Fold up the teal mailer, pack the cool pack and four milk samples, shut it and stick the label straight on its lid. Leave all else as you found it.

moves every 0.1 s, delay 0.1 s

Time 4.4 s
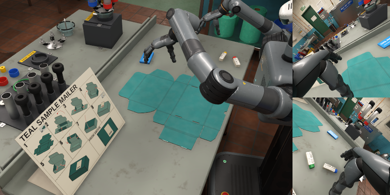C542 R586712625500600500402500518096t517487622i529606624m506607625r482607621e685710603 L513688523501600500598499481096t517513622i529394623m506393625r482393621e553649430

hold
R500498500 L500498500
R500493500e500494500 L500493500e500494500
R500487500e500487500 L500487500e500486500
R500482500e500481500 L501482499e500481500
R500477499e499479501 L501477499e500479500
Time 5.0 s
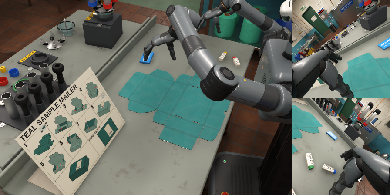C542 R586707625500600500402500518096t517487622i529606624m506607625r482607621e684705603 L513682523501600500598499481096t517513622i529394623m506393625r482393621e553644430

R500474499e499478502 L500474500e500478501
R500477500e499479501 L500477500e500479501
R500480500e500480500 L500480500e500480500
R500480500e500480500 L500481500e500480500
R501480500e500480500 L500480500e500480500
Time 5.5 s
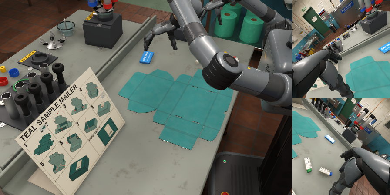C542 R586695625500600500402500518096t517487622i529606624m506607625r482607621e684696603 L513671523501600500598499481096t517513622i529394623m506393625r482393621e553634430

R501480500e500480500 L500479500e500480500
R500480500e500480500 L500479500e500480500
R500480500e500480500 L500481500e500480500
R500481500e500480500 L500481500e500480499
R500481500e501480500 L500481499e500480499
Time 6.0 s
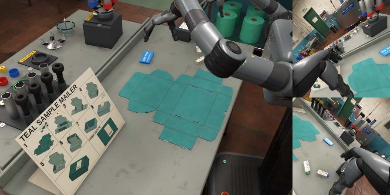C542 R586684625500600500402500518096t517487622i529606624m506607625r482607621e684685603 L513660523501600500598499481096t517513622i529394623m506393625r482393621e553623430

R500481499e500481500 L500481499e500481499
R500481499e500481500 L500481500e500481500
R500482500e500481499 L500482500e500481500
R500486500e502482498 L500486500e499482499
R500492500e502488498 L500492500e499489499
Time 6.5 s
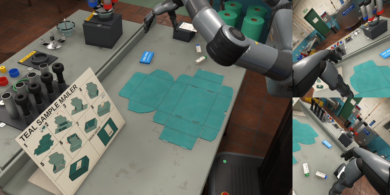C542 R586674625500600500402500518096t517487622i529606624m506607625r482607621e684674603 L513649523501600500598499481096t517513622i529394623m506393625r482393621e553612430

hold
hold
hold
hold
hold
B500500497
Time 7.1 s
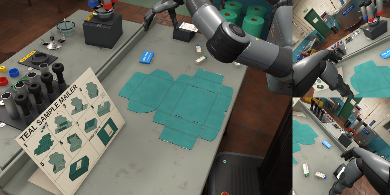C542 R586673625500600500402500518096t517487622i529606624m506607625r482607621e685671603 L513648523501600500598499481096t517513622i529394623m506393625r482393621e553609430

B500500488
B500500472
R501500501 B500500457
R503500502 L502500503 B500500444
B500500436
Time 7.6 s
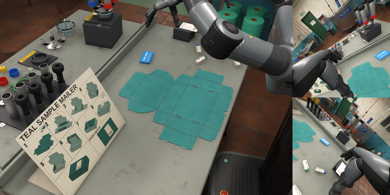C542 R596673629500600500403500525096t517487622i529606623m506607625r482607621e693671600 L516648533501600500597499474096t517513622i529394623m506393625r482393621e549609437

B500500431
B500500429
B500500429
B500500433
B500500440
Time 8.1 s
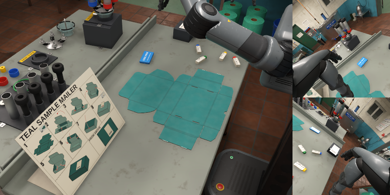C542 R638673639500600500414500551096t517487622i529606623m506607625r482607621e725671581 L534648570501600500585499448096t517513622i529394623m506393625r482393621e538609471

B500500450
B500500463
B500500478
R498500499 L498500498 B499500493
R497500499 L497500498 B491500501
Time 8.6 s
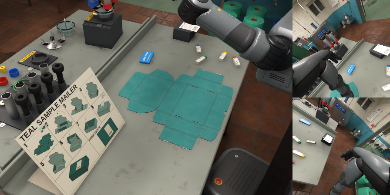C542 R661673640500600500423500564096t517487622i529606623m506607625r482607621e736671571 L548648586501600500576499436096t517513622i529394623m506393625r482393621e537609485

B476500502
B462500501
B451500500
B445500500
B444500499
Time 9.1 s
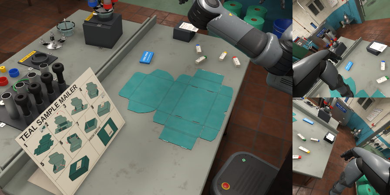C542 R671673630500600500423500563096t517487622i529606623m506607625r482607621e747671562 L558649576501600500577499436096t517513622i529394623m506393625r482393621e548609475

B448500500
B457500500
B469500500
B484500500
B496500506
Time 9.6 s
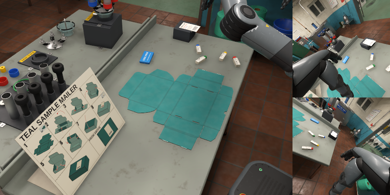C542 R692673613499600500423499563096t517487622i529606623m506607625r482607621e767671546 L579648559500600500577500436096t517513622i529394623m506393625r482393621e568609458

B501500520
R496501502 L496502502 B501500539
R498499499 B500500554
R499497497 L500498495 B500500560
B500500557
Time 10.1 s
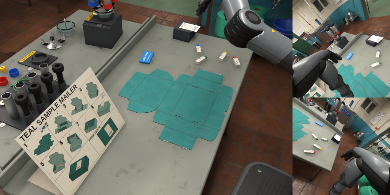C542 R676673614500600500417500555096t517487622i529606623m506607625r482607621e759671553 L570649548501600500583499444096t517513622i529394623m506393625r482393621e570609446

B500500548
B500500533
B500500514
R503500500 L502499502
hold
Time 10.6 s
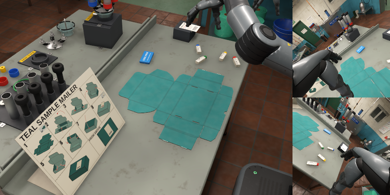C542 R652673610500600500409500541096t517487622i529606623m506607625r482607621e743671564 L557648529501600500591499458096t517513622i529394623m506393625r482393621e574609428

hold
hold
R499500500
L500500499
hold
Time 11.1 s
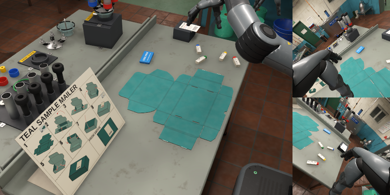C542 R654673610500600500409500542096t517487622i529606623m506607625r482607621e744671564 L558648530501600500590499457096t517513622i529394623m506393625r482393621e574609430

hold
hold
hold
L501501500500500499500
L504502501502499497500
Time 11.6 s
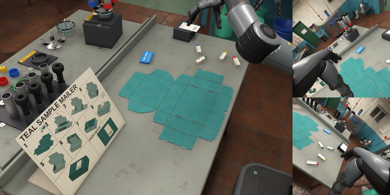C542 R654673610500600500409500542096t517487622i529606623m506607625r482607621e744671564 L558648530501600500590499457096t517513622i529394623m506393625r482393621e574609429

L509504502504499494500
L514507503505498490500
L519508504506496486500
L523508505508495482500
L528507505509494478500e495512494
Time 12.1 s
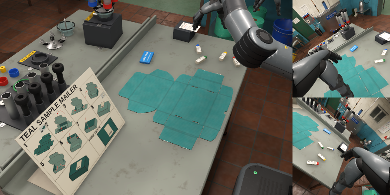C542 R654673610500600500409500542096t517487622i529606623m506607625r482607621e744671564 L567651532519598509591486461096t517513622i529394623m506393625r482393621e572613429

L532505505509493474500e495513493
L535501504510491470500e494518492
L536496504510488467500e494521491
L536491503508487463500e494524489
L535484501507486459500e495525490
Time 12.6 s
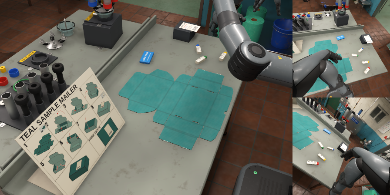C542 R654673610500600500409500542096t517487622i529606623m506607625r482607621e744671564 L587651535563570533578444471096t517513622i529394623m506393625r482393621e569621425

L531477499505484455500e496526488
L525470496502483451500
L518465493499483448500
L508460491497483445500
L497458488494485443500
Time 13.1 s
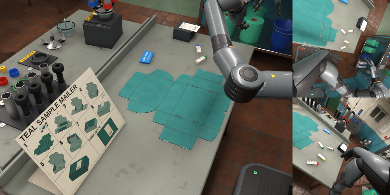C542 R654673610500600500409500542096t517487622i529606623m506607625r482607621e744671564 L601632534580498561510402484096t517513622i529394623m506393625r482393621e567636418

L486458485491487441500
L475459483489489437500e506531478
L464463480488492435500e508530477
L454469477488495435500
L446476475488497435500
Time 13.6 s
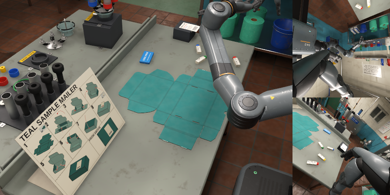C542 R654673610500600500409500542096t517487622i529606623m506607625r482607621e744671564 L586609526525447581414449493096t517513622i529394623m506393625r482393621e569652407

L437484473489498434500
L431495472490497434500e517525473
L426506471490495434500e519520471
L428517472491492440500e519517473
L436526474490489450500
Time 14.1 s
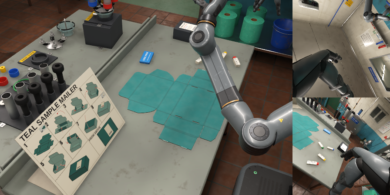C542 R654673610500600500409500542096t517487622i529606623m506607625r482607621e744671564 L543608510460482590431570484096t517513622i529394623m506393625r482393621e579667389

L447533476488488458500
L459535478487487465500
R501500500 L469537478485488471500
L476538477484489474500e512500484
R500500500 L485538476484490476500e512503487
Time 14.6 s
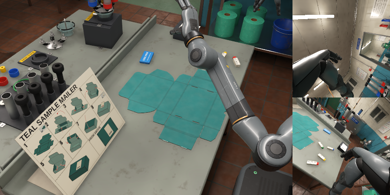C542 R654673610500600500409500542096t517487622i529606623m506607625r482607621e744671564 L522628498447532578488589456096t517513622i529394623m506393625r482393621e586669381

L493538476483492478500e511502488
L498536476484493480500e510500489
L503534477485495482500e509498489
L506532478485496483500e508498490
L509529479486497484500e507497491
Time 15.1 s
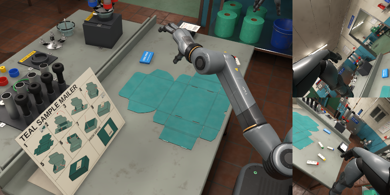C542 R654673610500600500409500542096t517487622i529606623m506607625r482607621e744671564 L521650484459571557527569433096t517513622i529394623m506393625r482393621e592670374

L511525480487497486500e506496492
L512522481488498488500e506497493
L512518484489499490500e505497494
L511515486491499491500e504497495
L509512488493499493500e503498496
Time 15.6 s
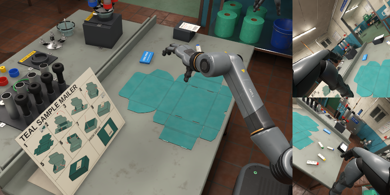C542 R654673610500600500409500542096t517487622i529606623m506607625r482607621e744671564 L528663473476590537543544421096t517513622i529394623m506393625r482393621e596669370

L507509491494500494500e502498497
L505506494496500496500e501497498
L503503496498500498500e501499499
hold
L500500500
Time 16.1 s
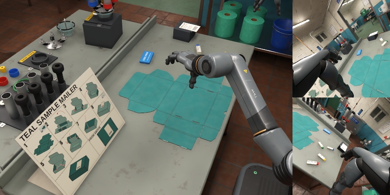C542 R654673610500600500409500542096t517487622i529606623m506607625r482607621e744671564 L532667469483594530546535418096t517513622i529394623m506393625r482393621e597668368

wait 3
Lm500507500r500502500
Lm500533495r502520501
Li500501500m500555474r504551488
Lm500552458r505562459
Lm500529461r503544448
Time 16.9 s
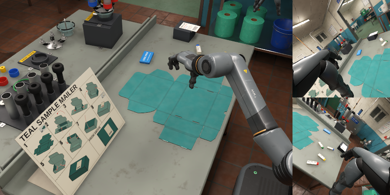C542 R654673610500600500409500542096t517487622i529606623m506607625r482607621e744671564 L532667469483594530546535418079t517513622i529395624m506439610r485431617e597668368

Lr501516459
Lm500503491
Lm500501494
hold
Rm500493500r500499500
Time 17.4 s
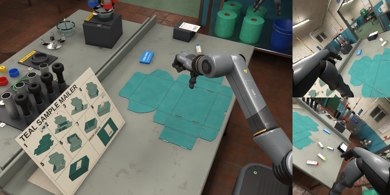C542 R654673610500600500409500542096t517487622i529606623m506607625r482607621e744671564 L532667469483594530546535418071t517513622i529395624m506457576r487460567e597668368

Rm500467495r502480501
Rm500445474r504448488
Ri500499500m500448458r505437458
Rm500471461r503457448
Rr501485460
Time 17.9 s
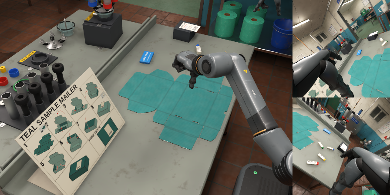C542 R654673610500600500409500542073t517487622i529605624m506548592r487545596e744671564 L532667469483594530546535418071t517513622i529395624m506456575r487460567e597668368

Rm500497491
Rm500499494r500500495
R497501498500499500500t500503501i499492502r500500498 L500502500499500500500t500497501i499508502
R481509491500495501500t500508502i499487502 L496512501t500492502i499513502
R463517483500491502500t500511501i499485498 L492522502499500499500t500488501i499515498
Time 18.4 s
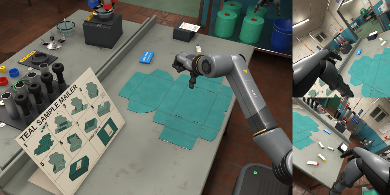C542 R653673610499600500409499541067t517488622i529601625m506544575r487540567e744671564 L531668469483594529546534418067t517512622i529399625m506456575r487460567e597668368

R455520480500489503500t500511501i499489495 L490527503498501498500t500489501i499511495
R454521480500488503500t500510497i499490489 L489528503t500490497i499510489
R455521479500488503500t500511491i499488486 L491528503498500499500t500489491i499512486
R455521479500489504500t500513486i499489490 L492527503498500499500t500487485i499511489
R456521480500489504500t500512487i499490495 L491526502498500500500t500489487i499510495
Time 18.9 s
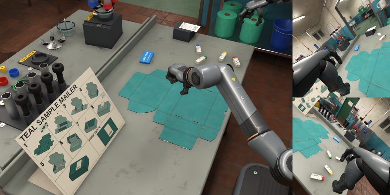C542 R628685599495600499402495520037t517507619i527578612m506544575r487540567e737669571 L527683470486595526546530417036t517492619i527422612m506456575r487460567e596672370

R455521480500488504500t500511492i499491499e477489520 L491527502498501500500t500490492i499509499
R454521479500488504500t500510496i499494499e474490520 L490527503498501499500t500490497i500505500
R455521479500489504500t500506499 L490526503t500495499i500503499
R455521479500489504500i500499500 L491527502499500499500t500493498i499509497m500500498r500500498
R455521479500488504500t500501500i500499500 L491527502498500499500t500499500i500501500m500499500r500500499
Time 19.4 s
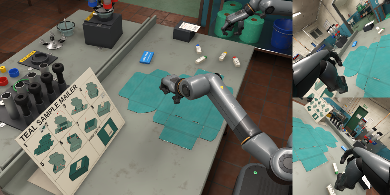C542 R604696587490599498401490499017t517522608i526568609m506544575r487540567e723664582 L522698472488596523546527415018t517478608i526432609m506456575r487460567e595676374

R454521479500488504500t500502500 L491527503498500499500t500498500m500500501
R454521479499489504500t500500499i500498499 L491527503498500499500i500500501m500500501
R455521479500489504500t500503499i499495498m500500498r500500498 L491527502t500499500i500499500r500500501
R455521479500488504500t500501500i500499500m500501500r500500499 L490527502498501500500i500499500
R454521478500488503500i500502501m500500501 L490530504498502499500
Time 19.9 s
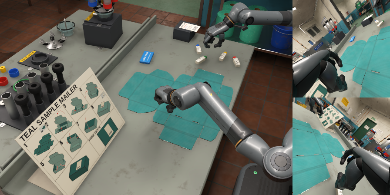C542 R579708576485599495404484477013t517525607i526565608m506544574r487540566e701673587 L517713473489597520546523414014t517475607i526434609m506456575r487460566e594680379

R454522478500489503500m500500501r500500501 L489534506499502499500
R457525481500489503500 L488540508500503500500
R463529485500489503500 L488544509500504500500
R470537491500490502500 L491544508500504500500
R477544496500492501500 L494540506
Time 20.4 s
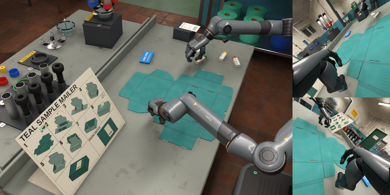C542 R556722567482598491412480457014t517525608i526567609m506544575r487540567e676682582 L511735477492598519540521411014t517475607i526433609m506456575r487460567e591686388

R485545499500494501500 L497531503500501501500
R491542500500496501500 L500522500
R497533500 L500511499
R500523499
R500513500 L501506500
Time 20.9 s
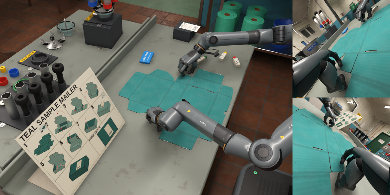C542 R550743566482598489416479450014t517525607i526568609m506544575r487540567e665688574 L510746478491598519539521410013t517474606i526433609m506456575r487460567e591689394

hold
Lt501502502
Rt500499502
R499509499
R497507496t499498503 L501505504t501502502
R495505491 L503504508
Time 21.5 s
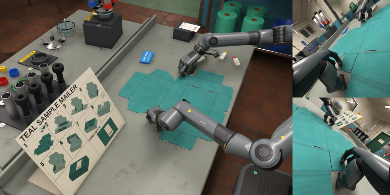C542 R550743566482598490416480451013t518526606i526567609m506544575r487540567e664688574 L510746478491598519539521410013t517474607i526433609m506456575r487460567e591689394

R494503489 L505503511t502502502
R497501489t501498503 L506502510
R507501488 L513501504
R517501485t503500501 L522501498
R526502483t505502500 L529502494t505500500
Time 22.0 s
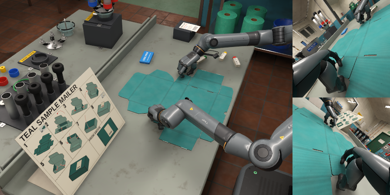C542 R551742562482598490416480450017t513523609i526568609m506544575r487540567e668689574 L513745480491598519539521410015t514476609i526433609m506456575r487460567e593690391

R528502484499501500500t506503499 L530502494501501499500t506499500
R518502489t507504499 L520502498
R505502493t507505498 Lt507498499
Rt507506498 Lt507497499
Rt507507497
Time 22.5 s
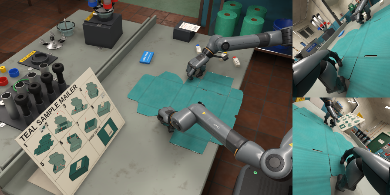C542 R560742559482598491415480451018t515521610i526568609m506544575r487540567e676690576 L522745477491598519538521410017t515478609i526433609m506456575r487460567e598691386

R499501494t506508497 L503501504t507496499
R499497495t506509497 L503498504t507495498
R499492495t506509497 L503493504
R498486493t506510496 L504486505501501500500t507494497
R497481490t506511496 L506482508501502500500t506493497
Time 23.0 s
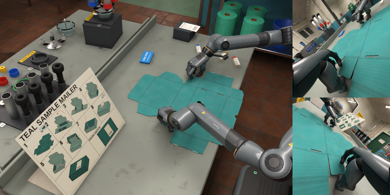C542 R560741559483598491415480451018t517521609i526568609m506544575r487540567e676690576 L522743477492598519537520410017t517478609i526433609m506456575r487460567e598690385

R495479487t506511495 L508480512501504499500t506492497
R493479483t505511496 L510480516501506499500
R491483480 L512483520500507499500t507492497
R489486478 L513486523500507498500
R488491476 L513491525500507498500
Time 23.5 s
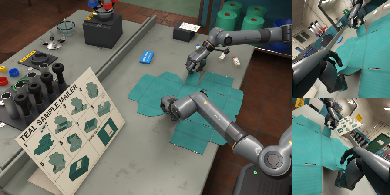C542 R558729553482598490415480451010t520529603i526568609m506544575r487540567e675688577 L525731482493598520528521406011t519472604i526433609m506456575r487460567e594687385

R488493476t500502502 L513494525500506499500t503499501
R488496476t498498503 L513498525500506500500t500501503
R489500475t497496504 L513502524500505500500t499504503
R490507478t497494504 L512509522500503500500t498506505
R491515481t497494504 L509515519t496507505
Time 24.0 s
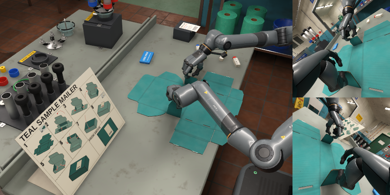C542 R551727539483598490415480451009t520530606i526568609m506544575r487540567e667690573 L533730497496598520517520404010t522471606i526433609m506456575r487460567e590688393

R492517483t498494503 L508516518t496505504
R493516485t498496502 L507515515t496504502
R495515487500500501500 L506516512
R496515488 L506515511t498502500
R496516490t500499500 L504516509t499501500
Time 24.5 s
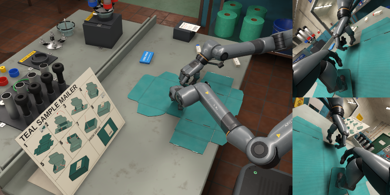C542 R548735531482598490415479451015t517524609i526568609m506544575r487540567e663693568 L536738504496598520517520404015t517476609i526433609m506456575r487460567e591692398

R497515494t500500499 L503515507t499500499
R498509496 L502509504t500499499
R500501500t500501499 L501501500t500498499
R503486506 L498487494
R506474514t501501499 L494474487
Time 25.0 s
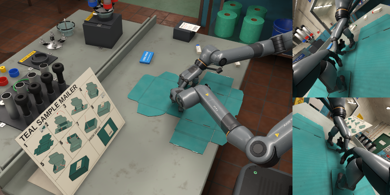C542 R547739529482598490415479451015t517524608i526567609m506544575r487540567e662695565 L537742506496598520517520404015t516476608i526433609m506456575r487460567e592694401

R510474522t501501499 L491473479t501499499
R511478525 L489478476
R508488516 L493488484t501500500
hold
L499500500
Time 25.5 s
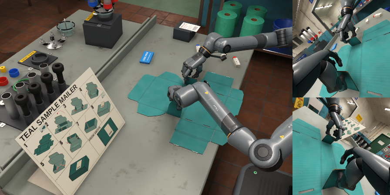C542 R551728539482598490415479451014t517525607i526567609m506544575r487540567e667691572 L533731497496598520517521404014t517475607i526433609m506456575r487460567e591689393

hold
L500500500
hold
R505492506 L499492492
R515479516 L498479478
R527478524 L500478464
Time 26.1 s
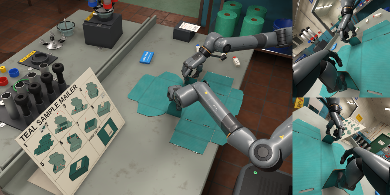C542 R552727540482598490415479451014t517525607i526567609m506544575r487540567e668690573 L532730496496598520517521404014t517475608i526433609m506456575r487460567e591688392

R537489527 L505490455
R542502527 L507502451
R543509528 L506509450
R541514527 L505514452
R540518527 L505518453
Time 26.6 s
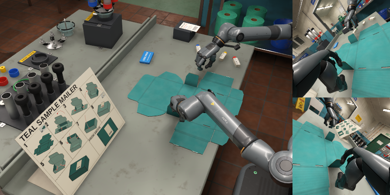C542 R574724555481598490415479451014t517525607i526568609m506544575r487540567e693684582 L535727469496598521517521404014t517475608i526433609m506456575r487460567e602680371

R540520526 L505520453
R540521525 L506521453
R533527521 L505527462
R520536512 L503536477
R508533503 L502533492
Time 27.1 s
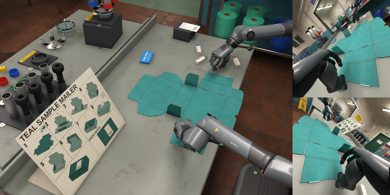C542 R593735567481598490416479451014t517525607i526568609m506544575r487540567e708679582 L538737447496598521517522404014t517475608i526433609m506456575r487460567e612679363

R499516496 L503517503
R496503492 L504503508
R496500490t500500501 L505502510
R497497493 L504500509
R498493496 L503495507
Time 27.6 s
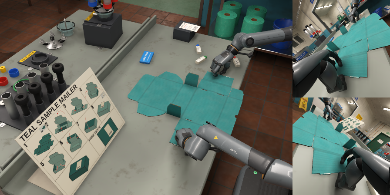C542 R594743566482598490415479451014t517525607i526568609m506544575r487540567e708683580 L539745447496598520517521404014t517475607i526433609m506456575r487460567e613682365

R497489496 L503490506
R497485495 L503485506
R497482492t503503498 L505482508t503497498
R495481488t503504497 L506481511t504496498e497491496
R494482486t504505497 L507482514
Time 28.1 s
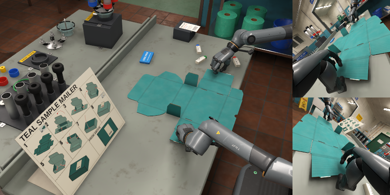C542 R593737564482598490416480451017t514522609i526568609m506544575r487540567e708681581 L540740448496598520517520404017t514477609i526433609m506456575r487460567e613680363

R492484483t505506497 L509484517t505495497
R491486481 L510487520t506494497
R490490479t505505499 L511490522t506494498
R490493479t505504500 L511494523t506496499
R491495479 L511496523
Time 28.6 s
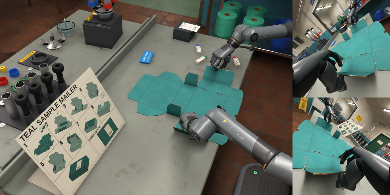C542 R589727557482598490416479450013t517526605i526568609m506544575r487540567e706681582 L543730455496598520517521404013t517474605i526433609m506456575r487460567e611676362

R491498480499501500500t502501502 L511499522t503499502
R491500480 L510500520t502501503
R497499492t500498502 L504498507t500503504
R507495514 L494495485t499504504
R514494529t499497502 L487494471t498504503
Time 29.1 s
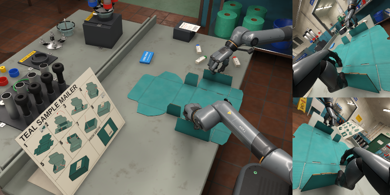C542 R585725548482598490415479451011t520529607i526568609m506544575r487540567e701684581 L547728465496598520517521404010t521471606i526433609m506456575r487460567e609678365

R515496531t498498501 L486496469t498504502
R511499523 L490498478t498502500
R504500511 L495500490t498500499
hold
hold
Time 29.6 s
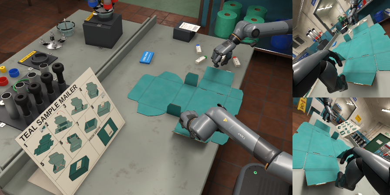C542 R591724560482598489415479451013t518526608i526568609m506544575r487540567e708677583 L542727452496598521517521404014t518475608i526433609m506456575r487460567e611674361

hold
R501500500
hold
R500496500e500494501 L500496500e499494500
R500489500e500487501 L500489500e499487500
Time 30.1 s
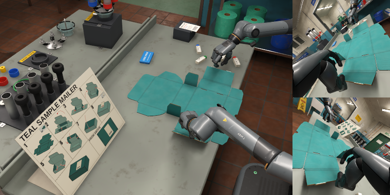C542 R591724560482598489415479451013t518526608i526568609m506544575r487540567e708677583 L542726452496598521517521404014t517475608i526433609m506456575r487460567e611674361

R500482500e500482500 L500481500e499482500
R501476500e500479500 L501476500e499479500
R500475500e500478501 L501475500e499478500
R500477500e500479501 L500477500e499479500
R500481500e500481500 L499481500e499481500
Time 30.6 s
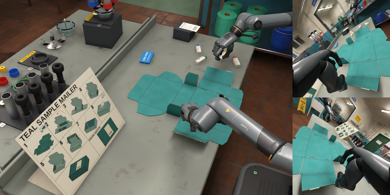C542 R591710560482598490415479451013t518526608i526568609m506544575r487540567e708665584 L542713452496598521517521404014t517475608i526433609m506456575r487460567e611661360

R500483500e500482500 L500483500e500482501
R500482500e500481500 L500482500e500481500
R500481500e500481500 L500481500e500481500
R500482500e500482500 L500482500e500482501
R500483500e500482499 L500483500e500482501
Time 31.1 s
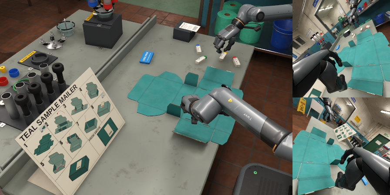C542 R591701560482598490415479451013t518526608i526568609m506544575r487540567e708656584 L542704452496598521517521404014t517475608i526433609m506456575r487460567e611653361

R500487500e500483499 L500487500e500483501
R500494500e500491499 L500494500
hold
hold
hold
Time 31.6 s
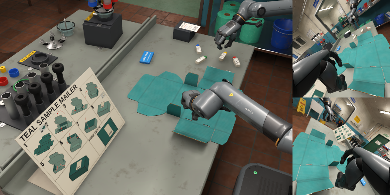C542 R591697560482598490415479451013t518526608i526568609m506544575r487540567e708650583 L542700452496598521517521404014t517475608i526433609m506456575r487460567e611647361

hold
R513514491500498500500 L516514496500502500500
R526528481500497500500 L530529492500504500500
R531532478500496500500 L536533490500504500500
R532533478500496500500 L537533491500504500500
R530533479500496500500 L535534492500504500500
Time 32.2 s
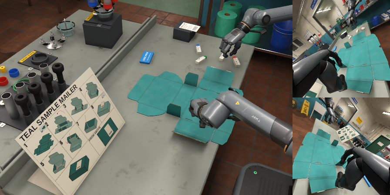C542 R600707554483598489417479448013t518526608i526568609m506544575r487540567e715651581 L552710450497598521513521403014t517475608i526433609m506456575r487460567e618648358

R528535479500496500500 L533535493500504500500
R521536480500497500500 L527537496499503500500
R514539480500497500500 L522540501499503500500
R505542483500497500500 L515542507500503500500
R497542486500498500500 L509541511
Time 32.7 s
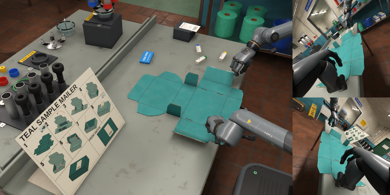C542 R613729542483598488421479442013t518526608i526568609m506544575r487540567e721658573 L570732448498598521506521402014t517475608i526433609m506456575r487460567e628656359

R495535491 L502534509500501500500
R496525496 L499525506
R496512495 L501513506
R496503492 L504503507
R496500491 L506503510t500501501
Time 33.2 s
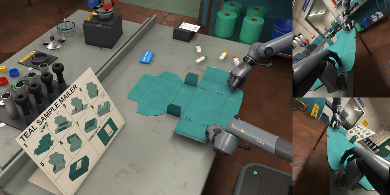C542 R611743538483598487422479441013t518526608i526568609m506544575r487540567e717665570 L571745452499598521504521402013t517474607i526433609m506456575r487460567e627662364

R496499492t499499500 L505502510
R497495494t499500499 L504497507
R497490495 L504493507t502500501
R496485495t502502498 L504487507501499499500
R496482493499502500500t503503498 L504482508t504497499
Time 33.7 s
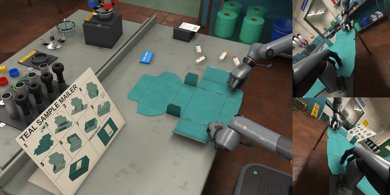C542 R609741535483598488422480441016t515523609i526568609m506544575r487540567e717666568 L573744455499598520504520402017t515477609i526433609m506456575r487460567e627663364

R495479489499503500500t504504497 L506479510501497500500t504496498
R494479485499504501500 L508479514501496499500t505494497
R492481481499504501500t505505497 L510480518501495499500t506493496
R490485479499504500500t505505498 L511483522502495499500t507492496
R489489477499504499500t505504499 L513488525502496498500t507492497
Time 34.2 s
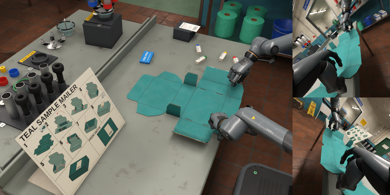C542 R606729529482598489419479445014t516525605i526568609m506544575r487540567e718670564 L575732460497598520510520402017t515477607i526433609m506456575r487460567e630661362

R489493478499504500500t504502500 L513494526501497499500t506494498
R489496477499504500500t503500502 L513499527500496499500t504497501
R489500476500504500500t502498502 L512503525500496500500t502501503
R490507477t500497503 L511509521t500504504
R491514480t499496504 L509513518501499500500t499504504
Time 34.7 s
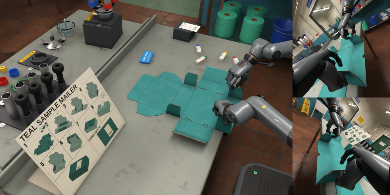C542 R601726518482598490415479451010t520529605i526568609m506544575r487540567e716678554 L580729472497598520515520403008t522469604i526433609m506456575r487460567e634669368

R492517483 L508515517t498504504
R493516485t498498503 L507516515t497504503
R494516487 L506516513t497503502
R495515488t498499501 L505515511t497502501
R496515491t499499500 L504515508
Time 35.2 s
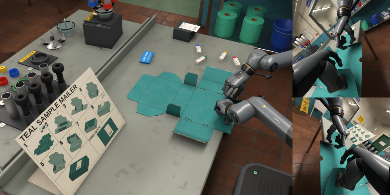C542 R597734509482598490415480451014t518525609i526568609m506544575r487540567e711683546 L585737481497598520516521403014t519475609i526433609m506456575r487460567e636676376

R497515494t499500499 L503515506
R499509496 L501509504
R500501500 L500501500t500500499
R503487507t500500499e505497504 L498489494
R506474514t500500499e509493511 L494475487
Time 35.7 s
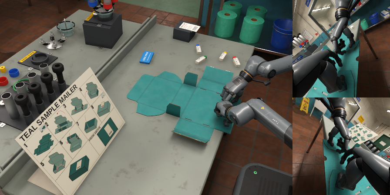C542 R595740506482598490415479451014t517525608i526567609m506544575r487540567e709685544 L586742484497598520516521404014t517475608i526433609m506456575r487460567e637678379

R510473521e512489518 L491472479
R512476525t500501500e513486522 L489476475
R510473523e511485520 L490473479t501499500
R507469517e508487517 L492468484
R506467515e507487516 L493466486
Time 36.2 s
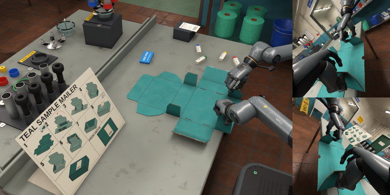C542 R600725517482598490415479451014t517525608i526567609m506544575r487540567e716679553 L581728473496598521516521404014t517475608i526433609m506456575r487460567e634669368

R506468513e506488515 L495468487
R504480508e503493510 L497480492
R501494503e501498503 L499494498
hold
hold
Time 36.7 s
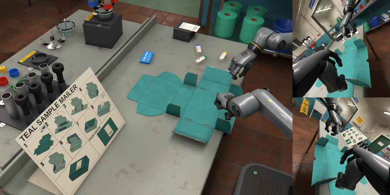C542 R603713522482598490415479451014t517525608i526567609m506544575r487540567e718674559 L579716468497598521516521404014t518475608i526433609m506456575r487460567e632662362

hold
hold
Lt500501501i500499502m500500501
Lt499506507i501491510m500499511r500501505
R500500500 Lt499520515i502477516m500485534r500499524
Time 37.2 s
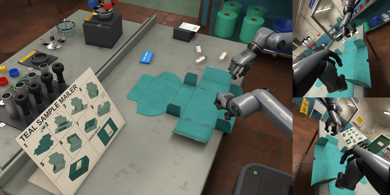C542 R603713522482598490415479451014t517525608i526567609m506544575r487540567e718674559 L579716468497598521516521404015t517475608i526432610m506456576r487460567e632662362

Lt500529514i503469513m500463546r499473549
Lt500530506i502474504m500442536r496445549
Lt501519500m500457516r495436528
Li501494498m500475501
Lt500505499m500488499r498480497
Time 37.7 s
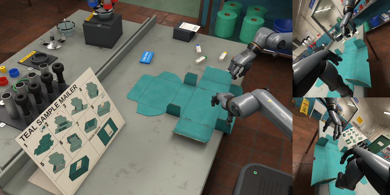C542 R603713522482598490415479451014t517525608i526567609m506544575r487540567e718674559 L579716468497598520516521404092t517510622i528400625m506403625r483405623e632662362

Lm500492500
hold
Rt500498503i500503505m500500503 Lr500499500
Rt500489511i501514513m500504519r500499511
Rt500477515i502528515m500524541r500510537
Rt500469511i503533508m500547543r498538552
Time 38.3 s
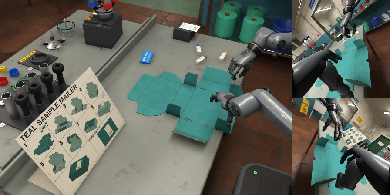C542 R603713522482598490415479451019t517522612i526572616m506544581r487540569e718674558 L578716468497598521516521404096t517513622i529394623m506393625r482393621e632662362

Rt500473504i502521502m500558529r495564541
Rm500537510r495557518
Rt500493498i500503499m500519500r497528501
Rm500508499r499512498
hold
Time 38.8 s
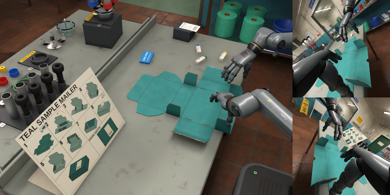C542 R603713522482598490415479451096t517489622i529604624m506602625r482602622e718674559 L578716468497598520516521404096t517513622i529394623m506393625r482393621e632662362

R497500500t500509502i500497501m500495501r500498499 L503500500502500500500t500492502i500503501m500503500r500504500
R487499500501498499500t500515502i499492501m500488500r501490500 L512500500508502501500i500505502m500505500r500505500
R478499500501497497500t500518501i499489500m500488500r501489500 L522499500515503502500r500505500e519488488
R473499500502497497500t500513500i499491499m500489499r501489500 L526499501518503502500i499505501m500505500r500505500
R473499500502497497500t500511500m500488500r501489500 L526501501518503502500t500495501i500501500m500501500
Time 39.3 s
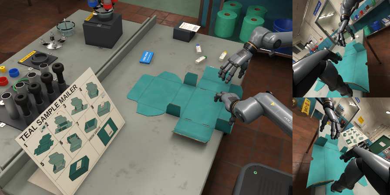C542 R598713522484598490416482449078t517501624i528596627m506596625r483597621e711675560 L584715468496595532514533406092t517506623i529398625m506397625r482398621e637659359

R473498501502497497500t500513500i499494499m500488500r501489500 L525503500517503502500t500489502i500503501m500502500e510488492
R473498501502497497500t500510500i499489500m500488500r501489500 L523505501517503502500t499500500i500498499m500500499e527507503
R473498500502497498500i499488500m500488500r501489500 L521511504517502502500t500496500m500502500e541525517
R474500500502497498500i499488500m500495500r501490500 L519518507516501502500t500492500i500502500m500504500
R477504501502497497500t500502500i500495500m500495500r500495500 L514530510515500502500t500504499i500496498m500501500
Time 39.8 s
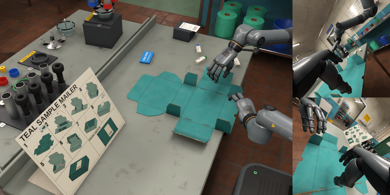C542 R583712523490599494418489443046t517517623i527581625m506578624r484580621e692677563 L597717470494579562508562422082t517501624i528404627m506400624r483401621e650659359

R480510501502498497500t500502500i500495500m500498500r500497500 L509541512514499502500i501493497
R484518502502499498500t500499500i500499500m500499500 L506547514513498502500i501491497
R488525501502499498500t501506499i500495499m500498499 L505545513512498501500
R493533501502499498500t500502500i500499500m500499500 L504527508507499501500e497516524
R497539501502500497500t500506500i500497500m500498500 L502509502
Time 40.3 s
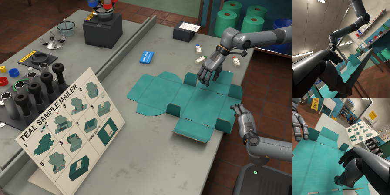C542 R572720524496600497420495440038t517519623i526574625m506574624r485574621e679676562 L602738478489558580508581442086t517505624i528403626m506401624r483401621e663678383

R498540501502500498500t500511498i500494499m500497500
R498538500501500499500t500499500i500501500m500501500
R499531501501500499500
R500521500
R502513501t499496501
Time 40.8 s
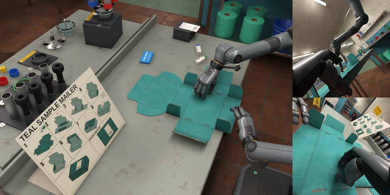C542 R571739524500600500420499440033t518522623i526571624m506573624r485574621e675679558 L603740478489557581507582443086t517505624i528403626m506401624r483401621e662679384

Ri500503501
Ri500503501
Rt499496501i500504501
Rt498496501
R503513502i501506501
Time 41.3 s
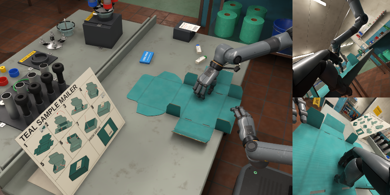C542 R570739524500600500420500440034t518522623i526570624m506573624r485574621e674679557 L603740478489557581507582443086t517505624i528403626m506401624r483401621e662679384

Rt498495501 L497501501
Ri501507501 L497501502
hold
Rt498494501i501508501 L498500501
hold
Rt497494501i501508501
Ri501508501 L492501507
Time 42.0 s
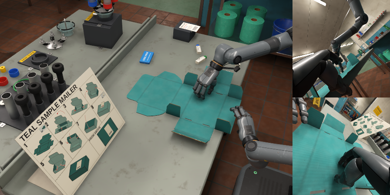C542 R570739524500600500420500440034t517522623i526572624m506573624r485574621e674679557 L603740478489557581507582443086t517505624i528403626m506401624r483401621e661680384

Rt497493502 L482501517
Ri501507502 L478495521499500499500
L482486518497501499500
Rt498493501 L488479514492503499500
R504514504t498493500i500503500 L490475512487504499500e472486470
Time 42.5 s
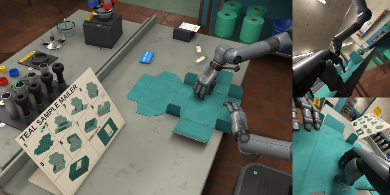C542 R570739523500600500420500440037t517521624i526576626m506573624r485574621e674679557 L596737485490559580507581442088t518507623i528403626m506401624r483401621e656682386

L489477514483503498500
Ri500501500 L488481517481501498500t497494501
Ri500501500 L487487516484500499500t496492502
Ri500501500 L489490513488499500500t496491502e464487494
Ri500501500 L490492513490498500500t496490502e497507508
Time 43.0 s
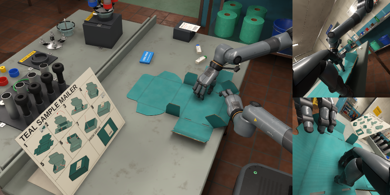C542 R570739523499600500420499440038t516520624i526576625m506573624r485574621e674679557 L591729490496581559507559420092t518510622i528403626m506401624r483401621e631671371

Rt499494500i500499500 L490495514489496499500t497490502e519522520
L487500514486494498500t498491502e527529531
L485503514484492498500e525528538
Rt500496500 L486507512483490497500e520524539
Rt501503499i500496499m500499500 L488510509485488497500
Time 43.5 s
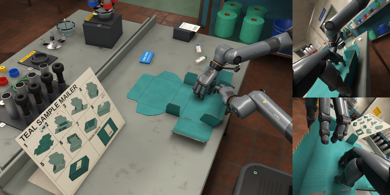C542 R570739523499600500420499440039t516520623i526576625m506573624r485574621e674679557 L585728496494594534518535408086t516504624i528403626m506401624r483401621e640683386

Rt501508499i500494499m500498500 L490513507486487496500
Rt501513498i499491498m500497499 L493517505487486495500t499496501
Rt502515498i499489499 L493519503488486496500
Rt501513498 L494520502489486496500t499498500
Rt501508499i500496500m500499500 L494521501490485495500t500498500e505505521
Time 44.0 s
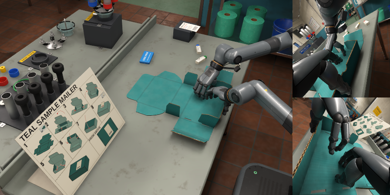C542 R571739524499600500420500440030t516524622i526571624m506571623r485574621e675679558 L582734497496599511540512409084t516502624i528403626m506401624r483401621e646688401

Rt500500501i500499500m500500501 L495521499491484494500t500499500e495503512
R503512502t500495501i500502501m500501501 L496523497492483494500t500499500e489502506
Rt500493502m500502501 L495520499494486495500t500500501e489501504
Rt500492502i500503501 L497515497496493497500e494500502
Rt500491502 Lt501500500i501494497m500500502
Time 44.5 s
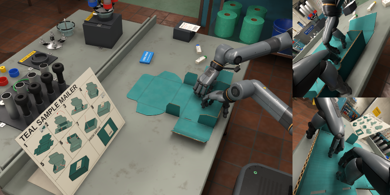C542 R571740524498600500420498440021t517532622i525568624m506571624r485574621e675679557 L581741498502600498565497424085t516504624i528403626m506401623r483401621e645690407

Ri500504501 L497514496t501501500i501495498
Lm500503502r500502500
R502510502t500490502 Lt500496501i500498500m500504502r500505500
R500493504501498498500m500502501 Lt500490502i501500500m500505502
R496472506502496499500 Lt500486502i500503500m500506501
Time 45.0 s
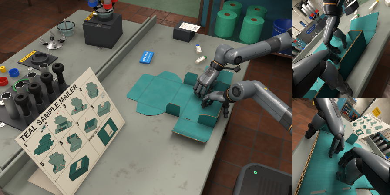C542 R571740524498600500420498440023t517530622i526569624m506571624r485574621e675679557 L581741497501600499565499424087t516506624i528403626m506401623r483403621e645690406

R489454508502493502500t499496500i500502500m500501500r500499500
R486453510502490502500t500498500m500501500 Lt501495500i500501500r500501500
R485465515503488503500 Lt501500499r500502500
R483475521504487504500 Lt500504499i500499500
R484487524505486505500t500499500 Lt500505499m500504501
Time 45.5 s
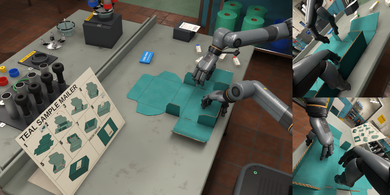C542 R566720529495600504430499428036t517521623i526573624m506573625r485573621e670672566 L581741498501600500565499424075t517495625i528403626m506403623r483407621e645690406

R484494526505485506500 Lt500505499i500498499m500503501
R485500525504486506500 Lt500504499
R486505521504489505500 Li500497499
R490514514503492504500 Lt499502500
R494523507502495503500
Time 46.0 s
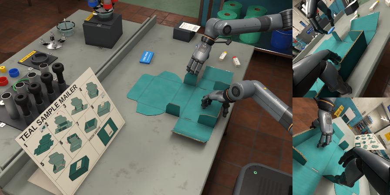C542 R559716542482598510451500413036t517520623i526573624m506573625r485573621e664665570 L581741498501600499565499424082t517502624i528403625m506403623r483408621e645690406

R497530503
R498532501
R498521500
R498509500501500500500 Lt499500500
hold
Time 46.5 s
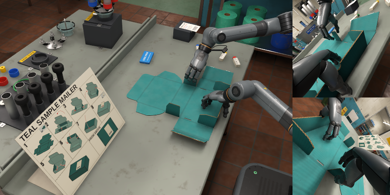C542 R558729544479597511455500411036t517520623i526573624m506573625r485573621e663667567 L581741498501600499566499424085t517504624i528403625m506402623r483408621e645690406

R498502500500500500500
hold
R498501501t500502500i500499500m500497500r500497500
Rt500505500i500496500m500495500r501494500
Rm500495500
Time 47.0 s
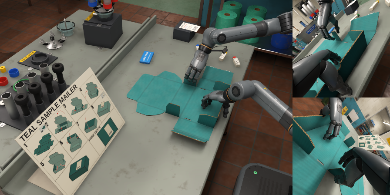C542 R558729544478597511455500411033t517522623i526572624m506571625r485570621e663667567 L581741498501600499566499424085t517504624i528403625m506402623r483408621e645690406

Rt500504500i500496500m500495500r501494500
Rt500503500i500496500m500495500r501494500
Rt500503500i500496500m500495500r501494500
Rt500503500i500496500m500495500r501494500
Rt500503500i500496500m500494500r501494500
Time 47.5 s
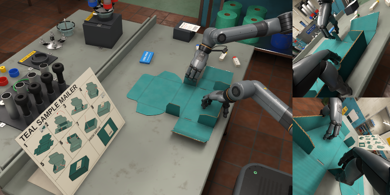C542 R558729544478597511455500411022t517527623i525566624m506564625r486562621e663667567 L581741498501600499566499424085t517504624i528403625m506402623r483408621e645690406

Rt500504500i500496500m500494500r501494499
Rt500504500i500496500m500494500r501494499
Rt500504500i500496500m500494499r501494500
Rt500504500i500496500m500494499
Rt500504500i500496500m500495500
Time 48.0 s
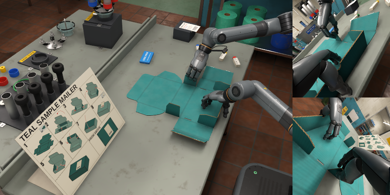C542 R558729544478597511455500411009t517532623i525560625m506555624r487553621e663667567 L581741498501600499566499424085t517504624i528403625m506402623r483408621e645690406

Rt500504500i500495500
Rt499500500i500495500
Ri500495500m500500499
Rt500506499i500498499m500498499r500497499
Rt502520493i499492496m500494497r500496500
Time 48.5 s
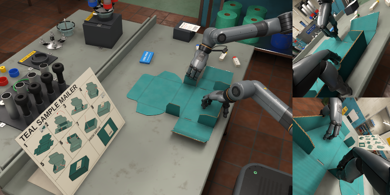C542 R558729544478597511455500411003t517533624i524553625m506552625r487552621e663667567 L581741498501600499566499424085t517504624i528403625m506402623r483408621e645690406

Rt504532486i499486492m500490495r500494498
Rt505535482i499484492m500488494r501493497
Rr501491496
Rm500488494r501492496
hold
Rm500488493
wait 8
R498502500500501501500
R501501499503501506500
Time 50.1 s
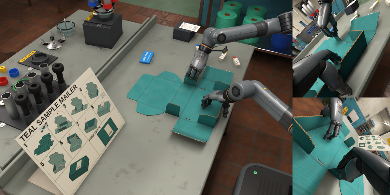C542 R558729544478597511455500411000t516537623i524550623m506551624r487550622e663667567 L581741498501600499566499425085t517504624i528403625m506402623r483408621e645690406

R504501498506501512500
R506500496508501515500
R507500496508500516500
R507500496508500517500i499487493r501491496 L499514495495499496500
R507500495508500517500
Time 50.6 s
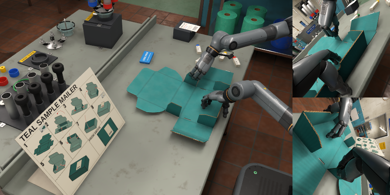C542 R560728543455587523455500411000t516537623i524550623m506551625r487551622e678673567 L580741498501600499566499425086t517504624i528402625m506402623r483408621e645690406

R507500495509500517500
R508500495509500517500
R511501494508501517500
R513501492508501516500
R510500494506500511500
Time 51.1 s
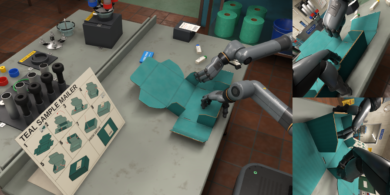C542 R564729541434567534455500411000t516537623i524551623m506551625r487550622e691679560 L580741498501600499566499425086t516505624i528402625m506403623r483408621e645690406

Rt506533483m500487492r501490495
hold
R499498498
Rt505531485i499488495m500488493r501491495
R505498497499503500500t504526488i499491496m500489493r501492496
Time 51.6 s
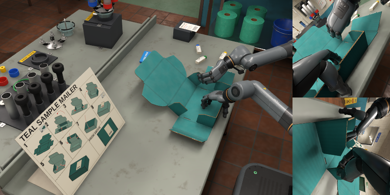C542 R567729540428559537455501411000t517537623i524551623m506551625r487550622e697681556 L580741498501600500565499424085t516505623i528402625m506403623r483408621e645690406

R511500495499505500500t504523490i499493497m500490494
R515503493498504498500t503521492i500494498m500491495r501493496
R516507491496502495500t503520493i500495498
R515512491495501492500t503519493m500492496r500495497e508501496
R513516492495501491500i500497498m500494496r500497499
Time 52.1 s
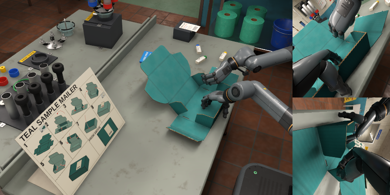C542 R572730538432562539451500413000t516535624i524550623m506550624r487548620e701683551 L580741497501600500565499424085t516505623i528402625m506404623r483408621e645690406

R509514495496501493500t505520493i500498499m500495497r500498499
R505510498t506519493
hold
R501507500
Rt505516495i500499500m500495498r500498499
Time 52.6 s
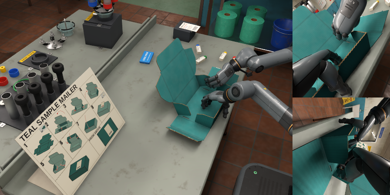C542 R576733536436568536451500413000t515535624i524551623m506549624r487549620e703683551 L580741497501600500565499424085t516505623i528402625m506404623r483408621e645690406

R501509500t505514496i500500501m500496498
R502512500499500499500t505512496i500501500
R502515500t505511497m500497499r500499499
R501517500t505510497i500501500
R500517501t505509498i500499500r500499500
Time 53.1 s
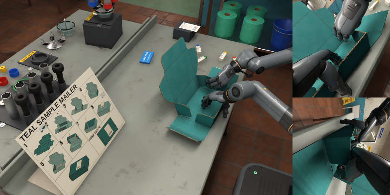C542 R577734535435567536451500413000t516535624i524552623m506550624r487550620e703683550 L580741497501600499565499424085t516505623i528402625m506404623r483408621e645690406

R499516502t504508498r500499500
R498513502
Rt503507498i500500499
hold
hold
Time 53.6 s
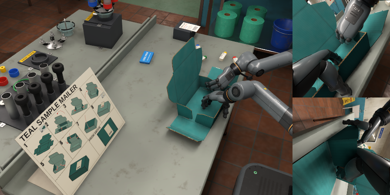C542 R577737535436568536451500413000t517535624i524552624m506550624r487550621e703684549 L580741497501600499565499424086t516505623i528402625m506404623r483408621e645690406

L497498493495505497500
Rt502507498 L496484490496511497500
L496484494498508498500t501501500i500501500m500497501r499493500
Ri500500501 L498494498
Rt501506498
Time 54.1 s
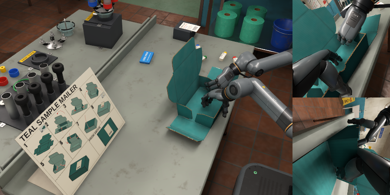C542 R577738534436568536451500413000t518536623i524552623m506550624r487550621e703684549 L579737494503600497557496418085t516504624i528401625m506405624r483406621e641689402

R500508504 Lr500499500
R500508504 L500501501
L500501501500500500500
L499500500t500498500i500501500m500501500r500501500
R500508503500501499500 L496485497502504501500t500492500i499506500m500507500r501507500
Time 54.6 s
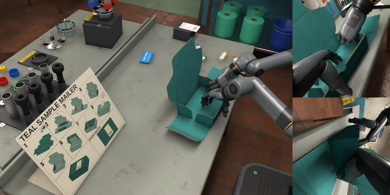C542 R577738535436568536451500413000t517536623i524553624m506550624r487550621e703684550 L580736494503600496557495418087t517505624i528402625m506401625r483401621e640689403

L492467493505508503500t500488500i499511500m500512500r501512500
L486462488506511504500t500489500i499510500m500512500r501512500
L481467484505514504500t500489500i499510500m500512500r501512500
L481477487503516504500t500501500i499510500m500512500r501512500
L482488492501516505500i499510500m500512500r501512500
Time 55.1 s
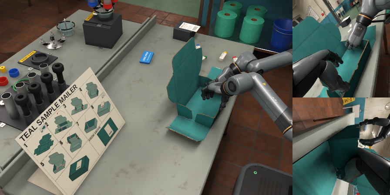C542 R577738535436568536451500413000t517535623i524553624m506550624r487550621e703684549 L574721490497600504543505410061t517492624i527414625m506415625r484415621e634685393

L483495496499515506500i499511500m500505500r500505500
L483498497498515506500i499506500m500506500r500505500
L484500497498516506500t500498500i500502500m500501500r500503500
L484500497498516506500t500485500i500506499m500505499
L483500497498515506500t500496500i500502500m500502500
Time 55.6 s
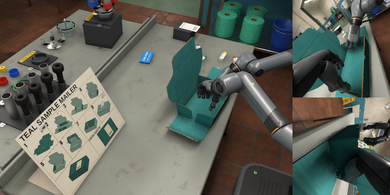C542 R577738535436568536451500413000t517536623i524553624m506550624r487550621e703684549 L564717486486599505510507401051t517494624i526427625m506427625r485427621e617677385

L483500498498515506500t500494500i500501500m500501500
L484500498498516506500t500494500
L484500498497516506500t500494500e482489501
L483501498498516506500t500494500e484491502
Rt500506499m500496498r500499500 L483503498499516506500t500494499i500503499m500502499
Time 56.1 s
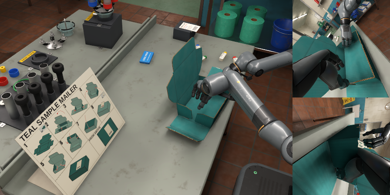C542 R577738535436568536451500413000t517536623i524553624m506550624r487550621e703684549 L556717484478597507482503402038t517483624i526429625m506429625r485428621e608671385

L483507499500515505500t501483497i499509498m500505499
L482511500500515505500t500498500i500499500m500499500
L485516501501513504500i500497501m500498501
L488521501501510503500t499506501
R500507503 L493526501501506502500
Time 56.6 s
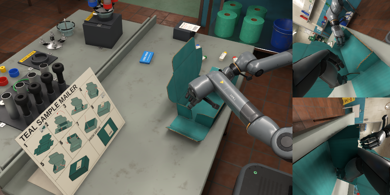C542 R577738535436568536451500413000t517536624i524553624m506551624r487551621e703684549 L547722484471595515454500411029t517475623i526430625m506429624r485428621e600668387

L497529501
L499521500
hold
hold
L500501501
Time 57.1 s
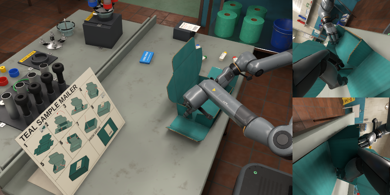C542 R577738535436568536451500413000t517536624i524553624m506551624r487551621e703684549 L545732484470594518450500414032t517478623i526429625m506429625r485428621e600670391

Lt500498500i500503500m500502500r500502500
Lt500495500i499506500m500506500r500505500
Lt500495500i499507500r500505500
L498500500t500495500i499507499m500506499r500505500
Lt500496500i499507499m500506499r500505500
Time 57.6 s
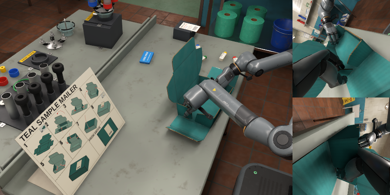C542 R577738535436568536451500413000t517536624i524553624m506551624r487551621e703684549 L545732484470594517450500414022t517473623i525435625m506434625r486433621e600670391

Lt500497500i499506500m500505500r500505500
Lt500496500m500504500r500505500
Lt500496500i500505500m500504500r500505500
Lt500496500i499506500m500505500r500505500
Lt500496500i499506500m500505500r500506500
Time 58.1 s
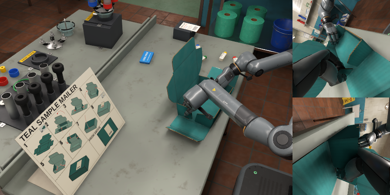C542 R577738535436568536451500413000t517536624i524553624m506551624r487551621e703684549 L545732484470594517450500414009t517468624i524443625m506441624r486440621e600670391

Lt500496500m500505500r501506500
Lt500495500m500505500r501506500
Lt500496499i500504499m500501500r500502499
Lt502482493i499511495m500503497r500505498
Lt504470485i499518491m500507495r501507497
Lt505466482i498520489m500509494
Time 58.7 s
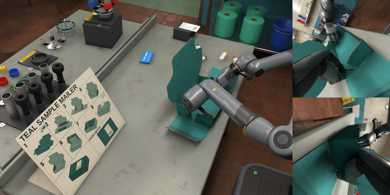C542 R577738535436568536451500413000t517536624i524553624m506551624r487551621e703684549 L545732484470594517450500414000t517464624i524450625m506446625r487444622e600670391

Lr501507497
Li498521490m500509496r501508497
hold
hold
hold
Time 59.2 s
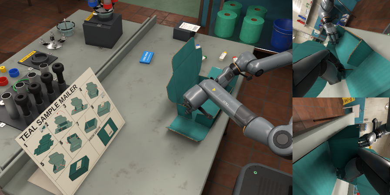C542 R577738535436568536451500413000t517536624i524553624m506551624r487551621e703684549 L545732484470594518449500414000t516462623i524450625m506447624r487445622e600670391

hold
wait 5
L501503499500499501500
L503506498501499503500
L504509497502500504500
L503510496502500504500
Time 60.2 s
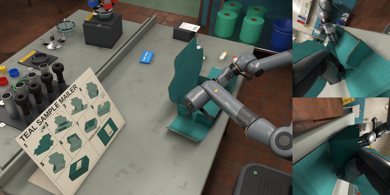C542 R577738535437569536450500413000t517535624i524553624m506551624r487551621e703684549 L546733484467593519450500414000t516462623i524450625m506447624r487446622e601670390

L502509497
hold
Lt507467483i498521489
L500507498
Rt499508498 Lt506472487i499518491m500507497r500506497
Rt500513496i500497498m500494497 Lt502487496i499508497m500503499r500502499
Rt500516494i500495497m500493496r500498499 Lt499500500i500499500m500499500r500499500
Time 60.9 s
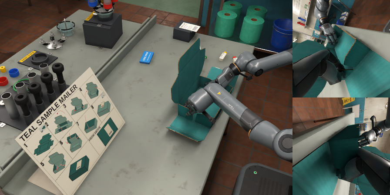C542 R577739535438570535450500413000t518535624i524552624m506551624r487551621e703684550 L547734484464591521449500414000t516462623i524450625m506447624r487446621e604671388

L500506499t500501500i500499500r500499500
Rt500516494i500495498m500492496r500497499 L500505499t500501500i500498500m500498500r500498500
L500502501t501501500i500498500m500498500r500498500
Ri500495499 Lt501503499i501494500m500495500r500495500
R500506503 L501499502t501510500i502483501m500489501r499491499
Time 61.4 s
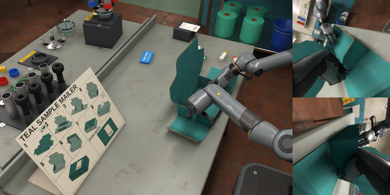C542 R577738535437569536451500413000t517537623i524551623m506551624r487551621e703684550 L547735483465591520450499414002t515465623i524448625m506445624r487443621e604671388

Lt501514500i502481500m500486500r499486500
L499498501t501513501i501485500m500486501r499488500
L499495500t501506500m500491500r499492500
L499482498502500495500t500502500
L500467494504501487500
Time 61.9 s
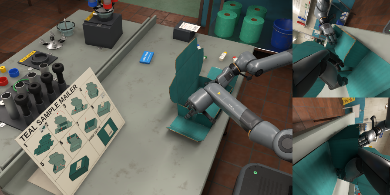C542 R577738535437569536451500413000t517537623i524551623m506551624r487551621e703684549 L547733483465591520450499414035t517480624i526428625m506428625r485428621e604671388

L497466488506501484500r500499500
L493474483507502485500
L491481478508502485500
L490484477509502485500
L489487476509501485500
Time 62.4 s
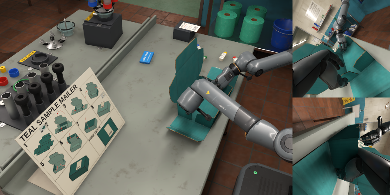C542 R577738535437569536450500413000t516537623i524551623m506551624r487551621e703684549 L546718476489594531451522416036t517480623i526427625m506427624r485426621e600665384

L489489476509501485500
L488494474510500486500
L485500470510498487500
L483510467509496487500
L482518465508495488500
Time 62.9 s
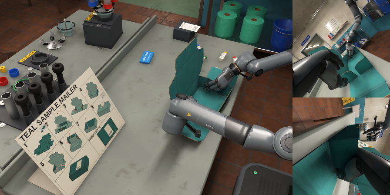C542 R577738535437569536450500413000t516537623i524551623m506551624r487551621e703684549 L540713462514586549460550423036t517480623i526427625m506427624r485426621e598664386

L485528471506494492500
L489538480502494496500
L497537494500496499500
L503529507499498500500
L507523513
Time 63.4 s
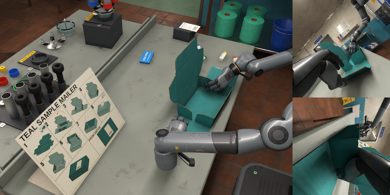C542 R577738535437569536451500413000t516537623i524551623m506551624r487551621e703684549 L535728449519578559475562426036t517480623i526427625m506427624r485426621e592665396

L508520515
L506513510
L502505504
hold
hold
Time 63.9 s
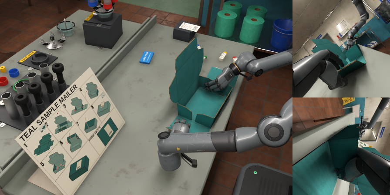C542 R577738535437569536450500413000t516537623i524551623m506551624r487551621e703684549 L538736455519579559475562425036t517480623i526427625m506427624r485426621e593668401

Lt500499500i500503499m500501500r500502500
Lt500495500i499506499m500505500r500505500
Rt502515495i500496499m500491496r500496498
Lt500496500i500504500m500505500r500505500
Lt500496500i500503500m500505500r500505500
Li500503500m500505500r500505500
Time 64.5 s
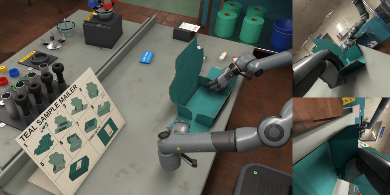C542 R577738535437569536451500413000t517536623i524551624m506550625r487551621e703684549 L538736455519579558475561425026t517475623i525433624m506432624r486432621e593668401

Lt500496500i500503500m500505500r500505500
Lt500496500i500503500m500505500r500505500
Lt500496500i500503500m500505500r500505500
Lt500496500i500503500m500505500r500505500
Lt500496500i500503500m500505500r500505500
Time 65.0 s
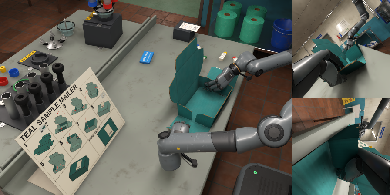C542 R577738535437569536451500413000t517536623i524551624m506550625r487551621e703684549 L538736455519579558475561425013t517469623i525438624m506441625r486441621e593668401

Lt500496500i500503500m500505500r500505500
Lt500496500i500503500m500505500r500505500
Lt500496500i500504500m500505500r500505500
Lt500501500r500500499
Li500504501m500500499r500499499
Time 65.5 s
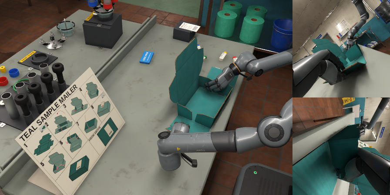C542 R577738535437569536451500413000t517536623i524551624m506550625r487551621e703684549 L538736455519579558475561425005t517466624i524443624m506447625r487446622e593668401

Li500504500m500500499
Li500505500
Lt501492498i500503498m500503499
Lt502484495i500505497m500505498r500501500
Lt502478492i499508495m500507497r500502499
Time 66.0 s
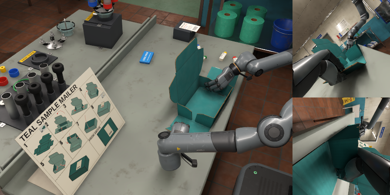C542 R577738535437569536451500413000t517536623i524551624m506550625r487551621e703684549 L538736455519579558475561425001t517465623i524449623m506447624r487444621e593668401

L501492505495501502500m500508497
L504482511489502503500t502482493r500503499e515500471
L508476514486503504500m500508496e512495469
L511473517485504505500t503482493i500505498e507491474
R500506502 L512474521485505505500e503490481
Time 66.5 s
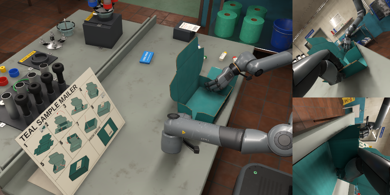C542 R577738535437569536451500413000t517536623i524551624m506550625r487550621e703684550 L540729458516589544469546417000t516463623i524450622m506447625r487444621e597667391

Ri500496498m500491495r500498499 L513477524485504506500e498489487
L514480526485504506500
L516483529485504506500
R501506502 L517487531485504507500
L517491531485504507500t504482494i499507497r500505498
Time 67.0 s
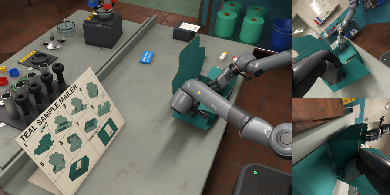C542 R577738535437569536451500413000t517536623i524552624m506549624r487549620e703684549 L548718470506599514457516411000t516463622i524448623m506447625r487443621e596661385

L514493526488503505500
L507496515494502503500
hold
R500506501
hold
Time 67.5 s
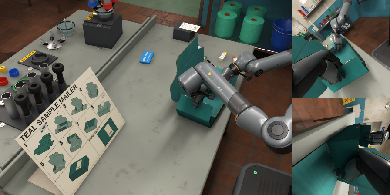C542 R577738535437569536450500413000t517536623i524552624m506550624r487549620e703684549 L552715478499600499452499412000t517463623i524448623m506447625r487444621e591660389

hold
L494503492506497496500t503486495i499507497
R501507502500500501500 L488505482513494493500t501494498i500503499m500503499r500501499
R501508501501500501500 L485509477515494493500t500501500i500499500m500499500r500499500
L485511477513495494500i500498500r500499500
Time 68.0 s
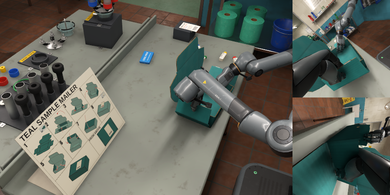C542 R577738535436568536450500413000t517536623i524552624m506550624r487549620e703684549 L549717473505599512457513411000t516464623i524448623m506447625r487443621e594660386

R501509502501500501500 L489509483510497495500t500501500i500497500m500498500r500499500
R502510502 L493506489507498497500t500501500i500497500m500498500r500498500
L496502495503499499500t500504500i501495501m500495500r500496500
L497497497501500499500t501511500i501489501m500487500r499491500
L494479492503499498500t501515500i502484501m500484499r499491500
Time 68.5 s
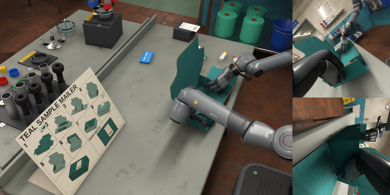C542 R577739535436568536451500413000t517536623i524552624m506550624r487549620e703684549 L545720466511596527462529412008t516468623i524443624m506442625r486439621e598663384

L490466484505499497500t500518501i502481501m500481500r499487500
L486477472506501497500t500514500i501484500m500486499r499489500
R501509502501500502500 L483496463508502497500t500507500m500491500r499488500
L483514465509501496500
L489527476509500495500
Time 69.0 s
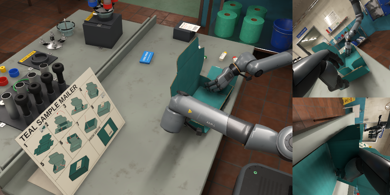C542 R577739535436568536451500413000t517536623i524552624m506550624r487549620e703684549 L538712451516590540464543417050t517487623i527420624m506420624r484420621e597660382

L498536494510498495500r500499500
Rt500515495m500492495 L506537509511497496500
L511525519510499496500
R502509503 L513510524509501496500e501509512
L513503526509501496500
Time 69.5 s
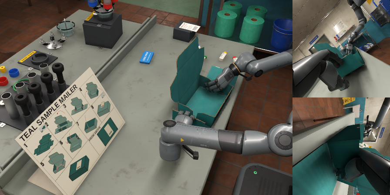C542 R577739535436568536451500413000t516536623i524552624m506550624r487549620e703684549 L541725455522580556470560426051t517487623i527420624m506419624r484419621e597667391

L513502525509502496500
L512501524510502496500
L512500523509502496500
L511500522507503496500i500499501
L511499521506503497500
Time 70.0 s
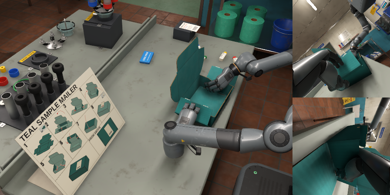C542 R577739535436568536451500413000t516536623i524552624m506550624r487549620e703684549 L549725469531565569473576440051t517487623i527420625m506419624r484419621e597672400

L510498520504503498500
L509498519502503499500
L508499517500502501500
L507500514497501502500
L506500512494501503500
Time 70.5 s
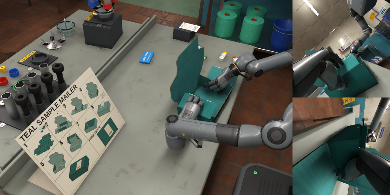C542 R577739535436568536451500413000t516536623i524552624m506550624r487549620e703684549 L554724478534563570471578444051t517487623i527419625m506419624r484419621e598674403

L505501510492501504500i500500499e502498490
L504503508490500504500
L503504507489500505500
L503505507488500506500
L503505506488499506500m500501500
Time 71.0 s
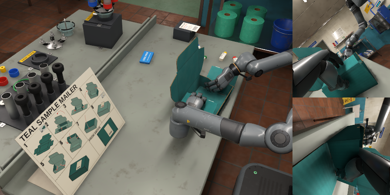C542 R577739535436568536451500413000t516536623i524552624m506550624r487549620e703684549 L556725482529577557464564432051t517487623i527419624m506419624r484419621e600673399

L502505505488499506500
L501506505488500506500
L501506505488500506500
L501505505489500506500
L501505504490500505500
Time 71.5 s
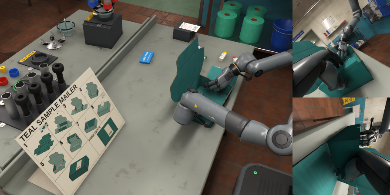C542 R577739535436568536451500413000t516536623i524552624m506550624r487549620e703684549 L557728484519590538459543420051t517487623i527419624m506419624r484419621e600671395

L501505503490500505500
L500504502494500503500m500501500
Rt501515495r500497499 L500502501
hold
hold
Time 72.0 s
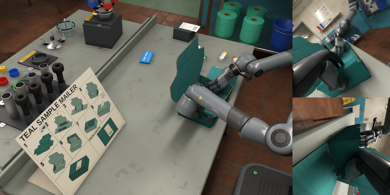C542 R577739535436568536451500413000t516536623i524552624m506550624r487549620e703684549 L558730484514595528456531416051t517487623i527419624m506419624r484419621e599670394

L497503501499499504500t500497500i500503500r500503500
L495505501498498509500t500495500i500505500m500500501r500505500
L495506501497498511500t500495500
L494506501498498511500t500496500i500499500r500505500
L493506500498498511500t500496500m500500499r500505500
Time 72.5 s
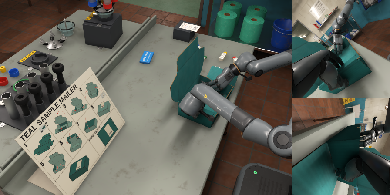C542 R577739535436568536451500413000t516536623i524552624m506550624r487549620e703684549 L556732484501597525455523414046t517483623i526421624m506419625r485424621e600670391

L494506500498498512500m500500499r500505500
R501509502 L494507500500498513500t500497500r500500499
L493507500503497514500t500497500i500501500r500499500
L493507500504497515500t500497500r500499500
L494506500504498515500t500497500i500501500
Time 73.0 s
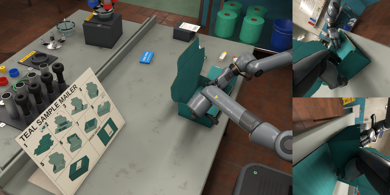C542 R577739535436568536451500413000t517536623i524552624m506550624r487549620e703684549 L552734484477594526454513412043t517478624i527418624m506419624r485426621e605671387

R501509502 L495506500504499514500t500497500i500501500
L494506501504498514500t500497500i500501500
L494507501504498514500t500497500i500501500
L494508500503498513500t500497500
L495507499502499508500i500502500
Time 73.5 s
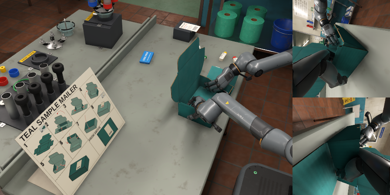C542 R577739535436568536451500413000t517536623i524552624m506550624r487549620e703684549 L549737485453582532454508412040t517474623i527415624m506419624r485425621e612674384

L496506500500499504500t500498500i500502501
Lt500498500i500502501
L497506499i500501500
Rt501515495m500492496r500496498 L497506499t500498500i500501500
L498506499m500500501
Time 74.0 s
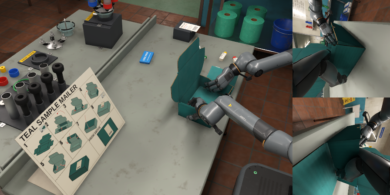C542 R577739535436568536451500413000t517536623i524552624m506550624r487549620e703684549 L549738485447578533454507411038t517471623i527414624m506418624r485425621e615675384

L498506499
L498507499499500499500t500499500i500501500
Lt500498500m500501500
Lr500501500
hold
Lt500498500
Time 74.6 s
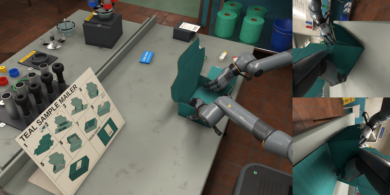C542 R577739535436568536451500413000t517536623i524552624m506550624r487549620e703684549 L549738485447578534454507411036t517468623i527413624m506417625r485424621e615675384

Lr500501500
hold
L498505498t499498500
L497504497
L497504496r500501500
L496504496t500498500m500501499r500501500
Lm500501499r500501500
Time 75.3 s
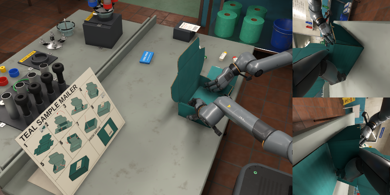C542 R577739535436568536451500413000t517536623i524552624m506550624r487549620e703684549 L548738484447578534454507411034t516465623i527412624m506416625r485423621e614675384

L497504497t500498500m500501500r500501500
Lt500498500m500500501r500501500
Lt500498500m500501500r500501500
Lt500498500i500502501m500501500r500501500
Lt500498500r500501500
L498504499t500498500i500502500m500501500r500501500
L499504500t500498500i500501500m500501500r500501500
L499505501t500498500i500501500
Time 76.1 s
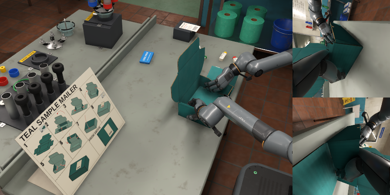C542 R577739535436568536451500413000t517536623i524552624m506550624r487549620e702684549 L548739484447578533454507411032t517461623i527410625m506414625r485421621e614674384

Lt500498500
L498504499t501495498i500506501m500502500r500498500
L498503498t503482492i499514500m500507499
L497503497t504471484i498522499m500511498r500500499
L497502497t505470483i498523498m500512498r500503500
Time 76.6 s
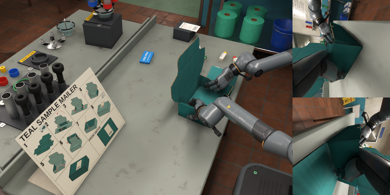C542 R577739535436568536451500413000t517536623i524552624m506550624r487548620e702684549 L548739484447578533454507411028t517458623i527412625m506415625r484419621e614675384

Lm500511498r500505500
Lt506473485m500511498r500505500
Lt506473485i499518497
Lm500510498
Lt506472485i499517497
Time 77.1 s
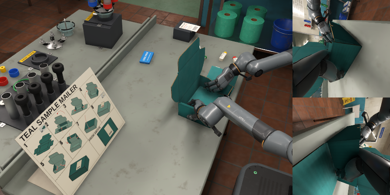C542 R577739535436568536451500413000t517536623i524552624m506550624r487548620e703684549 L548739483447579531455505411018t516454621i527418625m506420624r485422621e614675384

L499501500
L501501502
L502501505
L503502507
L504502506t508472485i499515498
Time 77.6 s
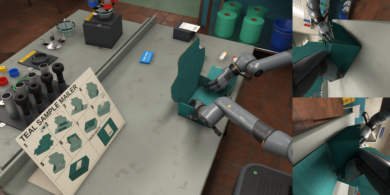C542 R577739535436568536451500413000t517536623i524552624m506549624r487548620e703684549 L548739484447579531456505410017t515454621i527420625m506421624r485422621e615675384

Lt508472484i499514498r500501500
R502509503 L503502504
L502501502
hold
hold
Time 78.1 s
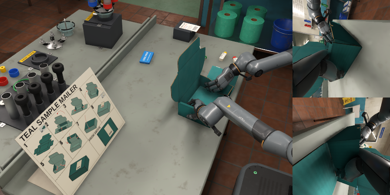C542 R577739535436568536451500413000t517536623i524552624m506549624r487548620e703684549 L547739484447579531455505411016t515454622i526421625m506421624r485422621e614675384

L503502503
L504502505
L505503506t508472484
R501509502 L505503506i499513498
L504503505
L503503504
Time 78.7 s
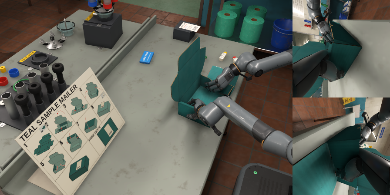C542 R577739535436568536451500413000t517536623i524552624m506549624r487548620e703684549 L548739484447579531455505411016t515454622i526421625m506422624r485422621e614675385

L503502502
L502502501t509472485r499501499
Lr499501499
L502502501t509473485r499502499
Lt508473485r500503500
Rt499515495i500496499m500493496 Lr500503500
L502502501501501499500r499502500
L502502501501501495500r499501500
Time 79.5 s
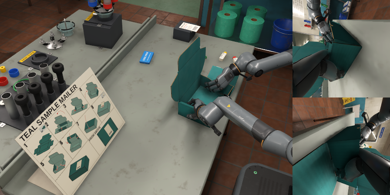C542 R577739535436568536451500413000t517536623i524552624m506549624r487548620e703684549 L547739484447579531455505411016t516454622i526421625m506422624r485423621e614675385

L501501501501502490500r499501500
L500500501501502488500i500513498r499502500
L500500501500502488500t509471485i499515497m500510497r500505499
L501500502500501492500t509472485i499515497r500506499
Lt508473486i499514497m500511497r500506499
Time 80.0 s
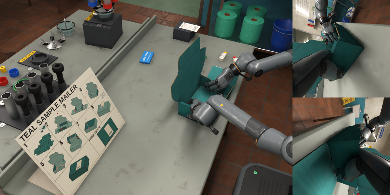C542 R577739535436568536451500413000t517536624i524551624m506549624r487548620e703684549 L547739484460586532455512412012t516452621i526423624m506422624r485422620e609673386

L502500503r500506500
L502500503501500498500i500513497r500506500
Lt509473485i500513498m500509498r500506499
Li500513498r500506499
Li500512498r500506499
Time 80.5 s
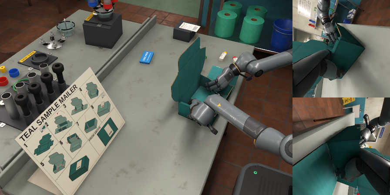C542 R577739535436568536451500413000t517536624i524551624m506549624r487548620e703684549 L547739484461586533455513412012t516452622i526424624m506423624r485423620e609673386

Lr499506499
Lr499506499
L501501502500500499500i500512497r499506499
L500501501i500512497r499506499
L499501499499500499500i500512497r499506499
L499501499i500512498r499506499
L499501499t508475486i500512497m499509497r499506499
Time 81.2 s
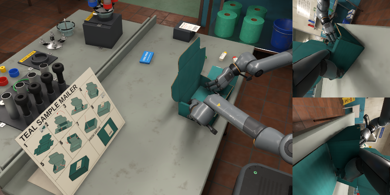C542 R577739535436568536451500413000t517536624i524551624m506549624r487548620e703684549 L547739483461587532454512412010t517450621i526425624m506423624r485422620e608672386

L499500499500499499500i500512497r499506499
Lt508474487i500514497m499511497r499506499
hold
hold
hold
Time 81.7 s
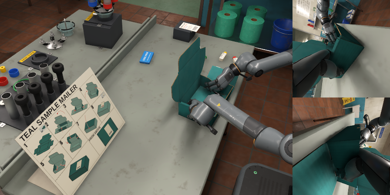C542 R577739535436568536451500413000t517536624i524551624m506549624r487548620e703684549 L547739483461587531454511412008t517449622i526425624m506423624r485422620e608672386

Li500514497m499512497r499506499
Li500514497r499506499
Li500514497r499506499
L499501500500499500500i500514497r499506499
L499501499500499501500t508476487i500514497r499506499
L498501499i500514497r499506499
L498501499500499500500t507476488i500515497m499513497r499507499
Li500514496m499513496r499507499
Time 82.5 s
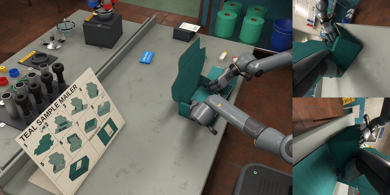C542 R577739535436568536451500413000t517536624i524551624m506549624r487548620e703684549 L547740482460586531454510412004t517446621i526427624m506424624r485422620e608672385

Lt507478489i500514497r499507499
Li500514496r499507499
Li500514497r499507499
Li500514497r499507499
Li500514497r499507499
L499501500501499500500t507481490i500512497m499512496r499507499
L499501500501499503500t506485493i501509498m499510497r499506499
L499502500502499506500t505488494i501507498m499509497r499506499
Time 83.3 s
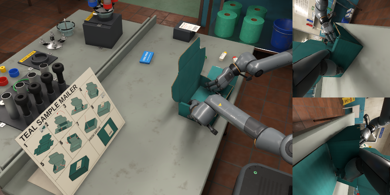C542 R577739535436568536451500413000t517536624i524551624m506549624r487548620e703684549 L547740482459586530454509412003t517446621i526427624m506425625r485422620e609672385

L500503500502499507500t504490496i501506499r499505499
L500503500502499507500t504492497i501505499m499508498r499505500
L500504500502499507500t503492497i501504499m499507498r499504500
L500506500502499508500t502492497i501503500m499507498r499504500
Lt501492497i501503500m499507498r499504499
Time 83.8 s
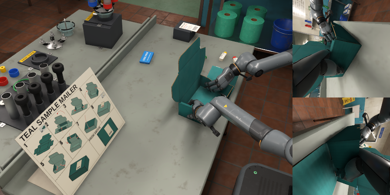C542 R577739535436568536451500413000t517536624i524552624m506549624r487548620e703684549 L547739482450581531454506411005t518447622i526427624m506425625r485423621e612673383

Lt501493497i501503500m499507498r499504499
L500507500i501503499m499507498r499504499
Lt500493497i501503499m499507498r499504499
L500508500i501503499m499506498r499504499
L500512500i501502500m499506498r499504499
L500516500i501502500m499506498r499504500
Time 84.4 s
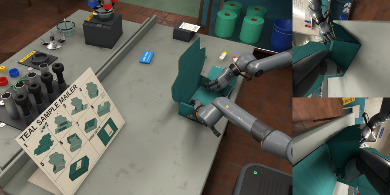C542 R577739535436568536451500413000t517536624i524552624m506549624r487548620e703684549 L547739483448579532454506411005t518448622i526427624m506425624r485423620e613673383

L500516500t501489495i500504500m500505499r500501500
L500516500500500504500
L499513500
L500510500
hold
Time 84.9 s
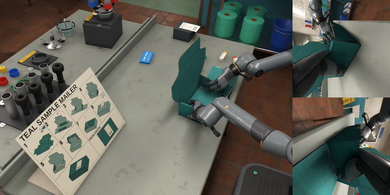C542 R577739535436568536451500413000t517536624i524552624m506549624r487548620e702684549 L547739483449580532454506411005t518448622i526427624m506425624r485423621e612673384

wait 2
R500507503t499508498i500498499m500497498r500498499
R500505503t500499500i500499500m500499500r500499500
R500503503i500501500m500501500r500501500
R500502502t500498500i500502500m500502500r500502500
R499501502t500499500i500503500m500502500r500503500
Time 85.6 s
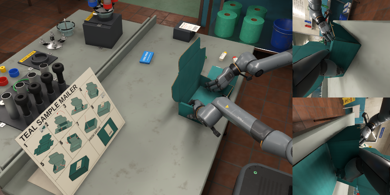C542 R577738535436568536451500413001t517534624i524552624m506550625r487548620e703684550 L547739483448580532454506411005t518448622i526427624m506425625r485423621e613674383

R499501501t500498500i500503500m500503500r500503500
R499501501t500492499i501509500m500512500r499511500
R499500500t500485499i501514500m500516500r499515501 L499510499
R499498501t500481499i502516501m500518500r498519501
R501494500500501499500t500488500m500512500
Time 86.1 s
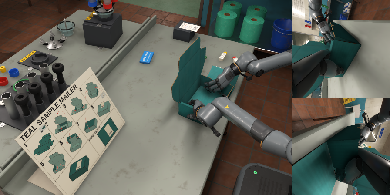C542 R577738535435567537451500413018t517526623i525561624m506561624r486559620e704684549 L547739483449580532454506411005t518448622i526427624m506425625r485423621e613673383

R508480497496503494500t500498500i501506500r499508500
R514467494492505489500t500504501
R512467498489504487500t500505500e503493512
R508472503486502488500r500501500 L500511500
R504477506485500488500 L500512500
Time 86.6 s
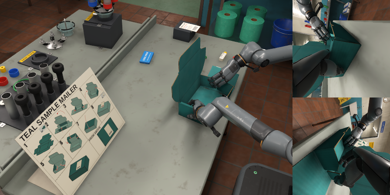C542 R583726534447578532446498416038t517519624i526573624m506573625r485573621e707682552 L547739483448580532454506411005t518448622i526427624m506425625r485423621e613673383

R503479507485499489500 L500514500
R503482509484499490500 L500516500
R504484511484499492500 L500517499
R506488514483498494500
R507493517483497496500e505489512 L500517500
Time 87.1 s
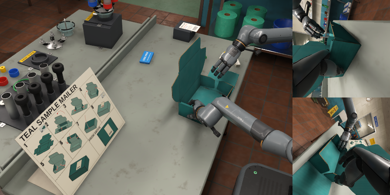C542 R588715536462592507446484418037t517520623i526573624m506573625r485574621e704674565 L547739483448580532455506411005t517448622i526427624m506425625r485423621e612673384

R509498521483497499500
R510501523483498501500
R511503525482498502500 L499515500
R511504525482497503500 L499514500
R512505526482497504500 L500512500
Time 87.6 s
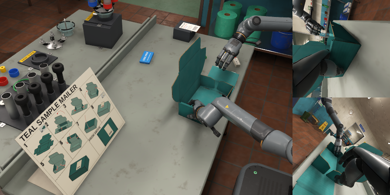C542 R594712546463590475450459424037t517520623i526573624m506573625r485574621e708670568 L547739483449580532455506411005t517448622i526427624m506425625r485423621e612673384

R512506526482497504500 L500511500
R512507524482497504500
R511509523483497504500
R510520521488498503500 L500511500
R507532516493498501500
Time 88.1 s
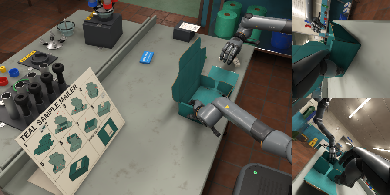C542 R602715559458573446459431440037t517520623i526573624m506573625r485574621e705674565 L547739483448579532455506411005t517448622i526427624m506425625r485423621e613673383

R502535505
R495531494499500499500 L499511500
R491526487
R490521485
R493513491
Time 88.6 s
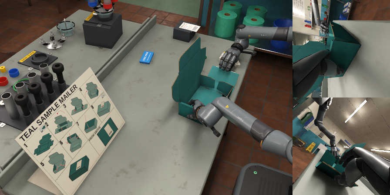C542 R602730560457568440461426445037t517520623i526573624m506573625r485574621e694678562 L547739483448579532455506411005t517448622i526427624m506425625r485423621e613673383

hold
hold
hold
R498501500
hold
R497502501
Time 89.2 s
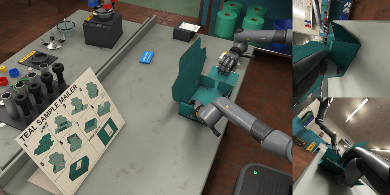C542 R601733558457568440461427444037t517520623i526573624m506573625r485574621e693679561 L547739483448579532455506411005t517448622i526427624m506425625r485423621e613673383

R496502501
hold
hold
hold
Rt500504500i500496500m500495500r500495500 Lt502486494i500506499m500506499r500502500
Lt502485493
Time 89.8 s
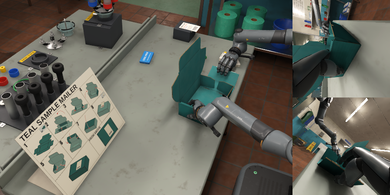C542 R600734558457568440461427444036t517520623i526573624m506573625r485574621e692679561 L547739483448579532455506411005t517448622i526427624m506425625r485423621e613673383

Ri500496500m500495500r500495500 Li500507499m500506498
Rt500503500i500496500m500495500r500495500 Lt502485493r500503500
Rt499503500i500496500m500495500r500495500
Rt499503500i500496500m500495500r500495500
Rt500504500i500496500m500495500r500495500
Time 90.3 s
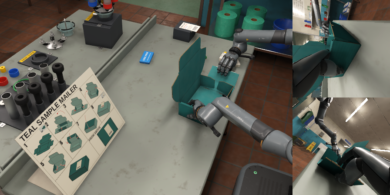C542 R600734558457568440461427444022t517526623i525566624m506564625r486564621e692679561 L547739483448580532455506411005t517448622i526428624m506425624r485423621e613673384

Rt500504500i500496500m500495500r500495500
Rt500504500i500496500m500495500r500495500
Rt500504500i500496500m500495500r500494500
Rt500504500i500496500m500495500r501494500
Rt500499500i500496500m500495500r501494500
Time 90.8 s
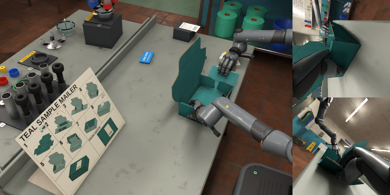C542 R600734558457568440461427444012t517530623i525560625m506557625r487557621e692679561 L547739483448580532455506411005t517448622i526428624m506425624r485423621e613673383

Ri500495500m500495500r500495500
Ri500495500
Ri500495500
Rt500502500i500499500
Rt501509498i500497498m500497498
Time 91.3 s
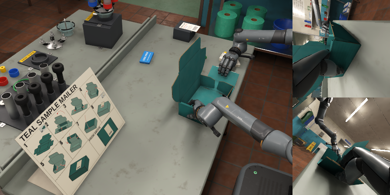C542 R600734558457568440461427444007t517529623i524554625m506552625r487551621e692679561 L547739483448580532455506411005t517448622i526428624m506425624r485423621e613673383

Rt500505500i500498500m500499500
Rt500502500i500500501r500499500
Rt501507498i500497499m500498499r500498499
Rt502516494i499492496m500496497r500497498
Rt502520493i499490495m500494497r500496498
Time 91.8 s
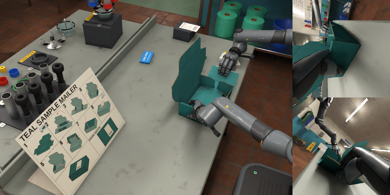C542 R600734558457568440461427444000t517534623i524551624m506551624r487551621e692679561 L547739483448580532455506411005t517448622i526428624m506425624r485423621e613673383

R497496499503500498500t502518494i499493497
R492487494509500494500m500494497e517494508
R488479490513500490500
R488476488514500489500
R487477487514500490500 L500511500
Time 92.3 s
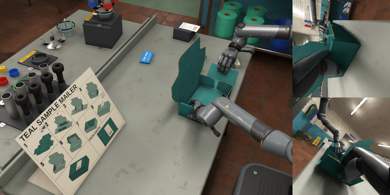C542 R597726554467582454453443432000t517535623i524549623m506550624r487552621e700675565 L547739483448579532455506411005t517448622i526428624m506426624r485423621e612673383

R486479485514500490500
R485480483514501490500
R484483481514501490500
R483485478514500490500
R482489477514500490500
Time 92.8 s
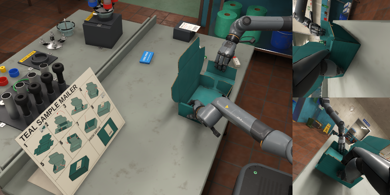C542 R592717545483596476445471421000t517535623i524550623m506551624r487552622e699669572 L547739482448579532455506411005t517448622i526428624m506426624r485424621e612673383

R482492476513501490500
R482494476513501490500
R484496480511501492500
R490498490506501496500r501493497
hold
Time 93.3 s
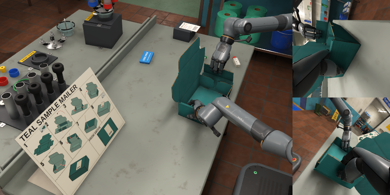C542 R585713534500600500443500418000t516535623i524550623m506551624r487553622e684666575 L547739483448579531455506411005t517448622i526428624m506426624r485424621e613674384

hold
hold
R501503508496500502500t502516495m500494497r500494497
R505504514493500505500t501507498i500497499m500497499r500497499 Lt504475487i499512497m500509498r500504499
R508504518491501506500t500499500i500501500m500501500r500501500 Lt505470483i499515496m500511497r500505499
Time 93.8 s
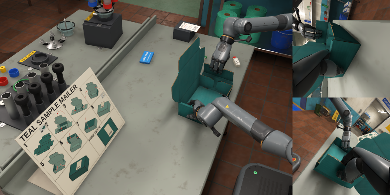C542 R586713536497600497443496418000t516535623i524550623m506551624r487552622e684666575 L547739483448579531455506411004t517448622i526428624m506426624r485424621e613674383

R508505519490501506500t500499500 Lt505470482i499515496
R509509520489500507500t500499500i500502500m500502500r500502500 Li499515496
R511511522488500508500t500498500i500502500m500502500r500502500 Lt506470482
R510509518489501507500t500497500i500504500m500504500r500504500
R506507513492501504500t500490500i501513501m500512500r499514500
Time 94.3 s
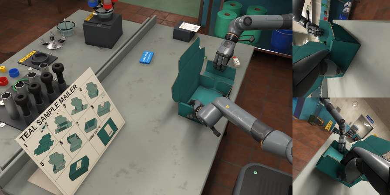C542 R591716545483596477445472421004t516532623i524552623m506553625r487555622e697667574 L547739482448580531455505411003t516447622i526428624m506426624r485424621e613674384

R502504507496500502500t500486500i502518501m500515499r498519500
R500497504t500483500i502520501m500517500r498519499
R503480507499500500500t500485500i502517500m500518500r499512499
R507466514t500492500i501511500r499508499e512484512
R516476525497502501500t500498500
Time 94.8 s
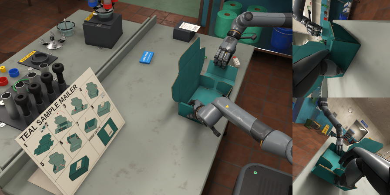C542 R594711549479594472446465424048t516512623i526577625m506576625r485577621e701666574 L547739483448580531455506411003t516447622i526428624m506426624r485424621e613674383

R524497533495503503500t500502500
R524514532493504505500
R519525523492504506500
R507536507491504506500
R496540492491504507500
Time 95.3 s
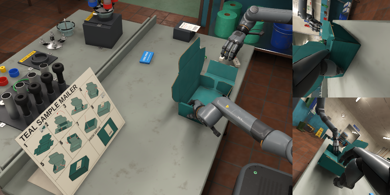C542 R605713563469588463445452432051t516513623i527580625m506581624r484581621e712665572 L547739483448580531455505411003t516447622i526428624m506426624r485424621e613674384

R488528482491502507500
R485513477491500507500
R484505476492499506500
R483502476492499506500
R483501477492498506500
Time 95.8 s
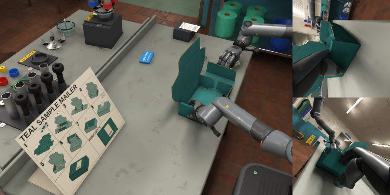C542 R598723552457575449452434443051t516513623i527580624m506581624r484581621e706676562 L547739483448580531455505411003t516447622i526428624m506426624r485424621e613674383

R484500478493497506500i500501500e485508492
R485500480493497505500
R486500481494498504500
R486499482496498503500
R487498484498497502500
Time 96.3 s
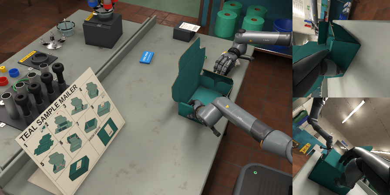C542 R591722540453563438462422450051t516513623i527580624m506581624r484581621e698681557 L547739483448580531455505411003t516447622i526428624m506426624r485424621e613674383

R488499486501498500500
R489500487503498498500
R491501489505499496500
R492502491507499495500
R494502493509500493500
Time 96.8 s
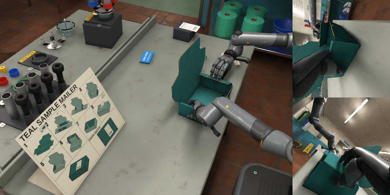C542 R586721533457567439462425445051t516513623i527581624m506581624r484581621e694682556 L547739483448580531455505411003t516447622i526428624m506426624r485424621e613674384

R495503494510500492500
R495505495511500492500e500492513
R494506496512500492500e498491514
R495506496512500492500m500500501e497492512
R496506496511500492500e496492511
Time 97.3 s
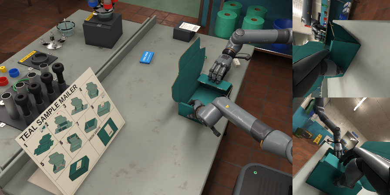C542 R584724530468583455452445432051t516513623i527581624m506581624r484581621e694678562 L547739483448580531455505411003t516447622i526428624m506426624r485424621e613674384

R496506496510500493500
R496506496510500493500
R496506497510500493500t501500500
R496506498509500493500t501500501m500499500
R497504498t501501501
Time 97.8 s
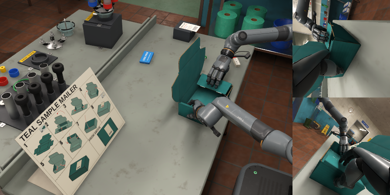C542 R584727529480594472446466423052t517512623i527581624m506581625r484581621e691674567 L547739483448580531455505411003t516447622i526428624m506426624r485424621e613674384

hold
R498502500
hold
R498503500501500500500t500500499i500497501r500497500
R497504502505501501500i500495500r500495500
R495506504508502502500
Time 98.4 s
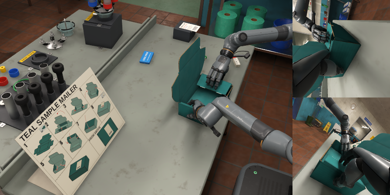C542 R583727528481595476445469422052t517512624i527580625m506581625r484580621e689674567 L547739483448580531455505411003t516447622i526428624m506426624r485424621e613674384

R494506506510502503500t500507500m500498500r500496500
R494506506511502503500m500498499
R494507506511502504500t500508500i500497500m500497499r500497500
R494506506510502504500i500495500m500497500r500497500
R495506505510502505500i500494500m500497500r500497500
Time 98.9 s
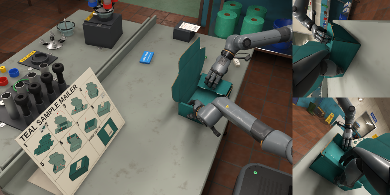C542 R581730532475597494444481420044t517517624i526577625m506578624r485574621e691674567 L547739483448580531455506411003t516447622i526428624m506426624r485424621e613674384

R496507506509502507500t500503499i499494499m500497500r500497500
R496508506509501508500t500504500m500497500r500497500
R496507505509501508500t500504500m500497500r500497500
R496507505509502508500i500496500
R496506504508502507500t500503500i500495500m500498500r500498500
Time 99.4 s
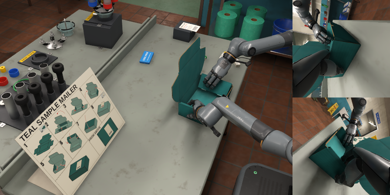C542 R579732534463592511443487419035t517522623i526573624m506574624r485570621e694676564 L547739483448580531455506411003t516447622i526428624m506426624r485424621e613674384

Rt500503500m500498500r500498500
R498503502501500501500i500494500m500497500r500497500
Rt500502500
Rt500503499i499494499r500498500
R498501501m500499500 L498501501500500500500
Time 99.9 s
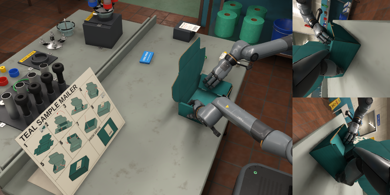C542 R578733535457588518443489418028t517526623i526572625m506570624r486566621e697678561 L547739483448580531455506411003t516447622i526428624m506426625r485424621e613674384

Rt500503499m500498500
Rt500505499i499493499m500497499r500498500
R501501500500500500500t501507499i499493499
Rt501508499i499492499
Rt501509498i499491499m500497500
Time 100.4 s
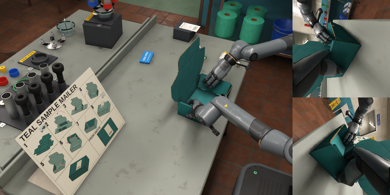C542 R578733535457588518443489419026t517527623i526570625m506568624r486564621e697678561 L546739483449580531455505411003t516447622i526428624m506426625r485424621e612673384

R501502501t501510498r500498500 L501504499501500502500
R501503502501500500500t502512497i499490498m500496500 L503509497502500504500
R501504502503500502500t502513497i499489497m500496499 L504512497502500505500
R500506503505501505500t503513497i499488497m500495499r500497499 L504512497
R498507503506501505500t503513497i499487497m500494499r500496499 L504512496501501504500
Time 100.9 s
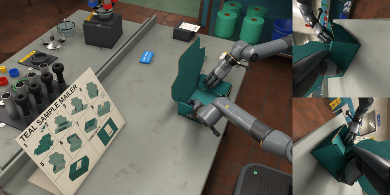C542 R578734536456587520443490418021t516530622i525568625m506567625r486564621e697678560 L546739483447579531455506411003t516447622i526428624m506426625r485423621e613674384

R498507503504501503500t503513496m500494498
R498507503t503514496i499487497m500494498r500496499
R498507503t504515496m500494498r500496499
R498507503
R497508502t505516495i499488496m500494498r500495498
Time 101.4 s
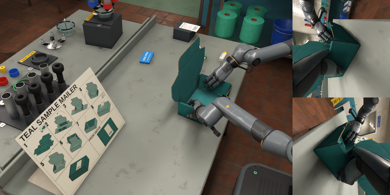C542 R578735536451584525443491418015t516533622i525565625m506564624r486563621e699680557 L546739483447579531456506410003t516447622i526428624m506426625r485423621e613674384

R497508502
R498508502t505518494i499488496m500494498
R498508502t505519494
hold
Rt506520493i499488496m500494498
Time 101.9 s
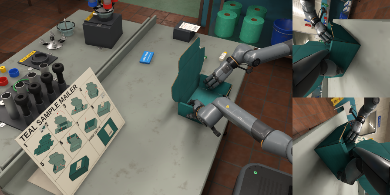C542 R578735537451583525443491418012t515534621i525562624m506563624r486562620e699680557 L546739483447579531456506410003t516447622i526428624m506426625r485423621e613674384

R498508502
Rt507521492i499487496m500493497r500495498
R499507503
R499507504t507522491i499487495
R500507505t507523491i499485495m500491497r500494498
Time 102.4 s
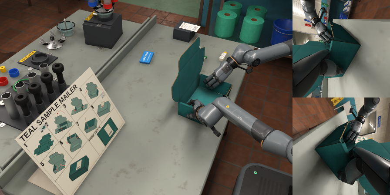C542 R578735537451583525443491418009t516536621i525561624m506562624r486562620e699680558 L546739483447579531456506410003t516447622i526428624m506426625r485423621e613674384

hold
R499506503t508522491i499484494m500490496r500493498
hold
Rt508523490i499484493m500489495r500492497
hold
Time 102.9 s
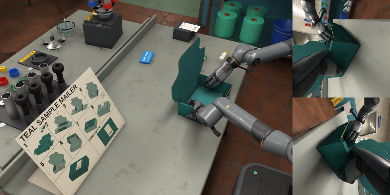C542 R579736538451583525443491418004t516539620i525559624m506561624r486563621e700679558 L546739483447579531456506410003t516447622i526428624m506426625r485423621e613674384

R499506502502501501500t508519493i499486495m500491497
R499508502507501504500t508514495i499489496m500492497r500493498
R499509501511501506500t507511497i499491497m500493497r500494498
R500510502512501507500t507510497i499492497
R500510502512501507500t506509497i500493498m500495498
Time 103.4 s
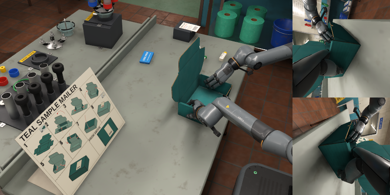C542 R579736538446578533444495418004t517538621i525558623m506560624r486561620e702682554 L546739483447579531456506410003t516447622i526428624m506426625r485423621e613674384

R501510502512501507500t505509497i500494498
R501510503510501505500t503508498i500495499m500496499
R501511503506501503500t500510497i499493498m500497499r500500501
hold
Ri499492498m500496499
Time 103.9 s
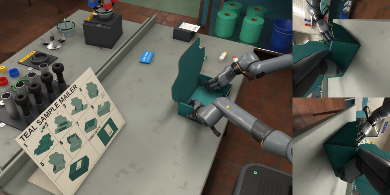C542 R578736538440566545442503418005t518537622i525558624m506559624r486560620e705686543 L546739483447579531456506410003t516447622i526428624m506426625r485423621e613674384

Rr500499500
R501512503m500496499r500498499
R501516501t501510497
R501518500
hold
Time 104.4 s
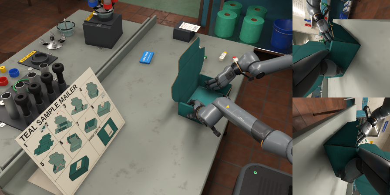C542 R578737537440566545442503418005t517536622i524557624m506559624r486559620e705686543 L546739483447579531456506410003t516447622i526428624m506426625r485423621e613674384

R502515501
R502511502
R502510502
hold
hold
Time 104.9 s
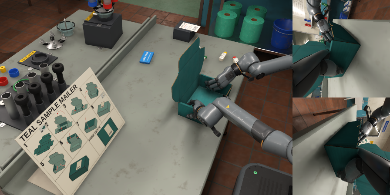C542 R578737537440566545442503419005t516536622i524557624m506558624r486559620e705686542 L547739483447579531456506410003t516447622i526428624m506426625r485423621e613674384

R501505502 L503507498
R500502502502498502500 L504502498502501504500
R495501503502493503500t502512496i499492497m500496498 L508502495502496504500
R491501505501490503500 L512502493502492505500
R492502506501492502500 L510502496502494504500
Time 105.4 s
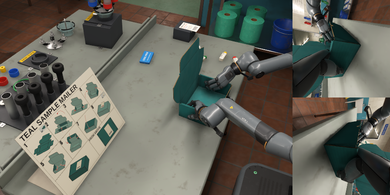C542 R576736537437566541449504414005t517536622i524557624m506558624r486559620e703683550 L549739480445579527463505407003t516447622i526428624m506426625r485424621e620676382

hold
hold
hold
B501500500
B509500500
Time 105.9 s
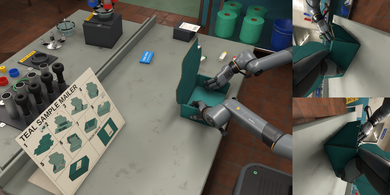C542 R576736538435565539451504413005t517536622i524557624m506558624r486559620e702682553 L550739480444579525465505407003t516447622i526428624m506426625r485424621e622677382

B522500500
B537500500
B548500500
B555500500
R497503503500500501500 L497504501501501502500 B555500500
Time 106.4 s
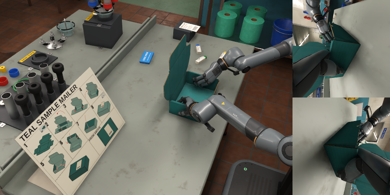C542 R560736546435565539451504413005t517536622i524557624m506558624r486559620e689682559 L534739488443578525465505407003t516447622i526428624m506426625r485424621e609677389

B550500500
R500502501 B541500500
B527500501
B512500501
hold
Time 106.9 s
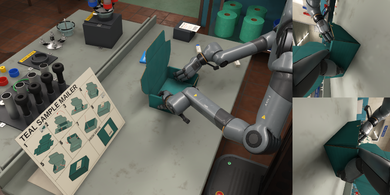C542 R539737556436566539451503413005t517536622i524557624m506558624r486559620e667682570 L513739497444579525465505406003t516447622i526428624m506426625r485424621e587677399

hold
hold
hold
hold
hold
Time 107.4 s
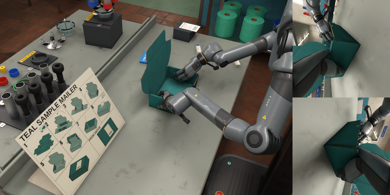C542 R540736555435565539451503413005t516536622i524557624m506558624r486559620e666682570 L514739497443579525465505406003t516447622i526428624m506426625r485424621e586677399

R500500500500500500500t501510497i500494498m500497499 L500500500500500500500t504476487i499513497m500509498r500504500
Rt500504499i500498499m500499500 Lt501490496i500505499m500503499r500501500
Rt500499500i500501500m500501500r500501500 Lt500501500i500499500m500499500r500499500
Rt500499500i500501500 Lt500501500i500499500
Rt500498500i500502500m500502500r500502500 Lt500502500i500499500m500499500r500498500
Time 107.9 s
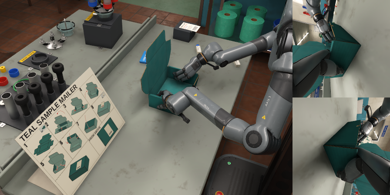C542 R540736555436566539451504413008t516535623i525559624m506559624r486560620e666682570 L514739497444579524465505406007t516449622i526426624m506424625r485423621e586677400

Rt500498500i500502500m500502500r500503500 Lt500502500i500498500m500498500r500498500
Rt500495500i501506500m500505500r499506500 Lt500507500i500495500m500495500r500495500
Rt500488501i501512500m500511500r499511501 Lt500521500i501488500m500489499r499490500
Rt501485501i501515500m500514500r499512501 L500501500t501527501i501488500m500489499r499488500
Rr499510501 Lt500525501i501493500m500494500r499493500
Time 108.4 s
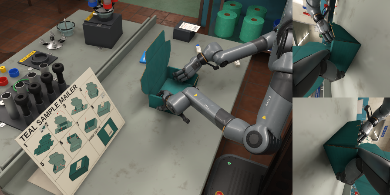C542 R540736555435565539451504413025t516527623i525568624m506568624r485569621e666682570 L514739497444579525465505406028t516461623i527418625m506416625r484415621e586677399

Rm500506500 Lt500516501i500499500m500499500r500499500
Li500503500m500503500r500503500
Li500504500m500504500r500504500
Li500504500m500505500r500504500
Li500504500m500505500r500504500
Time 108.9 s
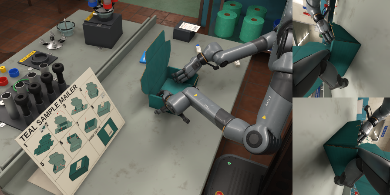C542 R540736555435565539451504413042t517518624i526576624m506576624r485576621e666682570 L514739497444579525465505406050t516482624i527416625m506415625r484413621e586677399

Li500504500m500505500r500504500
Li500505500m500504500r500505500
Li500504500m500504500r500505500
Li500503500r500505500
Lr500504500
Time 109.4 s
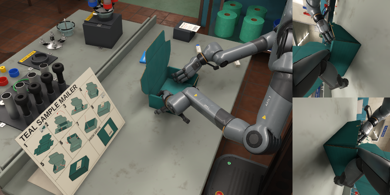C542 R540736555435565539451504413042t517517624i526576624m506576624r485576621e666682570 L514739497444579525465505406043t516482624i526423625m506423625r485421621e586677399

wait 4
L500500500
R500500500 Lr500501500
R500498500499500500500 L500498500
R500485501495500495500 L504483501498501501500
R501471501490500489500 L508466502496501501500
R504466502488500486500 L508465500496501495500
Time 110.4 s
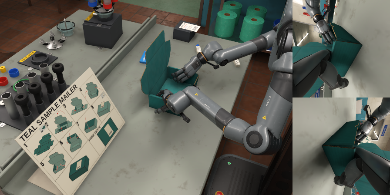C542 R540734555438569537451502413042t517517624i526576624m506576624r485576621e666681573 L514736497444579524465504407042t516482624i526423625m506423624r485423621e587677399

R506470504487500486500 L504473496497500487500
R506472505487501485500e488477528 L501476494497500483500
R506474506487501485500e489479523 L499477493498499482500e481490498
R506476508487502486500 L498479490498498483500
R508479512488503487500 L496481486498497484500
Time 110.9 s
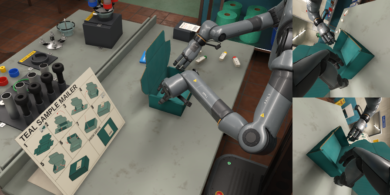C542 R544718556459589519450495414042t517517624i526576624m506576624r485576621e660668590 L517720495462591519466506406042t516482624i526423625m506423624r485423621e580672396

R511483523490506489500 L489485478498493487500
R513489533492510491500 L482492469498490490500
R515495542494513493500 L478497463499487492500
R516499547495515495500 L476499461499486494500
R511500533497510497500 L483499473499491497500
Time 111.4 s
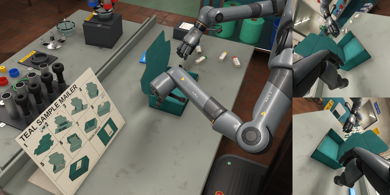C542 R551711571479597507436491423042t517517624i526576624m506576624r485576621e663659597 L511714481482598512482509402042t516482624i526423625m506423624r485423621e576666391

R504500511500503499500
L499501499500499500500
hold
hold
hold
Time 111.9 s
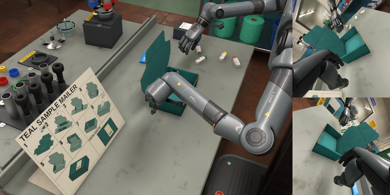C542 R554711579482598506429491430042t517517624i526576624m506576624r485576621e666657598 L506714474484598510491509401042t516482624i526423625m506423624r485423621e577665389

L501500500
R501499499 L502500500
R502499499
hold
R500500500
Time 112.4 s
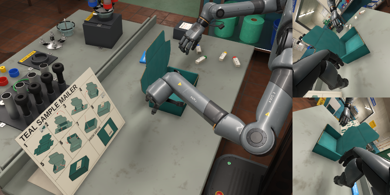C542 R554711579482598506430491430042t517517624i526576624m506576624r485576621e667657598 L507714474484598510491509401042t516482624i526423625m506423624r485423621e578665389

hold
hold
Rt500496501i500505502m500502501r500499499
Rt500486501i501514502m500511501r501485493
Rt500477500i502524500m500521501r502468474
Rt500475497i502523497m500526499r502467456
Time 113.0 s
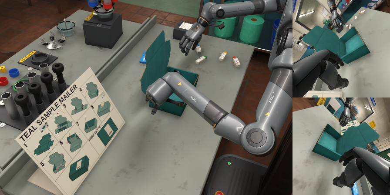C542 R554711579482598506430491430059t517509625i527586627m506583625r486567617e667657598 L507714474483598510491509401042t516482624i526423625m506423624r485423621e578665389

Rt500482497i502515497m500520499r501480458
hold
Rr500499491
Rr500500495
R499500504500502499500t500503501i500497501m500497500r500501496
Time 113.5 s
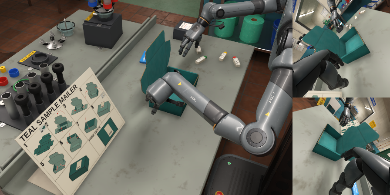C542 R554711579482598506430491430096t517487622i529606624m506607625r487539570e667657598 L507714474483598510491509401042t516482624i526423625m506423624r485423621e578665389

R495501519500508496500t500505502i500496502m500495500
R490501533501513493500
R487501539501516491500t500502501i500497501m500499500
R486501538500517491500t500505501i500496500m500498500r500500499
R482499533500517493500t500501501i500500499r500500499
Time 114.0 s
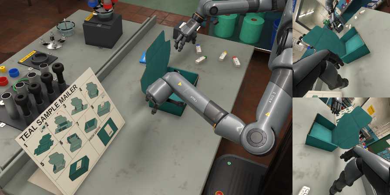C542 R550711593495599509416500446093t517492623i528600625m506602625r487540567e661656599 L507714474483598510491509401042t516482624i526423625m506423624r485423621e578665389

R477497525500516495500t500505501i500499500m500496500
R470494516499517496500t500499500i500502500m500499500r500500501
R464492508497517497500i500501500r500500501
R461490503496517499500m500501500
R460490501497517501500
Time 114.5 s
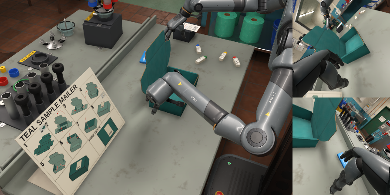C542 R535708603506600505403507475089t517494624i528600625m506600625r487540567e645658598 L507714474483598510491509401042t516482624i526423625m506423624r485423621e578665389

R460490501497518502500
R462490500496518502500
R462491499496517503500
R462491500497517504500
R462491500497517504500
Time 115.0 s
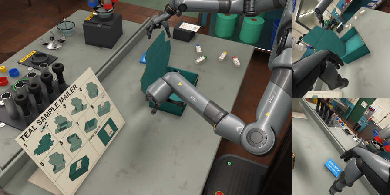C542 R513703603503600495400503508091t517493624i528600625m506600625r487540567e626658592 L507714474483598510491509401042t516482624i526423625m506423624r485423621e578665389

R465492500497516504500
R480495499499509502500
R495499499500503501500
L501499500
hold
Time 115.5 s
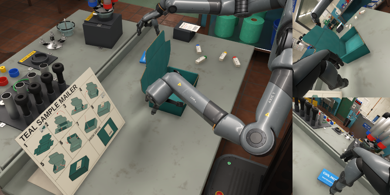C542 R501701603498600491404501527091t517493624i528600625m506600625r487540567e614656586 L507714474484598510491509401042t516482624i526423625m506423624r485423621e578665389

hold
hold
R499500501
hold
hold
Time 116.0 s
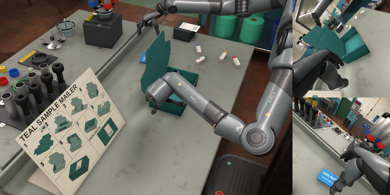C542 R501701603498600491404500527091t517493624i528600625m506600625r487540567e614657586 L507714474484598510491509401042t516482624i526423625m506423624r485423621e578665389

hold
R500501500 L500499500
R500503500e500503501 Le500504500
R500507500e501507501 Le499507500
R500510500e500510501 Le499508499
R500512500e500513500 Le498509498
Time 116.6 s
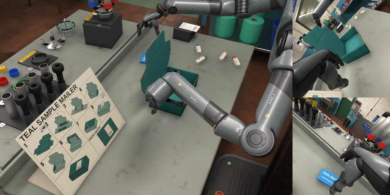C542 R501702603498600491404500526091t517493624i528600625m506600625r487540567e614658586 L507714474483598510491509401042t516482624i526423625m506423624r485423621e578666389

R500515500e500516500 L500499500e497511497
R501517500e500518500 Le497513497
R500519500e501519500 Le497514497
R500520500e500520500 Le496514497
R500520500e500520500 L501499500e496515497
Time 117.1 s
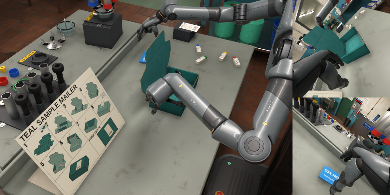C542 R501711603498600491404500526091t517493624i528600625m506600625r487540567e614667586 L507714474483598510491509401042t516482624i526423625m506423624r485423621e576673388

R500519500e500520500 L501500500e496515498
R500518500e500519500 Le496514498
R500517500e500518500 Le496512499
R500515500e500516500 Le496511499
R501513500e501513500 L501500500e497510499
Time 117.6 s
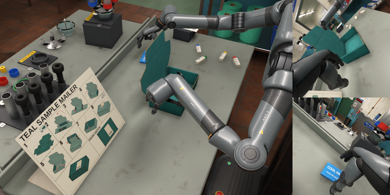C542 R501722603498600491404500526091t517493624i528600625m506600625r487540567e614678586 L507714473483598510491509401042t516482624i526423625m506423624r485423621e574680386

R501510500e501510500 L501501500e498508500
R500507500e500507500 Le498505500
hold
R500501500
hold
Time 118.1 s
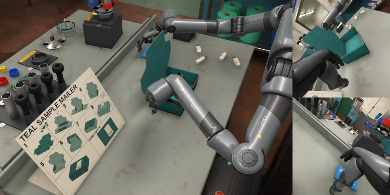C542 R501727603498600491404500526091t517493624i528600625m506600625r487540567e614683586 L507714474483598510491509401042t516482624i526423625m506423624r485423621e573684386

hold
hold
R503500514
R505501529501501500500
R506501536
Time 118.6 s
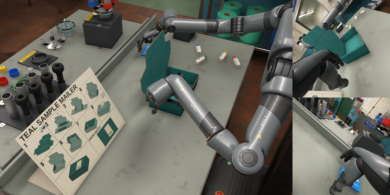C542 R501727606498600491404500526091t517493624i528600625m506600625r487540567e614682587 L507714473483598510491509401042t516482624i526423625m506423624r485423621e573684386

R505500533500501500500
R503499520
hold
hold
hold
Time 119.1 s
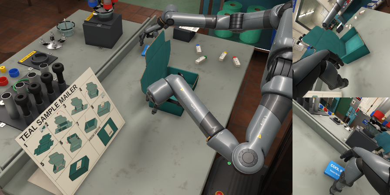C542 R504727619498600492404500528091t517493624i528600625m506600625r487540567e613679589 L507714474483598510491509401042t516482624i526423625m506423624r485423621e573684386

hold
hold
R495514508500498500500t500505500i500496500m500495500
R490527514500496500500
R492526511500497500500i500496500
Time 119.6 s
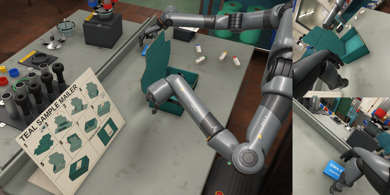C542 R502731621498600492403500526085t517496624i528598625m506598625r487540567e611678588 L507714474483598510491509401042t516482624i526423625m506423624r485423621e573684386

R497519504t500501500i500499500m500499500
R500514501t500507501i500496501m500496500r500500498
R501511500t500501500i500499500m500499500r500500499
Rt500506501i500498500m500497500r500500499
R501505500t500510500i500495500m500495500r500500497
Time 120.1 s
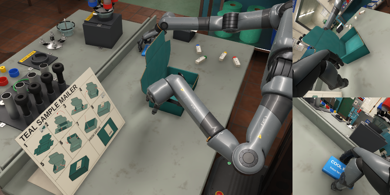C542 R500739623497600492403499524076t517501624i528594625m506594624r487540566e603675582 L507714473483598510491509401042t516482624i526423625m506423624r485423621e573684386

R501505500500500499500t500497499i500501499m500501500r500500501
hold
R502504500t500496499i500500499m500497501
R502502500t500503500i499495500m500494501
R501500500i499494500m500494501
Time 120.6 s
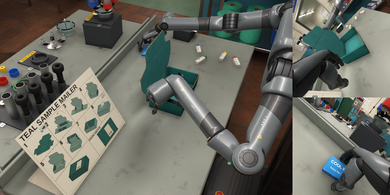C542 R500739623497600492403499524075t517501624i528592624m506593624r487540567e603675582 L507714473483598510491509401042t516482624i526423625m506423624r485423621e573684386

Rt500505500i499493500m500495500
Ri499494500m500495500
Rt500504500i499494500m500495500
Rt499504500i499494500m500495500
R501501500t499504500i499495500m500495500
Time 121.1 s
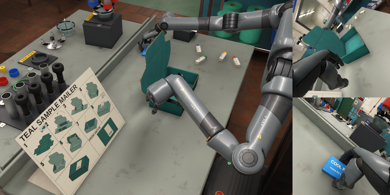C542 R500739623498600492403499524061t517507624i527583624m506587625r487540567e603675582 L507714474483598510491509401042t516482624i526423625m506423624r485423621e573684386

Rt500499500i500500501m500495500
Ri500501500m500495500
Rm500495500
Rm500495500
Rt500503500i500499500m500499500
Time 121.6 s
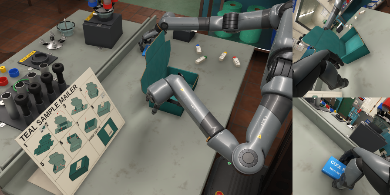C542 R500739623498600492403500524059t517507624i527583625m506582624r487540567e603675582 L507714474483598510491509401042t516482624i526423625m506423624r485423621e573684386

Rt500511500i500495500m500496500r500500498
Rt501518499i499492500m500493499r500500497
Rt501519498i499491499m500492498
R500499500t501519498i499490499m500489498r500500497
R500496500t501519498i499489499r500500497e500495500 L500501500e501497501
R500491500e499490500 Le502494501
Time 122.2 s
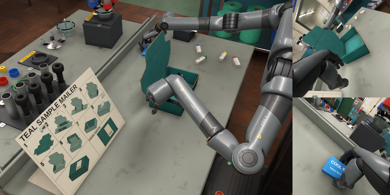C542 R501739623498600492403500524055t517510624i527581625m506581624r487540563e603675582 L507714474483598510491509401042t516482624i526423625m506423624r485423621e573684386

R500486500i499490499r500500497e499486500 L500500500e502491501
R500485500e500485500 Le503490502
R500483500e500483500 Le503488502
R500481500r500501498e500482500 L500501500e504487502
R500480500e500481500 Le504486502
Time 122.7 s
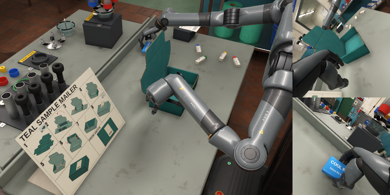C542 R501732623498600492403500524055t517509624i527581625m506581624r487540560e603668582 L507714474484598510491509401042t516482624i526423625m506423624r485423621e575679387

R500480500e501481500 Le504486503
R501479500r500501498e501481501 Le504486503
R500480500e500480500 L500500500e503486503
R500482500e500481500 Le503486503
R500483500e500482499 Le503487503
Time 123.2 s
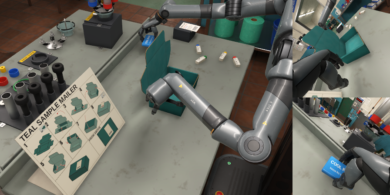C542 R500721623498600492403500524055t517509624i527581625m506581624r487542557e603657582 L507714474484598510491509401042t516482624i526423625m506423624r485423621e576671388

R500485500e500484499 Le503488503
R500487499e500487499 L500499500e502491502
R500490500e500491500 Le501493502
R500494500e500494499
hold
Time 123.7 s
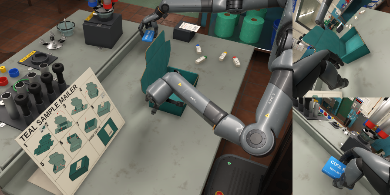C542 R500714623498600492403500524055t517509624i527581625m506581624r487542556e603649582 L507714474484598510491509401042t516482624i526423625m506423624r485423621e578666389

hold
hold
hold
R517499492500495499500e524519511
R533498486499491498500e546530518
R544496486499489497500
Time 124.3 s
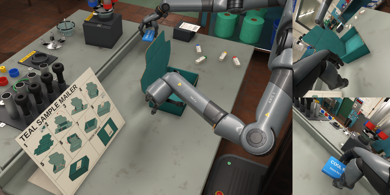C542 R503713621499600492402501521055t517509624i527581625m506581624r487542556e607652584 L506714474484598510491509401042t516482624i526423625m506423624r485423621e578665389

R547495482499487497500
R549497479499486497500
R549498479499486497500
R548498478499486498500
R548498477499486498500
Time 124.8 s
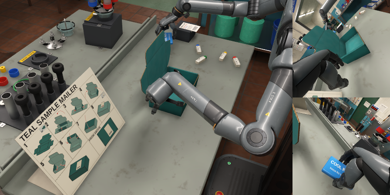C542 R528712612506600492400506497055t517509624i527581625m506581624r487542556e635663592 L507714474484598510491509401042t516482624i526423625m506423624r485423621e578665389

R543498473499486498500
R535498467500486497500
R526499459501486495500
R517500452501486493500
R509500448501486494500
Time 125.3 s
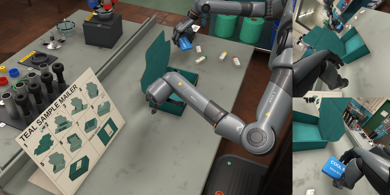C542 R550712595512599496405510472055t517509624i527581625m506581624r487542556e655664594 L507714474483598510491509401042t516482624i526423625m506423624r485423621e578665389

R503499448501487495500
R498499449500487497500
R492500450499486499500
R485500450498486500500
R480501451497486501500
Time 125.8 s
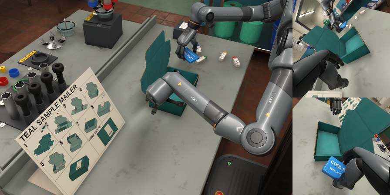C542 R551712567519598502416518448055t517509624i527581625m506581624r487542556e649666592 L507714474483598510491509401042t516482624i526423625m506423624r485423621e578665389

R477501452497487503500
R477500452497487503500
R478500452497486503500
R478500452497486503500
R478501453497487503500
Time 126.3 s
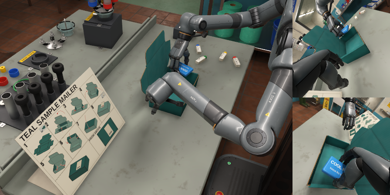C542 R539713540516599502432512427055t517509624i527581625m506581624r487542556e631670584 L507714474483598510491509401042t516482624i526423625m506423624r485423621e578665389

R478502454497488503500
R481510461497489503500
R486522472497492503500
R491534484496496503500
R495544494496498503500
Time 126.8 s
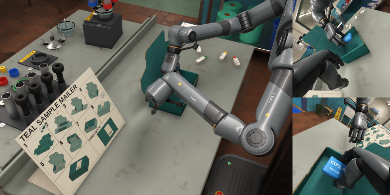C542 R528718518511599500449505414055t517509624i527581625m506581624r487542556e615670572 L507714473483598510491509401042t516482624i526423625m506423624r485423621e578665389

R499544500
R500535501499501502500
R500522501499501501500
R501509500
hold
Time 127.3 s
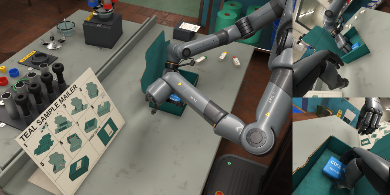C542 R526738516508600495450500413055t517509624i527581625m506581624r487542556e615673565 L507714474483598510491509401042t516482624i526423625m506423624r485423621e578665389

R501499501
hold
Rt501510499i500495499m500495499
R500498500t500501500i500499500m500499500
R500497500t500499500i500501500m500501500
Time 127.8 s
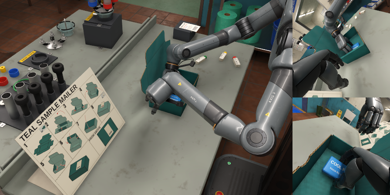C542 R526738516508600495450500413055t517509624i527581625m506581624r487542556e615673565 L507714474483598510491509401042t516482624i526423625m506423624r485423621e578665389

R500496500t500499500i500502500m500502500
R501484500501500500500t500499500i500503500m500502500
R502463499502500499500t500498500i500503500m500503500
R505453501503501498500t500494500i501508500m500509500r500499504
R508456507503504498500t500496500m500508500r500499505
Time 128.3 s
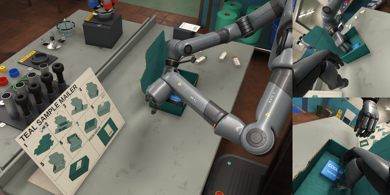C542 R526730516508600497450501413060t516507624i527584625m506583625r487542556e616672568 L507714474484598510491509401042t516482624i526423625m506423624r485423621e578665389

R512468518503508497500r500500506
R517482532503512497500r500499506
R520492542503516497500r500499505
R522496546503518497500
R523497547503518497500r500500502
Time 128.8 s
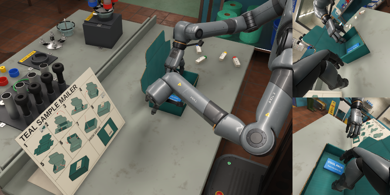C542 R534714529512599501435509424072t516503624i528591625m506591625r487540565e625671579 L507714474484598510491509401042t516482624i526423625m506423624r485423621e578665389

R523498547504518497500
R522498546504518497500
R522498547503518497500
R524498546503518498500
R527498544503518499500
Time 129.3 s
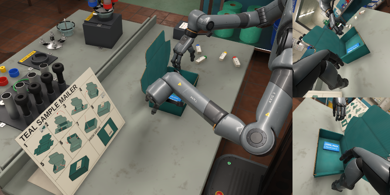C542 R547713555518598502414516452072t516502624i528591625m506591625r487540567e645670588 L507714474484598510491509401042t516482624i526423625m506423624r485423621e578665389

R529498540502518500500
R533499537502518501500
R537500533502517502500
R540500530501517504500e553493491
R542502528501518505500e555493484
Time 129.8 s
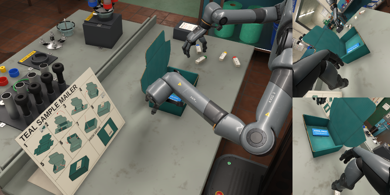C542 R564712577516599499402516485072t516502624i528591625m506591625r487540567e669666590 L507714474484598510491509401042t516482624i526423625m506423624r485423621e578665389

R544504527501518505500e555491479
R545507527502518505500
R544512526502518504500
R543517525502518503500
R543520524502518502500
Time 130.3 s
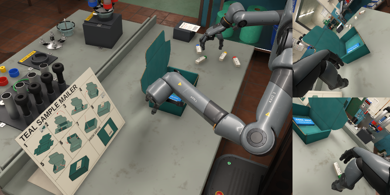C542 R587715591505600497402506519072t516502624i528591625m506591625r487540567e698661578 L507714474483598510491509401042t516482624i526423625m506423624r485423621e578665389

R543523524502518502500
R542524523503518502500
R533519517503514502500
R516509508
R503502502
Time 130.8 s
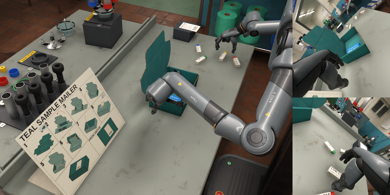C542 R609726604500600500413500550072t516502624i528591625m506591625r487540567e712661557 L507714474483598510491509401042t516482624i526423625m506423624r485423621e578665389

R499501500500500499500
L500500500
hold
R498506501500502500500t500505500i499494500m500495500
R493519501500504500500
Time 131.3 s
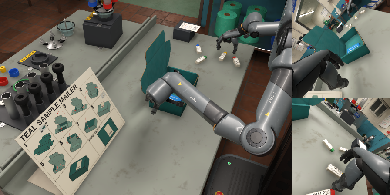C542 R610727605500600500414500551072t516503624i528591625m506591625r487540567e711662556 L507714474483598510491509401042t516482624i526423625m506423624r485423621e578665389

R492526501500504500500t500505500m500495500
R495525501t500505500i499495500m500495500
R499518500t500504500i500495500m500495500
Rt500504500i500495500m500495500
Rt500504500i500495500m500495500
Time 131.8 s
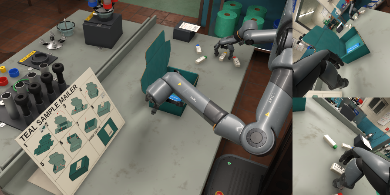C542 R608738605500600500417500555057t516510624i527582625m506583625r487540567e706668554 L507714474484598510491509401042t516482624i526423625m506423624r485423621e578665389

Rt500504500i500495500m500495500
Rt500504500i500495500m500495500
Rt500504500i500495500m500495500
R500500500t500504500i500495500m500495500
Rt500504500i500495500m500495500
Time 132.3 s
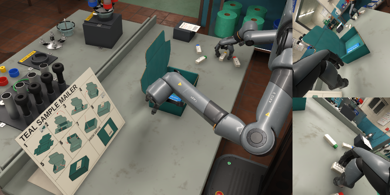C542 R608738605500600500417500555044t517515624i526575625m506576625r487540567e706668554 L507714474483598510491509401042t516482624i526423625m506423624r485423621e578665389

Rt500504500i500495500m500495500
Rt500504500i500495500m500495500
Rt500504500i500495500m500495500
Rt500505500i500495500m500495500
Rt500505500i500495500m500495500
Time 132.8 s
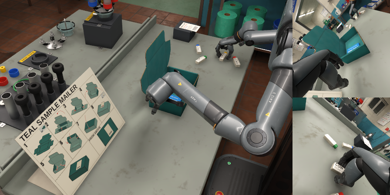C542 R608738605500600500417500555029t517521624i525566625m506567625r487540567e706668554 L507714474483598510491509401042t516482624i526423625m506423624r485423621e578665389

R500500500t500505500i500495500m500495500
Rt500505500i500495500m500495500
Rt500501500i500499500m500499500
Rt501506499i500498499m500498499r500500499
Rt501510497i500496498m500496497r500500497
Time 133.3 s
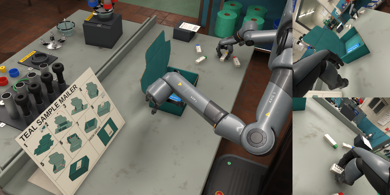C542 R608738605500600500417500555022t517524624i525562625m506563625r487540567e706668554 L507714474483598510491509401042t516482624i526423625m506423624r485423621e578665389

Rt501513497i500494498m500495497
R499489498m500495498r500500497
R498469495t501512497i499493498m500494498r500500497
R490460490499500499500r500500497
R476465484499499498500r500500497
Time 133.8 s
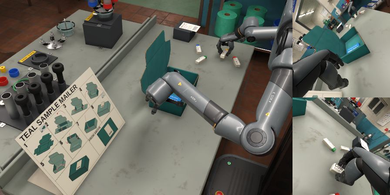C542 R607730604500600500417500555019t517526623i525562624m506563624r487540562e708667554 L507714474483598510491509401042t516482624i526423625m506423624r485423621e578665389

R465472480498498498500
R460476479498497497500r500501497
R458479477498497497500
R458482476498498497500
R458487474497498496500r500501498
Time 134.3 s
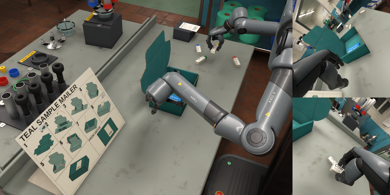C542 R585715591506600497414507551019t517526623i525562624m506563624r487541558e692675564 L507714474483598510491509401042t516482624i526423625m506423624r485423621e578665389

R457491473497497495500
R456494473497497496500
R456497472497498496500
R458499469498497497500
R462499467499497499500
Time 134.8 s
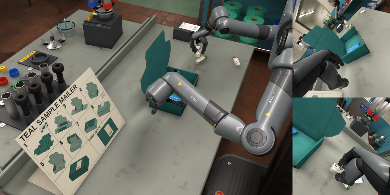C542 R561712575514599492413516546019t517526623i525562624m506563624r487542556e664683569 L507714474483598510491509401042t516482624i526423625m506423624r485423621e578665389

R466500464500498501500
R468500460501498503500
R471500458502497505500e475504490
R473501456502497506500e479504489
R476503457503498507500e481504486
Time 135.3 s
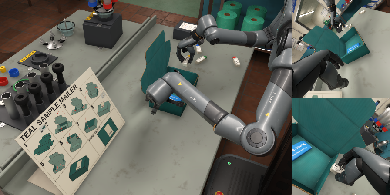C542 R546712555510599495410511543019t517526623i525562624m506563624r487542556e649685565 L507714474483598510491509401042t516482624i526423625m506423624r485423621e578665389

R476504457503498508500
R478511464503498508500
R481523477504498509500
R485534490504499510500
R488544500504499511500
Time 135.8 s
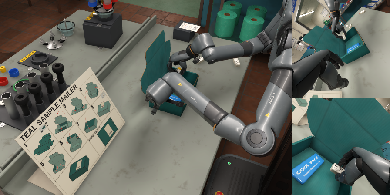C542 R532722537494600503409493540019t517526623i525562624m506563624r487542556e642687557 L507714473483598510491509401042t516482624i526423625m506423624r485423621e578665389

R493543504503499509500
R498534503
R500522501500500502500
hold
R501502501
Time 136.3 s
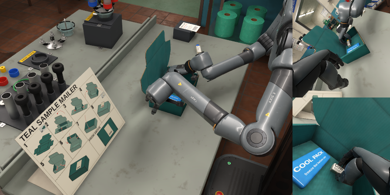C542 R529737538485599506409484539019t517526623i525562624m506563624r487542556e644688555 L507714474483598510491509401042t516482624i526423625m506423624r485423621e578665389

Re499499503
hold
hold
R500499500t500506499i500497499m500497499
R500497500t501500500i500499500m500499500
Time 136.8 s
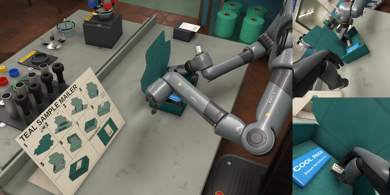C542 R529737539485599506409484539020t517526623i525562624m506563624r487542556e644688556 L507714474483598510491509401042t516482624i526423625m506423624r485423621e578665389

R500497500t500499500i500501500m500501500
R501493500500500499500t500499500i500502500m500502500
R505475499499501495500t500499500i500503500m500503500
R509457498496501491500t500498500i500503500m500503500
R513453502495499489500t500492500i501510500m500510500r500499504e495497507
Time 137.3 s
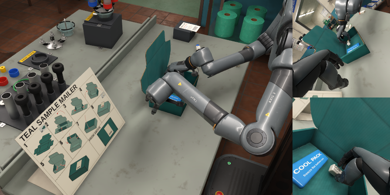C542 R531729538490599504409489540024t517524624i525565625m506565625r487542556e644688556 L507714474484598510491509401042t516482624i526423625m506423624r485423621e578665389

R516461510496498489500t500487500i501515500m500515500r500499505e497496512
R520474525497497490500t500485500i502517500m500517500r500499505
R524485539497495491500t500491500m500511500r500499506
R527492546497495492500r500499505
R527495547497495492500
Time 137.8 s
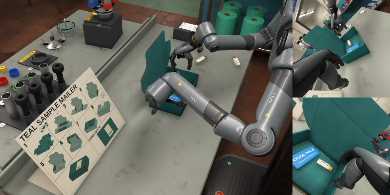C542 R542714550508600497406508534058t517509624i527583625m506584625r487540564e646686564 L507714474484598510491509401042t516482624i526423625m506423624r485423621e578665389

R526496548498494494500r500500502
R526497548499494496500
R525498549499495498500
R524499550500495501500
R523501549501494504500
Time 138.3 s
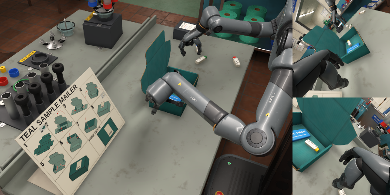C542 R557712577515599496404516524059t517508624i527584625m506584625r487540567e660680575 L507714474484598510491509401042t516482624i526423625m506423624r485423621e578665389

R523504550502494506500
R523508549501495507500
R522513548501495506500
R522519547501494504500
R521522545501494503500
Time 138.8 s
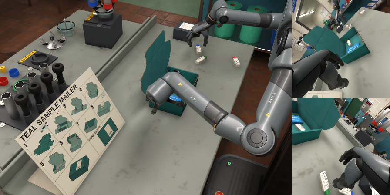C542 R569717604505600499401505513059t517508624i527584625m506584625r487540567e677672581 L507714474483598510491509401042t516482624i526423625m506423624r485423621e578665389

R521524544501495504500
R520523541501495504500
R513514525
R504504508
R500500500
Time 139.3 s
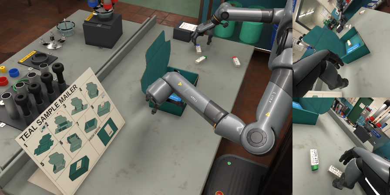C542 R578727623499600500400499505059t517508624i527584625m506584625r487540567e681667585 L507714474483598510491509401042t516482624i526423625m506423624r485423621e578665389

hold
hold
hold
hold
R500500499
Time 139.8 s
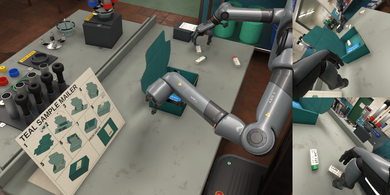C542 R578727623500600500400500505059t517508624i527584625m506584625r487540567e681667585 L507714474483598510491509401042t516482624i526423625m506423624r485423621e578665389

hold
hold
hold
R497513502t500503500i500497500m500497500
R494526504t500505500i500495500m500495500
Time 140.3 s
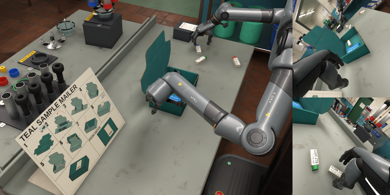C542 R577727623500600500400500505059t517508624i527584625m506584625r487540567e681667585 L507714474483598510491509401042t516482624i526423625m506423624r485423621e578665389

R495527503t500505500m500495500
R498522501t500504500i500495500m500495500
R500512500t500504500i500495500m500495500
Rt500504500i500495500m500495500
R501500500t500504500i500495500m500495500
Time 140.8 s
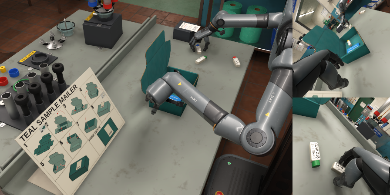C542 R576738624500600500400500505045t517515624i526576625m506577625r487540567e676670583 L507714474483598510491509401042t516482624i526423625m506423624r485423621e578665389

Rt500504500i500495500m500495500
Rt500504500i500495500m500495500
Rt500504500i500495500m500495500
Rt500504500i500495500m500495500
Rt500505500i500495500m500495500
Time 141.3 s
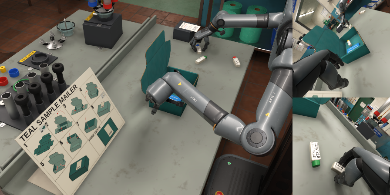C542 R576739624500600500400500505032t517521624i526569625m506569625r487540567e677670583 L507714474483598510491509401042t516482624i526423625m506423624r485423621e578665389

Rt500505500i500495500m500495500
Rt500505500i500495500m500494500
Rt500505500i500495500m500494500
Rt500500499i500497500m500499500
Rt500505498i500498499m500498498
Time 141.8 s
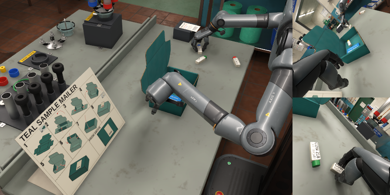C542 R576738624500600500400500505021t517525624i525563625m506562625r487540567e677670583 L507714474483598510491509401042t516482624i526423625m506423624r485423621e578665389

R500500500t501510498i500497499m500496498r500500497
R500496499t501514497i500496498m500495497
R499478495i500495498m500495498r500500497
R498461490500501499500i499493498m500494498r500500497
R492460478500503498500r500500497
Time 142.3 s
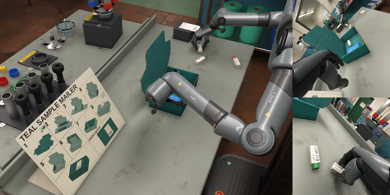C542 R575732622500600500400500505019t517527623i525563624m506563624r487540563e678669584 L507714474484598510491509401042t516482624i526423625m506423624r485423621e578665389

R486468465499504497500r500500497
R482473459499505497500
R480476457499506497500r500500497
R479480455499506496500
R480485454499505495500
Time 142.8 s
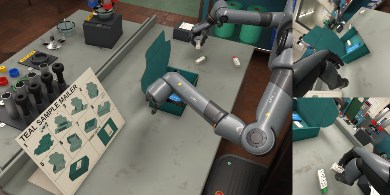C542 R566715599506600499401507515019t517527623i525562625m506562625r487540559e675672581 L507714474483598510491509401042t516482624i526423625m506423624r485423621e578665389

R479490453499505494500r500501499
R479494452499505493500
R479497451498505494500
R480499450499505496500r500501499
R480500451500505498500
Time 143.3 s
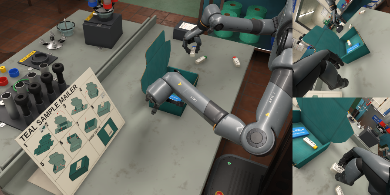C542 R557712575516599496404517524019t517527623i525562625m506562625r487541558e662678578 L507714474483598510491509401042t516482624i526423625m506423624r485423621e578665389

R480500450500506500500
R480501450500506502500
R480502450501505504500
R481503451501505504500
R483505454501505504500
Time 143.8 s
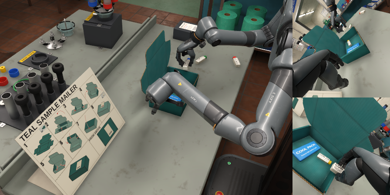C542 R545713548513599495407514535019t517527623i525562625m506562625r487542557e647684567 L507714474483598510491509401042t516482624i526423625m506423624r485423621e578665389

R489516463501503502500
R495528474500502500500
R501540486499501498500
R505546494498501498500
R505539499498500498500
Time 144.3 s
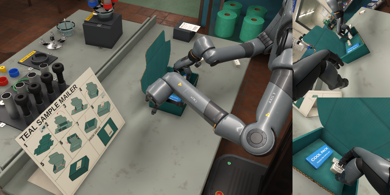C542 R542730533513599494409514540019t517527623i525562625m506562625r487542557e643688556 L507714474483598510491509401042t516482624i526423625m506423624r485423621e578665389

R503528500e503500501
R501515500
hold
hold
hold
hold
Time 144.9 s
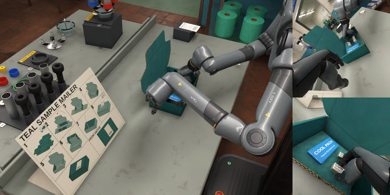C542 R543738533514599494409516539019t517527623i525562625m506562625r487542557e644688556 L507714474483598510491509401042t516482624i526423625m506423624r485423621e578665389

hold
R500499500
hold
R500499501
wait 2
R500499500t501509498i500495498m500495498r500501500
R500497500t500503500i500498500m500498500r500501500
R500496500t500499500i500501500m500501500r500499500
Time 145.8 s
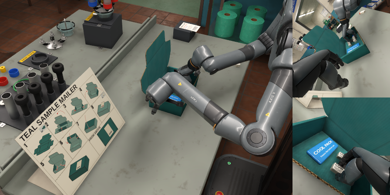C542 R543737533514599493409516539019t517527623i525562625m506562625r487542557e644688556 L507714474483598510491509401042t516482624i526423625m506423624r485423621e578665389

R499493500t500499500i500501500r500499500
R497475501501500502500t500499500i500502500m500502500
R495457503502501503500t500498500i500503500m500503500
R497454510501502503500t500495500i501507500m500507500r500500502
R501461518500502501500t500490500i501512500m500513500r500499505
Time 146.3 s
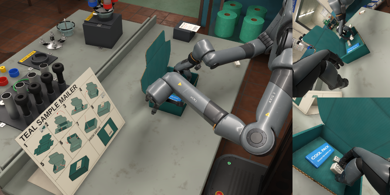C542 R541726534512599495409513540024t517524624i525565625m506565625r487542557e643687557 L507714474483598510491509401042t516482624i526423625m506423624r485423621e578665389

R509475531500504499500t500485500i502516500m500516500r500499505e506497514
R515487543499507498500i501514500m500514500r500499506e514497516
R519493549498509496500t500494500r500499505e518497515
R522496551498509496500t500498500r500500504
R523499549499508497500
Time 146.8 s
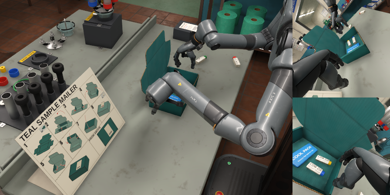C542 R548713555513599491415516550059t517509624i527584625m506584625r487540565e650685565 L507714474483598510491509401042t516482624i526423625m506423624r485423621e578665389

R524503547500508499500r500500501
R527508545502509501500
R529512543503509503500
R531517540505508504500
R533521537506508506500
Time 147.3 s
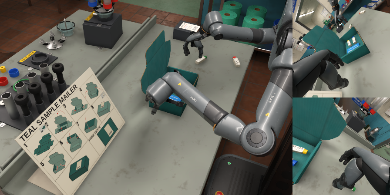C542 R561716578511599491423514562059t517509624i527584625m506585625r487540566e664684568 L507714474484598510491509401042t516482624i526423625m506423624r485423621e578665389

R534522536507508507500
R532521533506508506500e538490493
R520513520504505504500
R507505506
hold
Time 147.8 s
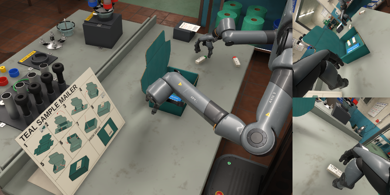C542 R577726596500600500432500573059t517509624i527584625m506585625r487540566e683679565 L507714474483598510491509401042t516482624i526423625m506423624r485423621e578665389

hold
R500500500
hold
R498507501500501500500t500504500i500495500m500495500
R494519503500504500500
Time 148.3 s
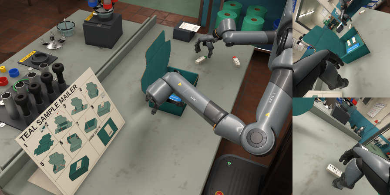C542 R577727596500600500432500573059t517509624i527584625m506585625r487540566e684679565 L507714474483598510491509401042t516482624i526423625m506423624r485423621e578665389

R493526503500504500500t500504500m500495500
R495525501t500504500i500495500m500494500
R499518500t500504500i500495500m500494500
Rt500504500i500495500m500494500
Rt500504500i499495500m500494500
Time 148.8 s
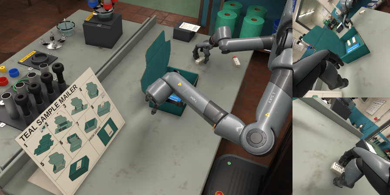C542 R574738597500600500435500576046t517514624i526577625m506576625r487540566e680682562 L507714474484598510491509401042t516482624i526423625m506423624r485423621e578665389

Rt500504500i499495500m500494500
Rt500504500i499495500m500494500
Rt500505500i499494500m500494500
R500500500t500505500i499494500m500494500
Rt500505500i499494500m500494500
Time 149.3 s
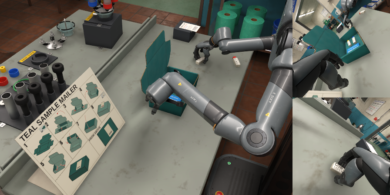C542 R574738597500600500435500576032t517520624i526569625m506567625r487540566e680682562 L507714474483598510491509401042t516482624i526423625m506423624r485423621e578665389

Rt500505500i499494500m500493500
Rt500506500i499494500m500493500
Rt500501500i499494500m500499499
Rt500503499i500498499m500497498
Rt500508498i500497499m500495498
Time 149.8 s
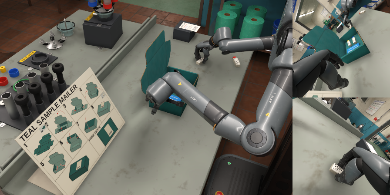C542 R574738597500600500435500576021t517524624i525561625m506561626r487540566e680682562 L507714474483598510491509401042t516482624i526423625m506423624r485423621e578665389

Rt501514497i500496498m500493498r500500497
Rt501516496i500494498m500492497
R500489498t501515497r500500497
R499469495499500499500r500500497
R492460487498498498500t501514497r500500497e494498509
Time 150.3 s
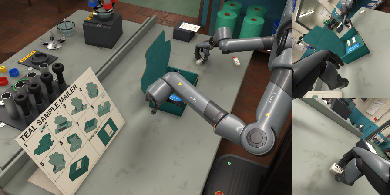C542 R574736596500600500435500576019t517525624i525561625m506560625r487540564e680682562 L507714474483598510491509401042t516482624i526423625m506423624r485423621e578665389

R482466476496496496500r500500497e481502511
R474473469495494494500
R470476466494493494500r500501497
R469479464494493494500
R470483462495493496500
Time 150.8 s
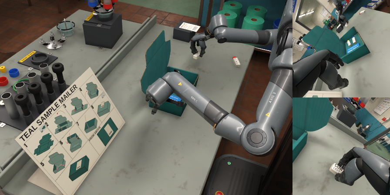C542 R563718581509599492428512569019t517525624i525561625m506560625r487541559e663684566 L507714474483598510491509401042t516482624i526423625m506423624r485423621e578665389

R472486461497494498500r500501498
R474489459498494499500
R475493457500493501500
R475498456501493503500e477501492
R476500455502493504500e479501491
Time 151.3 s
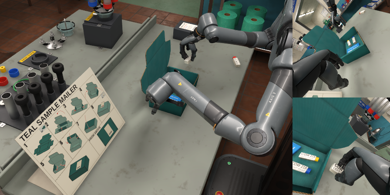C542 R549712560513599490421516559019t517525624i525561625m506560625r487542556e649686563 L507714474483598510491509401042t516482624i526423625m506423624r485423621e578665389

R477500453502493504500e478501488
R477501454502493504500
R476501454502493505500
R477501454502493505500e473494496
R477500453502493505500e468488505
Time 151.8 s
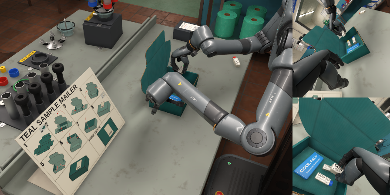C542 R536713536507600496413508549019t517525624i525561625m506560625r487542556e636686556 L507714474483598510491509401042t516482624i526423625m506423624r485423621e578665389

R478505460503494505500e468485509
R480514469503495507500e474487507
R482526483504497509500e488494503
R485537496504499512500e500501499
R490539502503499510500e505503498
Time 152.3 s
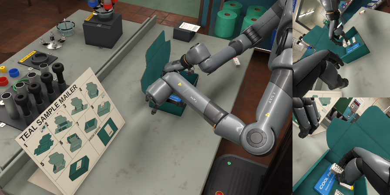C542 R523721516493600504409492540019t517525624i525561625m506560625r487542556e622681558 L507714474483598510491509401042t516482624i526423625m506423624r485423621e578665389

R497532503501499505500e504503497
R500521501500500502500e503502498
R501509501
hold
hold
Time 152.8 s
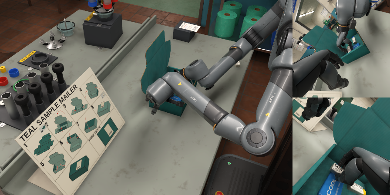C542 R521733517486599506410484540019t517525624i525561625m506560625r487542556e623681557 L507714474483598510491509401042t516482624i526423625m506423624r485423621e578665389

hold
R500499500t500507499i500497499m500496499
R500498500t501500500i500499500m500499500
R500497500t500499500i500501500m500501500
R501494500500500499500t500499500i500502500m500502500
R505477498498500495500t500499500i500503500m500503500
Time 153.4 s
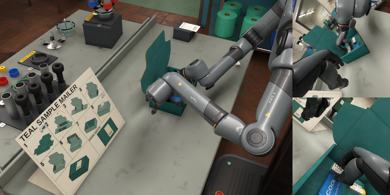C542 R521732517486599506410484540022t517523624i525562625m506561626r487542556e624681557 L507714474483598510491509401042t516482624i526423625m506423624r485423621e578665389

R510461498496500490500t500498500i500503500m500503500
R515461506495499489500t500493499i501510500m500511499r500499504
R517470517495498491500t500489500i501514500m500515499r500498506e506497516
R520483530496497493500t500485500i502518500m500518499r500498506e515497524
R522491541497496494500t500490500r500500506e524497529
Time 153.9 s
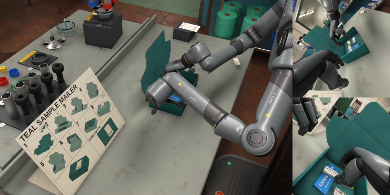C542 R527717519500600499408500539038t517517624i526572625m506572625r487541560e625681561 L507714473483598510491509401042t516482624i526423625m506423624r485423621e578665389

R523496545497496495500t500496500m500507500e529496530
R523497545496496496500r500500503e530494529
R523498546496496496500m500501500e531491529
R523498545497496496500r500500501
R523497545497496496500
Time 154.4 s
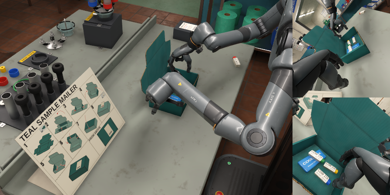C542 R540713543509599492405511531059t517508624i527584625m506584625r487540566e641678577 L507714474484598510491509401042t516482624i526423625m506423624r485423621e578665389

R524497546497496496500
R526498543497496497500
R529498538497496498500
R535499533497496499500
R539499528498495501500
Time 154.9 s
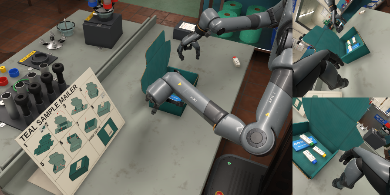C542 R554712566515598488404517522059t517508624i527584625m506585625r487540567e659669589 L507714474484598510491509401042t516482624i526423625m506423624r485423621e578665389

R543500522498495502500
R547500518498496503500
R549501516499496504500
R550501515499496505500
R550504514498496504500
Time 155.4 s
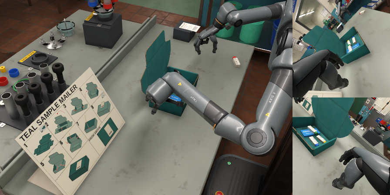C542 R581712579510598485401512512059t517508624i527584625m506585625r487540567e693651590 L507714474484598510491509401042t516482624i526423625m506423624r485423621e578665389

R549507514498496503500
R548511513498496503500
R548515513498496503500
R547518513498496503500
R546521513498495503500
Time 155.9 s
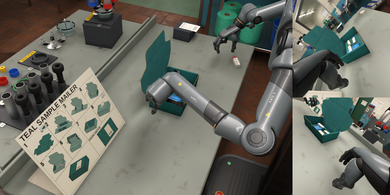C542 R605716585504598482400505504059t517508624i527584625m506585625r487540567e709633584 L507714474484598510491509401042t516482624i526423625m506423624r485423621e578665389

R546523513498495502500e506471499
R542521512499496502500
R526513507
R509504501499499500500
hold
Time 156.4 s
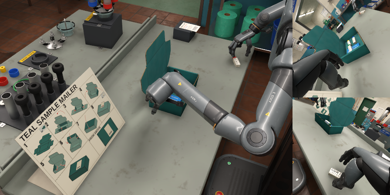C542 R626727591500598480400499497059t517508624i527584625m506585625r487540567e714622581 L507714474483598510491509401042t516482624i526423625m506423624r485423621e578665389

R499500500
hold
R500502500t500501500i500498500m500497500
R498512502500501500500t500503500i500496500m500495500e494506506
R496522504500503500500i500496500m500495500
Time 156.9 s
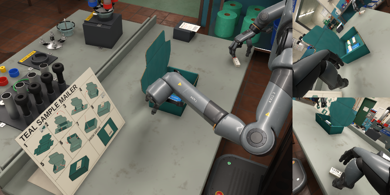C542 R626727591501598479400500497059t517508624i527584625m506584625r487540567e714623581 L507714474483598510491509401042t516482624i526423625m506423624r485423621e578665389

R496525503t500503500i500495500m500495500
R498522500t500504500i500495500m500495500
R499513499i500495500m500494500
Rt500504500i499495500m500495500
Rt500504500i499494500m500494500
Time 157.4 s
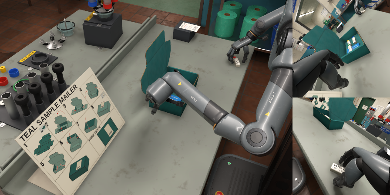C542 R625738592500598479400500499046t517513624i526577625m506576625r487540567e711631584 L507714474483598510491509401042t516482624i526423625m506423624r485423621e578665389

Rt500504500i499494500m500494500
Rt500505500i499494500m500494500
Rt500505500i499494500m500494500
Rt500506500i499494500m500494500
Rt500506500i499494500m500494500
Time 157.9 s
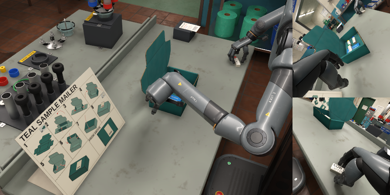C542 R625738592500598479400500499031t517519624i525568625m506567625r487540567e711631584 L507714474483598510491509401042t516482624i526423625m506423624r485423621e578665389

Rt500506500i499493500m500494500
Rt500506500i499493500m500494500
Rt500502499i500497499m500498499
Rt500507498i500497498m500497498
Rt501512497i500496498m500496497r500500497
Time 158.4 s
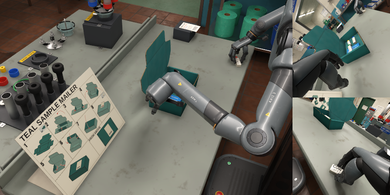C542 R625738592500598479400500499021t517523624i525561625m506561625r487540567e711631584 L507714474483598510491509401042t516482624i526423625m506423624r485423621e578665389

Rt501516496i500494498m500494497
R500496500t501514497r500500497
R499478498r500500497
R494461495500501500500i499493498r500500497
R479462491500502498500r500500497
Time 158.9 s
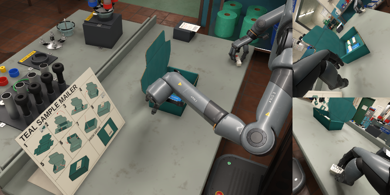C542 R625734592500598479400500500019t517525624i525561625m506561625r487540563e711627584 L507714474483598510491509401042t516482624i526423625m506423624r485423621e578665389

R464469489500504497500
R454474489500504497500r500501497
R451478488500505497500
R451482488499505497500
R450485486499505497500r500501498
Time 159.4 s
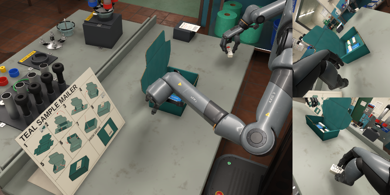C542 R606717586504598479400505506019t517525624i525561625m506561625r487541558e708629587 L507714474483598510491509401042t516482624i526423625m506423624r485423621e578665389

R450490486499505497500
R448493485499505496500
R448496485499504496500
R448497484499504496500
R449498482500505497500
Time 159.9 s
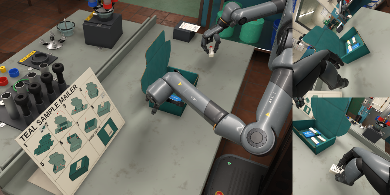C542 R576712578511597477402515515019t517525624i525561625m506561625r487542557e681654595 L507714474483598510491509401042t516482624i526423625m506423624r485423621e578665389

R452498478500505497500
R458499472500504498500
R464499468500504500500
R470500461500505501500
R475500456501505502500
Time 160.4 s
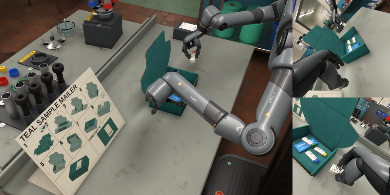C542 R554712565513596475405519523019t517525624i525561625m506561625r487542557e660666592 L507714474483598510491509401042t516482624i526423625m506423624r485423621e578665389

R478500453501504503500
R479500451501504503500
R480500450501505503500
R480501450501505503500
R480501451501504503500
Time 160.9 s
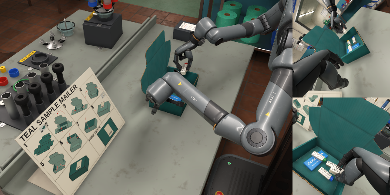C542 R541712539507597476407515532019t517525624i525561625m506561625r487542557e643677579 L507714474483598510491509401042t516482624i526423625m506423624r485423621e578665389

R481502452501504503500e471508473
R484508457500504502500
R489516465499503501500
R497530478499502498500
R503541489498501497500
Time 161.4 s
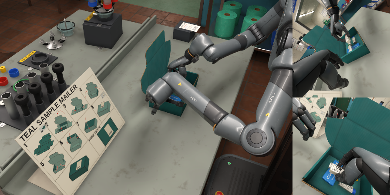C542 R532717515502597477409512539019t517525624i525561625m506561625r487542557e630681564 L507714473484598510491509401042t516482624i526423625m506423624r485423621e578665389

R505539497498500498500
R503528500
R501515500
hold
hold
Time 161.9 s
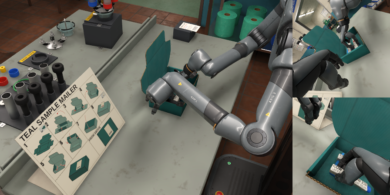C542 R533733512505597474410515540019t517525624i525561625m506561624r487542556e631684560 L507714474483598510491509401042t516482624i526423625m506423624r485423621e578665389

hold
R500499501t501510498i500495499m500496499 Lt501499500i500502500m500502500r500502500
R500497501t500503500i500498500m500499500e497498504 Lt501495499m500501500
R500496500t500499500i500501500m500501500 Lt500499500m500502500
R500494500t500499500 Lt500495500i500502500
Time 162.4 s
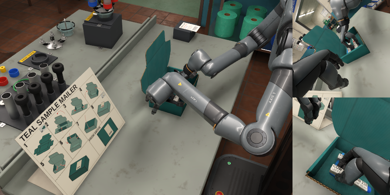C542 R533732512505597475409515540021t517524624i525561625m506561625r487542556e631683561 L507714474483598510491509401039t517480623i526425625m506424624r485425621e578665389

R497476501501500502500t500498499i500502499m500502499 Lt500501500i500501500
R495456504503500504500t500498500i500503500m500502500
R496450511505500504500t500495500i501507500m500507500r500499502
R498452518508500505500t500493500i501511500m500511500r500499505e493491514 L503500502
R501456525511500505500t500497500r500498506 L515502514499503504500
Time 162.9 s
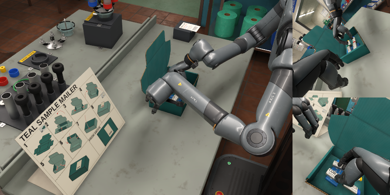C542 R531717515500598479409509540027t517521624i525565625m506565625r487542557e629682563 L507714474483598510491509401038t517480623i526426625m506426624r485425621e578665389

R503458529513500505500t500500499r500499506 L529503527499505507500
R503458528513500505500t500502500r500499505 L536503533499506508500
R501455524511500505500r500500504 L537504533499506508500
R497454516509500506500e487487512 L532507530499506508500
R492452510507500507500 L526510526499506508500
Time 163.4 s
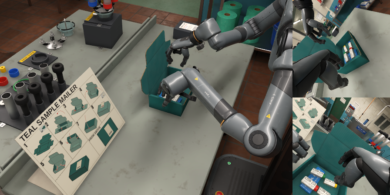C542 R532692529490600500409491540039t517519623i526574625m506574624r487540565e627676572 L521715487473596510481505402038t517481623i526426625m506426624r485425621e582669390

R487451505505500506500 L515518517499507507500
R483454503503500506500 L504525508500507506500
R474463507502500504500 L498528504500506505500
R466473512501500502500e475481501 L497527503500505505500e501506507
R466486514 L497517502500504503500e502504505
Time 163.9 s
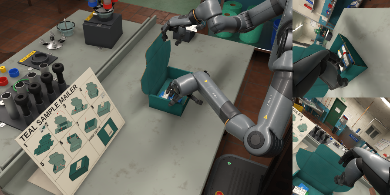C542 R523667534479597509411477539039t517519624i526574625m506574624r487540566e615669574 L527726495462592513469501405038t517481623i526426625m506426624r485425621e584673394

R472500513 L499506501e500502502
R485518507
R498529501
R503521499
R502508500
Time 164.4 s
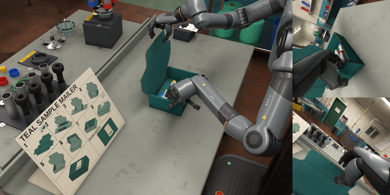C542 R511670539479597509411477539039t517519624i526574625m506574624r487540566e611666574 L527730496460591515466500406038t517481623i526426625m506426624r485425621e585674396

hold
hold
hold
hold
Rt500505500i500495500m500495500 Lt500496500i500505500m500505500r500505500
hold
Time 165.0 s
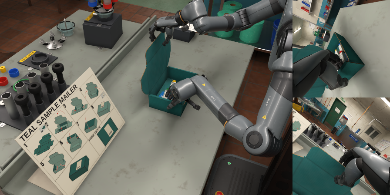C542 R512672539478597509411476539039t517519624i526574625m506574624r487540566e612667574 L527730496461591514466500406038t517481623i526426625m506426624r485425621e585674396

Rt500505500i500495500m500495500 Lt500496500i500505500m500505500r500505500
Rt500504500i500495500m500495500 Lt500496500i500505500m500505500r500505500
Rt500504500i500495500m500495500 Li500505500m500505500r500505500
Rt500504500i500495500m500495500 Lt500496500i500505500m500505500r500505500
Rt500504500i500495500m500495500 Lt500496500i500505500m500505500r500506500
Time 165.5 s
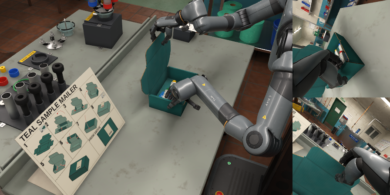C542 R512672539478597509411476539024t517526624i525566625m506566625r487540566e612667574 L527730496461591514466500406025t517475623i525434625m506433625r486433621e585674396

Rt500504500i500495500m500495500 Lt500496500i500505500m500505500r500506500
Rt500505500i500495500m500495500 Lt500496500i500505500m500505500r501506500
Rt500505500i499495500m500495500 Lt500496500i500505500m500505500r501506500
Rt500505500i499494500m500495500 Lt500496500i500505500m500505500r501506500
Rt500505500i499494500m500495500 Lt500496500i499505500m500505500r500501500
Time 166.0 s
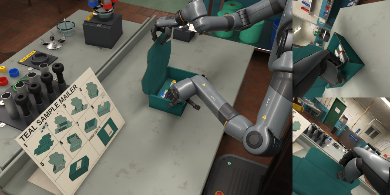C542 R512672539478597509411476539011t517532624i525559625m506559625r487540566e612667574 L527730496461591514466500406012t517470623i525441625m506441625r486442621e585674396

Rt500505500i499494500m500495500 Lt500498500i499506500m500505500r500500499
Rt500505500m500495500 Lt500493498i500504498m500502499r500503499
Rt500501499m500499499 Lt502479493i499510495m500505497r500504498
Rt501514494i499492496m500494496r500500499 Lt504467485i499516491m500509494r500505498
Rt503527488i499485493m500488493r500500497 Lt505465483i499518491m500510494r500506498
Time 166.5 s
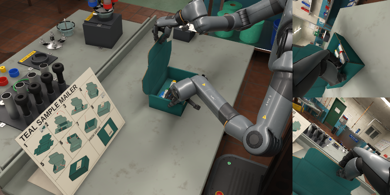C542 R512672539478597509411476539001t517536624i524554626m506554625r487540566e612667574 L527730496461591514466500406005t517467623i524446624m506444625r487443621e585674396

Rt505536481i498481490m500484490 Lt505465483i498519491m500511495
R502499499502500504500t505534482r500500497
R507500497505500511500r500500497
R512500496507500516500t506533483r500500497
R512501495508500518500r500500497
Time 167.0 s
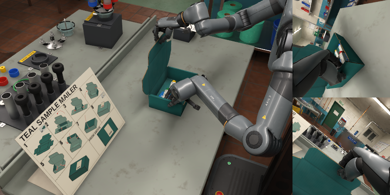C542 R512673538471595512413469538000t516540623i524553625m506553624r487540563e615668575 L527730496461591515466500406003t516465623i524446624m506445624r487444621e585674395

R510503496508500518500
R507504497508500517500r500501497e517504507
R506506498508500517500e515502507
R506508498507500518500e515503505
R508512497508500518500t506532483i498479490m500483490r500501499e514505503
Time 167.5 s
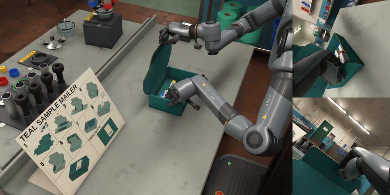C542 R517673536442578526429437531000t516540622i524553625m506554624r487541558e625671578 L527730496461591515466500406003t516465623i524446624m506445624r487444621e585674396

R509516497508500517500e512505502
R509522497508500517500e510504500
R509529496508500517500e507504498
R507528497506500513500t506530484m500482489r500501499
R502517499
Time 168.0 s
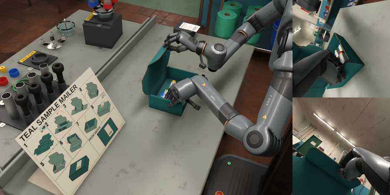C542 R522679534420549535455413520000t516541622i524554625m506554624r487542557e631674579 L527730496460591515466500406003t516465623i524447624m506445624r487444621e585674396

R499508501
Rm500484491
Lt506465483r500506497
hold
R499506501500500499500t506529485i498481491m500486492
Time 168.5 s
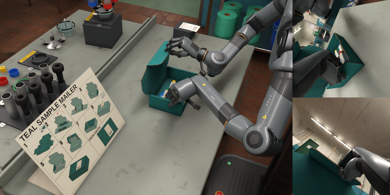C542 R522682534417543536460410517000t516540623i524553625m506553623r486543556e632674578 L527730496460591515466500406003t516466623i524447624m506445624r487444621e585674396

R502517499501500502500t505524489i499484493m500488494
R503529498502501504500t504520492i499486494m500490496
R498535500502501505500t504518493i499488495m500492497
R493535503502500504500t504518493i499489495 L499500500500499500500
R493526503501500501500t502518493i499488496m500489496 L499500500
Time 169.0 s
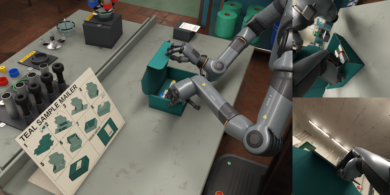C542 R523689534414534538469406514003t517536624i524555625m506557625r486543556e631676576 L527730496460591515466500406003t517466623i524447624m506445624r487444621e584674396

R495515502t501518493i499487495
Rt501518494m500486495
Rt501517494
R500507500498499495500t501513496i499490497m500489496 Lt504473489i499514494m500508496r500504498
R506501497496500492500t500505499i500497499m500496499 Lt501490497i500505498m500503499r500501500
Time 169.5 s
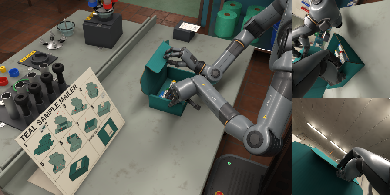C542 R522694534413530539473404512008t517535624i524557626m506561626r486543556e629677573 L527730496460591514466500406003t517466623i524447624m506445624r487444621e585674396

R513492494495500488500t500500499i500501500m500501500 Lt500501500i500499500m500499500r500499500
R513483494493500484500t500499500i500501500m500501500e515498511 Lt500501500i500499500r500499500
R509476496492500482500t500498500i500502500m500502500e511497509 Lt500501500i500498500m500498500r500498500
R504472499493500483500t500497500i500502500m500503500e506498505 Lt500501500i500498500m500498500r500497500
R504473500494502485500t500495500i501506499m500505500r500499502e503501500 Lt500504500i501494500m500493500r499494500
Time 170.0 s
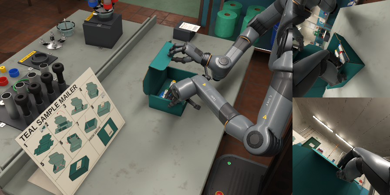C542 R528687531421551534453414521012t517533624i525561627m506562627r486543556e635676577 L527730496460591514466500406009t517469624i524444625m506443625r486443621e585674396

R518475499497508490500t500491500i501512499m500508499r500499505e503506492 L500499499t500510499i501487499m500486499r499491500
R531477499500513495500t500487499i501513498m500512498r500499505 L500497499t500515499i502481499m500484499r499487500
R529483507499514496500t500488499i501511499m500511498r500499505 L501494499t500512500i502479498m500486500
R519490518495513496500m500506499r500499505 L502490499500499499500t500506500i501486499m500493500r499490500
R505498532490510496500i500502500r500499504 L502481498500495495500i500498501
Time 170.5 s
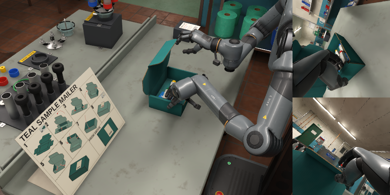C542 R539675532437566541443425534038t517520624i526574625m506575625r487542562e638679574 L527729496460591514467500406040t517482623i526424624m506426624r485429621e585674395

R495504541486507496500t500499500r500499503e513497509 L501474496500489490500i500504501
R492506544484506496500e513495512 L499474494500487487500i499505501r500499500
R492506545484506496500r500500501e512496510 L496477492500487487500
R492506544484506495500e511497508 L491483490501487488500
R492505543484506495500e509497507 L488488489502486488500
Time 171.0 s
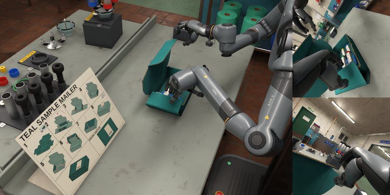C542 R538677553448580530444442559043t517517623i526576625m506577624r487540566e645679577 L527717493475596508485504401044t517483623i526423624m506424624r485423621e585673394

R492506543485505496500e507496507 L486490489502486487500
R493506543485505496500e505496507 L485490489502487487500
R494506538485503497500e505496506 L485490489503487488500
R495506531486500498500 L485491488502486488500
R497507522487496499500 L486491488502486488500
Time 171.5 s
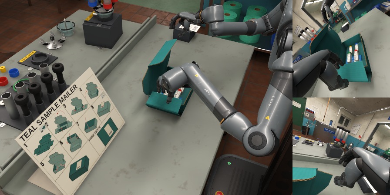C542 R534681575457590507446468577043t517517623i526576625m506577624r487540566e649676581 L520711486496600508513509401043t517483623i526423624m506424624r485423621e583673395

R498506513487493500500 L486491488503487488500
R499506507488490501500 L486491489503487488500
R500506504488488502500 L486491490503486489500
R500506503488488503500 L486491493503486489500
R500506502488488503500 L486491495504486490500
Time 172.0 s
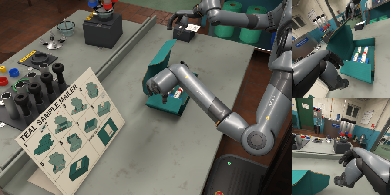C542 R533684581458588479434487574043t517517623i526576625m506577624r487540566e656674584 L513706480516598515540507409043t517483623i526423624m506424624r485423621e581672396

R500507502489488503500 L486491497505486491500
R500507503489488503500 L487491499505485492500
R500507503488488502500 L487491501506485493500
R500506502488488502500 L487491503507485493500
R499503501493493502500 L488491505507484493500
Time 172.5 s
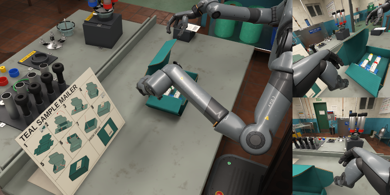C542 R533688581463578450418498558043t517517623i526576625m506577624r487540566e661669589 L506700480527592530565506424043t517483623i526423624m506424624r485423621e581674398

L488491506506484494500
L488491506507484494500
L488491505507484494500
R501500500 L488491506507484494500
L488491507507485495500
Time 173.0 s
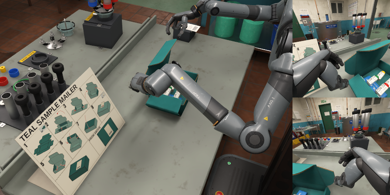C542 R533688581464575444415499553043t517517623i526576625m506577624r487540566e661667591 L499695484526583550586504448043t517483623i526423624m506423624r485423621e582678403

L488491507507485494500
L489492506506485494500
L494495503504490497500
hold
hold
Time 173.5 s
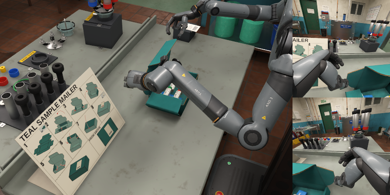C542 R533688582465575444415500553043t517517623i526576625m506577624r487540566e661667591 L493691487518574564596500473043t517483623i526423624m506423624r485423621e584681409

hold
hold
R511507493506498496500t500505500i500495500m500495500 L503504497498507504500t500504500i500496500m500496500r500496500
R522515487512497493500t500504500i500498500m500498500e514495502 L507508492496513508500
R526517483514497492500t500501500i500498500 L509509489496515510500
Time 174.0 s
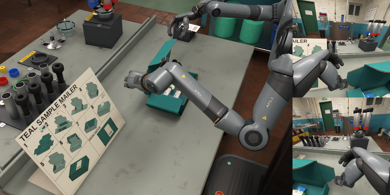C542 R538692579470581450414499551037t517520623i526573625m506574624r487540567e664666591 L494693486520577560593505464049t517486623i527421624m506421624r484420621e584680406

R525517481514497492500t500501500i500499500m500499500 L510508490497515510500e503496489
R519517477514496492500t500506499i500496499m500496499r500500499 L509509490496515510500
R514519473514496492500t500501500i500499500m500499500r500500501 L508509491496515510500
R507518466514496493500t500505500i500497500m500497500r500500499 L508509491497514509500
R502518460513497493500t500498501i500501501m500500501r500500501 L509510492498514509500
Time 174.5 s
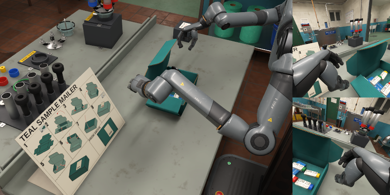C542 R548701568484594470411499546032t517523623i526572624m506572624r487540567e666668590 L499697481520584551579517441051t517487623i527420624m506420624r484419621e585678401

R498518455513497493500 L509510492499514510500
R495518453512497494500i500501500m500501500 L509510494500514510500
R492516453510497495500t500499500 L508511495501514509500
R490514453509498496500 L508512497502514509500
R487512454507498497500e465511477 L508513498504514509500
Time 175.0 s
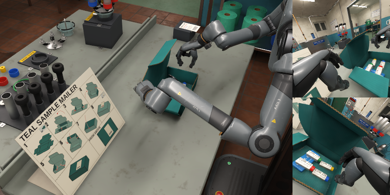C542 R546711544496600492409500541034t517522624i526572625m506572625r487540567e652677581 L504703477517587546555530422051t517487623i527420624m506420624r484419621e587676398

R485511454504499498500e465508476 L509513499505514509500
R484511454503500498500e467507473 L509514500506514509500
R485512458503500499500e471506472 L508514501507513509500
R488517467e480504477 L508514502508513509500
R491521478e488503484 L508515502508514508500
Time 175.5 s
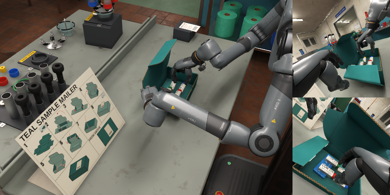C542 R537718520499600500408499540034t517522624i526572625m506572625r487540567e633682566 L508710477514584552527547416051t517487623i527420624m506420624r484419621e587678400

R496514490 L509515503508514508500
R499504498 L509514503509513508500
L508514503509513508500
L508514502508514509500
L508515502508514509500
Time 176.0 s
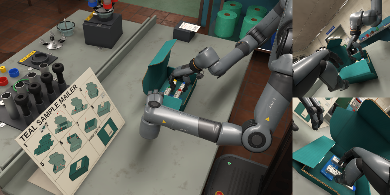C542 R536723516499600500408499540034t517522624i526572625m506572625r487540567e630683562 L513718479516576562497564423051t517487623i527420624m506420624r484419621e584680406

L507514502508512508500
L504509502505507504500
L502503501501503501500
hold
hold
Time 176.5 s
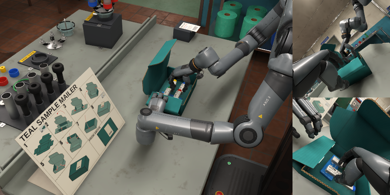C542 R536723516499600500408499540034t517522624i526572625m506572625r487540567e630683562 L516723480519572567480570431051t517487623i527420624m506420624r484419621e579680411

hold
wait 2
L499500499
R500500500
L500500500
hold
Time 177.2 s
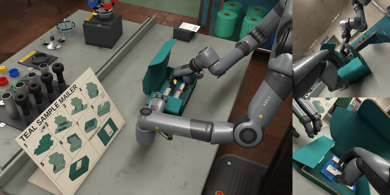C542 R536723516499600500408499540034t517522624i526572625m506572625r487540567e630683562 L516723479519572567481569431051t517487623i527420624m506420624r484419621e579680411

hold
R499512500t500501500i500499500m500499500
R498524501
R499526501
R500521500
R500512500500500500500
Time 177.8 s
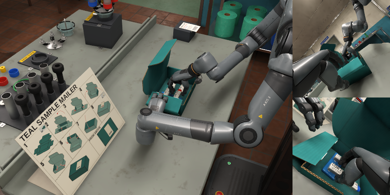C542 R535731517500600500409500540032t517522624i526571625m506571624r487540567e631683561 L516723480519572567481569431051t517487623i527420624m506420624r484419621e579680411

hold
hold
hold
Rt500506500i499495500m500495500
hold
Ri499494500m500495500
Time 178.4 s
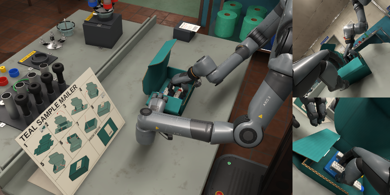C542 R535734517499600500409500540027t517525624i525569625m506569625r487540567e631683560 L516723480519572567481569431051t517487623i527420624m506420624r484419621e579680411

Rt500505500i499494500m500495500
Rt500500499i500496500m500495500
Rt500502499i500498499m500499499
Rt501508498i500497499m500499499r500500498
Rt501513497i500496498m500498498r500500497
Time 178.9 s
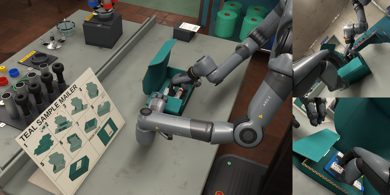C542 R535734517500600500409500540022t517526624i525564625m506565625r487540567e631683560 L516723480519572567481569431051t517487623i527420624m506420624r484419621e579680411

Rt501514497i500494498m500496498
Rt501512497m500495498r500500497
Rr500500497
Rr500500497
R501497501r500500497
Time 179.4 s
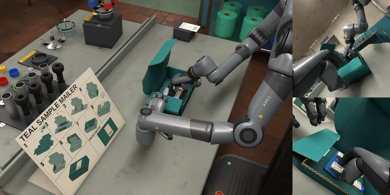C542 R535734517500600500409500540019t516529623i525565625m506565624r487541562e631683560 L516723480519572567481569431051t517487623i527420624m506420624r484419621e579680411

R501493502
R504492507r500500497
R508494514
R511498520e513497517
R512499522r500501498
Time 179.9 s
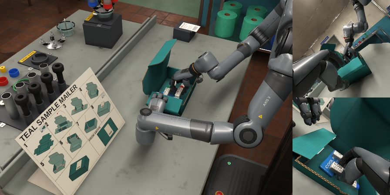C542 R538731521500600500409500540019t516529623i525565625m506565624r487541558e634683563 L516723479519572567481569431051t517487623i527420624m506420624r484419621e579680411

R510501518
R506504510
R502504504t502511497r500502499
hold
hold
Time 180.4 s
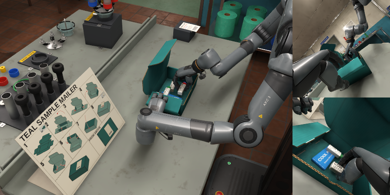C542 R541733528499600500408500540019t517529623i525565625m506565624r486543556e639682569 L516723480519572567481569431051t517487623i527420624m506420624r484419621e579680411

hold
Rt501508498i500495499m500496499
Rt500503500i500498500m500499500
Rt500499500i500501500m500501500
Rt500499500i500501500m500501500
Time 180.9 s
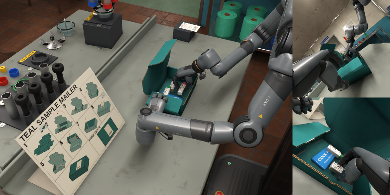C542 R541733528499600500409500540021t517528624i525565625m506566624r486543556e639682569 L516723480519572567481569431051t517487623i527420624m506420624r484419621e579680411

Rt500499500i500502500m500502500
Rt500498500i500503500m500503500
Rt500495500i501505500m500505500r500499502
Rr500498506
Ri500503500r500497506
Rr500498507
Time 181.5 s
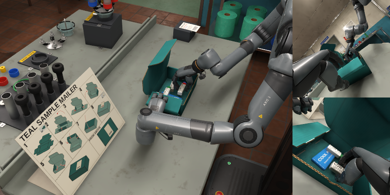C542 R541732528499600500408500540031t517523624i526570625m506571625r487542558e639682569 L516723480519572567481569431051t517487623i527420624m506420624r484419621e579680411

Rr500499505
R500499500r500500504
R499496500
R494488497
R487481493501500502500
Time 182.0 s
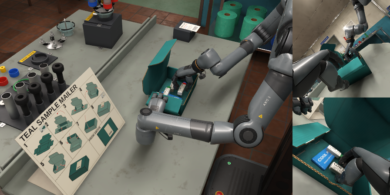C542 R541732528499600500408500540033t517522624i526572625m506572625r487540566e639682569 L516723480519572567481569431051t517487623i527420624m506420624r484419621e579680411

R474486490502500505500
R464496490503500507500
R465505491503500506500
R474511493503500505500e480496490
R486516496
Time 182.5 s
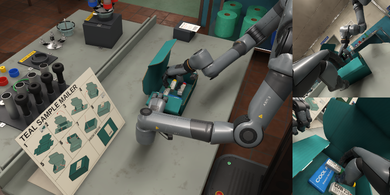C542 R526728523492600504409491540033t517522624i526572625m506572625r487540566e628681563 L516723479519572567481569431051t517487623i527420624m506420624r484419621e579680411

R495519499
R500513500
hold
R500501500
hold
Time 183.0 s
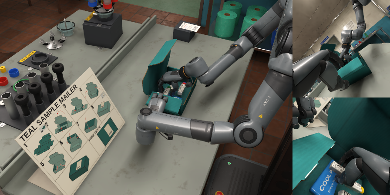C542 R522734522489599505409488540033t517522624i526572625m506572625r487540566e625681560 L516723480519572567481569431051t517487623i527420624m506420624r484419621e579680411

Rt500503500i500496500m500497500
Rt500505500i499494500m500495500
Rt500505500i499494500m500495500
Rt500505500i499494500m500495500
Rt500504500i499494500m500495500
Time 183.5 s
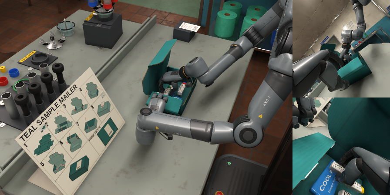C542 R522734522489599505409488540024t517526624i525567625m506568625r487540566e625681560 L516723480519572567481569431051t517487623i527420624m506420624r484419621e579680411

Rt500499500i500498500m500495500
Rt501504499i500497499m500499499
Rt501509497i500496498m500498498r500500498
Rt501514496i500494498m500497498r500500497
Rt501512497
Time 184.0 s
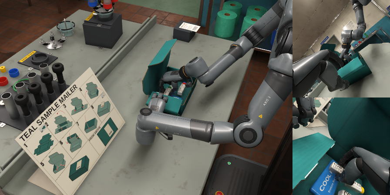C542 R522734522489599505409488540021t517527624i525564625m506565624r487540566e625681560 L516723480519572567481569431051t517487623i527420624m506420624r484419621e579680411

Rm500495498r500500497
Ri499493498r500500497
R500499500
R501495501r500500497
R502491504
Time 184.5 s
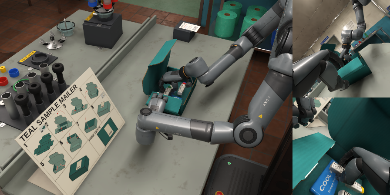C542 R522734522489599505409488540020t516528623i525564625m506565624r487540561e625681560 L516723480519572567481569431051t517487623i527420624m506420624r484419621e579680411

R505493511
R509496518r500501498
R511499522
R511500522
R507502515m500496499r500501499
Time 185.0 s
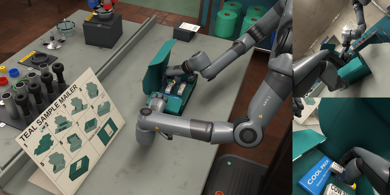C542 R527732532489599505409488540020t516528623i525564625m506565624r487541558e632681567 L516723480519572567481569431051t517487623i527420624m506420624r484419621e579680411

R503504506
R501503502
hold
hold
hold
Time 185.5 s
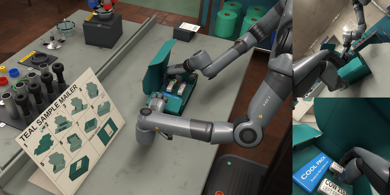C542 R528733534489599505409488540020t516528623i525564625m506565624r487542557e633681568 L516723479519572567481569431051t517487623i527420624m506420624r484419621e579680411

Rt501506499i500497499m500498499
Rt501500500i500499500m500499500
R500500499t500499500i500501500m500501500
Rt500499500i500502500m500502500
Rt500498500i500503500m500503500
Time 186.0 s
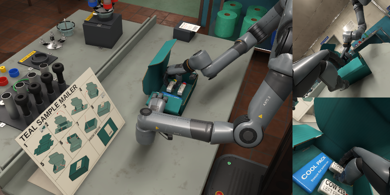C542 R528733533489599505409488540023t517526623i525565625m506566624r487542557e633681568 L516723480519572567481569431051t517487623i527420624m506420624r484419621e579680411

Rt500498500i500503500m500503500
Rt500495500i501506500m500505500r500499503
Rt500497500r500499505
Rr500499505
Rr500499506
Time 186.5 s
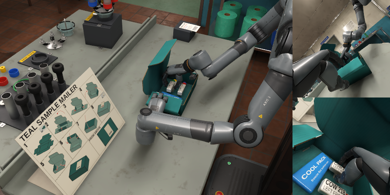C542 R528733533489599505409488540033t517522623i526572625m506572624r487541561e633681568 L516723480519572567481569431051t517487623i527420624m506420624r484419621e579680411

R500499500r500499505
R500498500
R500492497498498501500e500497506
R499483492494497502500
R499483486490495503500
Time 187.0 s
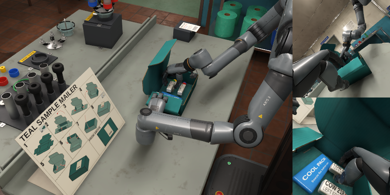C542 R528730532488599503409488539033t517522623i526572625m506572624r487540566e633680569 L516723479519572567481569431051t517487623i527420624m506420624r484419621e579680411

R499493480488493503500
R498500477487491503500
R497503475486491503500
R496505475486492503500
R496507476487492502500
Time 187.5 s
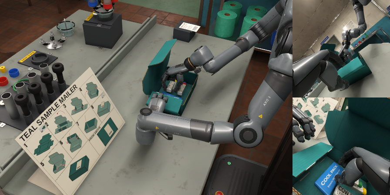C542 R526728519484596477404490528033t517522623i526572625m506572624r487540566e635681570 L516723480519572567481569431051t517487623i527420624m506420624r484419621e579680411

R495510476489494502500
R493515477493497502500e493504488
R494518482496499501500
R495516489
R498513495500500500500
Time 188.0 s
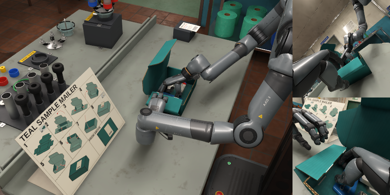C542 R523735507483591462403491522033t517522623i526572625m506572624r487540566e633682565 L516723480519572567481569431051t517487623i527420624m506420624r484419621e579680411

R500510499501500500500
R502507503503500500500
R503503507504501499500t500499500
R504501509504501499500
R504500509503500499500
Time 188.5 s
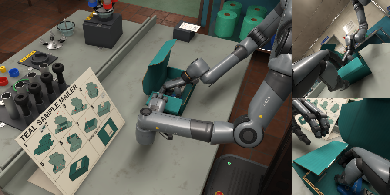C542 R524739509484593467403491522033t517522623i526572625m506572624r487540566e633683563 L516723479519572567481569431051t517487623i527420624m506420624r484419621e579680411

R503497506502500500500
R500490501502500500500t499499500
R501478501504501497500t499500500
R506464508508501492500
R513461517510499491500e491485524
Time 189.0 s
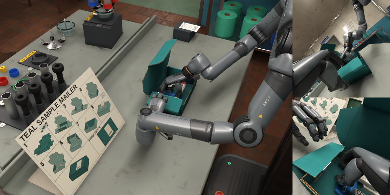C542 R525732511487595473403494523034t517521623i526572625m506572624r487540566e633682565 L516723480519572567481569431051t517487623i527420624m506420624r484419621e579680411

R519466525510495492500
R523473531510491493500
R525478536510489494500
R525482536510487495500
R523485533509486496500
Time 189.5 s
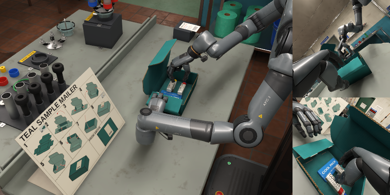C542 R537716528502600491400503509034t516522623i526572625m506572624r487540566e634673581 L516723480519572567481569431051t517487623i527420624m506420624r484419621e579680411

R518488527507485498500
R513492522506484499500e510477524
R508496516505484501500e507479520
R505499512504484502500
R505500511503483502500
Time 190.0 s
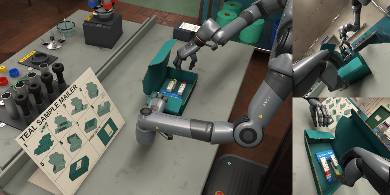C542 R545712540503600505402504480034t516522623i526572625m506572624r487540566e641661595 L516723480519572567481569431051t517487623i527420624m506420624r484419621e579680411

R505500511503483502500
R504500511503483502500
R504500512503483502500
R504500512503483502500
R505500511503483502500
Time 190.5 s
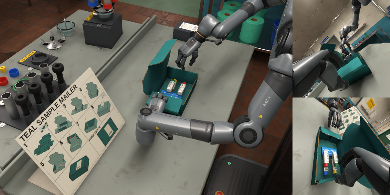C542 R547712547496599511414503449034t516522623i526572625m506572624r487540566e644652602 L516723480519572567481569431051t517487623i527420624m506420624r484419621e579680411

R504500509504484503500
R503501508504485504500
R501502507505486506500
R500503506506486507500
R499503504506487508500
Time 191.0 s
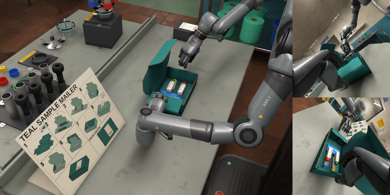C542 R548712551484597517432502426034t516522623i526572625m506572624r487540566e646644606 L516723480519572567481569431051t517487623i527420624m506420624r484419621e579680411

R498504502506488510500
R498505501506489511500
R498504501507489512500
R498503501505491509500
R499502500502496504500
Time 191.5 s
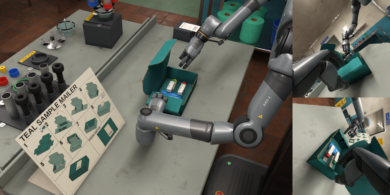C542 R546714553461589522450500413034t516522623i526572625m506572624r487540566e649644606 L516723480519572567481569431051t517487623i527420624m506420624r484419621e579680411

hold
R500500500
hold
Rt500499500i500502500
Rt500492502i501510502m500506502r500499505
Rt500480502i502519502m500517502r500503526
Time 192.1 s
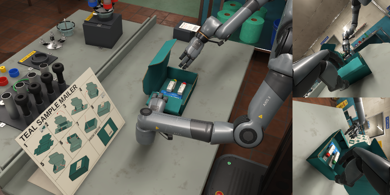C542 R546714553459588522452500412035t516521623i526573625m506572624r487540567e649644606 L516723480519572567481569431051t517487623i527420624m506420624r484419621e579680411

Rt501473499i503528499m500527501r498529550
Rt501474497i502524497m500524500r496556548
Rm500519498r495557528
Rr497540506
Rr498519498
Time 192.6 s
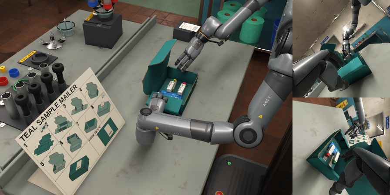C542 R546714553459588522452500412096t517489622i529604624m506604626r483593623e649644606 L516723480519572567481569431051t517487623i527420624m506420624r484419621e579680411

Rr499509498
Rt500507502i500499501m500499500r500501499
R500502500501500501500t500511502i500495501m500495500r500496500
R499505500502500503500
R498506501502499504500i499494500m500495500r500495500
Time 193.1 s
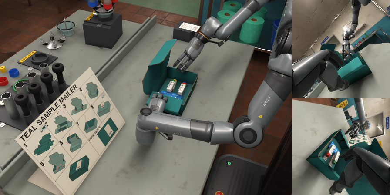C542 R546715553458588523452500412090t517495624i529601625m506603625r482602621e649645606 L516723480519572567481569431051t517487623i527420624m506420624r484419621e579680411

R499506501502499504500t499503500m500495500r500496500
R498505500502500504500t499503500i500496500m500495500r500496500
R498506500502500504500i500496500m500495500r500495500
R498506501502500505500t500503500i500495500m500495500r500495500
R499506501502500504500m500495500r500496500
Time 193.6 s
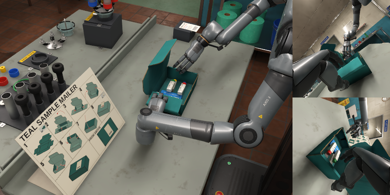C542 R544718553451583526453500412077t516501624i528594625m506596625r483596621e652650603 L516723480519572567481569431051t517487623i527420624m506420624r484419621e579680411

R499506500502499504500t500503500i500496500m500495500r500495500
R498506500503499504500t500503500i500495500m500495500r500495500
R499507501503500504500m500495500r500495500
R499507501502500504500t500503500i500495500m500495500r500495500
R498507500502500504500i500495500m500495500r500495500
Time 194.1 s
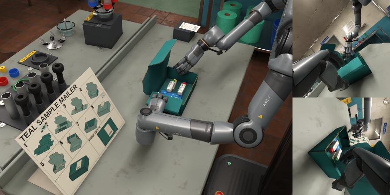C542 R543721554445578529453500412067t517504624i527587625m506588625r484588621e655656600 L516723480519572567481569431051t517487623i527420624m506420624r484419621e579680411

R498507500502500504500t500503500i500495500m500495500r500495500
R497507501502500503500t500503500i500495500m500495500r500495500
R497508501502500503500i500495500m500495500r500495500
R498509501502499503500t500503500i500495500m500495500r500495500
R498508501502499503500t500503500i500495500m500495500r500495500
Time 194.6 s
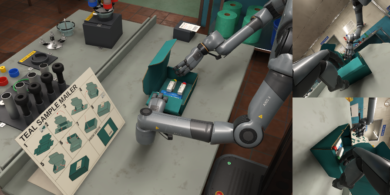C542 R542726554440573532454501411055t517508624i526579625m506581625r484581621e657662596 L516723480519572567481569431051t517487623i527420624m506420624r484419621e579680411

R498508501502500503500t500503500i500495500m500495500r500495500
R498509501502500503500t500503500i500495500m500495500r500495500
R498508500502500503500t500504500i500495500m500495500r500495500
R498508501502500503500t500505500i500495500m500495500r500495500
R498507501502500502500t500505500i499495500m500495500r500495500
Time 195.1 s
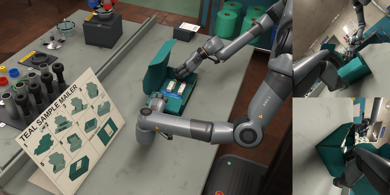C542 R540730555436568534454501411043t517513624i526572625m506573625r485573621e659668591 L516723480519572567481569431051t517487623i527420624m506420624r484419621e579680411

R499507501t500505500i499495500m500495500r500495500
R499505500501500501500t500506500i499495500m500495500r500495500
R499505500t500506500i499494500m500495500r500495500
R499505500501500501500t500506500i499494500m500495500r500495500
R499505500t500506500i499494500m500495500r500495500
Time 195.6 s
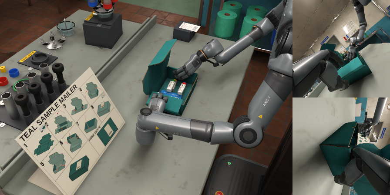C542 R539733555434566536454502411027t517521624i525563625m506565625r486565621e659671588 L516723480519572567481569431051t517487623i527420624m506420624r484419621e579680411

R499505501t500507500i499494500m500495500r500495500
R499505501t500507500i499494500m500495500r500495500
R499505501501500501500t500507500i500499500m500495500r500495500
R499506501t500507500i500500499m500494500r500494500
R499506501t500507499m500494499r500494500
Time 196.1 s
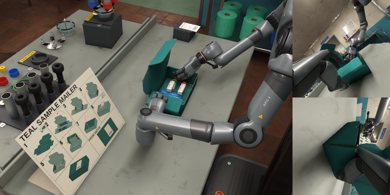C542 R539736556433565537454503411010t517531624i524558625m506558625r486558621e659673585 L516723479519572567481569431051t517487623i527420624m506420624r484419621e579680411

R499505502501500500500m500500499r500499500
R500506502t501506498i500496499m500499499r500498499
Rt501512496i499492498m500497498r500497499
Rt502516494i499490497m500494498r500496498
hold
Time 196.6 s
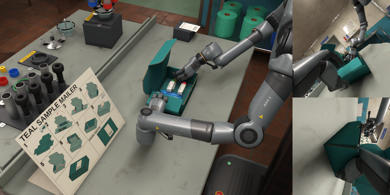C542 R538737555434565537454504411005t516534623i524555624m506556624r487556621e659673585 L516723479519572567481569431051t517487623i527420624m506420624r484419621e579680411

Ri499493497
R500509501m500496498 L502503507502500500500
R501514500r500498499 L505507516505500499500
R502515501 L507508520506500498500
L506506521505501498500
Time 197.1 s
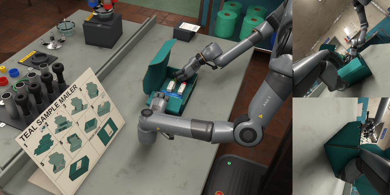C542 R538737555434565537454503411005t515533623i524554624m506555624r487555621e658674585 L518724484519568570481573434051t517487623i527420624m506420624r484419621e579681413

R502511502 L505504521504501499500
R501508502 L506501520503501499500
R501507502 L506498518501502499500
L506497518499502500500
R501507501 L504498515496502501500
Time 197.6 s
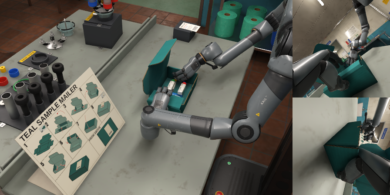C542 R538737555434566537454504411005t515534623i524554624m506555624r487555621e658673585 L522724495523565573480576438052t517488623i527420624m506420624r484419621e580684419

L504500512494502502500t500499501
L503501510491502503500
L502502509489502504500
L502503508488501504500t501498500
L502504507488500504500
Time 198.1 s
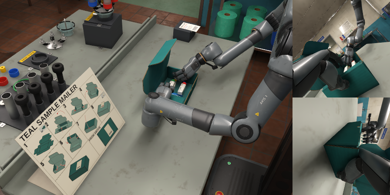C542 R538737555434566537454504411005t515534623i524554624m506555624r487555621e658673585 L524725499521576561474565428051t517488624i527420624m506420624r484419621e580684418

L501505506488500504500
L501505506487500505500
L501505506487500505500
L501506505489500504500
L501506505490500503500
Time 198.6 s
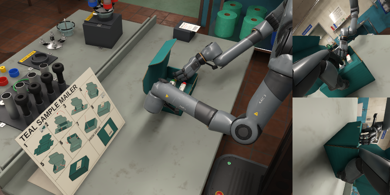C542 R538737555434566537454504411005t515534623i524554624m506555624r487555621e658673585 L525728501514590540469543415051t517487624i527420624m506420624r484419621e580683416

L501505504490500503500t500499500
L500503503493500503500
L500502502
hold
hold
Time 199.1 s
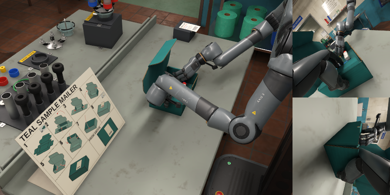C542 R538737555434566537454504411005t515534623i524554624m506555624r487555621e658673585 L525730502510595529468531411051t517487624i527420624m506420624r484419621e578682415

L497503501498499504500t500499500i500501500m500501500r500502500
L495505500497498508500t499500500i500505500m500504500r500505500
L494505499497498510500
L494505500497498511500i500500501m500504500r500505500
L494505500497498511500m500504501r500505500
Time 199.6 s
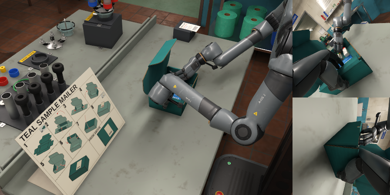C542 R538737555434566537454504411005t515534623i524554624m506555624r487555621e658673585 L523732502498597525466523409048t516488624i526423624m506423624r485424621e580682414

L493506499497498511500t501499500i500501500m500499500
L493506499498498511500t501493499i500506499m500501499
L493507499500498510500t501492499m500502499r500501500
L494506499501498510500r500501500
L494505500501499510500t500496500i500505500m500503500r500502500
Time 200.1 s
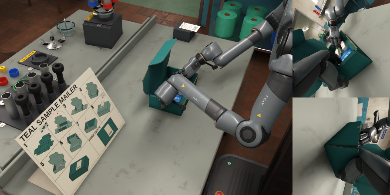C542 R538737555434566537454504411005t515534623i524555624m506555624r487555621e658673585 L519734501477595522466514407041t517481623i526424624m506424624r485428621e584683412

L494506500501499511500t500497500i500505500m500503500r500503500
L494506501501498511500t500497500i500505500m500503500r500503500
L494506500501498510500t500496499i500505499m500503500r500503500
L495505500501499508500t500495499i500505499m500503500r500503500
L496504500501500505500t500494499i500505499m500503500r500503500
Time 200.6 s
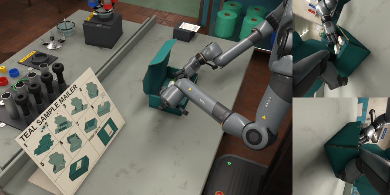C542 R539737555434566537454504411005t515534623i524555624m506555624r487555621e658673585 L516737501458587524466509406029t517476622i526430624m506429624r486432621e590684411

Rt502516495 L498504500500500503500t500494500i500505500m500503500r500502500
Lt500494500i500505500m500503500
L499503501t500494499i500506499m500504499r500502499
L499503501t500493499i499507499m500505500
L499503501t501493498i499507498m500505499
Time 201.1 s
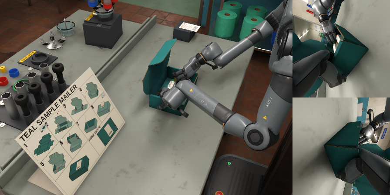C542 R539737555434566537454504411005t515534623i524555624m506555624r487555621e658673585 L515738501455586524466508406016t517468622i525436624m506434623r486434621e591684411

L499503500t501493499i500506499m500504500
L499503500t501493498i500506499m500504499
Lt501492498m500504500
Lt501491497i500506498m500504499
L499502500t501490497i499507498m500504499r500501500
Lt501488496m500505499
L498502499t502488496i499508498
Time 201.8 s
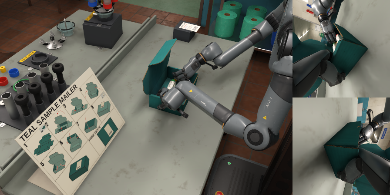C542 R539737555434566537454504411005t515534623i524554624m506555624r487555621e658673585 L515739501455586524466508406005t517462621i525442623m506439623r486436620e591684411

L498502498t502486495i499509497m500506498r500501500
L497502497t502485495i499511497m500507498
L497502496t502484494i499512496m500508497r500502500
Li499513496m500509497
Lt503483493i499514495m500510496
L497503497
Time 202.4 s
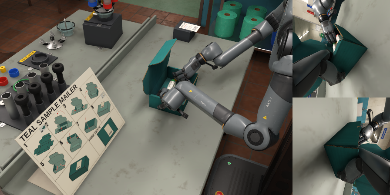C542 R539737555434566537454504411005t515534623i524555624m506555624r487556621e658673585 L515739501455586524466509406004t517461621i525441624m506439624r486436621e590684410

Lt503481492i499515494r500503499
L497503497500499501500
L498504497500499507500
L498505497499499513500t503485494i499513495
L499506498499499516500t503488495i499511496m500509496r500502500
L499507498500499516500t502489496m500508497r500501500
L498507498500499516500t502490497i499509497
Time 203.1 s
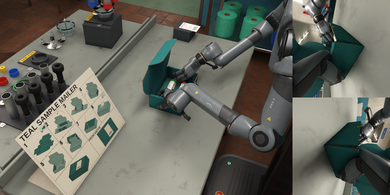C542 R539737555434566537454504411005t515534623i524555624m506555624r487556621e658673585 L515739501440576524466503406004t517461621i525442624m506440625r486437620e598685409

L498508498499499516500t502491497m500507497r500502500
L498508497499500511500i499508497m500506497
Lm500505498
L497508497t500491496r500501500
R501507501501500502500 L497508497i499508497r500501500
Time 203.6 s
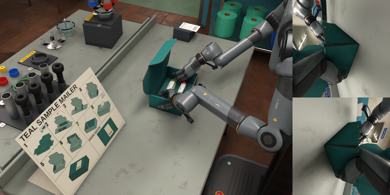C542 R539737555434566537454504411005t515534623i524555624m506555624r487556621e658673585 L515739501430568522467497406005t518462622i525441624m506440625r486439621e602686410

Lt500491497
L497509497m500504498r500501500
L497513497
L497516497
L497517496
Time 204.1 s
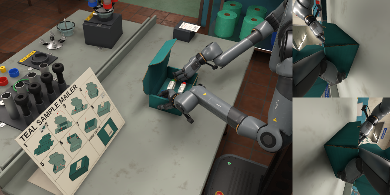C542 R539737555434566537454504411005t515534623i524555624m506556624r487556621e658673585 L515739501430568523467497406005t517463622i525442624m506440624r486440621e602686410

hold
hold
L497515496
Rt504515495i499492497m500495498 L497512496
L497509496
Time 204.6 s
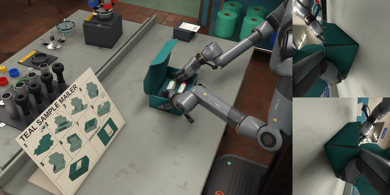C542 R539737555434566537454504411005t515534623i524555624m506556624r487556621e658673585 L515739501430568522467497406005t517463622i525442624m506440624r486440621e602686411

L497508497
hold
hold
R502505503
R503505505
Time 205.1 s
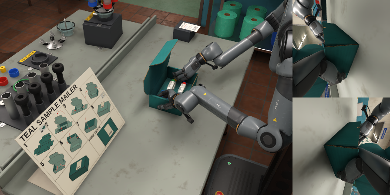C542 R539737555434566537454504411005t515534623i524555624m506556624r487556621e658673585 L515739501430568522467497406005t517463622i525441624m506440624r486439621e602686411

R502510505
R502516505
R502516505
hold
R502511505
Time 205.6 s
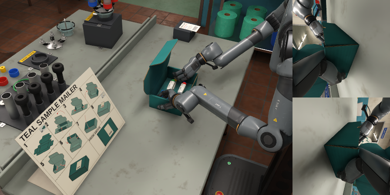C542 R539737555435566537454503412005t515534623i524555624m506556624r487556621e658673585 L515739501430568522467497406005t517462622i525441624m506440625r486439621e602686411

R502508505
R502507505
hold
hold
R502506504t502508498i500496499m500498499r500499500 L498507497t501496499i500504499m500502499
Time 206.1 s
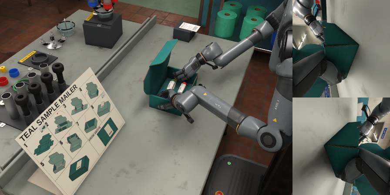C542 R539737555434566537454504411005t515534623i524555624m506556624r487556621e658673585 L515739501430568522467497406005t517462622i525441624m506440625r486439621e602686411

R502505503t499500500i500499500m500499500r500499500 L498506498t500501500i500501500m500501500r500501500
R501504502t500499500i500501500m500501500r500501500 L499505499i500499500m500499500r500499500
R501503501t500498500i500501500m500501500r500502500 L500504499t500502500i500498500m500498500r500498500
R501501501t500498500i500502500m500502500r500503500 L500503499t500502500i500498500m500497500r500497500
R501500501t500498500i500503500m500503500r500503500 L500502499t500503500i500497500m500497500r500496500
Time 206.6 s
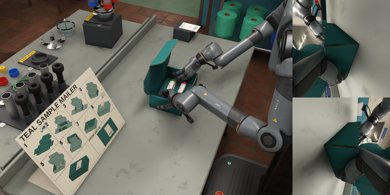C542 R539737555434566537453504412009t515532623i524557625m506558625r486558621e659673585 L515738501429567522467496406009t517464622i525439624m506438625r486438621e603686410

R501499501t501492500i501511500m500510500r499509500 L500501499t500510501i501492500m500492500r499491500
R501497500t502487500i502517499m500514499r499515500 L501499499t500516501i501486500m500487500r499487500
R501492500t502487500i502516500m500514500r499512500 L501494499e505499499
R501486500498500499500t501492500m500510500r499510500 L502488498501500499500t500509501
R504478499494500495500 L507480496500500493500
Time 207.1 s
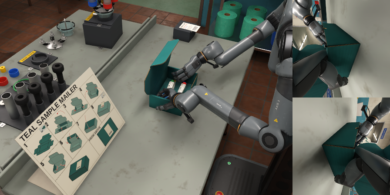C542 R539733556434566537453503412040t517518623i526576624m506574625r485573621e660671587 L516735501429566523467497406040t517481623i526425625m506424625r485424621e604686410

R508473498491501491500 L510475494499499487500t500502500
R509475498490502487500 L510476494497498484500
R509480498490503485500 L509480494496497483500
R509482498490504484500 L508482494495496483500
R509482498491504484500 L507482494495496483500e487501506
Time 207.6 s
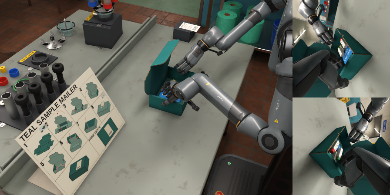C542 R545722554451583527450499413043t517517623i526576624m506576625r485576621e654656600 L521725497447583517470501405042t517482623i526424625m506424625r485423621e602685408

R509483500491505485500 L506484494496495483500e487501507
R508484502490506486500 L504484494496494483500e486500507
R507486505489507487500 L501486493498493484500e488500506
R505487508490509489500 L498488491500491485500e491501505
R504489511490511491500 L494489489501489486500e494501505
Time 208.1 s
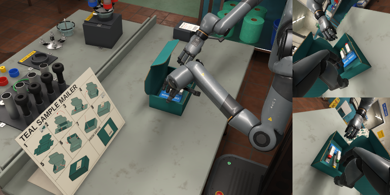C542 R550713555477596514440497420043t517517623i526576624m506576625r485576621e648639607 L524716493474596507481502402042t517482623i526424625m506424625r485423621e595685411

R502490514490513492500 L491490488501487488500
R502491516490514493500 L490491488502486489500
R502492518490514494500 L489492488503486488500
R502492518490514494500 L489492487502486488500
R501492517490514494500 L489492487502486489500
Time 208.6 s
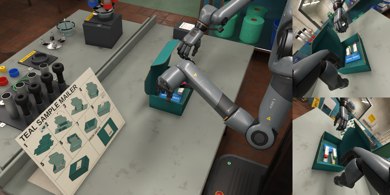C542 R552708563494600497420493441043t517517623i526576624m506576625r485576621e652630610 L519710485498600507511507401042t517482623i526424625m506424625r485423621e592685414

R501492517490514494500 L489491487503486489500
R502492517490514494500 L489491487503486489500
R502492516490514495500 L489492488503486489500
R500491516490515495500 L489492489503486489500
R498492514490515495500 L488492492503486490500
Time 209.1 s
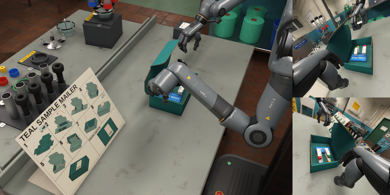C542 R553703572500597478406493467043t517517623i526576624m506576625r485576621e656625610 L514706479517597515539507408042t517482623i526424625m506424625r485423621e590686416

R497492513490515496500 L488491494504485490500
R495492511490515498500 L488491496505485491500
R493491509491515499500 L489492499506485492500e499503512
R491491508491515499500 L488491501506485493500
R490492507491515500500 L488491503506485493500
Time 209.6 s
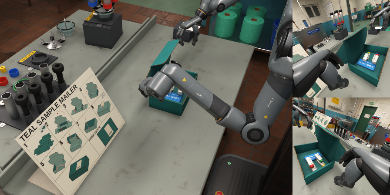C542 R550698577497592462400494493043t517517623i526576624m506576625r485576621e658624610 L508701478527592529562506422042t517482623i526424625m506424625r485423621e589686419

R488492505490516500500 L488491505506484493500
R487491504491516501500 L489491507507484494500
R487491504491516501500 L489491507507484495500
R488492503491516501500 L489491506507484494500e501500500
R487491503491516501500 L488491507507484494500e500500499
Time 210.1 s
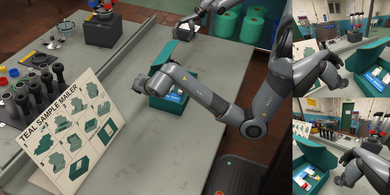C542 R543693579482584449403495525043t517517623i526576624m506576625r485576621e660627610 L501696482526584548584505445042t517482623i526424625m506424625r485423621e589688426

R487491503491516501500 L488491507507484494500e501500500
R487491503490517501500 L489491508507484494500e501500499
R488492504491516501500 L490492507507485495500e502501504
R493496503495510501500 L494495504504491497500
R497499501
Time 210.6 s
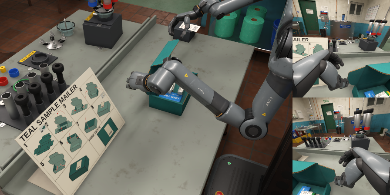C542 R535688581465575443414500552043t517517623i526576624m506576625r485576621e662638607 L495691486519575564596500472042t517482623i526424625m506424625r485423621e590688426

L500500500
hold
hold
hold
R501500499
hold
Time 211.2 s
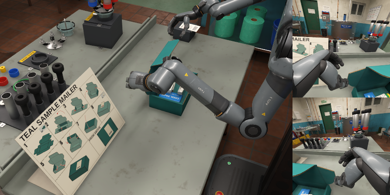C542 R535688581464574444415499553043t517517623i526576624m506576625r485576621e662640607 L495691486519574564596500472042t517482623i526424625m506424625r485423621e590688427

hold
hold
R496508488t500505500i500496500m500495500r500495500 L506508512t500495500i500505500m500506500r500505500e505500493
R491516476499500500500 L512516525e510501494
R489520472t500505500i500496500m500495500r501494500 L514519528501499500500m500506500r500505500e511503499
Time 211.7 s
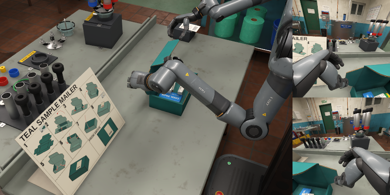C542 R534691577465574443415500553039t517519623i526575624m506574625r485574621e661642606 L497693490519575564596500472038t517480623i526426625m506426625r485426621e590688425

R489519475t500504500i500496500m500495500r501494500 L513518526t500496500i500505500m500506500r500505500e509502496
R494511484t500503500i500496500m500495500r501494500 L508512517m500506500r500505500e504500495
R498503494t500503500i500496500m500495500r501494500 Lt500497500i500505500m500506500r500505500
Rt500503500i500496500m500495500r501494500 Lt500497500i500505500m500506499r500505500
R501500500500499500500t500504500i500496500m500495500r501494500 Lt500496500i500505500m500506500r500505500
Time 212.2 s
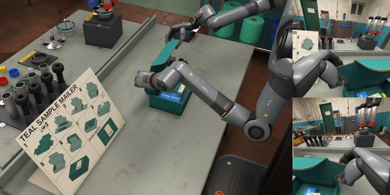C542 R530697568464574443415500553025t517525623i525568624m506566625r486564621e657654601 L501699499518574565596500473023t517475623i525434625m506437625r486434621e594689424

Rt500504500i500496500m500495500r501494499 Lt500496500i500505500m500505500r500505500
Rt500504500i500496500m500495500r500500499 Lt500496500i500505500m500505500r500505500
Rt500504500i500496500m500495500 Lt500496500i500505500m500506500r500505500
Rt500504500i500496500m500495500r500502500 Lt500496500i500505500m500506500r500505500
Rt500504500i500496500m500494500 Lt500496500i500505500m500500499r500506500
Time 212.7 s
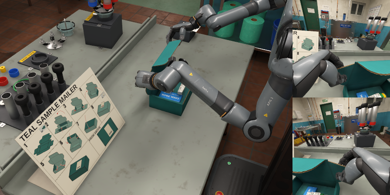C542 R530697568465574443415500552014t517530623i525562624m506559625r486562621e657653601 L501699499518574565596500473011t517470623i525441625m506444625r486441621e594689424

R500500500500502500500t500504500i500496500m500494500 L501500500500499500500t500496500i500505500r500506500
R503500498500508500500t500504500i500496500m500497499 L504500499500492500500t500496500i499505500m500498500r500505500e511502501
R506500496500515500500t500504500i500495500m500501499 L507500499500485500500t500495500i500504500r500500499e519502497
R507500495500518500500t500504500i500495500e511530477 L509500499500482500500t500493498i500504498m500501499r500503499e520501494
R507500495500519500500t500505500i500495500e508529476 L509500499501481500500t502480492i499510495m500506497r500505498e519501496
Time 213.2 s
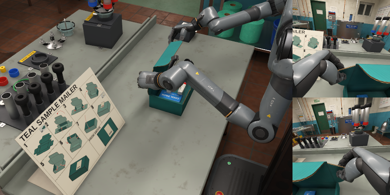C542 R531697568457574449424500564004t517536624i524556625m506556625r486562621e659660597 L502699498508574566599500488004t517465624i524448625m506443625r487444622e598689423

R507500493500519501500t501505499i500497499m500497499r500499500e506529474 L510501500501481500500t504469485i499516492m500509496r501507497e522502502
R507500491500519501500t502518493i499491496m500492497r500497499e504527472 L511501500501482500500t505467483i499516491m500508496r501509496e523502507
R509501488500518501500t504529485i499485492m500488494r500494498 L514501501501483499500i499517491m500508496e524501509
R510501486499517501500t505532482i499483491m500486493r501493498 L517502502502483499500t506468484i499518491r501508497e524501510
R510502484499515501500t506531483i499482491m500486493 L518503504502485500500e523500507
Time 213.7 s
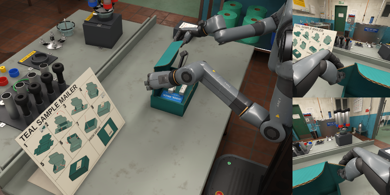C542 R535697565441574467450499587000t516541622i524552624m506557625r486562621e663674583 L507700498485574566597500523000t516461622i524449623m506446623r487445621e610690424

R509502482499513502500t506530484 L519504506502488500500i498519490e520499504
R507503480498511502500i498481490 L519505508503490500500i498521489m500508497r500505498e517498501
R505504478498509502500i498480490 L518506509503491500500e513498499
R504506478499507503500 L517508511502493500500e509498497
R502506479499505503500i498478489m500490495r500499500 L516508513502496500500t504470484i498522489m500506497r500502500e505498496
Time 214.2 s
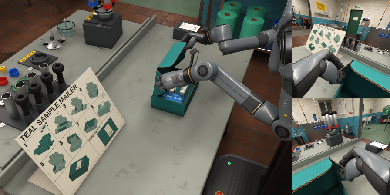C542 R540699557431570482474499596000t518540622i524555624m506553624r487556619e664683568 L516701499466570563589501546000t518461622i524445625m506448623r487451619e621689425

R500505484i498479490m500491496 L512507512502499499500e502499497
Rt504532483r500499500
hold
Lt503470484m500508496r500502499
R496503490t503529485i498479491r500499500 L504506510t502472486i498523490m500507496r500501500
R497505488498497500500t502524489i498482493m500492497 L507508511501504499500t501477489i498520492m500506497e498500496
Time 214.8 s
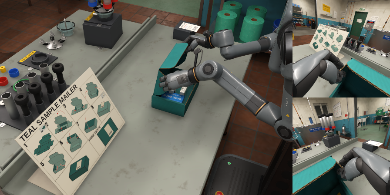C542 R541699555429569486478498598000t518541622i524557625m506554624r487555619e664684566 L518701499463569562586501550000t519460622i524443625m506447624r487453619e623688425

R498507484497496501500t501520491i499484494m500493497r500500501 L510510512502504499500t501481492i498518493m500505498r500499501e498499491
R499509481497496502500t501518492i499485494m500494497 L512512514502504499500t500484493i499517494m500504498e498499490
R498510480497496502500t500516493i499485495m500494497 L513513516502505499500t500486494i499517494e498499491
R497512478497495502500t500514494i499484495 L513514517503505498500t499487495m500504498e498499492
R495512478497494501500t499512495i499483495m500493497r500499500 L512515519503505498500t498489496i498519494e497499493
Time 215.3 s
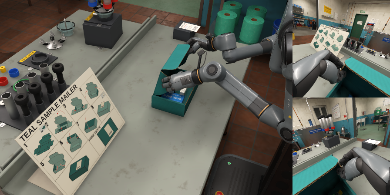C542 R543700552426566487480497598001t520542622i525562626m506557625r487555620e666685564 L522702500460566563586503552002t521459622i525438627m506444625r487453620e624688421

R493510482t498511496 L507513517t497490496
Ri498479494 L503511515
Rt498511496 Lt497491496
Rt498511496 Li498525493
hold
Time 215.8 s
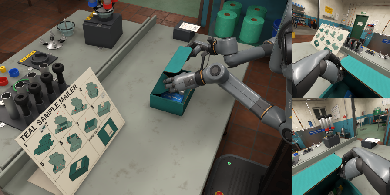C542 R544702549425565487481497598006t521541623i525569628m506558626r487554620e667686562 L524704502458565564585502553006t522460622i525431628m506443625r487453620e625687420

R494508488497493500500t498510496 L504510512501507498500m500505498
R498513487497493502500 L508516510503507499500
R502518485497493503500 L511521508504507499500i498525493
R504520485496494504500 L512523507504506499500
R504521486496494503500 L510523507504506499500
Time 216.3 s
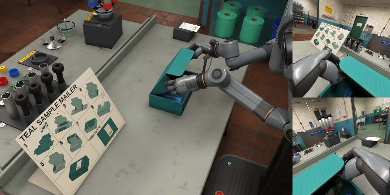C542 R546705548423562486480497598007t521540623i526570628m506557626r487554620e670685561 L527707501458562567585502552007t521461622i526430628m506444625r487453620e628686418

R503521487497494503500 L509523506504506500500
R501518489 L508520506
L505515507501505498500
R495507492498495498500
hold
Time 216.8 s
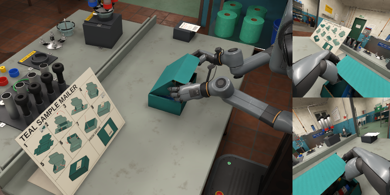C542 R549711546419556484479497598007t521540623i526570628m506556625r487554620e676684560 L530713500457556571586502551007t521461622i526429628m506445624r487453620e634684417

hold
R497506498498497497500t497510496i498477493m500495497 L499508503t498494498i499516497m500502499e492500491
R500506504498499497500t497509497i498478494m500495498 L497508497499505497500t500499500i500503500m500501500
R502505508498500498500t497507497i498481495m500496498e503497507 L495507493t500501500i500498500m500499500r500499500
R503503509498500498500t498507498i499486497m500497499 L494505491t500501500i500497500m500498501r500498500
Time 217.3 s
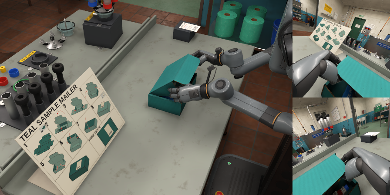C542 R550713547419556484480498598005t520539623i525566627m506555624r487554620e677684560 L530715499459556572587501549008t521462623i525431628m506445624r487453620e633683414

R502501506499500499500i499490498 L496503493t500501500i500496500m500497500r500497500
R501501501t500507498i499494499m500497499 L498501496500502499500t500502500i500496500m500497500r500497500
Rt500507498r500501500 L500500497t499508500i501495498m500491499r499489501
R500501500 L501498497t497515501i501493498m500485500r499484501
Rt501507498 L502497496t497519500i501493497m500483500r498481501
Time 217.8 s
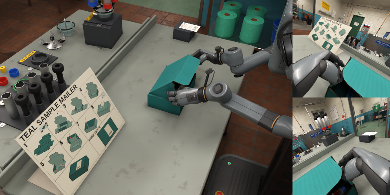C542 R551713550419557485481499598003t519537623i525560627m506554625r487554620e678683562 L529716496462557573589500546016t521465623i526426628m506440624r487448620e631683411

L504494492t497520500i501493498m500484500r498481501
L509486482t498512500i500496499m500490500
L513479474499502500500i500499499r499489500
L508479479495505501500e496483467
L499482489492509501500e477488467
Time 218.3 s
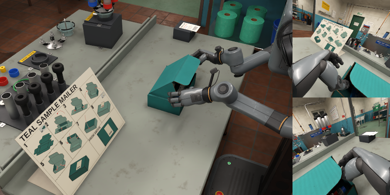C542 R551713550419557485481500598003t519537624i525560627m506554624r487555620e678683562 L533709488463558573589500545053t517488623i527418625m506419624r485422621e636677403

L492485497490512500500
L490487500489513500500
L491487501488513501500
L491487502488513501500
L492488504488513501500
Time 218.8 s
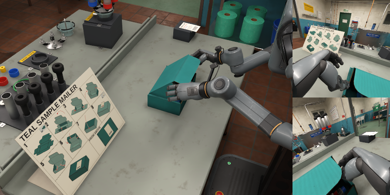C542 R551713550419557485481499598003t519537624i525560627m506554624r487555620e678683562 L530701485478571567597508524053t517488624i527419624m506419624r484419621e617671387

L494489506488512501500
L497490510488512503500
L499492515488512504500
L502494519488511505500
L505495523488511507500e469502511
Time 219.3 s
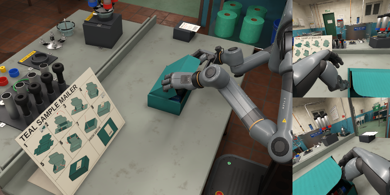C542 R551713550419557485481499598003t519537624i525560627m506554624r487555620e678683562 L528696491489585551599515495053t517488624i527419624m506419624r484419621e592665383

L509497528489510508500e471507517
L511499531489510508500
L511499533489510509500
L512499534489510509500
L513501530490508504500
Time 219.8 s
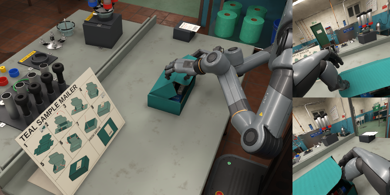C542 R551713550419557485481499598003t519537624i525560627m506554624r487555620e678683562 L533695506483593534592527472053t517488624i527419624m506419624r484419621e577671396

L512502525490506499500
L511503519490503494500
L511505514490501489500e484506529
L512506511490500486500e486505529
L511505510490500486500e490505528
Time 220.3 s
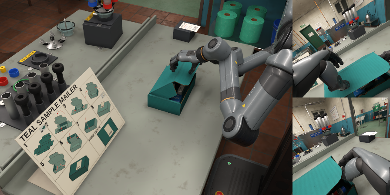C542 R551713550419557485481499598003t519537624i525560627m506554624r487555620e678683562 L541697517495598517591512460053t517488624i527419624m506419624r484419621e569676413

L507502506494500491500e494503519
Le498501506
hold
hold
L500501500
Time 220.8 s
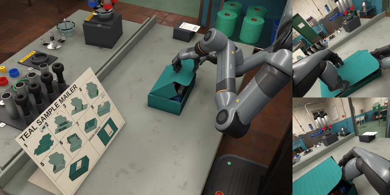C542 R551713550419557485481499598003t519537624i525560627m506554624r487555620e678683562 L544698519505599509592499460054t517488624i527419624m506417625r484419621e567676417

Lm500502500
R499500500
hold
Lm500502500
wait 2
Rt500504499i500497499m500499500 L497500502m500503500
Rt501500500i500499500m500499500 L494500503500499501500
Rt500499500i500501500m500501500r500501500 L495505502501499503500
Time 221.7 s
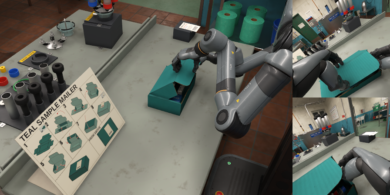C542 R551713550419557485481499598003t519537624i525560627m506554624r487555620e678683562 L543698519505599509592499460053t517488624i527419624m506419624r484419621e567676418

R499501500t500498500i500502500m500502500r500502500 L498511501502500505500m500499500
Rt500498500i500502500m500503500r500503500 L500515499503500506500
R500500500t500497500i500503500m500504500r500504500 L501516499503500506500m500499500
R501497500t500491500i501508499m500509500r499509500 L501513499502500504500t500499500
R502496500t500484499i501511498m500514500r499510500 Lt501498500
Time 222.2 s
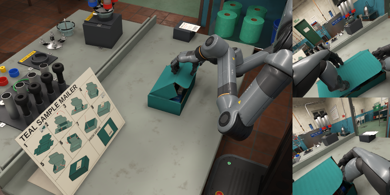C542 R551714550419557484481499598009t518534624i525562627m506557624r486558620e678683562 L542702520496599513591509461055t516489623i527419624m506417624r484419621e569677415

R504494501t500478498i501513498m500514500r499515501
R508491501t500479498i501509499m500513500r499512501
R519483503500500499500t501482498 Lt503495500i500502500m500501500
R528476507501499499500t503487499i500501500m500504500 L500504501500500500500t503491500i500504500m500502500r500501500
R523480512503495498500t504492500e523477521
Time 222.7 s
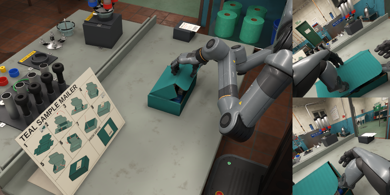C542 R558709552420557484480499598050t514510621i526577625m506576624r485576621e687678564 L542704520494599514591511460056t514491623i527419624m506417624r484418621e570677414

R513488517505490495500t504498501 Lt502492500
R505493522507487494500t500508501 Li500503500m500503500
R502495523509486494500t499511502 Lt501497500
R501495522509486495500t499510501 L500501500t501499500i500501500m500502500
R500496520508487495500 Lm500501500
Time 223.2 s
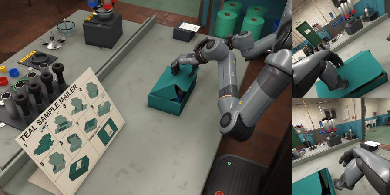C542 R563704560428566476461491592049t517511623i526577625m506576624r485576621e691666578 L542704520494599514591511460049t516485623i526422624m506419624r484419621e570677414

R500497512505492497500 Lt501500500
hold
hold
R500500500
hold
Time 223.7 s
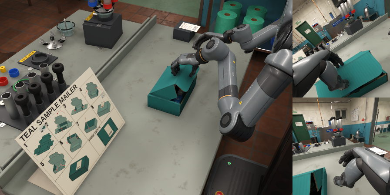C542 R564702566435571473449486585043t517517623i526577625m506577624r485576621e691659586 L542704520494599514591511460049t517486623i526422624m506419624r484419621e570677414

L500502500501500502500t500501500i500499500
L499506500503500506500
L499508500503500508500
L499507500503500506500t500499500i500501500
L498506501502500504500
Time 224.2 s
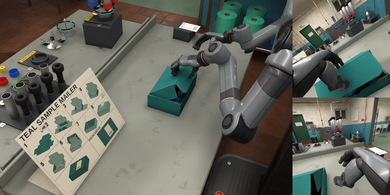C542 R564702566435571473450486585043t517517623i526577625m506577624r485576621e691659586 L541706520487598517590519461050t517487623i526421624m506419624r484419621e572677412

L497506501501500504500
L496506501501500504500
L496507501
L495508501501500501500t500502500i500497500m500499500r500499500e498499500
L494508502501500501500e497499500
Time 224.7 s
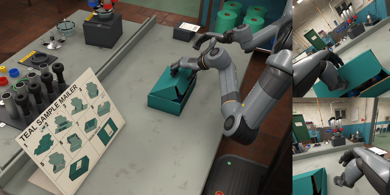C542 R564702566435571473450486585043t517517623i526577625m506577624r485576621e691659586 L540709520481596519589525461049t517487623i526422624m506420624r484419621e573677411

L494509501501499503500
L497512501502499506500
L501514499504500508500t500498501
L504514498505500510500
L506514497505500512500
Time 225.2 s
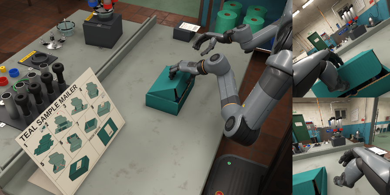C542 R564702566435571473450486585043t517517623i526577625m506577624r485576621e691659586 L539714521474594523587533463055t516490623i527419624m506418624r484418621e574678410

L507513496505500512500t501497500
L506511497504500510500
hold
Lm500502500
L500501500
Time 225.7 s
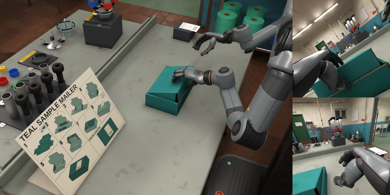C542 R564702566435571473450486585043t517517623i526577625m506577624r485576621e691659586 L541719520458586529579550466054t517488624i527418624m506417625r484418621e579679408

hold
R500499506503498498500 L500501499499501497500t500499500m500503500r500501500
R500497519509495494500e493477521 L500501498496501490500i500500501e494496498
R500495530512492492500 L500501498493501485500m500504500
R499495534514491491500 L500501498492501483500t500501500
R499495533514491490500 L500503497492501483500m500505500
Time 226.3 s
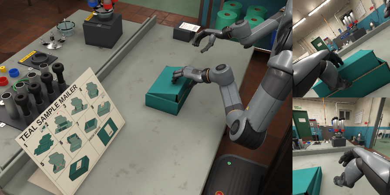C542 R564701573442578477443481580043t517517623i526577625m506577624r485576621e689650593 L541719519470592525584538462053t517487624i527418625m506417625r484418621e577678408

R500495531514491490500 L500504498492501483500i500500499m500505499
R500495531514491491500 L499505499493500483500m500505499e487497509
R500495532514491491500 L500506500493500483500
R500495532514491491500 L500507500493500485500
R500495531514492491500 L500507500495500490500
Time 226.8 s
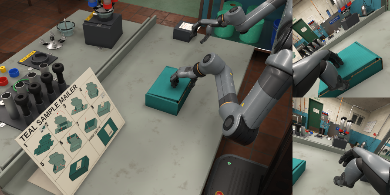C542 R565699592460591491426473561043t517517623i526577625m506577624r485576621e683631603 L542721518501599511591504458053t517488624i527419624m506419624r484418621e572677411

R500495530514492491500 L500506500498500495500
R500496530514491491500
R500496525511493493500 L500493499m500500501
R500498513505497496500 L498474498500501502500
L491465494501504503500m500498501
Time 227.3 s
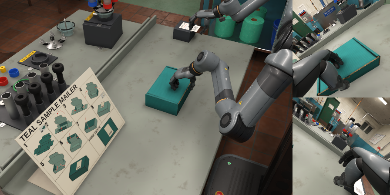C542 R565697609476596511413474542043t517517623i526577625m506577624r485576621e679619606 L543721518510599507590494458052t517488624i527418624m506421624r484418621e569676413

L479476487500510503500m500498500
L470489481499516502500e482473475
L465494479499518502500e482469473
L463496479499518502500e485468476
L464497478498517502500
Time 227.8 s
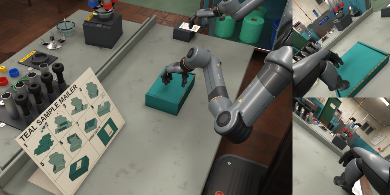C542 R565697609477597511413474541043t517517623i526577625m506577624r485576621e679620606 L530711510507600504579497439053t517488624i527418624m506419625r484418621e562665403

L463496478498518502500
L465496478499518502500
L464497478499517502500
L464498478498517502500
L464497478498518502500
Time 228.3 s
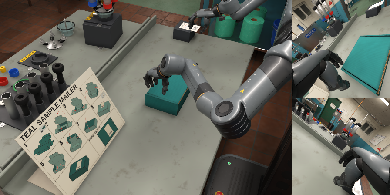C542 R565697609477597511413474541043t517517623i526577625m506577624r485576621e679620606 L510710498504600500554498416053t517488624i527418624m506419625r484418621e555648395

L464497478498518501500
L471497483499514501500
L486498491499507501500
hold
hold
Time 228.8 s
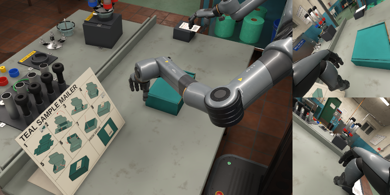C542 R565697609477597511413474541043t517517623i526577625m506577624r485576621e679620606 L494709488501600497530496405053t517488624i527418624m506419625r484418621e549638396

L501500500500500500500
hold
hold
Ri500501500
Rt499494501i501508502m500504501r500496498
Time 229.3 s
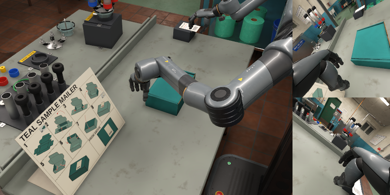C542 R565697609477597511413474541043t517517623i526577625m506577624r485576621e679620606 L494709488501600496530496405053t517488624i527418624m506419625r484418621e549638396

Rt499484502i501516502m500514502r502479488
Rt500476500i502525499m500524501r502466468
Rt500477497i502518498m500525499r502470453
Ri501513497m500517498r500485460
Rt500493498
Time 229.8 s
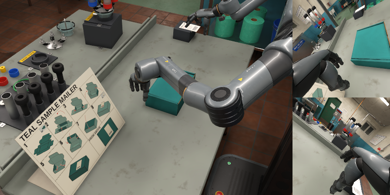C542 R565697609477597511413474541094t517492623i529602625m506602626r487540581e679620606 L494709488501600496530496405053t517488624i527418624m506419625r484418621e549638396

hold
Rr500501497
hold
Re502504499
Re506514497
Re512523494
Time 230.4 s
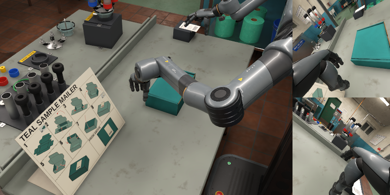C542 R565697609477597511413474541096t517487622i529606623m506607625r487540566e679620606 L494709488501600496530496405053t517488624i527418624m506419625r484418621e549638396

Re513527492
Re512530490
Re511533488
Re511536485
R500500500e509538482
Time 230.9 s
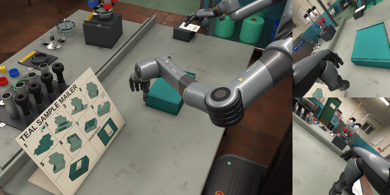C542 R565697609477597511413474541096t517487622i529606623m506607625r487540566e685635601 L494709488501600496530496405053t517488624i527418624m506419625r484418621e549638396

Re507538480
Re504539478
Re501540475
R500500500e498540471
Re495540468
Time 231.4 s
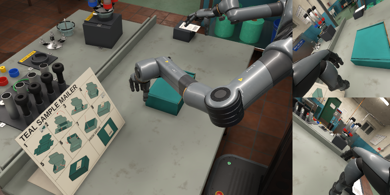C542 R565697609476597510413474541096t517487622i529606623m506607625r487540566e688656590 L494709488501600496530496405053t517488624i527418624m506419625r484418621e549638396

Re491538467
Re487536465
R500500500e483534463
Re487522473
R500500499
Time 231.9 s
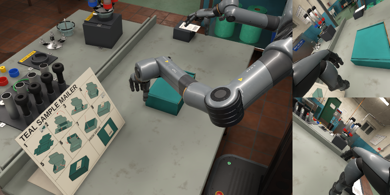C542 R565697609476597511413474541096t517487622i529606623m506607625r487540566e683677571 L494709488501600496530496405053t517488624i527418624m506419625r484418621e549638396

hold
L501500501
hold
R501501503t500503501i500498501m500497500
R510504517502501502500t500508502i499492501m500492500
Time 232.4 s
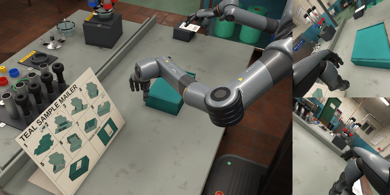C542 R565697609476597511413474541096t517487622i529606623m506607625r487540566e681679568 L494709488501600496530496405053t517488624i527418624m506419625r484418621e549638396

R519507532503501505500t500512501i499489501m500488500
R524508539503501506500t500511501i499488500m500488500
R525508540503502506500t500511500i499489500m500488500
R523508540503502506500t500511500i499488500m500488500
R522508539503501506500t500511500i499488500m500488500
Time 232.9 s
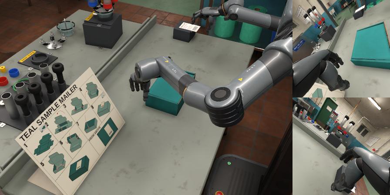C542 R574700626469594516416465541073t517501624i528591625m506592625r487540566e689675568 L494709488501600496530496405053t517488624i527418624m506419625r484418621e549638396

R523508538503501506500t500511500i499488500m500488500
R524509539503501506500t500510500i499488500m500488500
R523508539504502506500t500509500i500495500m500493500
R522508537503502506500t500509500i500495500m500495500
R513504522502501504500t500500499m500499500
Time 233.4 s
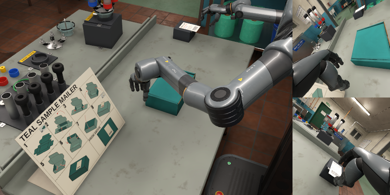C542 R588705650457588522422452541038t517518624i526574625m506573625r487540566e697663576 L494709488501600496530496405053t517488624i527418624m506419625r484418621e549638396

R504501507t500503499i500494499m500496499r500500498
Rt500499500i500499500m500499500r500500501
Rt500504500i500499500m500498500r500499500
Rt500501500i500501500r500500501
Rt500502500i500499500
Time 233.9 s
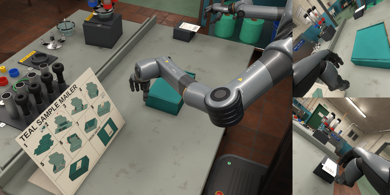C542 R590706653456586524424450541033t517521623i526570625m506571624r487540566e698662577 L494709488501600496530496405053t517488624i527418624m506419625r484418621e549638396

R500505500502500503500i500501500
R497513499505499510500
R495520499508499515500i500501500
R495521500509500517500
R496522499509500517500
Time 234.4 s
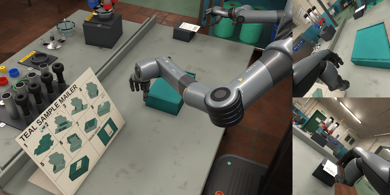C542 R588712653442576531433434535031t517523623i526571625m506570624r487540567e696663578 L494709488501600496530496405053t517488624i527418624m506419625r484418621e549638396

R496521499509499517500
R493519500508499516500
R488517503507499514500
R482514506506500512500
R476511510505500510500
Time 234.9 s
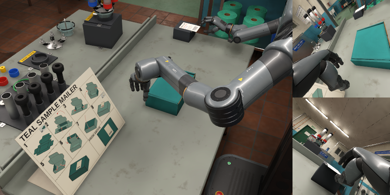C542 R583722655423550540456413523031t517523623i526571625m506570624r487540567e680669582 L494709488501600496530496405053t517488624i527418624m506419625r484418621e549638396

R479507510504500506500
R489502505
hold
hold
hold
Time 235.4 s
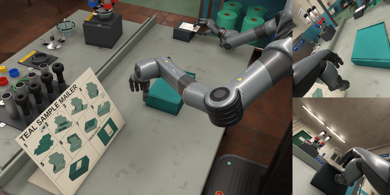C542 R575724658419542542463409519031t517523623i526571625m506570624r487540567e670672583 L494709488501600496530496405053t517488624i527418624m506419625r484418621e549638396

hold
Rt500502500i500498500m500498500
Rt500505500i500496500m500495500
Ri500496500
Rt500504500i500495500m500495500
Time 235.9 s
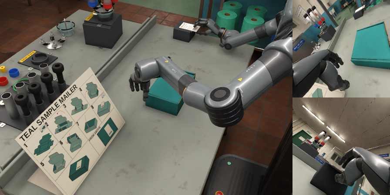C542 R576724658420542542462409519027t517525623i526569625m506568624r487540567e670672583 L494709488501600496530496405053t517488624i527418624m506419625r484418621e549638396

Rt500503500i500495500m500495500
Rt500503500i500495500m500495500
Rt500504500i500495500m500495500
Rt500504500i500495500m500495500
Rt500504500i500495500m500495500
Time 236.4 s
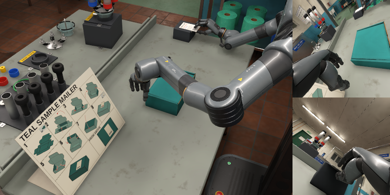C542 R576724658420542542462409519014t517530623i525562625m506560624r487540567e670672583 L494709488501600496530496405053t517488624i527418624m506419625r484418621e549638396

Rt500504500i500495500m500495500
Rt500504500i500495500m500495500
Rt500504500i499495500m500495500
Rt500504500i500496500m500497500
Rt500502499i500499499m500499499
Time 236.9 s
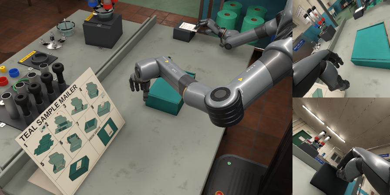C542 R576724658420542542462409519002t517536624i524554625m506553625r487540567e670672583 L494709488501600496530496405053t517488624i527418624m506419625r484418621e549638396

Rt501507497i500497498m500497497r500500499
Rt501512496i500495498m500494497r500500497
Rt501512496i500494498m500493497
Rr500500497
Rt501510497r500500497
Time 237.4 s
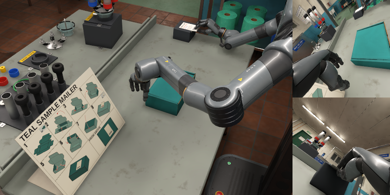C542 R576723658419542542463409519000t517538623i524553625m506553625r487540564e670672583 L494709488501600496530496405053t517488624i527418624m506419625r484418621e549638396

Rr500500497
Rr500500497
R501499500r500500497 L501500502500501500500t500497500i500503500m500503500r500503500
R502485499500500502500 L506499512502506500500t500495500i499505500m500505500r500505500
R504470499501500503500r500501498 L511499522503510500500m500505500r500505500
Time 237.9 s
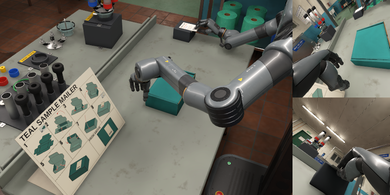C542 R576723658419542542463409519000t517539623i524553624m506553625r487541559e672672583 L495709489501600497528497404051t517487624i527420624m506420625r484420621e549638397

R506457498t502510497i499493498m500492497r500501498e534485502 L514499526504512501500t500496500i500505500m500505500r500505500
R504452494500500500500m500494497 L515499526504513501500t500496500i500504500m500505500r500505500
R498464480r500501499 L515499526504513501500t500496500i500504500m500505500r500505500
R494479465501499501500 L514499527504513500500t500496500i500504500m500505500r500505500
R490491455501499502500r500501499 L514500526504513500500t500496500i500504500m500505500r500505500
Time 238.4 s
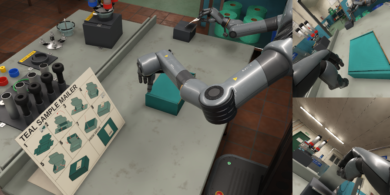C542 R577702652419540542464409518000t517539623i524552625m506551624r487542557e689668579 L503708504500600504504504400037t517481624i526427624m506428625r485428621e546643404

R489497449501499502500 L512500525504512500500t500495500i500504500m500505500r500505500
R489499448501499502500e509513471 L508500515502507500500t500495500i500504500m500505500r500505500
R489499447501499502500e507512472 Lt500495500i500504500m500505500r500505500
R489499446501499502500e505512471 Lt500495500i500504500m500505500r500505500
R489499447501499503500e503511471 Lt500495500i500504500m500505500r500506500
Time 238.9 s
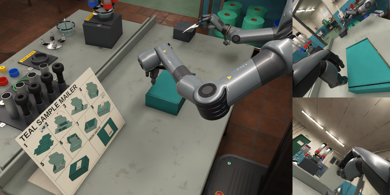C542 R571701626417537542466407517000t517539623i524552625m506551624r486543556e693674565 L507708513501600508490508401025t517475624i525432624m506435625r486435621e544645409

R489499446e502509472 Lt500495500i500504500m500505500r500506500
R489499448501499502500e501508473 Lt500495500i500504500m500505500r501506500
R489499448501499502500e500507474 Lt500495500i500504500m500505500r501506500
R489500448501499502500e498506475 Lt499495500i500504500m500505500r501506500
R488499447 Lt499494500i500504500m500505500r500505500
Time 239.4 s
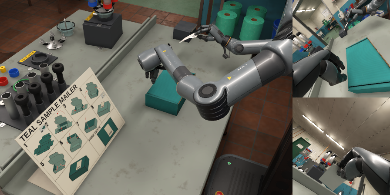C542 R565700594415533542470406514000t517539623i524552625m506551624r486543556e694680546 L507708513501600508490508401009t517467624i525439624m506443625r487444621e544645409

R486499448500499501500 L500500500t500494500i500504500m500505500
R483499449 Lt500494500i500504500
R481499450 Lt500495500i500505500
R479499451500499500500e487506484 Li500505500
R478499451e486507497 Lt500498499i500502500
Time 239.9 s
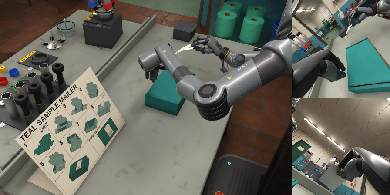C542 R557700568415532541471405514000t517539623i524552625m506551624r486543556e690683533 L507708513501600508490508401000t517460624i524444625m506449625r487448621e544645409

R477499452e484508502 Lt501495498i500501499m500501499
R476499453499500499500e480508504 Lt500496498
R476499453e476509507 Lt501495498i500502499
R478501454500499500500e472509511
R483507459502499503500e469509514
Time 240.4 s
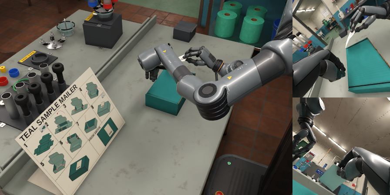C542 R544699542415533541471406515000t517539623i524552625m506551624r486543556e679687533 L507708513501600508490508401000t517458623i524446624m506448625r487448621e544645409

R488510468504499506500e470507509 Lt500496499
R494507482503499505500e482504503
hold
hold
Lm500502499
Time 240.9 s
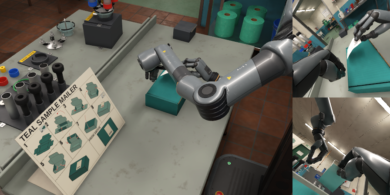C542 R538702527413526542477403510000t517539623i524552625m506551624r486543556e668690536 L507708513501600508490508401000t517458623i524446624m506448625r487448621e544645409

hold
hold
R499503498504497498500 L512503516
R499507496508495496500 L525506530
R500513498506496497500 L527508533
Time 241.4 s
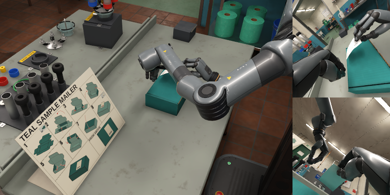C542 R538703527412526541475403508000t517539623i524552625m506551624r486543556e668690537 L509709515501600508490508401000t516458623i524446624m506449625r487448621e544646410

R502517500502498500500 L521509528
R502519498501499501500 L518510523
R503519497 L516511519
R504518497500500501500 L515512518
R504515498 L514512518
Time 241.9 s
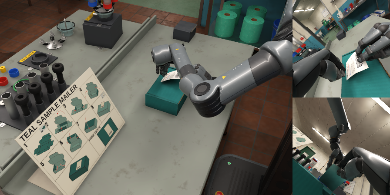C542 R539712526411525539473404501000t517539623i524552625m506551624r486543556e666690540 L520714530501600508490508401000t516458623i524446624m506449625r487448621e544652419

R502509500500500500500 L509514512
L504517504
L501518499
L500517498
L499510500
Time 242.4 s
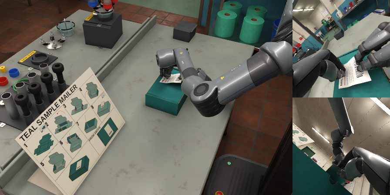C542 R540716526411524539474403501000t517539623i524552625m506551624r486543556e664690540 L525722535501600508490508401000t516458623i524446624m506449625r487448621e546657424

Lt501494498i500503499
L500506500t501490497i500506498m500503499
Lt501488496i499507497m500504498
L500504498
L501496498e498496497
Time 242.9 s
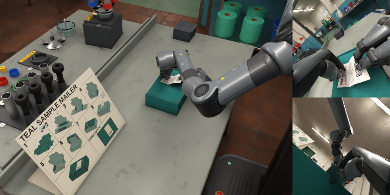C542 R540716526411524539474403501000t517539623i524552625m506550624r486543556e664690540 L525723535501600509490509401000t517455623i524446624m506448625r487448621e546658424

Ri499493497m500496498 L502489499e497493495
L506489498
L510497495
L508505496
R499500500 L503510498
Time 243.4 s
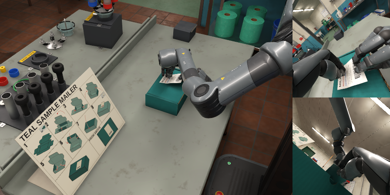C542 R540716526411524539474403501000t517539623i524552625m506551624r486543556e664690540 L527721533501600508490508401000t516455623i524446624m506448625r487448621e546656421

L501512500
L501512500
R499501501 Lt502492497i500505499
L503509498t501499499i500501500m500501499
Lt501494498i500504499m500503499
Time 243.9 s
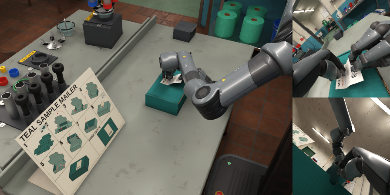C542 R540716525411524539474403501000t517539623i524552625m506551624r486543556e664690540 L527723533500600510491509401000t516456623i524446624m506449625r487448621e547658422

Lt502488496i499506498m500504499
Rt501507497i500494497m500497498
Rt500502499i500498499m500499499 Lm500504498
Rt500499500i500501500m500501500 Lt501491497i500504498m500503498
Rt500499500i500501500 Lt501492497
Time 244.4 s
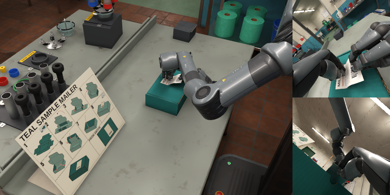C542 R540716525411524539474403501000t517539623i524552624m506551624r486543556e664690540 L527723533500600510491510401000t516456623i524447624m506449625r487448621e547658422

Rt500498500i500502500m500502500 Li500505498
Rt500497500i500502500m500503500 Lt502489496i499506498m500504498
Rt500492501i501508500m500508500r500499502 L503509498
Rt500487501i501513500m500512500r500499505 Lt502489496i499507498
Rt500487500i501510500r500498507 Lt502490496
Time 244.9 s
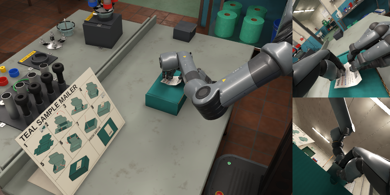C542 R540716525411524539474403501004t517535623i524556625m506555624r486542556e664690540 L528724533500600509491509401000t516455623i524446624m506448625r487448621e547658422

Rt499489500i500505500r500498506
Rt499493500r500499505 Lt502492496i499506497m500504498
R500499501i500499500r500500504
R500498501 Lt502490496i499507497
R500497501t499499500
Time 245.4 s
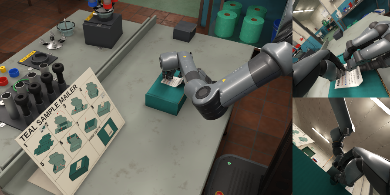C542 R540716525411524539474403501027t518522623i525566625m506565624r487540565e664690540 L528724533500600509490509401000t516455622i524446624m506448624r487448621e547658422

R500497501t498501500
R500498501t498503500
R501499500t498505500
R503499499t498506500
R506499498t498507499
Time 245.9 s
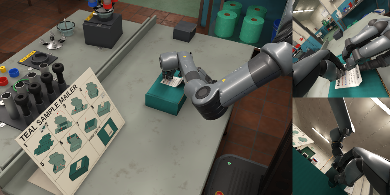C542 R540715525411524539474403501029t517520624i525565625m506565624r487540567e665690540 L528724533500600509490509401000t516454622i524446624m506448624r487448621e547658422

R507499497t499509499
R508498497t499510498
R508498496t499512498
R508498495t500513498e506499502
R509497494t500514497
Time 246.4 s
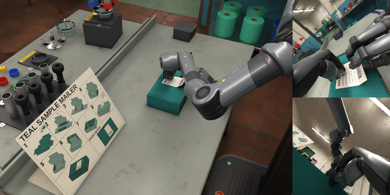C542 R543715524411524539474403501030t516519625i525565625m506565624r487540567e667690539 L528724533501600509490509401000t517454622i524445624m506449624r487448621e547658422

R509497494t501511498
R507500497t501501500
R505501498t501498501
R505501497t501498501
R504500497
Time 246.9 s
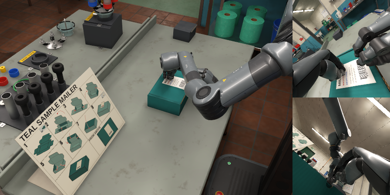C542 R547714522411524539474403501019t517530623i525565625m506565624r487540567e671689540 L529724533500600509490509401000t517454622i524445624m506449624r487448621e547658422

R502500499
hold
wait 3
R498501501
R497502501
hold
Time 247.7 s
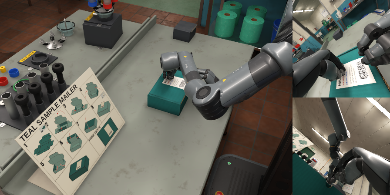C542 R549714521411524539474403501020t517529624i525565625m506565624r487540567e672689539 L528724533500600509490509401000t517454622i524445624m506449624r487448621e547658422

hold
hold
R508496520500500499500 L500497498
R517491540499499498500 L503488497
R517489547499499498500e528488528 L513488496m500504498
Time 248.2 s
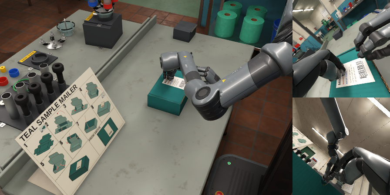C542 R551713527411525539473404501020t517529624i525565625m506565624r487540567e674689541 L528722532501600508490508401000t516454622i524445624m506449624r487448621e547658421

R511488547499500498500e521488525 L523498491500499500500
R505488548499501497500e517489521 L518509492
R500488549498501496500e514490518 L507514496
R497489550498501496500e512490517 L501511499
R498489550499501496500e510490516 L500503501
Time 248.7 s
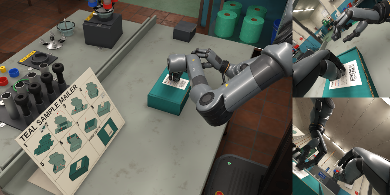C542 R555706553413532537467406504020t517529624i525565625m506565624r487540567e686682554 L536724530501600509491509401000t516454622i524445624m506449624r487448621e550659416

R499489550499501496500e509490515 L501495500
R499489547498501496500e507492513 L503488499
R499493527 L509490496
R500497508 L514498492
L512508493
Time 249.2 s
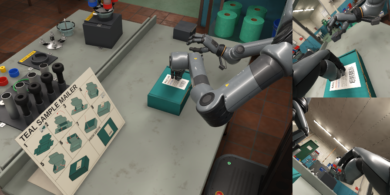C542 R554702575415538537462408506020t517529624i525565625m506565624r487540567e690678562 L538721529501600508491508401000t516454622i524445624m506449624r487448621e550659415

L505515497
L501512500
L500503501
L501495500
L503487499
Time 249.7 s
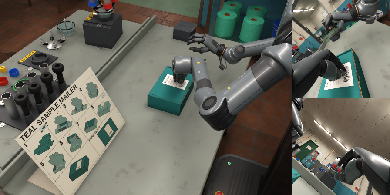C542 R554702574415537538462408506020t517529624i525565625m506565624r487540567e690678561 L541724527501600508491508401000t516454622i524445624m506449624r487448621e552660413

L508488497
L513498494
L510509495
L505515498
L501512500
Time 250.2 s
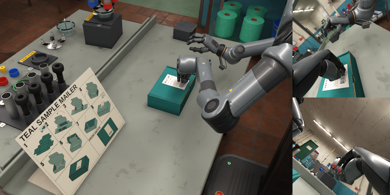C542 R554701574415537538462408506020t517529624i525565625m506565624r487540567e690678561 L545723525501600508491508401000t516454622i524445624m506449624r487448621e553661410

L500505500
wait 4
R500500500
hold
hold
hold
Rt500494500i501506500m500506500 L494486496500499500500t501494498i500504499m500500499r500497500
R500500501t500488500i501511500m500511500 L487470491500498500500t500512502i501490501m500491501r499487501
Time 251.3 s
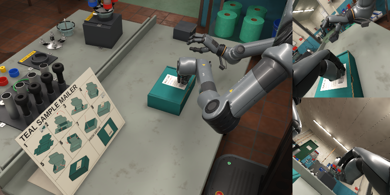C542 R554702574415537538462408506020t517529624i525565625m506565624r487540567e690678561 L545724525501600508492508401000t516454622i524445624m506449624r487448621e554662411

Rt500484500i501516500m500516500 L476471482501495500500t501526502i502479501m500472502r497470501
Rt500483500i502516500m500516500 L466482472502493500500t500533502i502475501m500468502r497469500
L461488468503492500500t500529500i502478500m500478500
L460489467502491500500i501486499m500488498
L460489467502491500500r500497499
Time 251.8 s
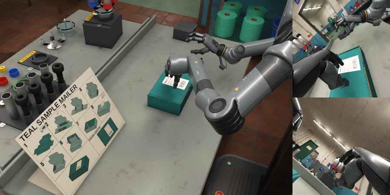C542 R554701574415537538462408506061t517508624i527585625m506585624r487540567e690678561 L528712512499599512503512401053t517488624i527418626m506417626r484415622e553651400

L461489468502492500500
L460489468502492501500
L460489468502491501500
L460490467502491500500
L464490470502492500500e501481492
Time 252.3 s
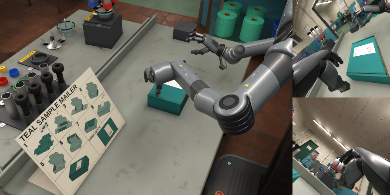C542 R554702574415537538462408506063t517507624i527586625m506586624r487540567e690678561 L506706494496599516520516403063t517493624i527413625m506413625r484413621e555639390

L478493482501495500500
L493498494
hold
hold
hold
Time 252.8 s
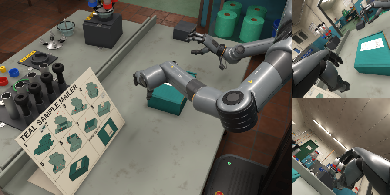C542 R554702574415537538462408506063t517507624i527586625m506586624r487540567e690677561 L498703488496598517525517405063t517493624i527413625m506413625r484413621e555634388

hold
R500500499
R501500499
hold
hold
hold
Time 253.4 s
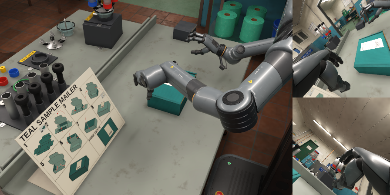C542 R554702574415537538462408506063t517507624i527586625m506586624r487540567e690677561 L498704488496599517525517405063t517493624i527413625m506413625r484413621e555634388

hold
hold
hold
hold
hold
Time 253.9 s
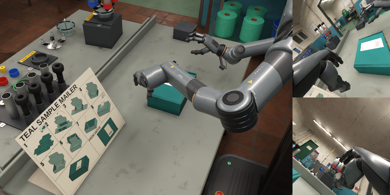C542 R554702574415537538462408506063t517507624i527586625m506586624r487540567e690677561 L498704488496599517525517405063t517493624i527413625m506413625r484413621e555634388

hold
hold
hold
hold
hold
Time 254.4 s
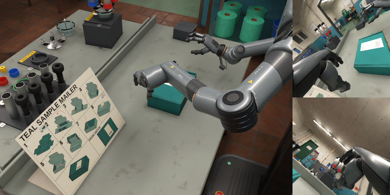C542 R554702574415537538462408506063t517507624i527586625m506586624r487540567e690677561 L498704488496599517525517405063t517493624i527413625m506413625r484413621e555634388

done
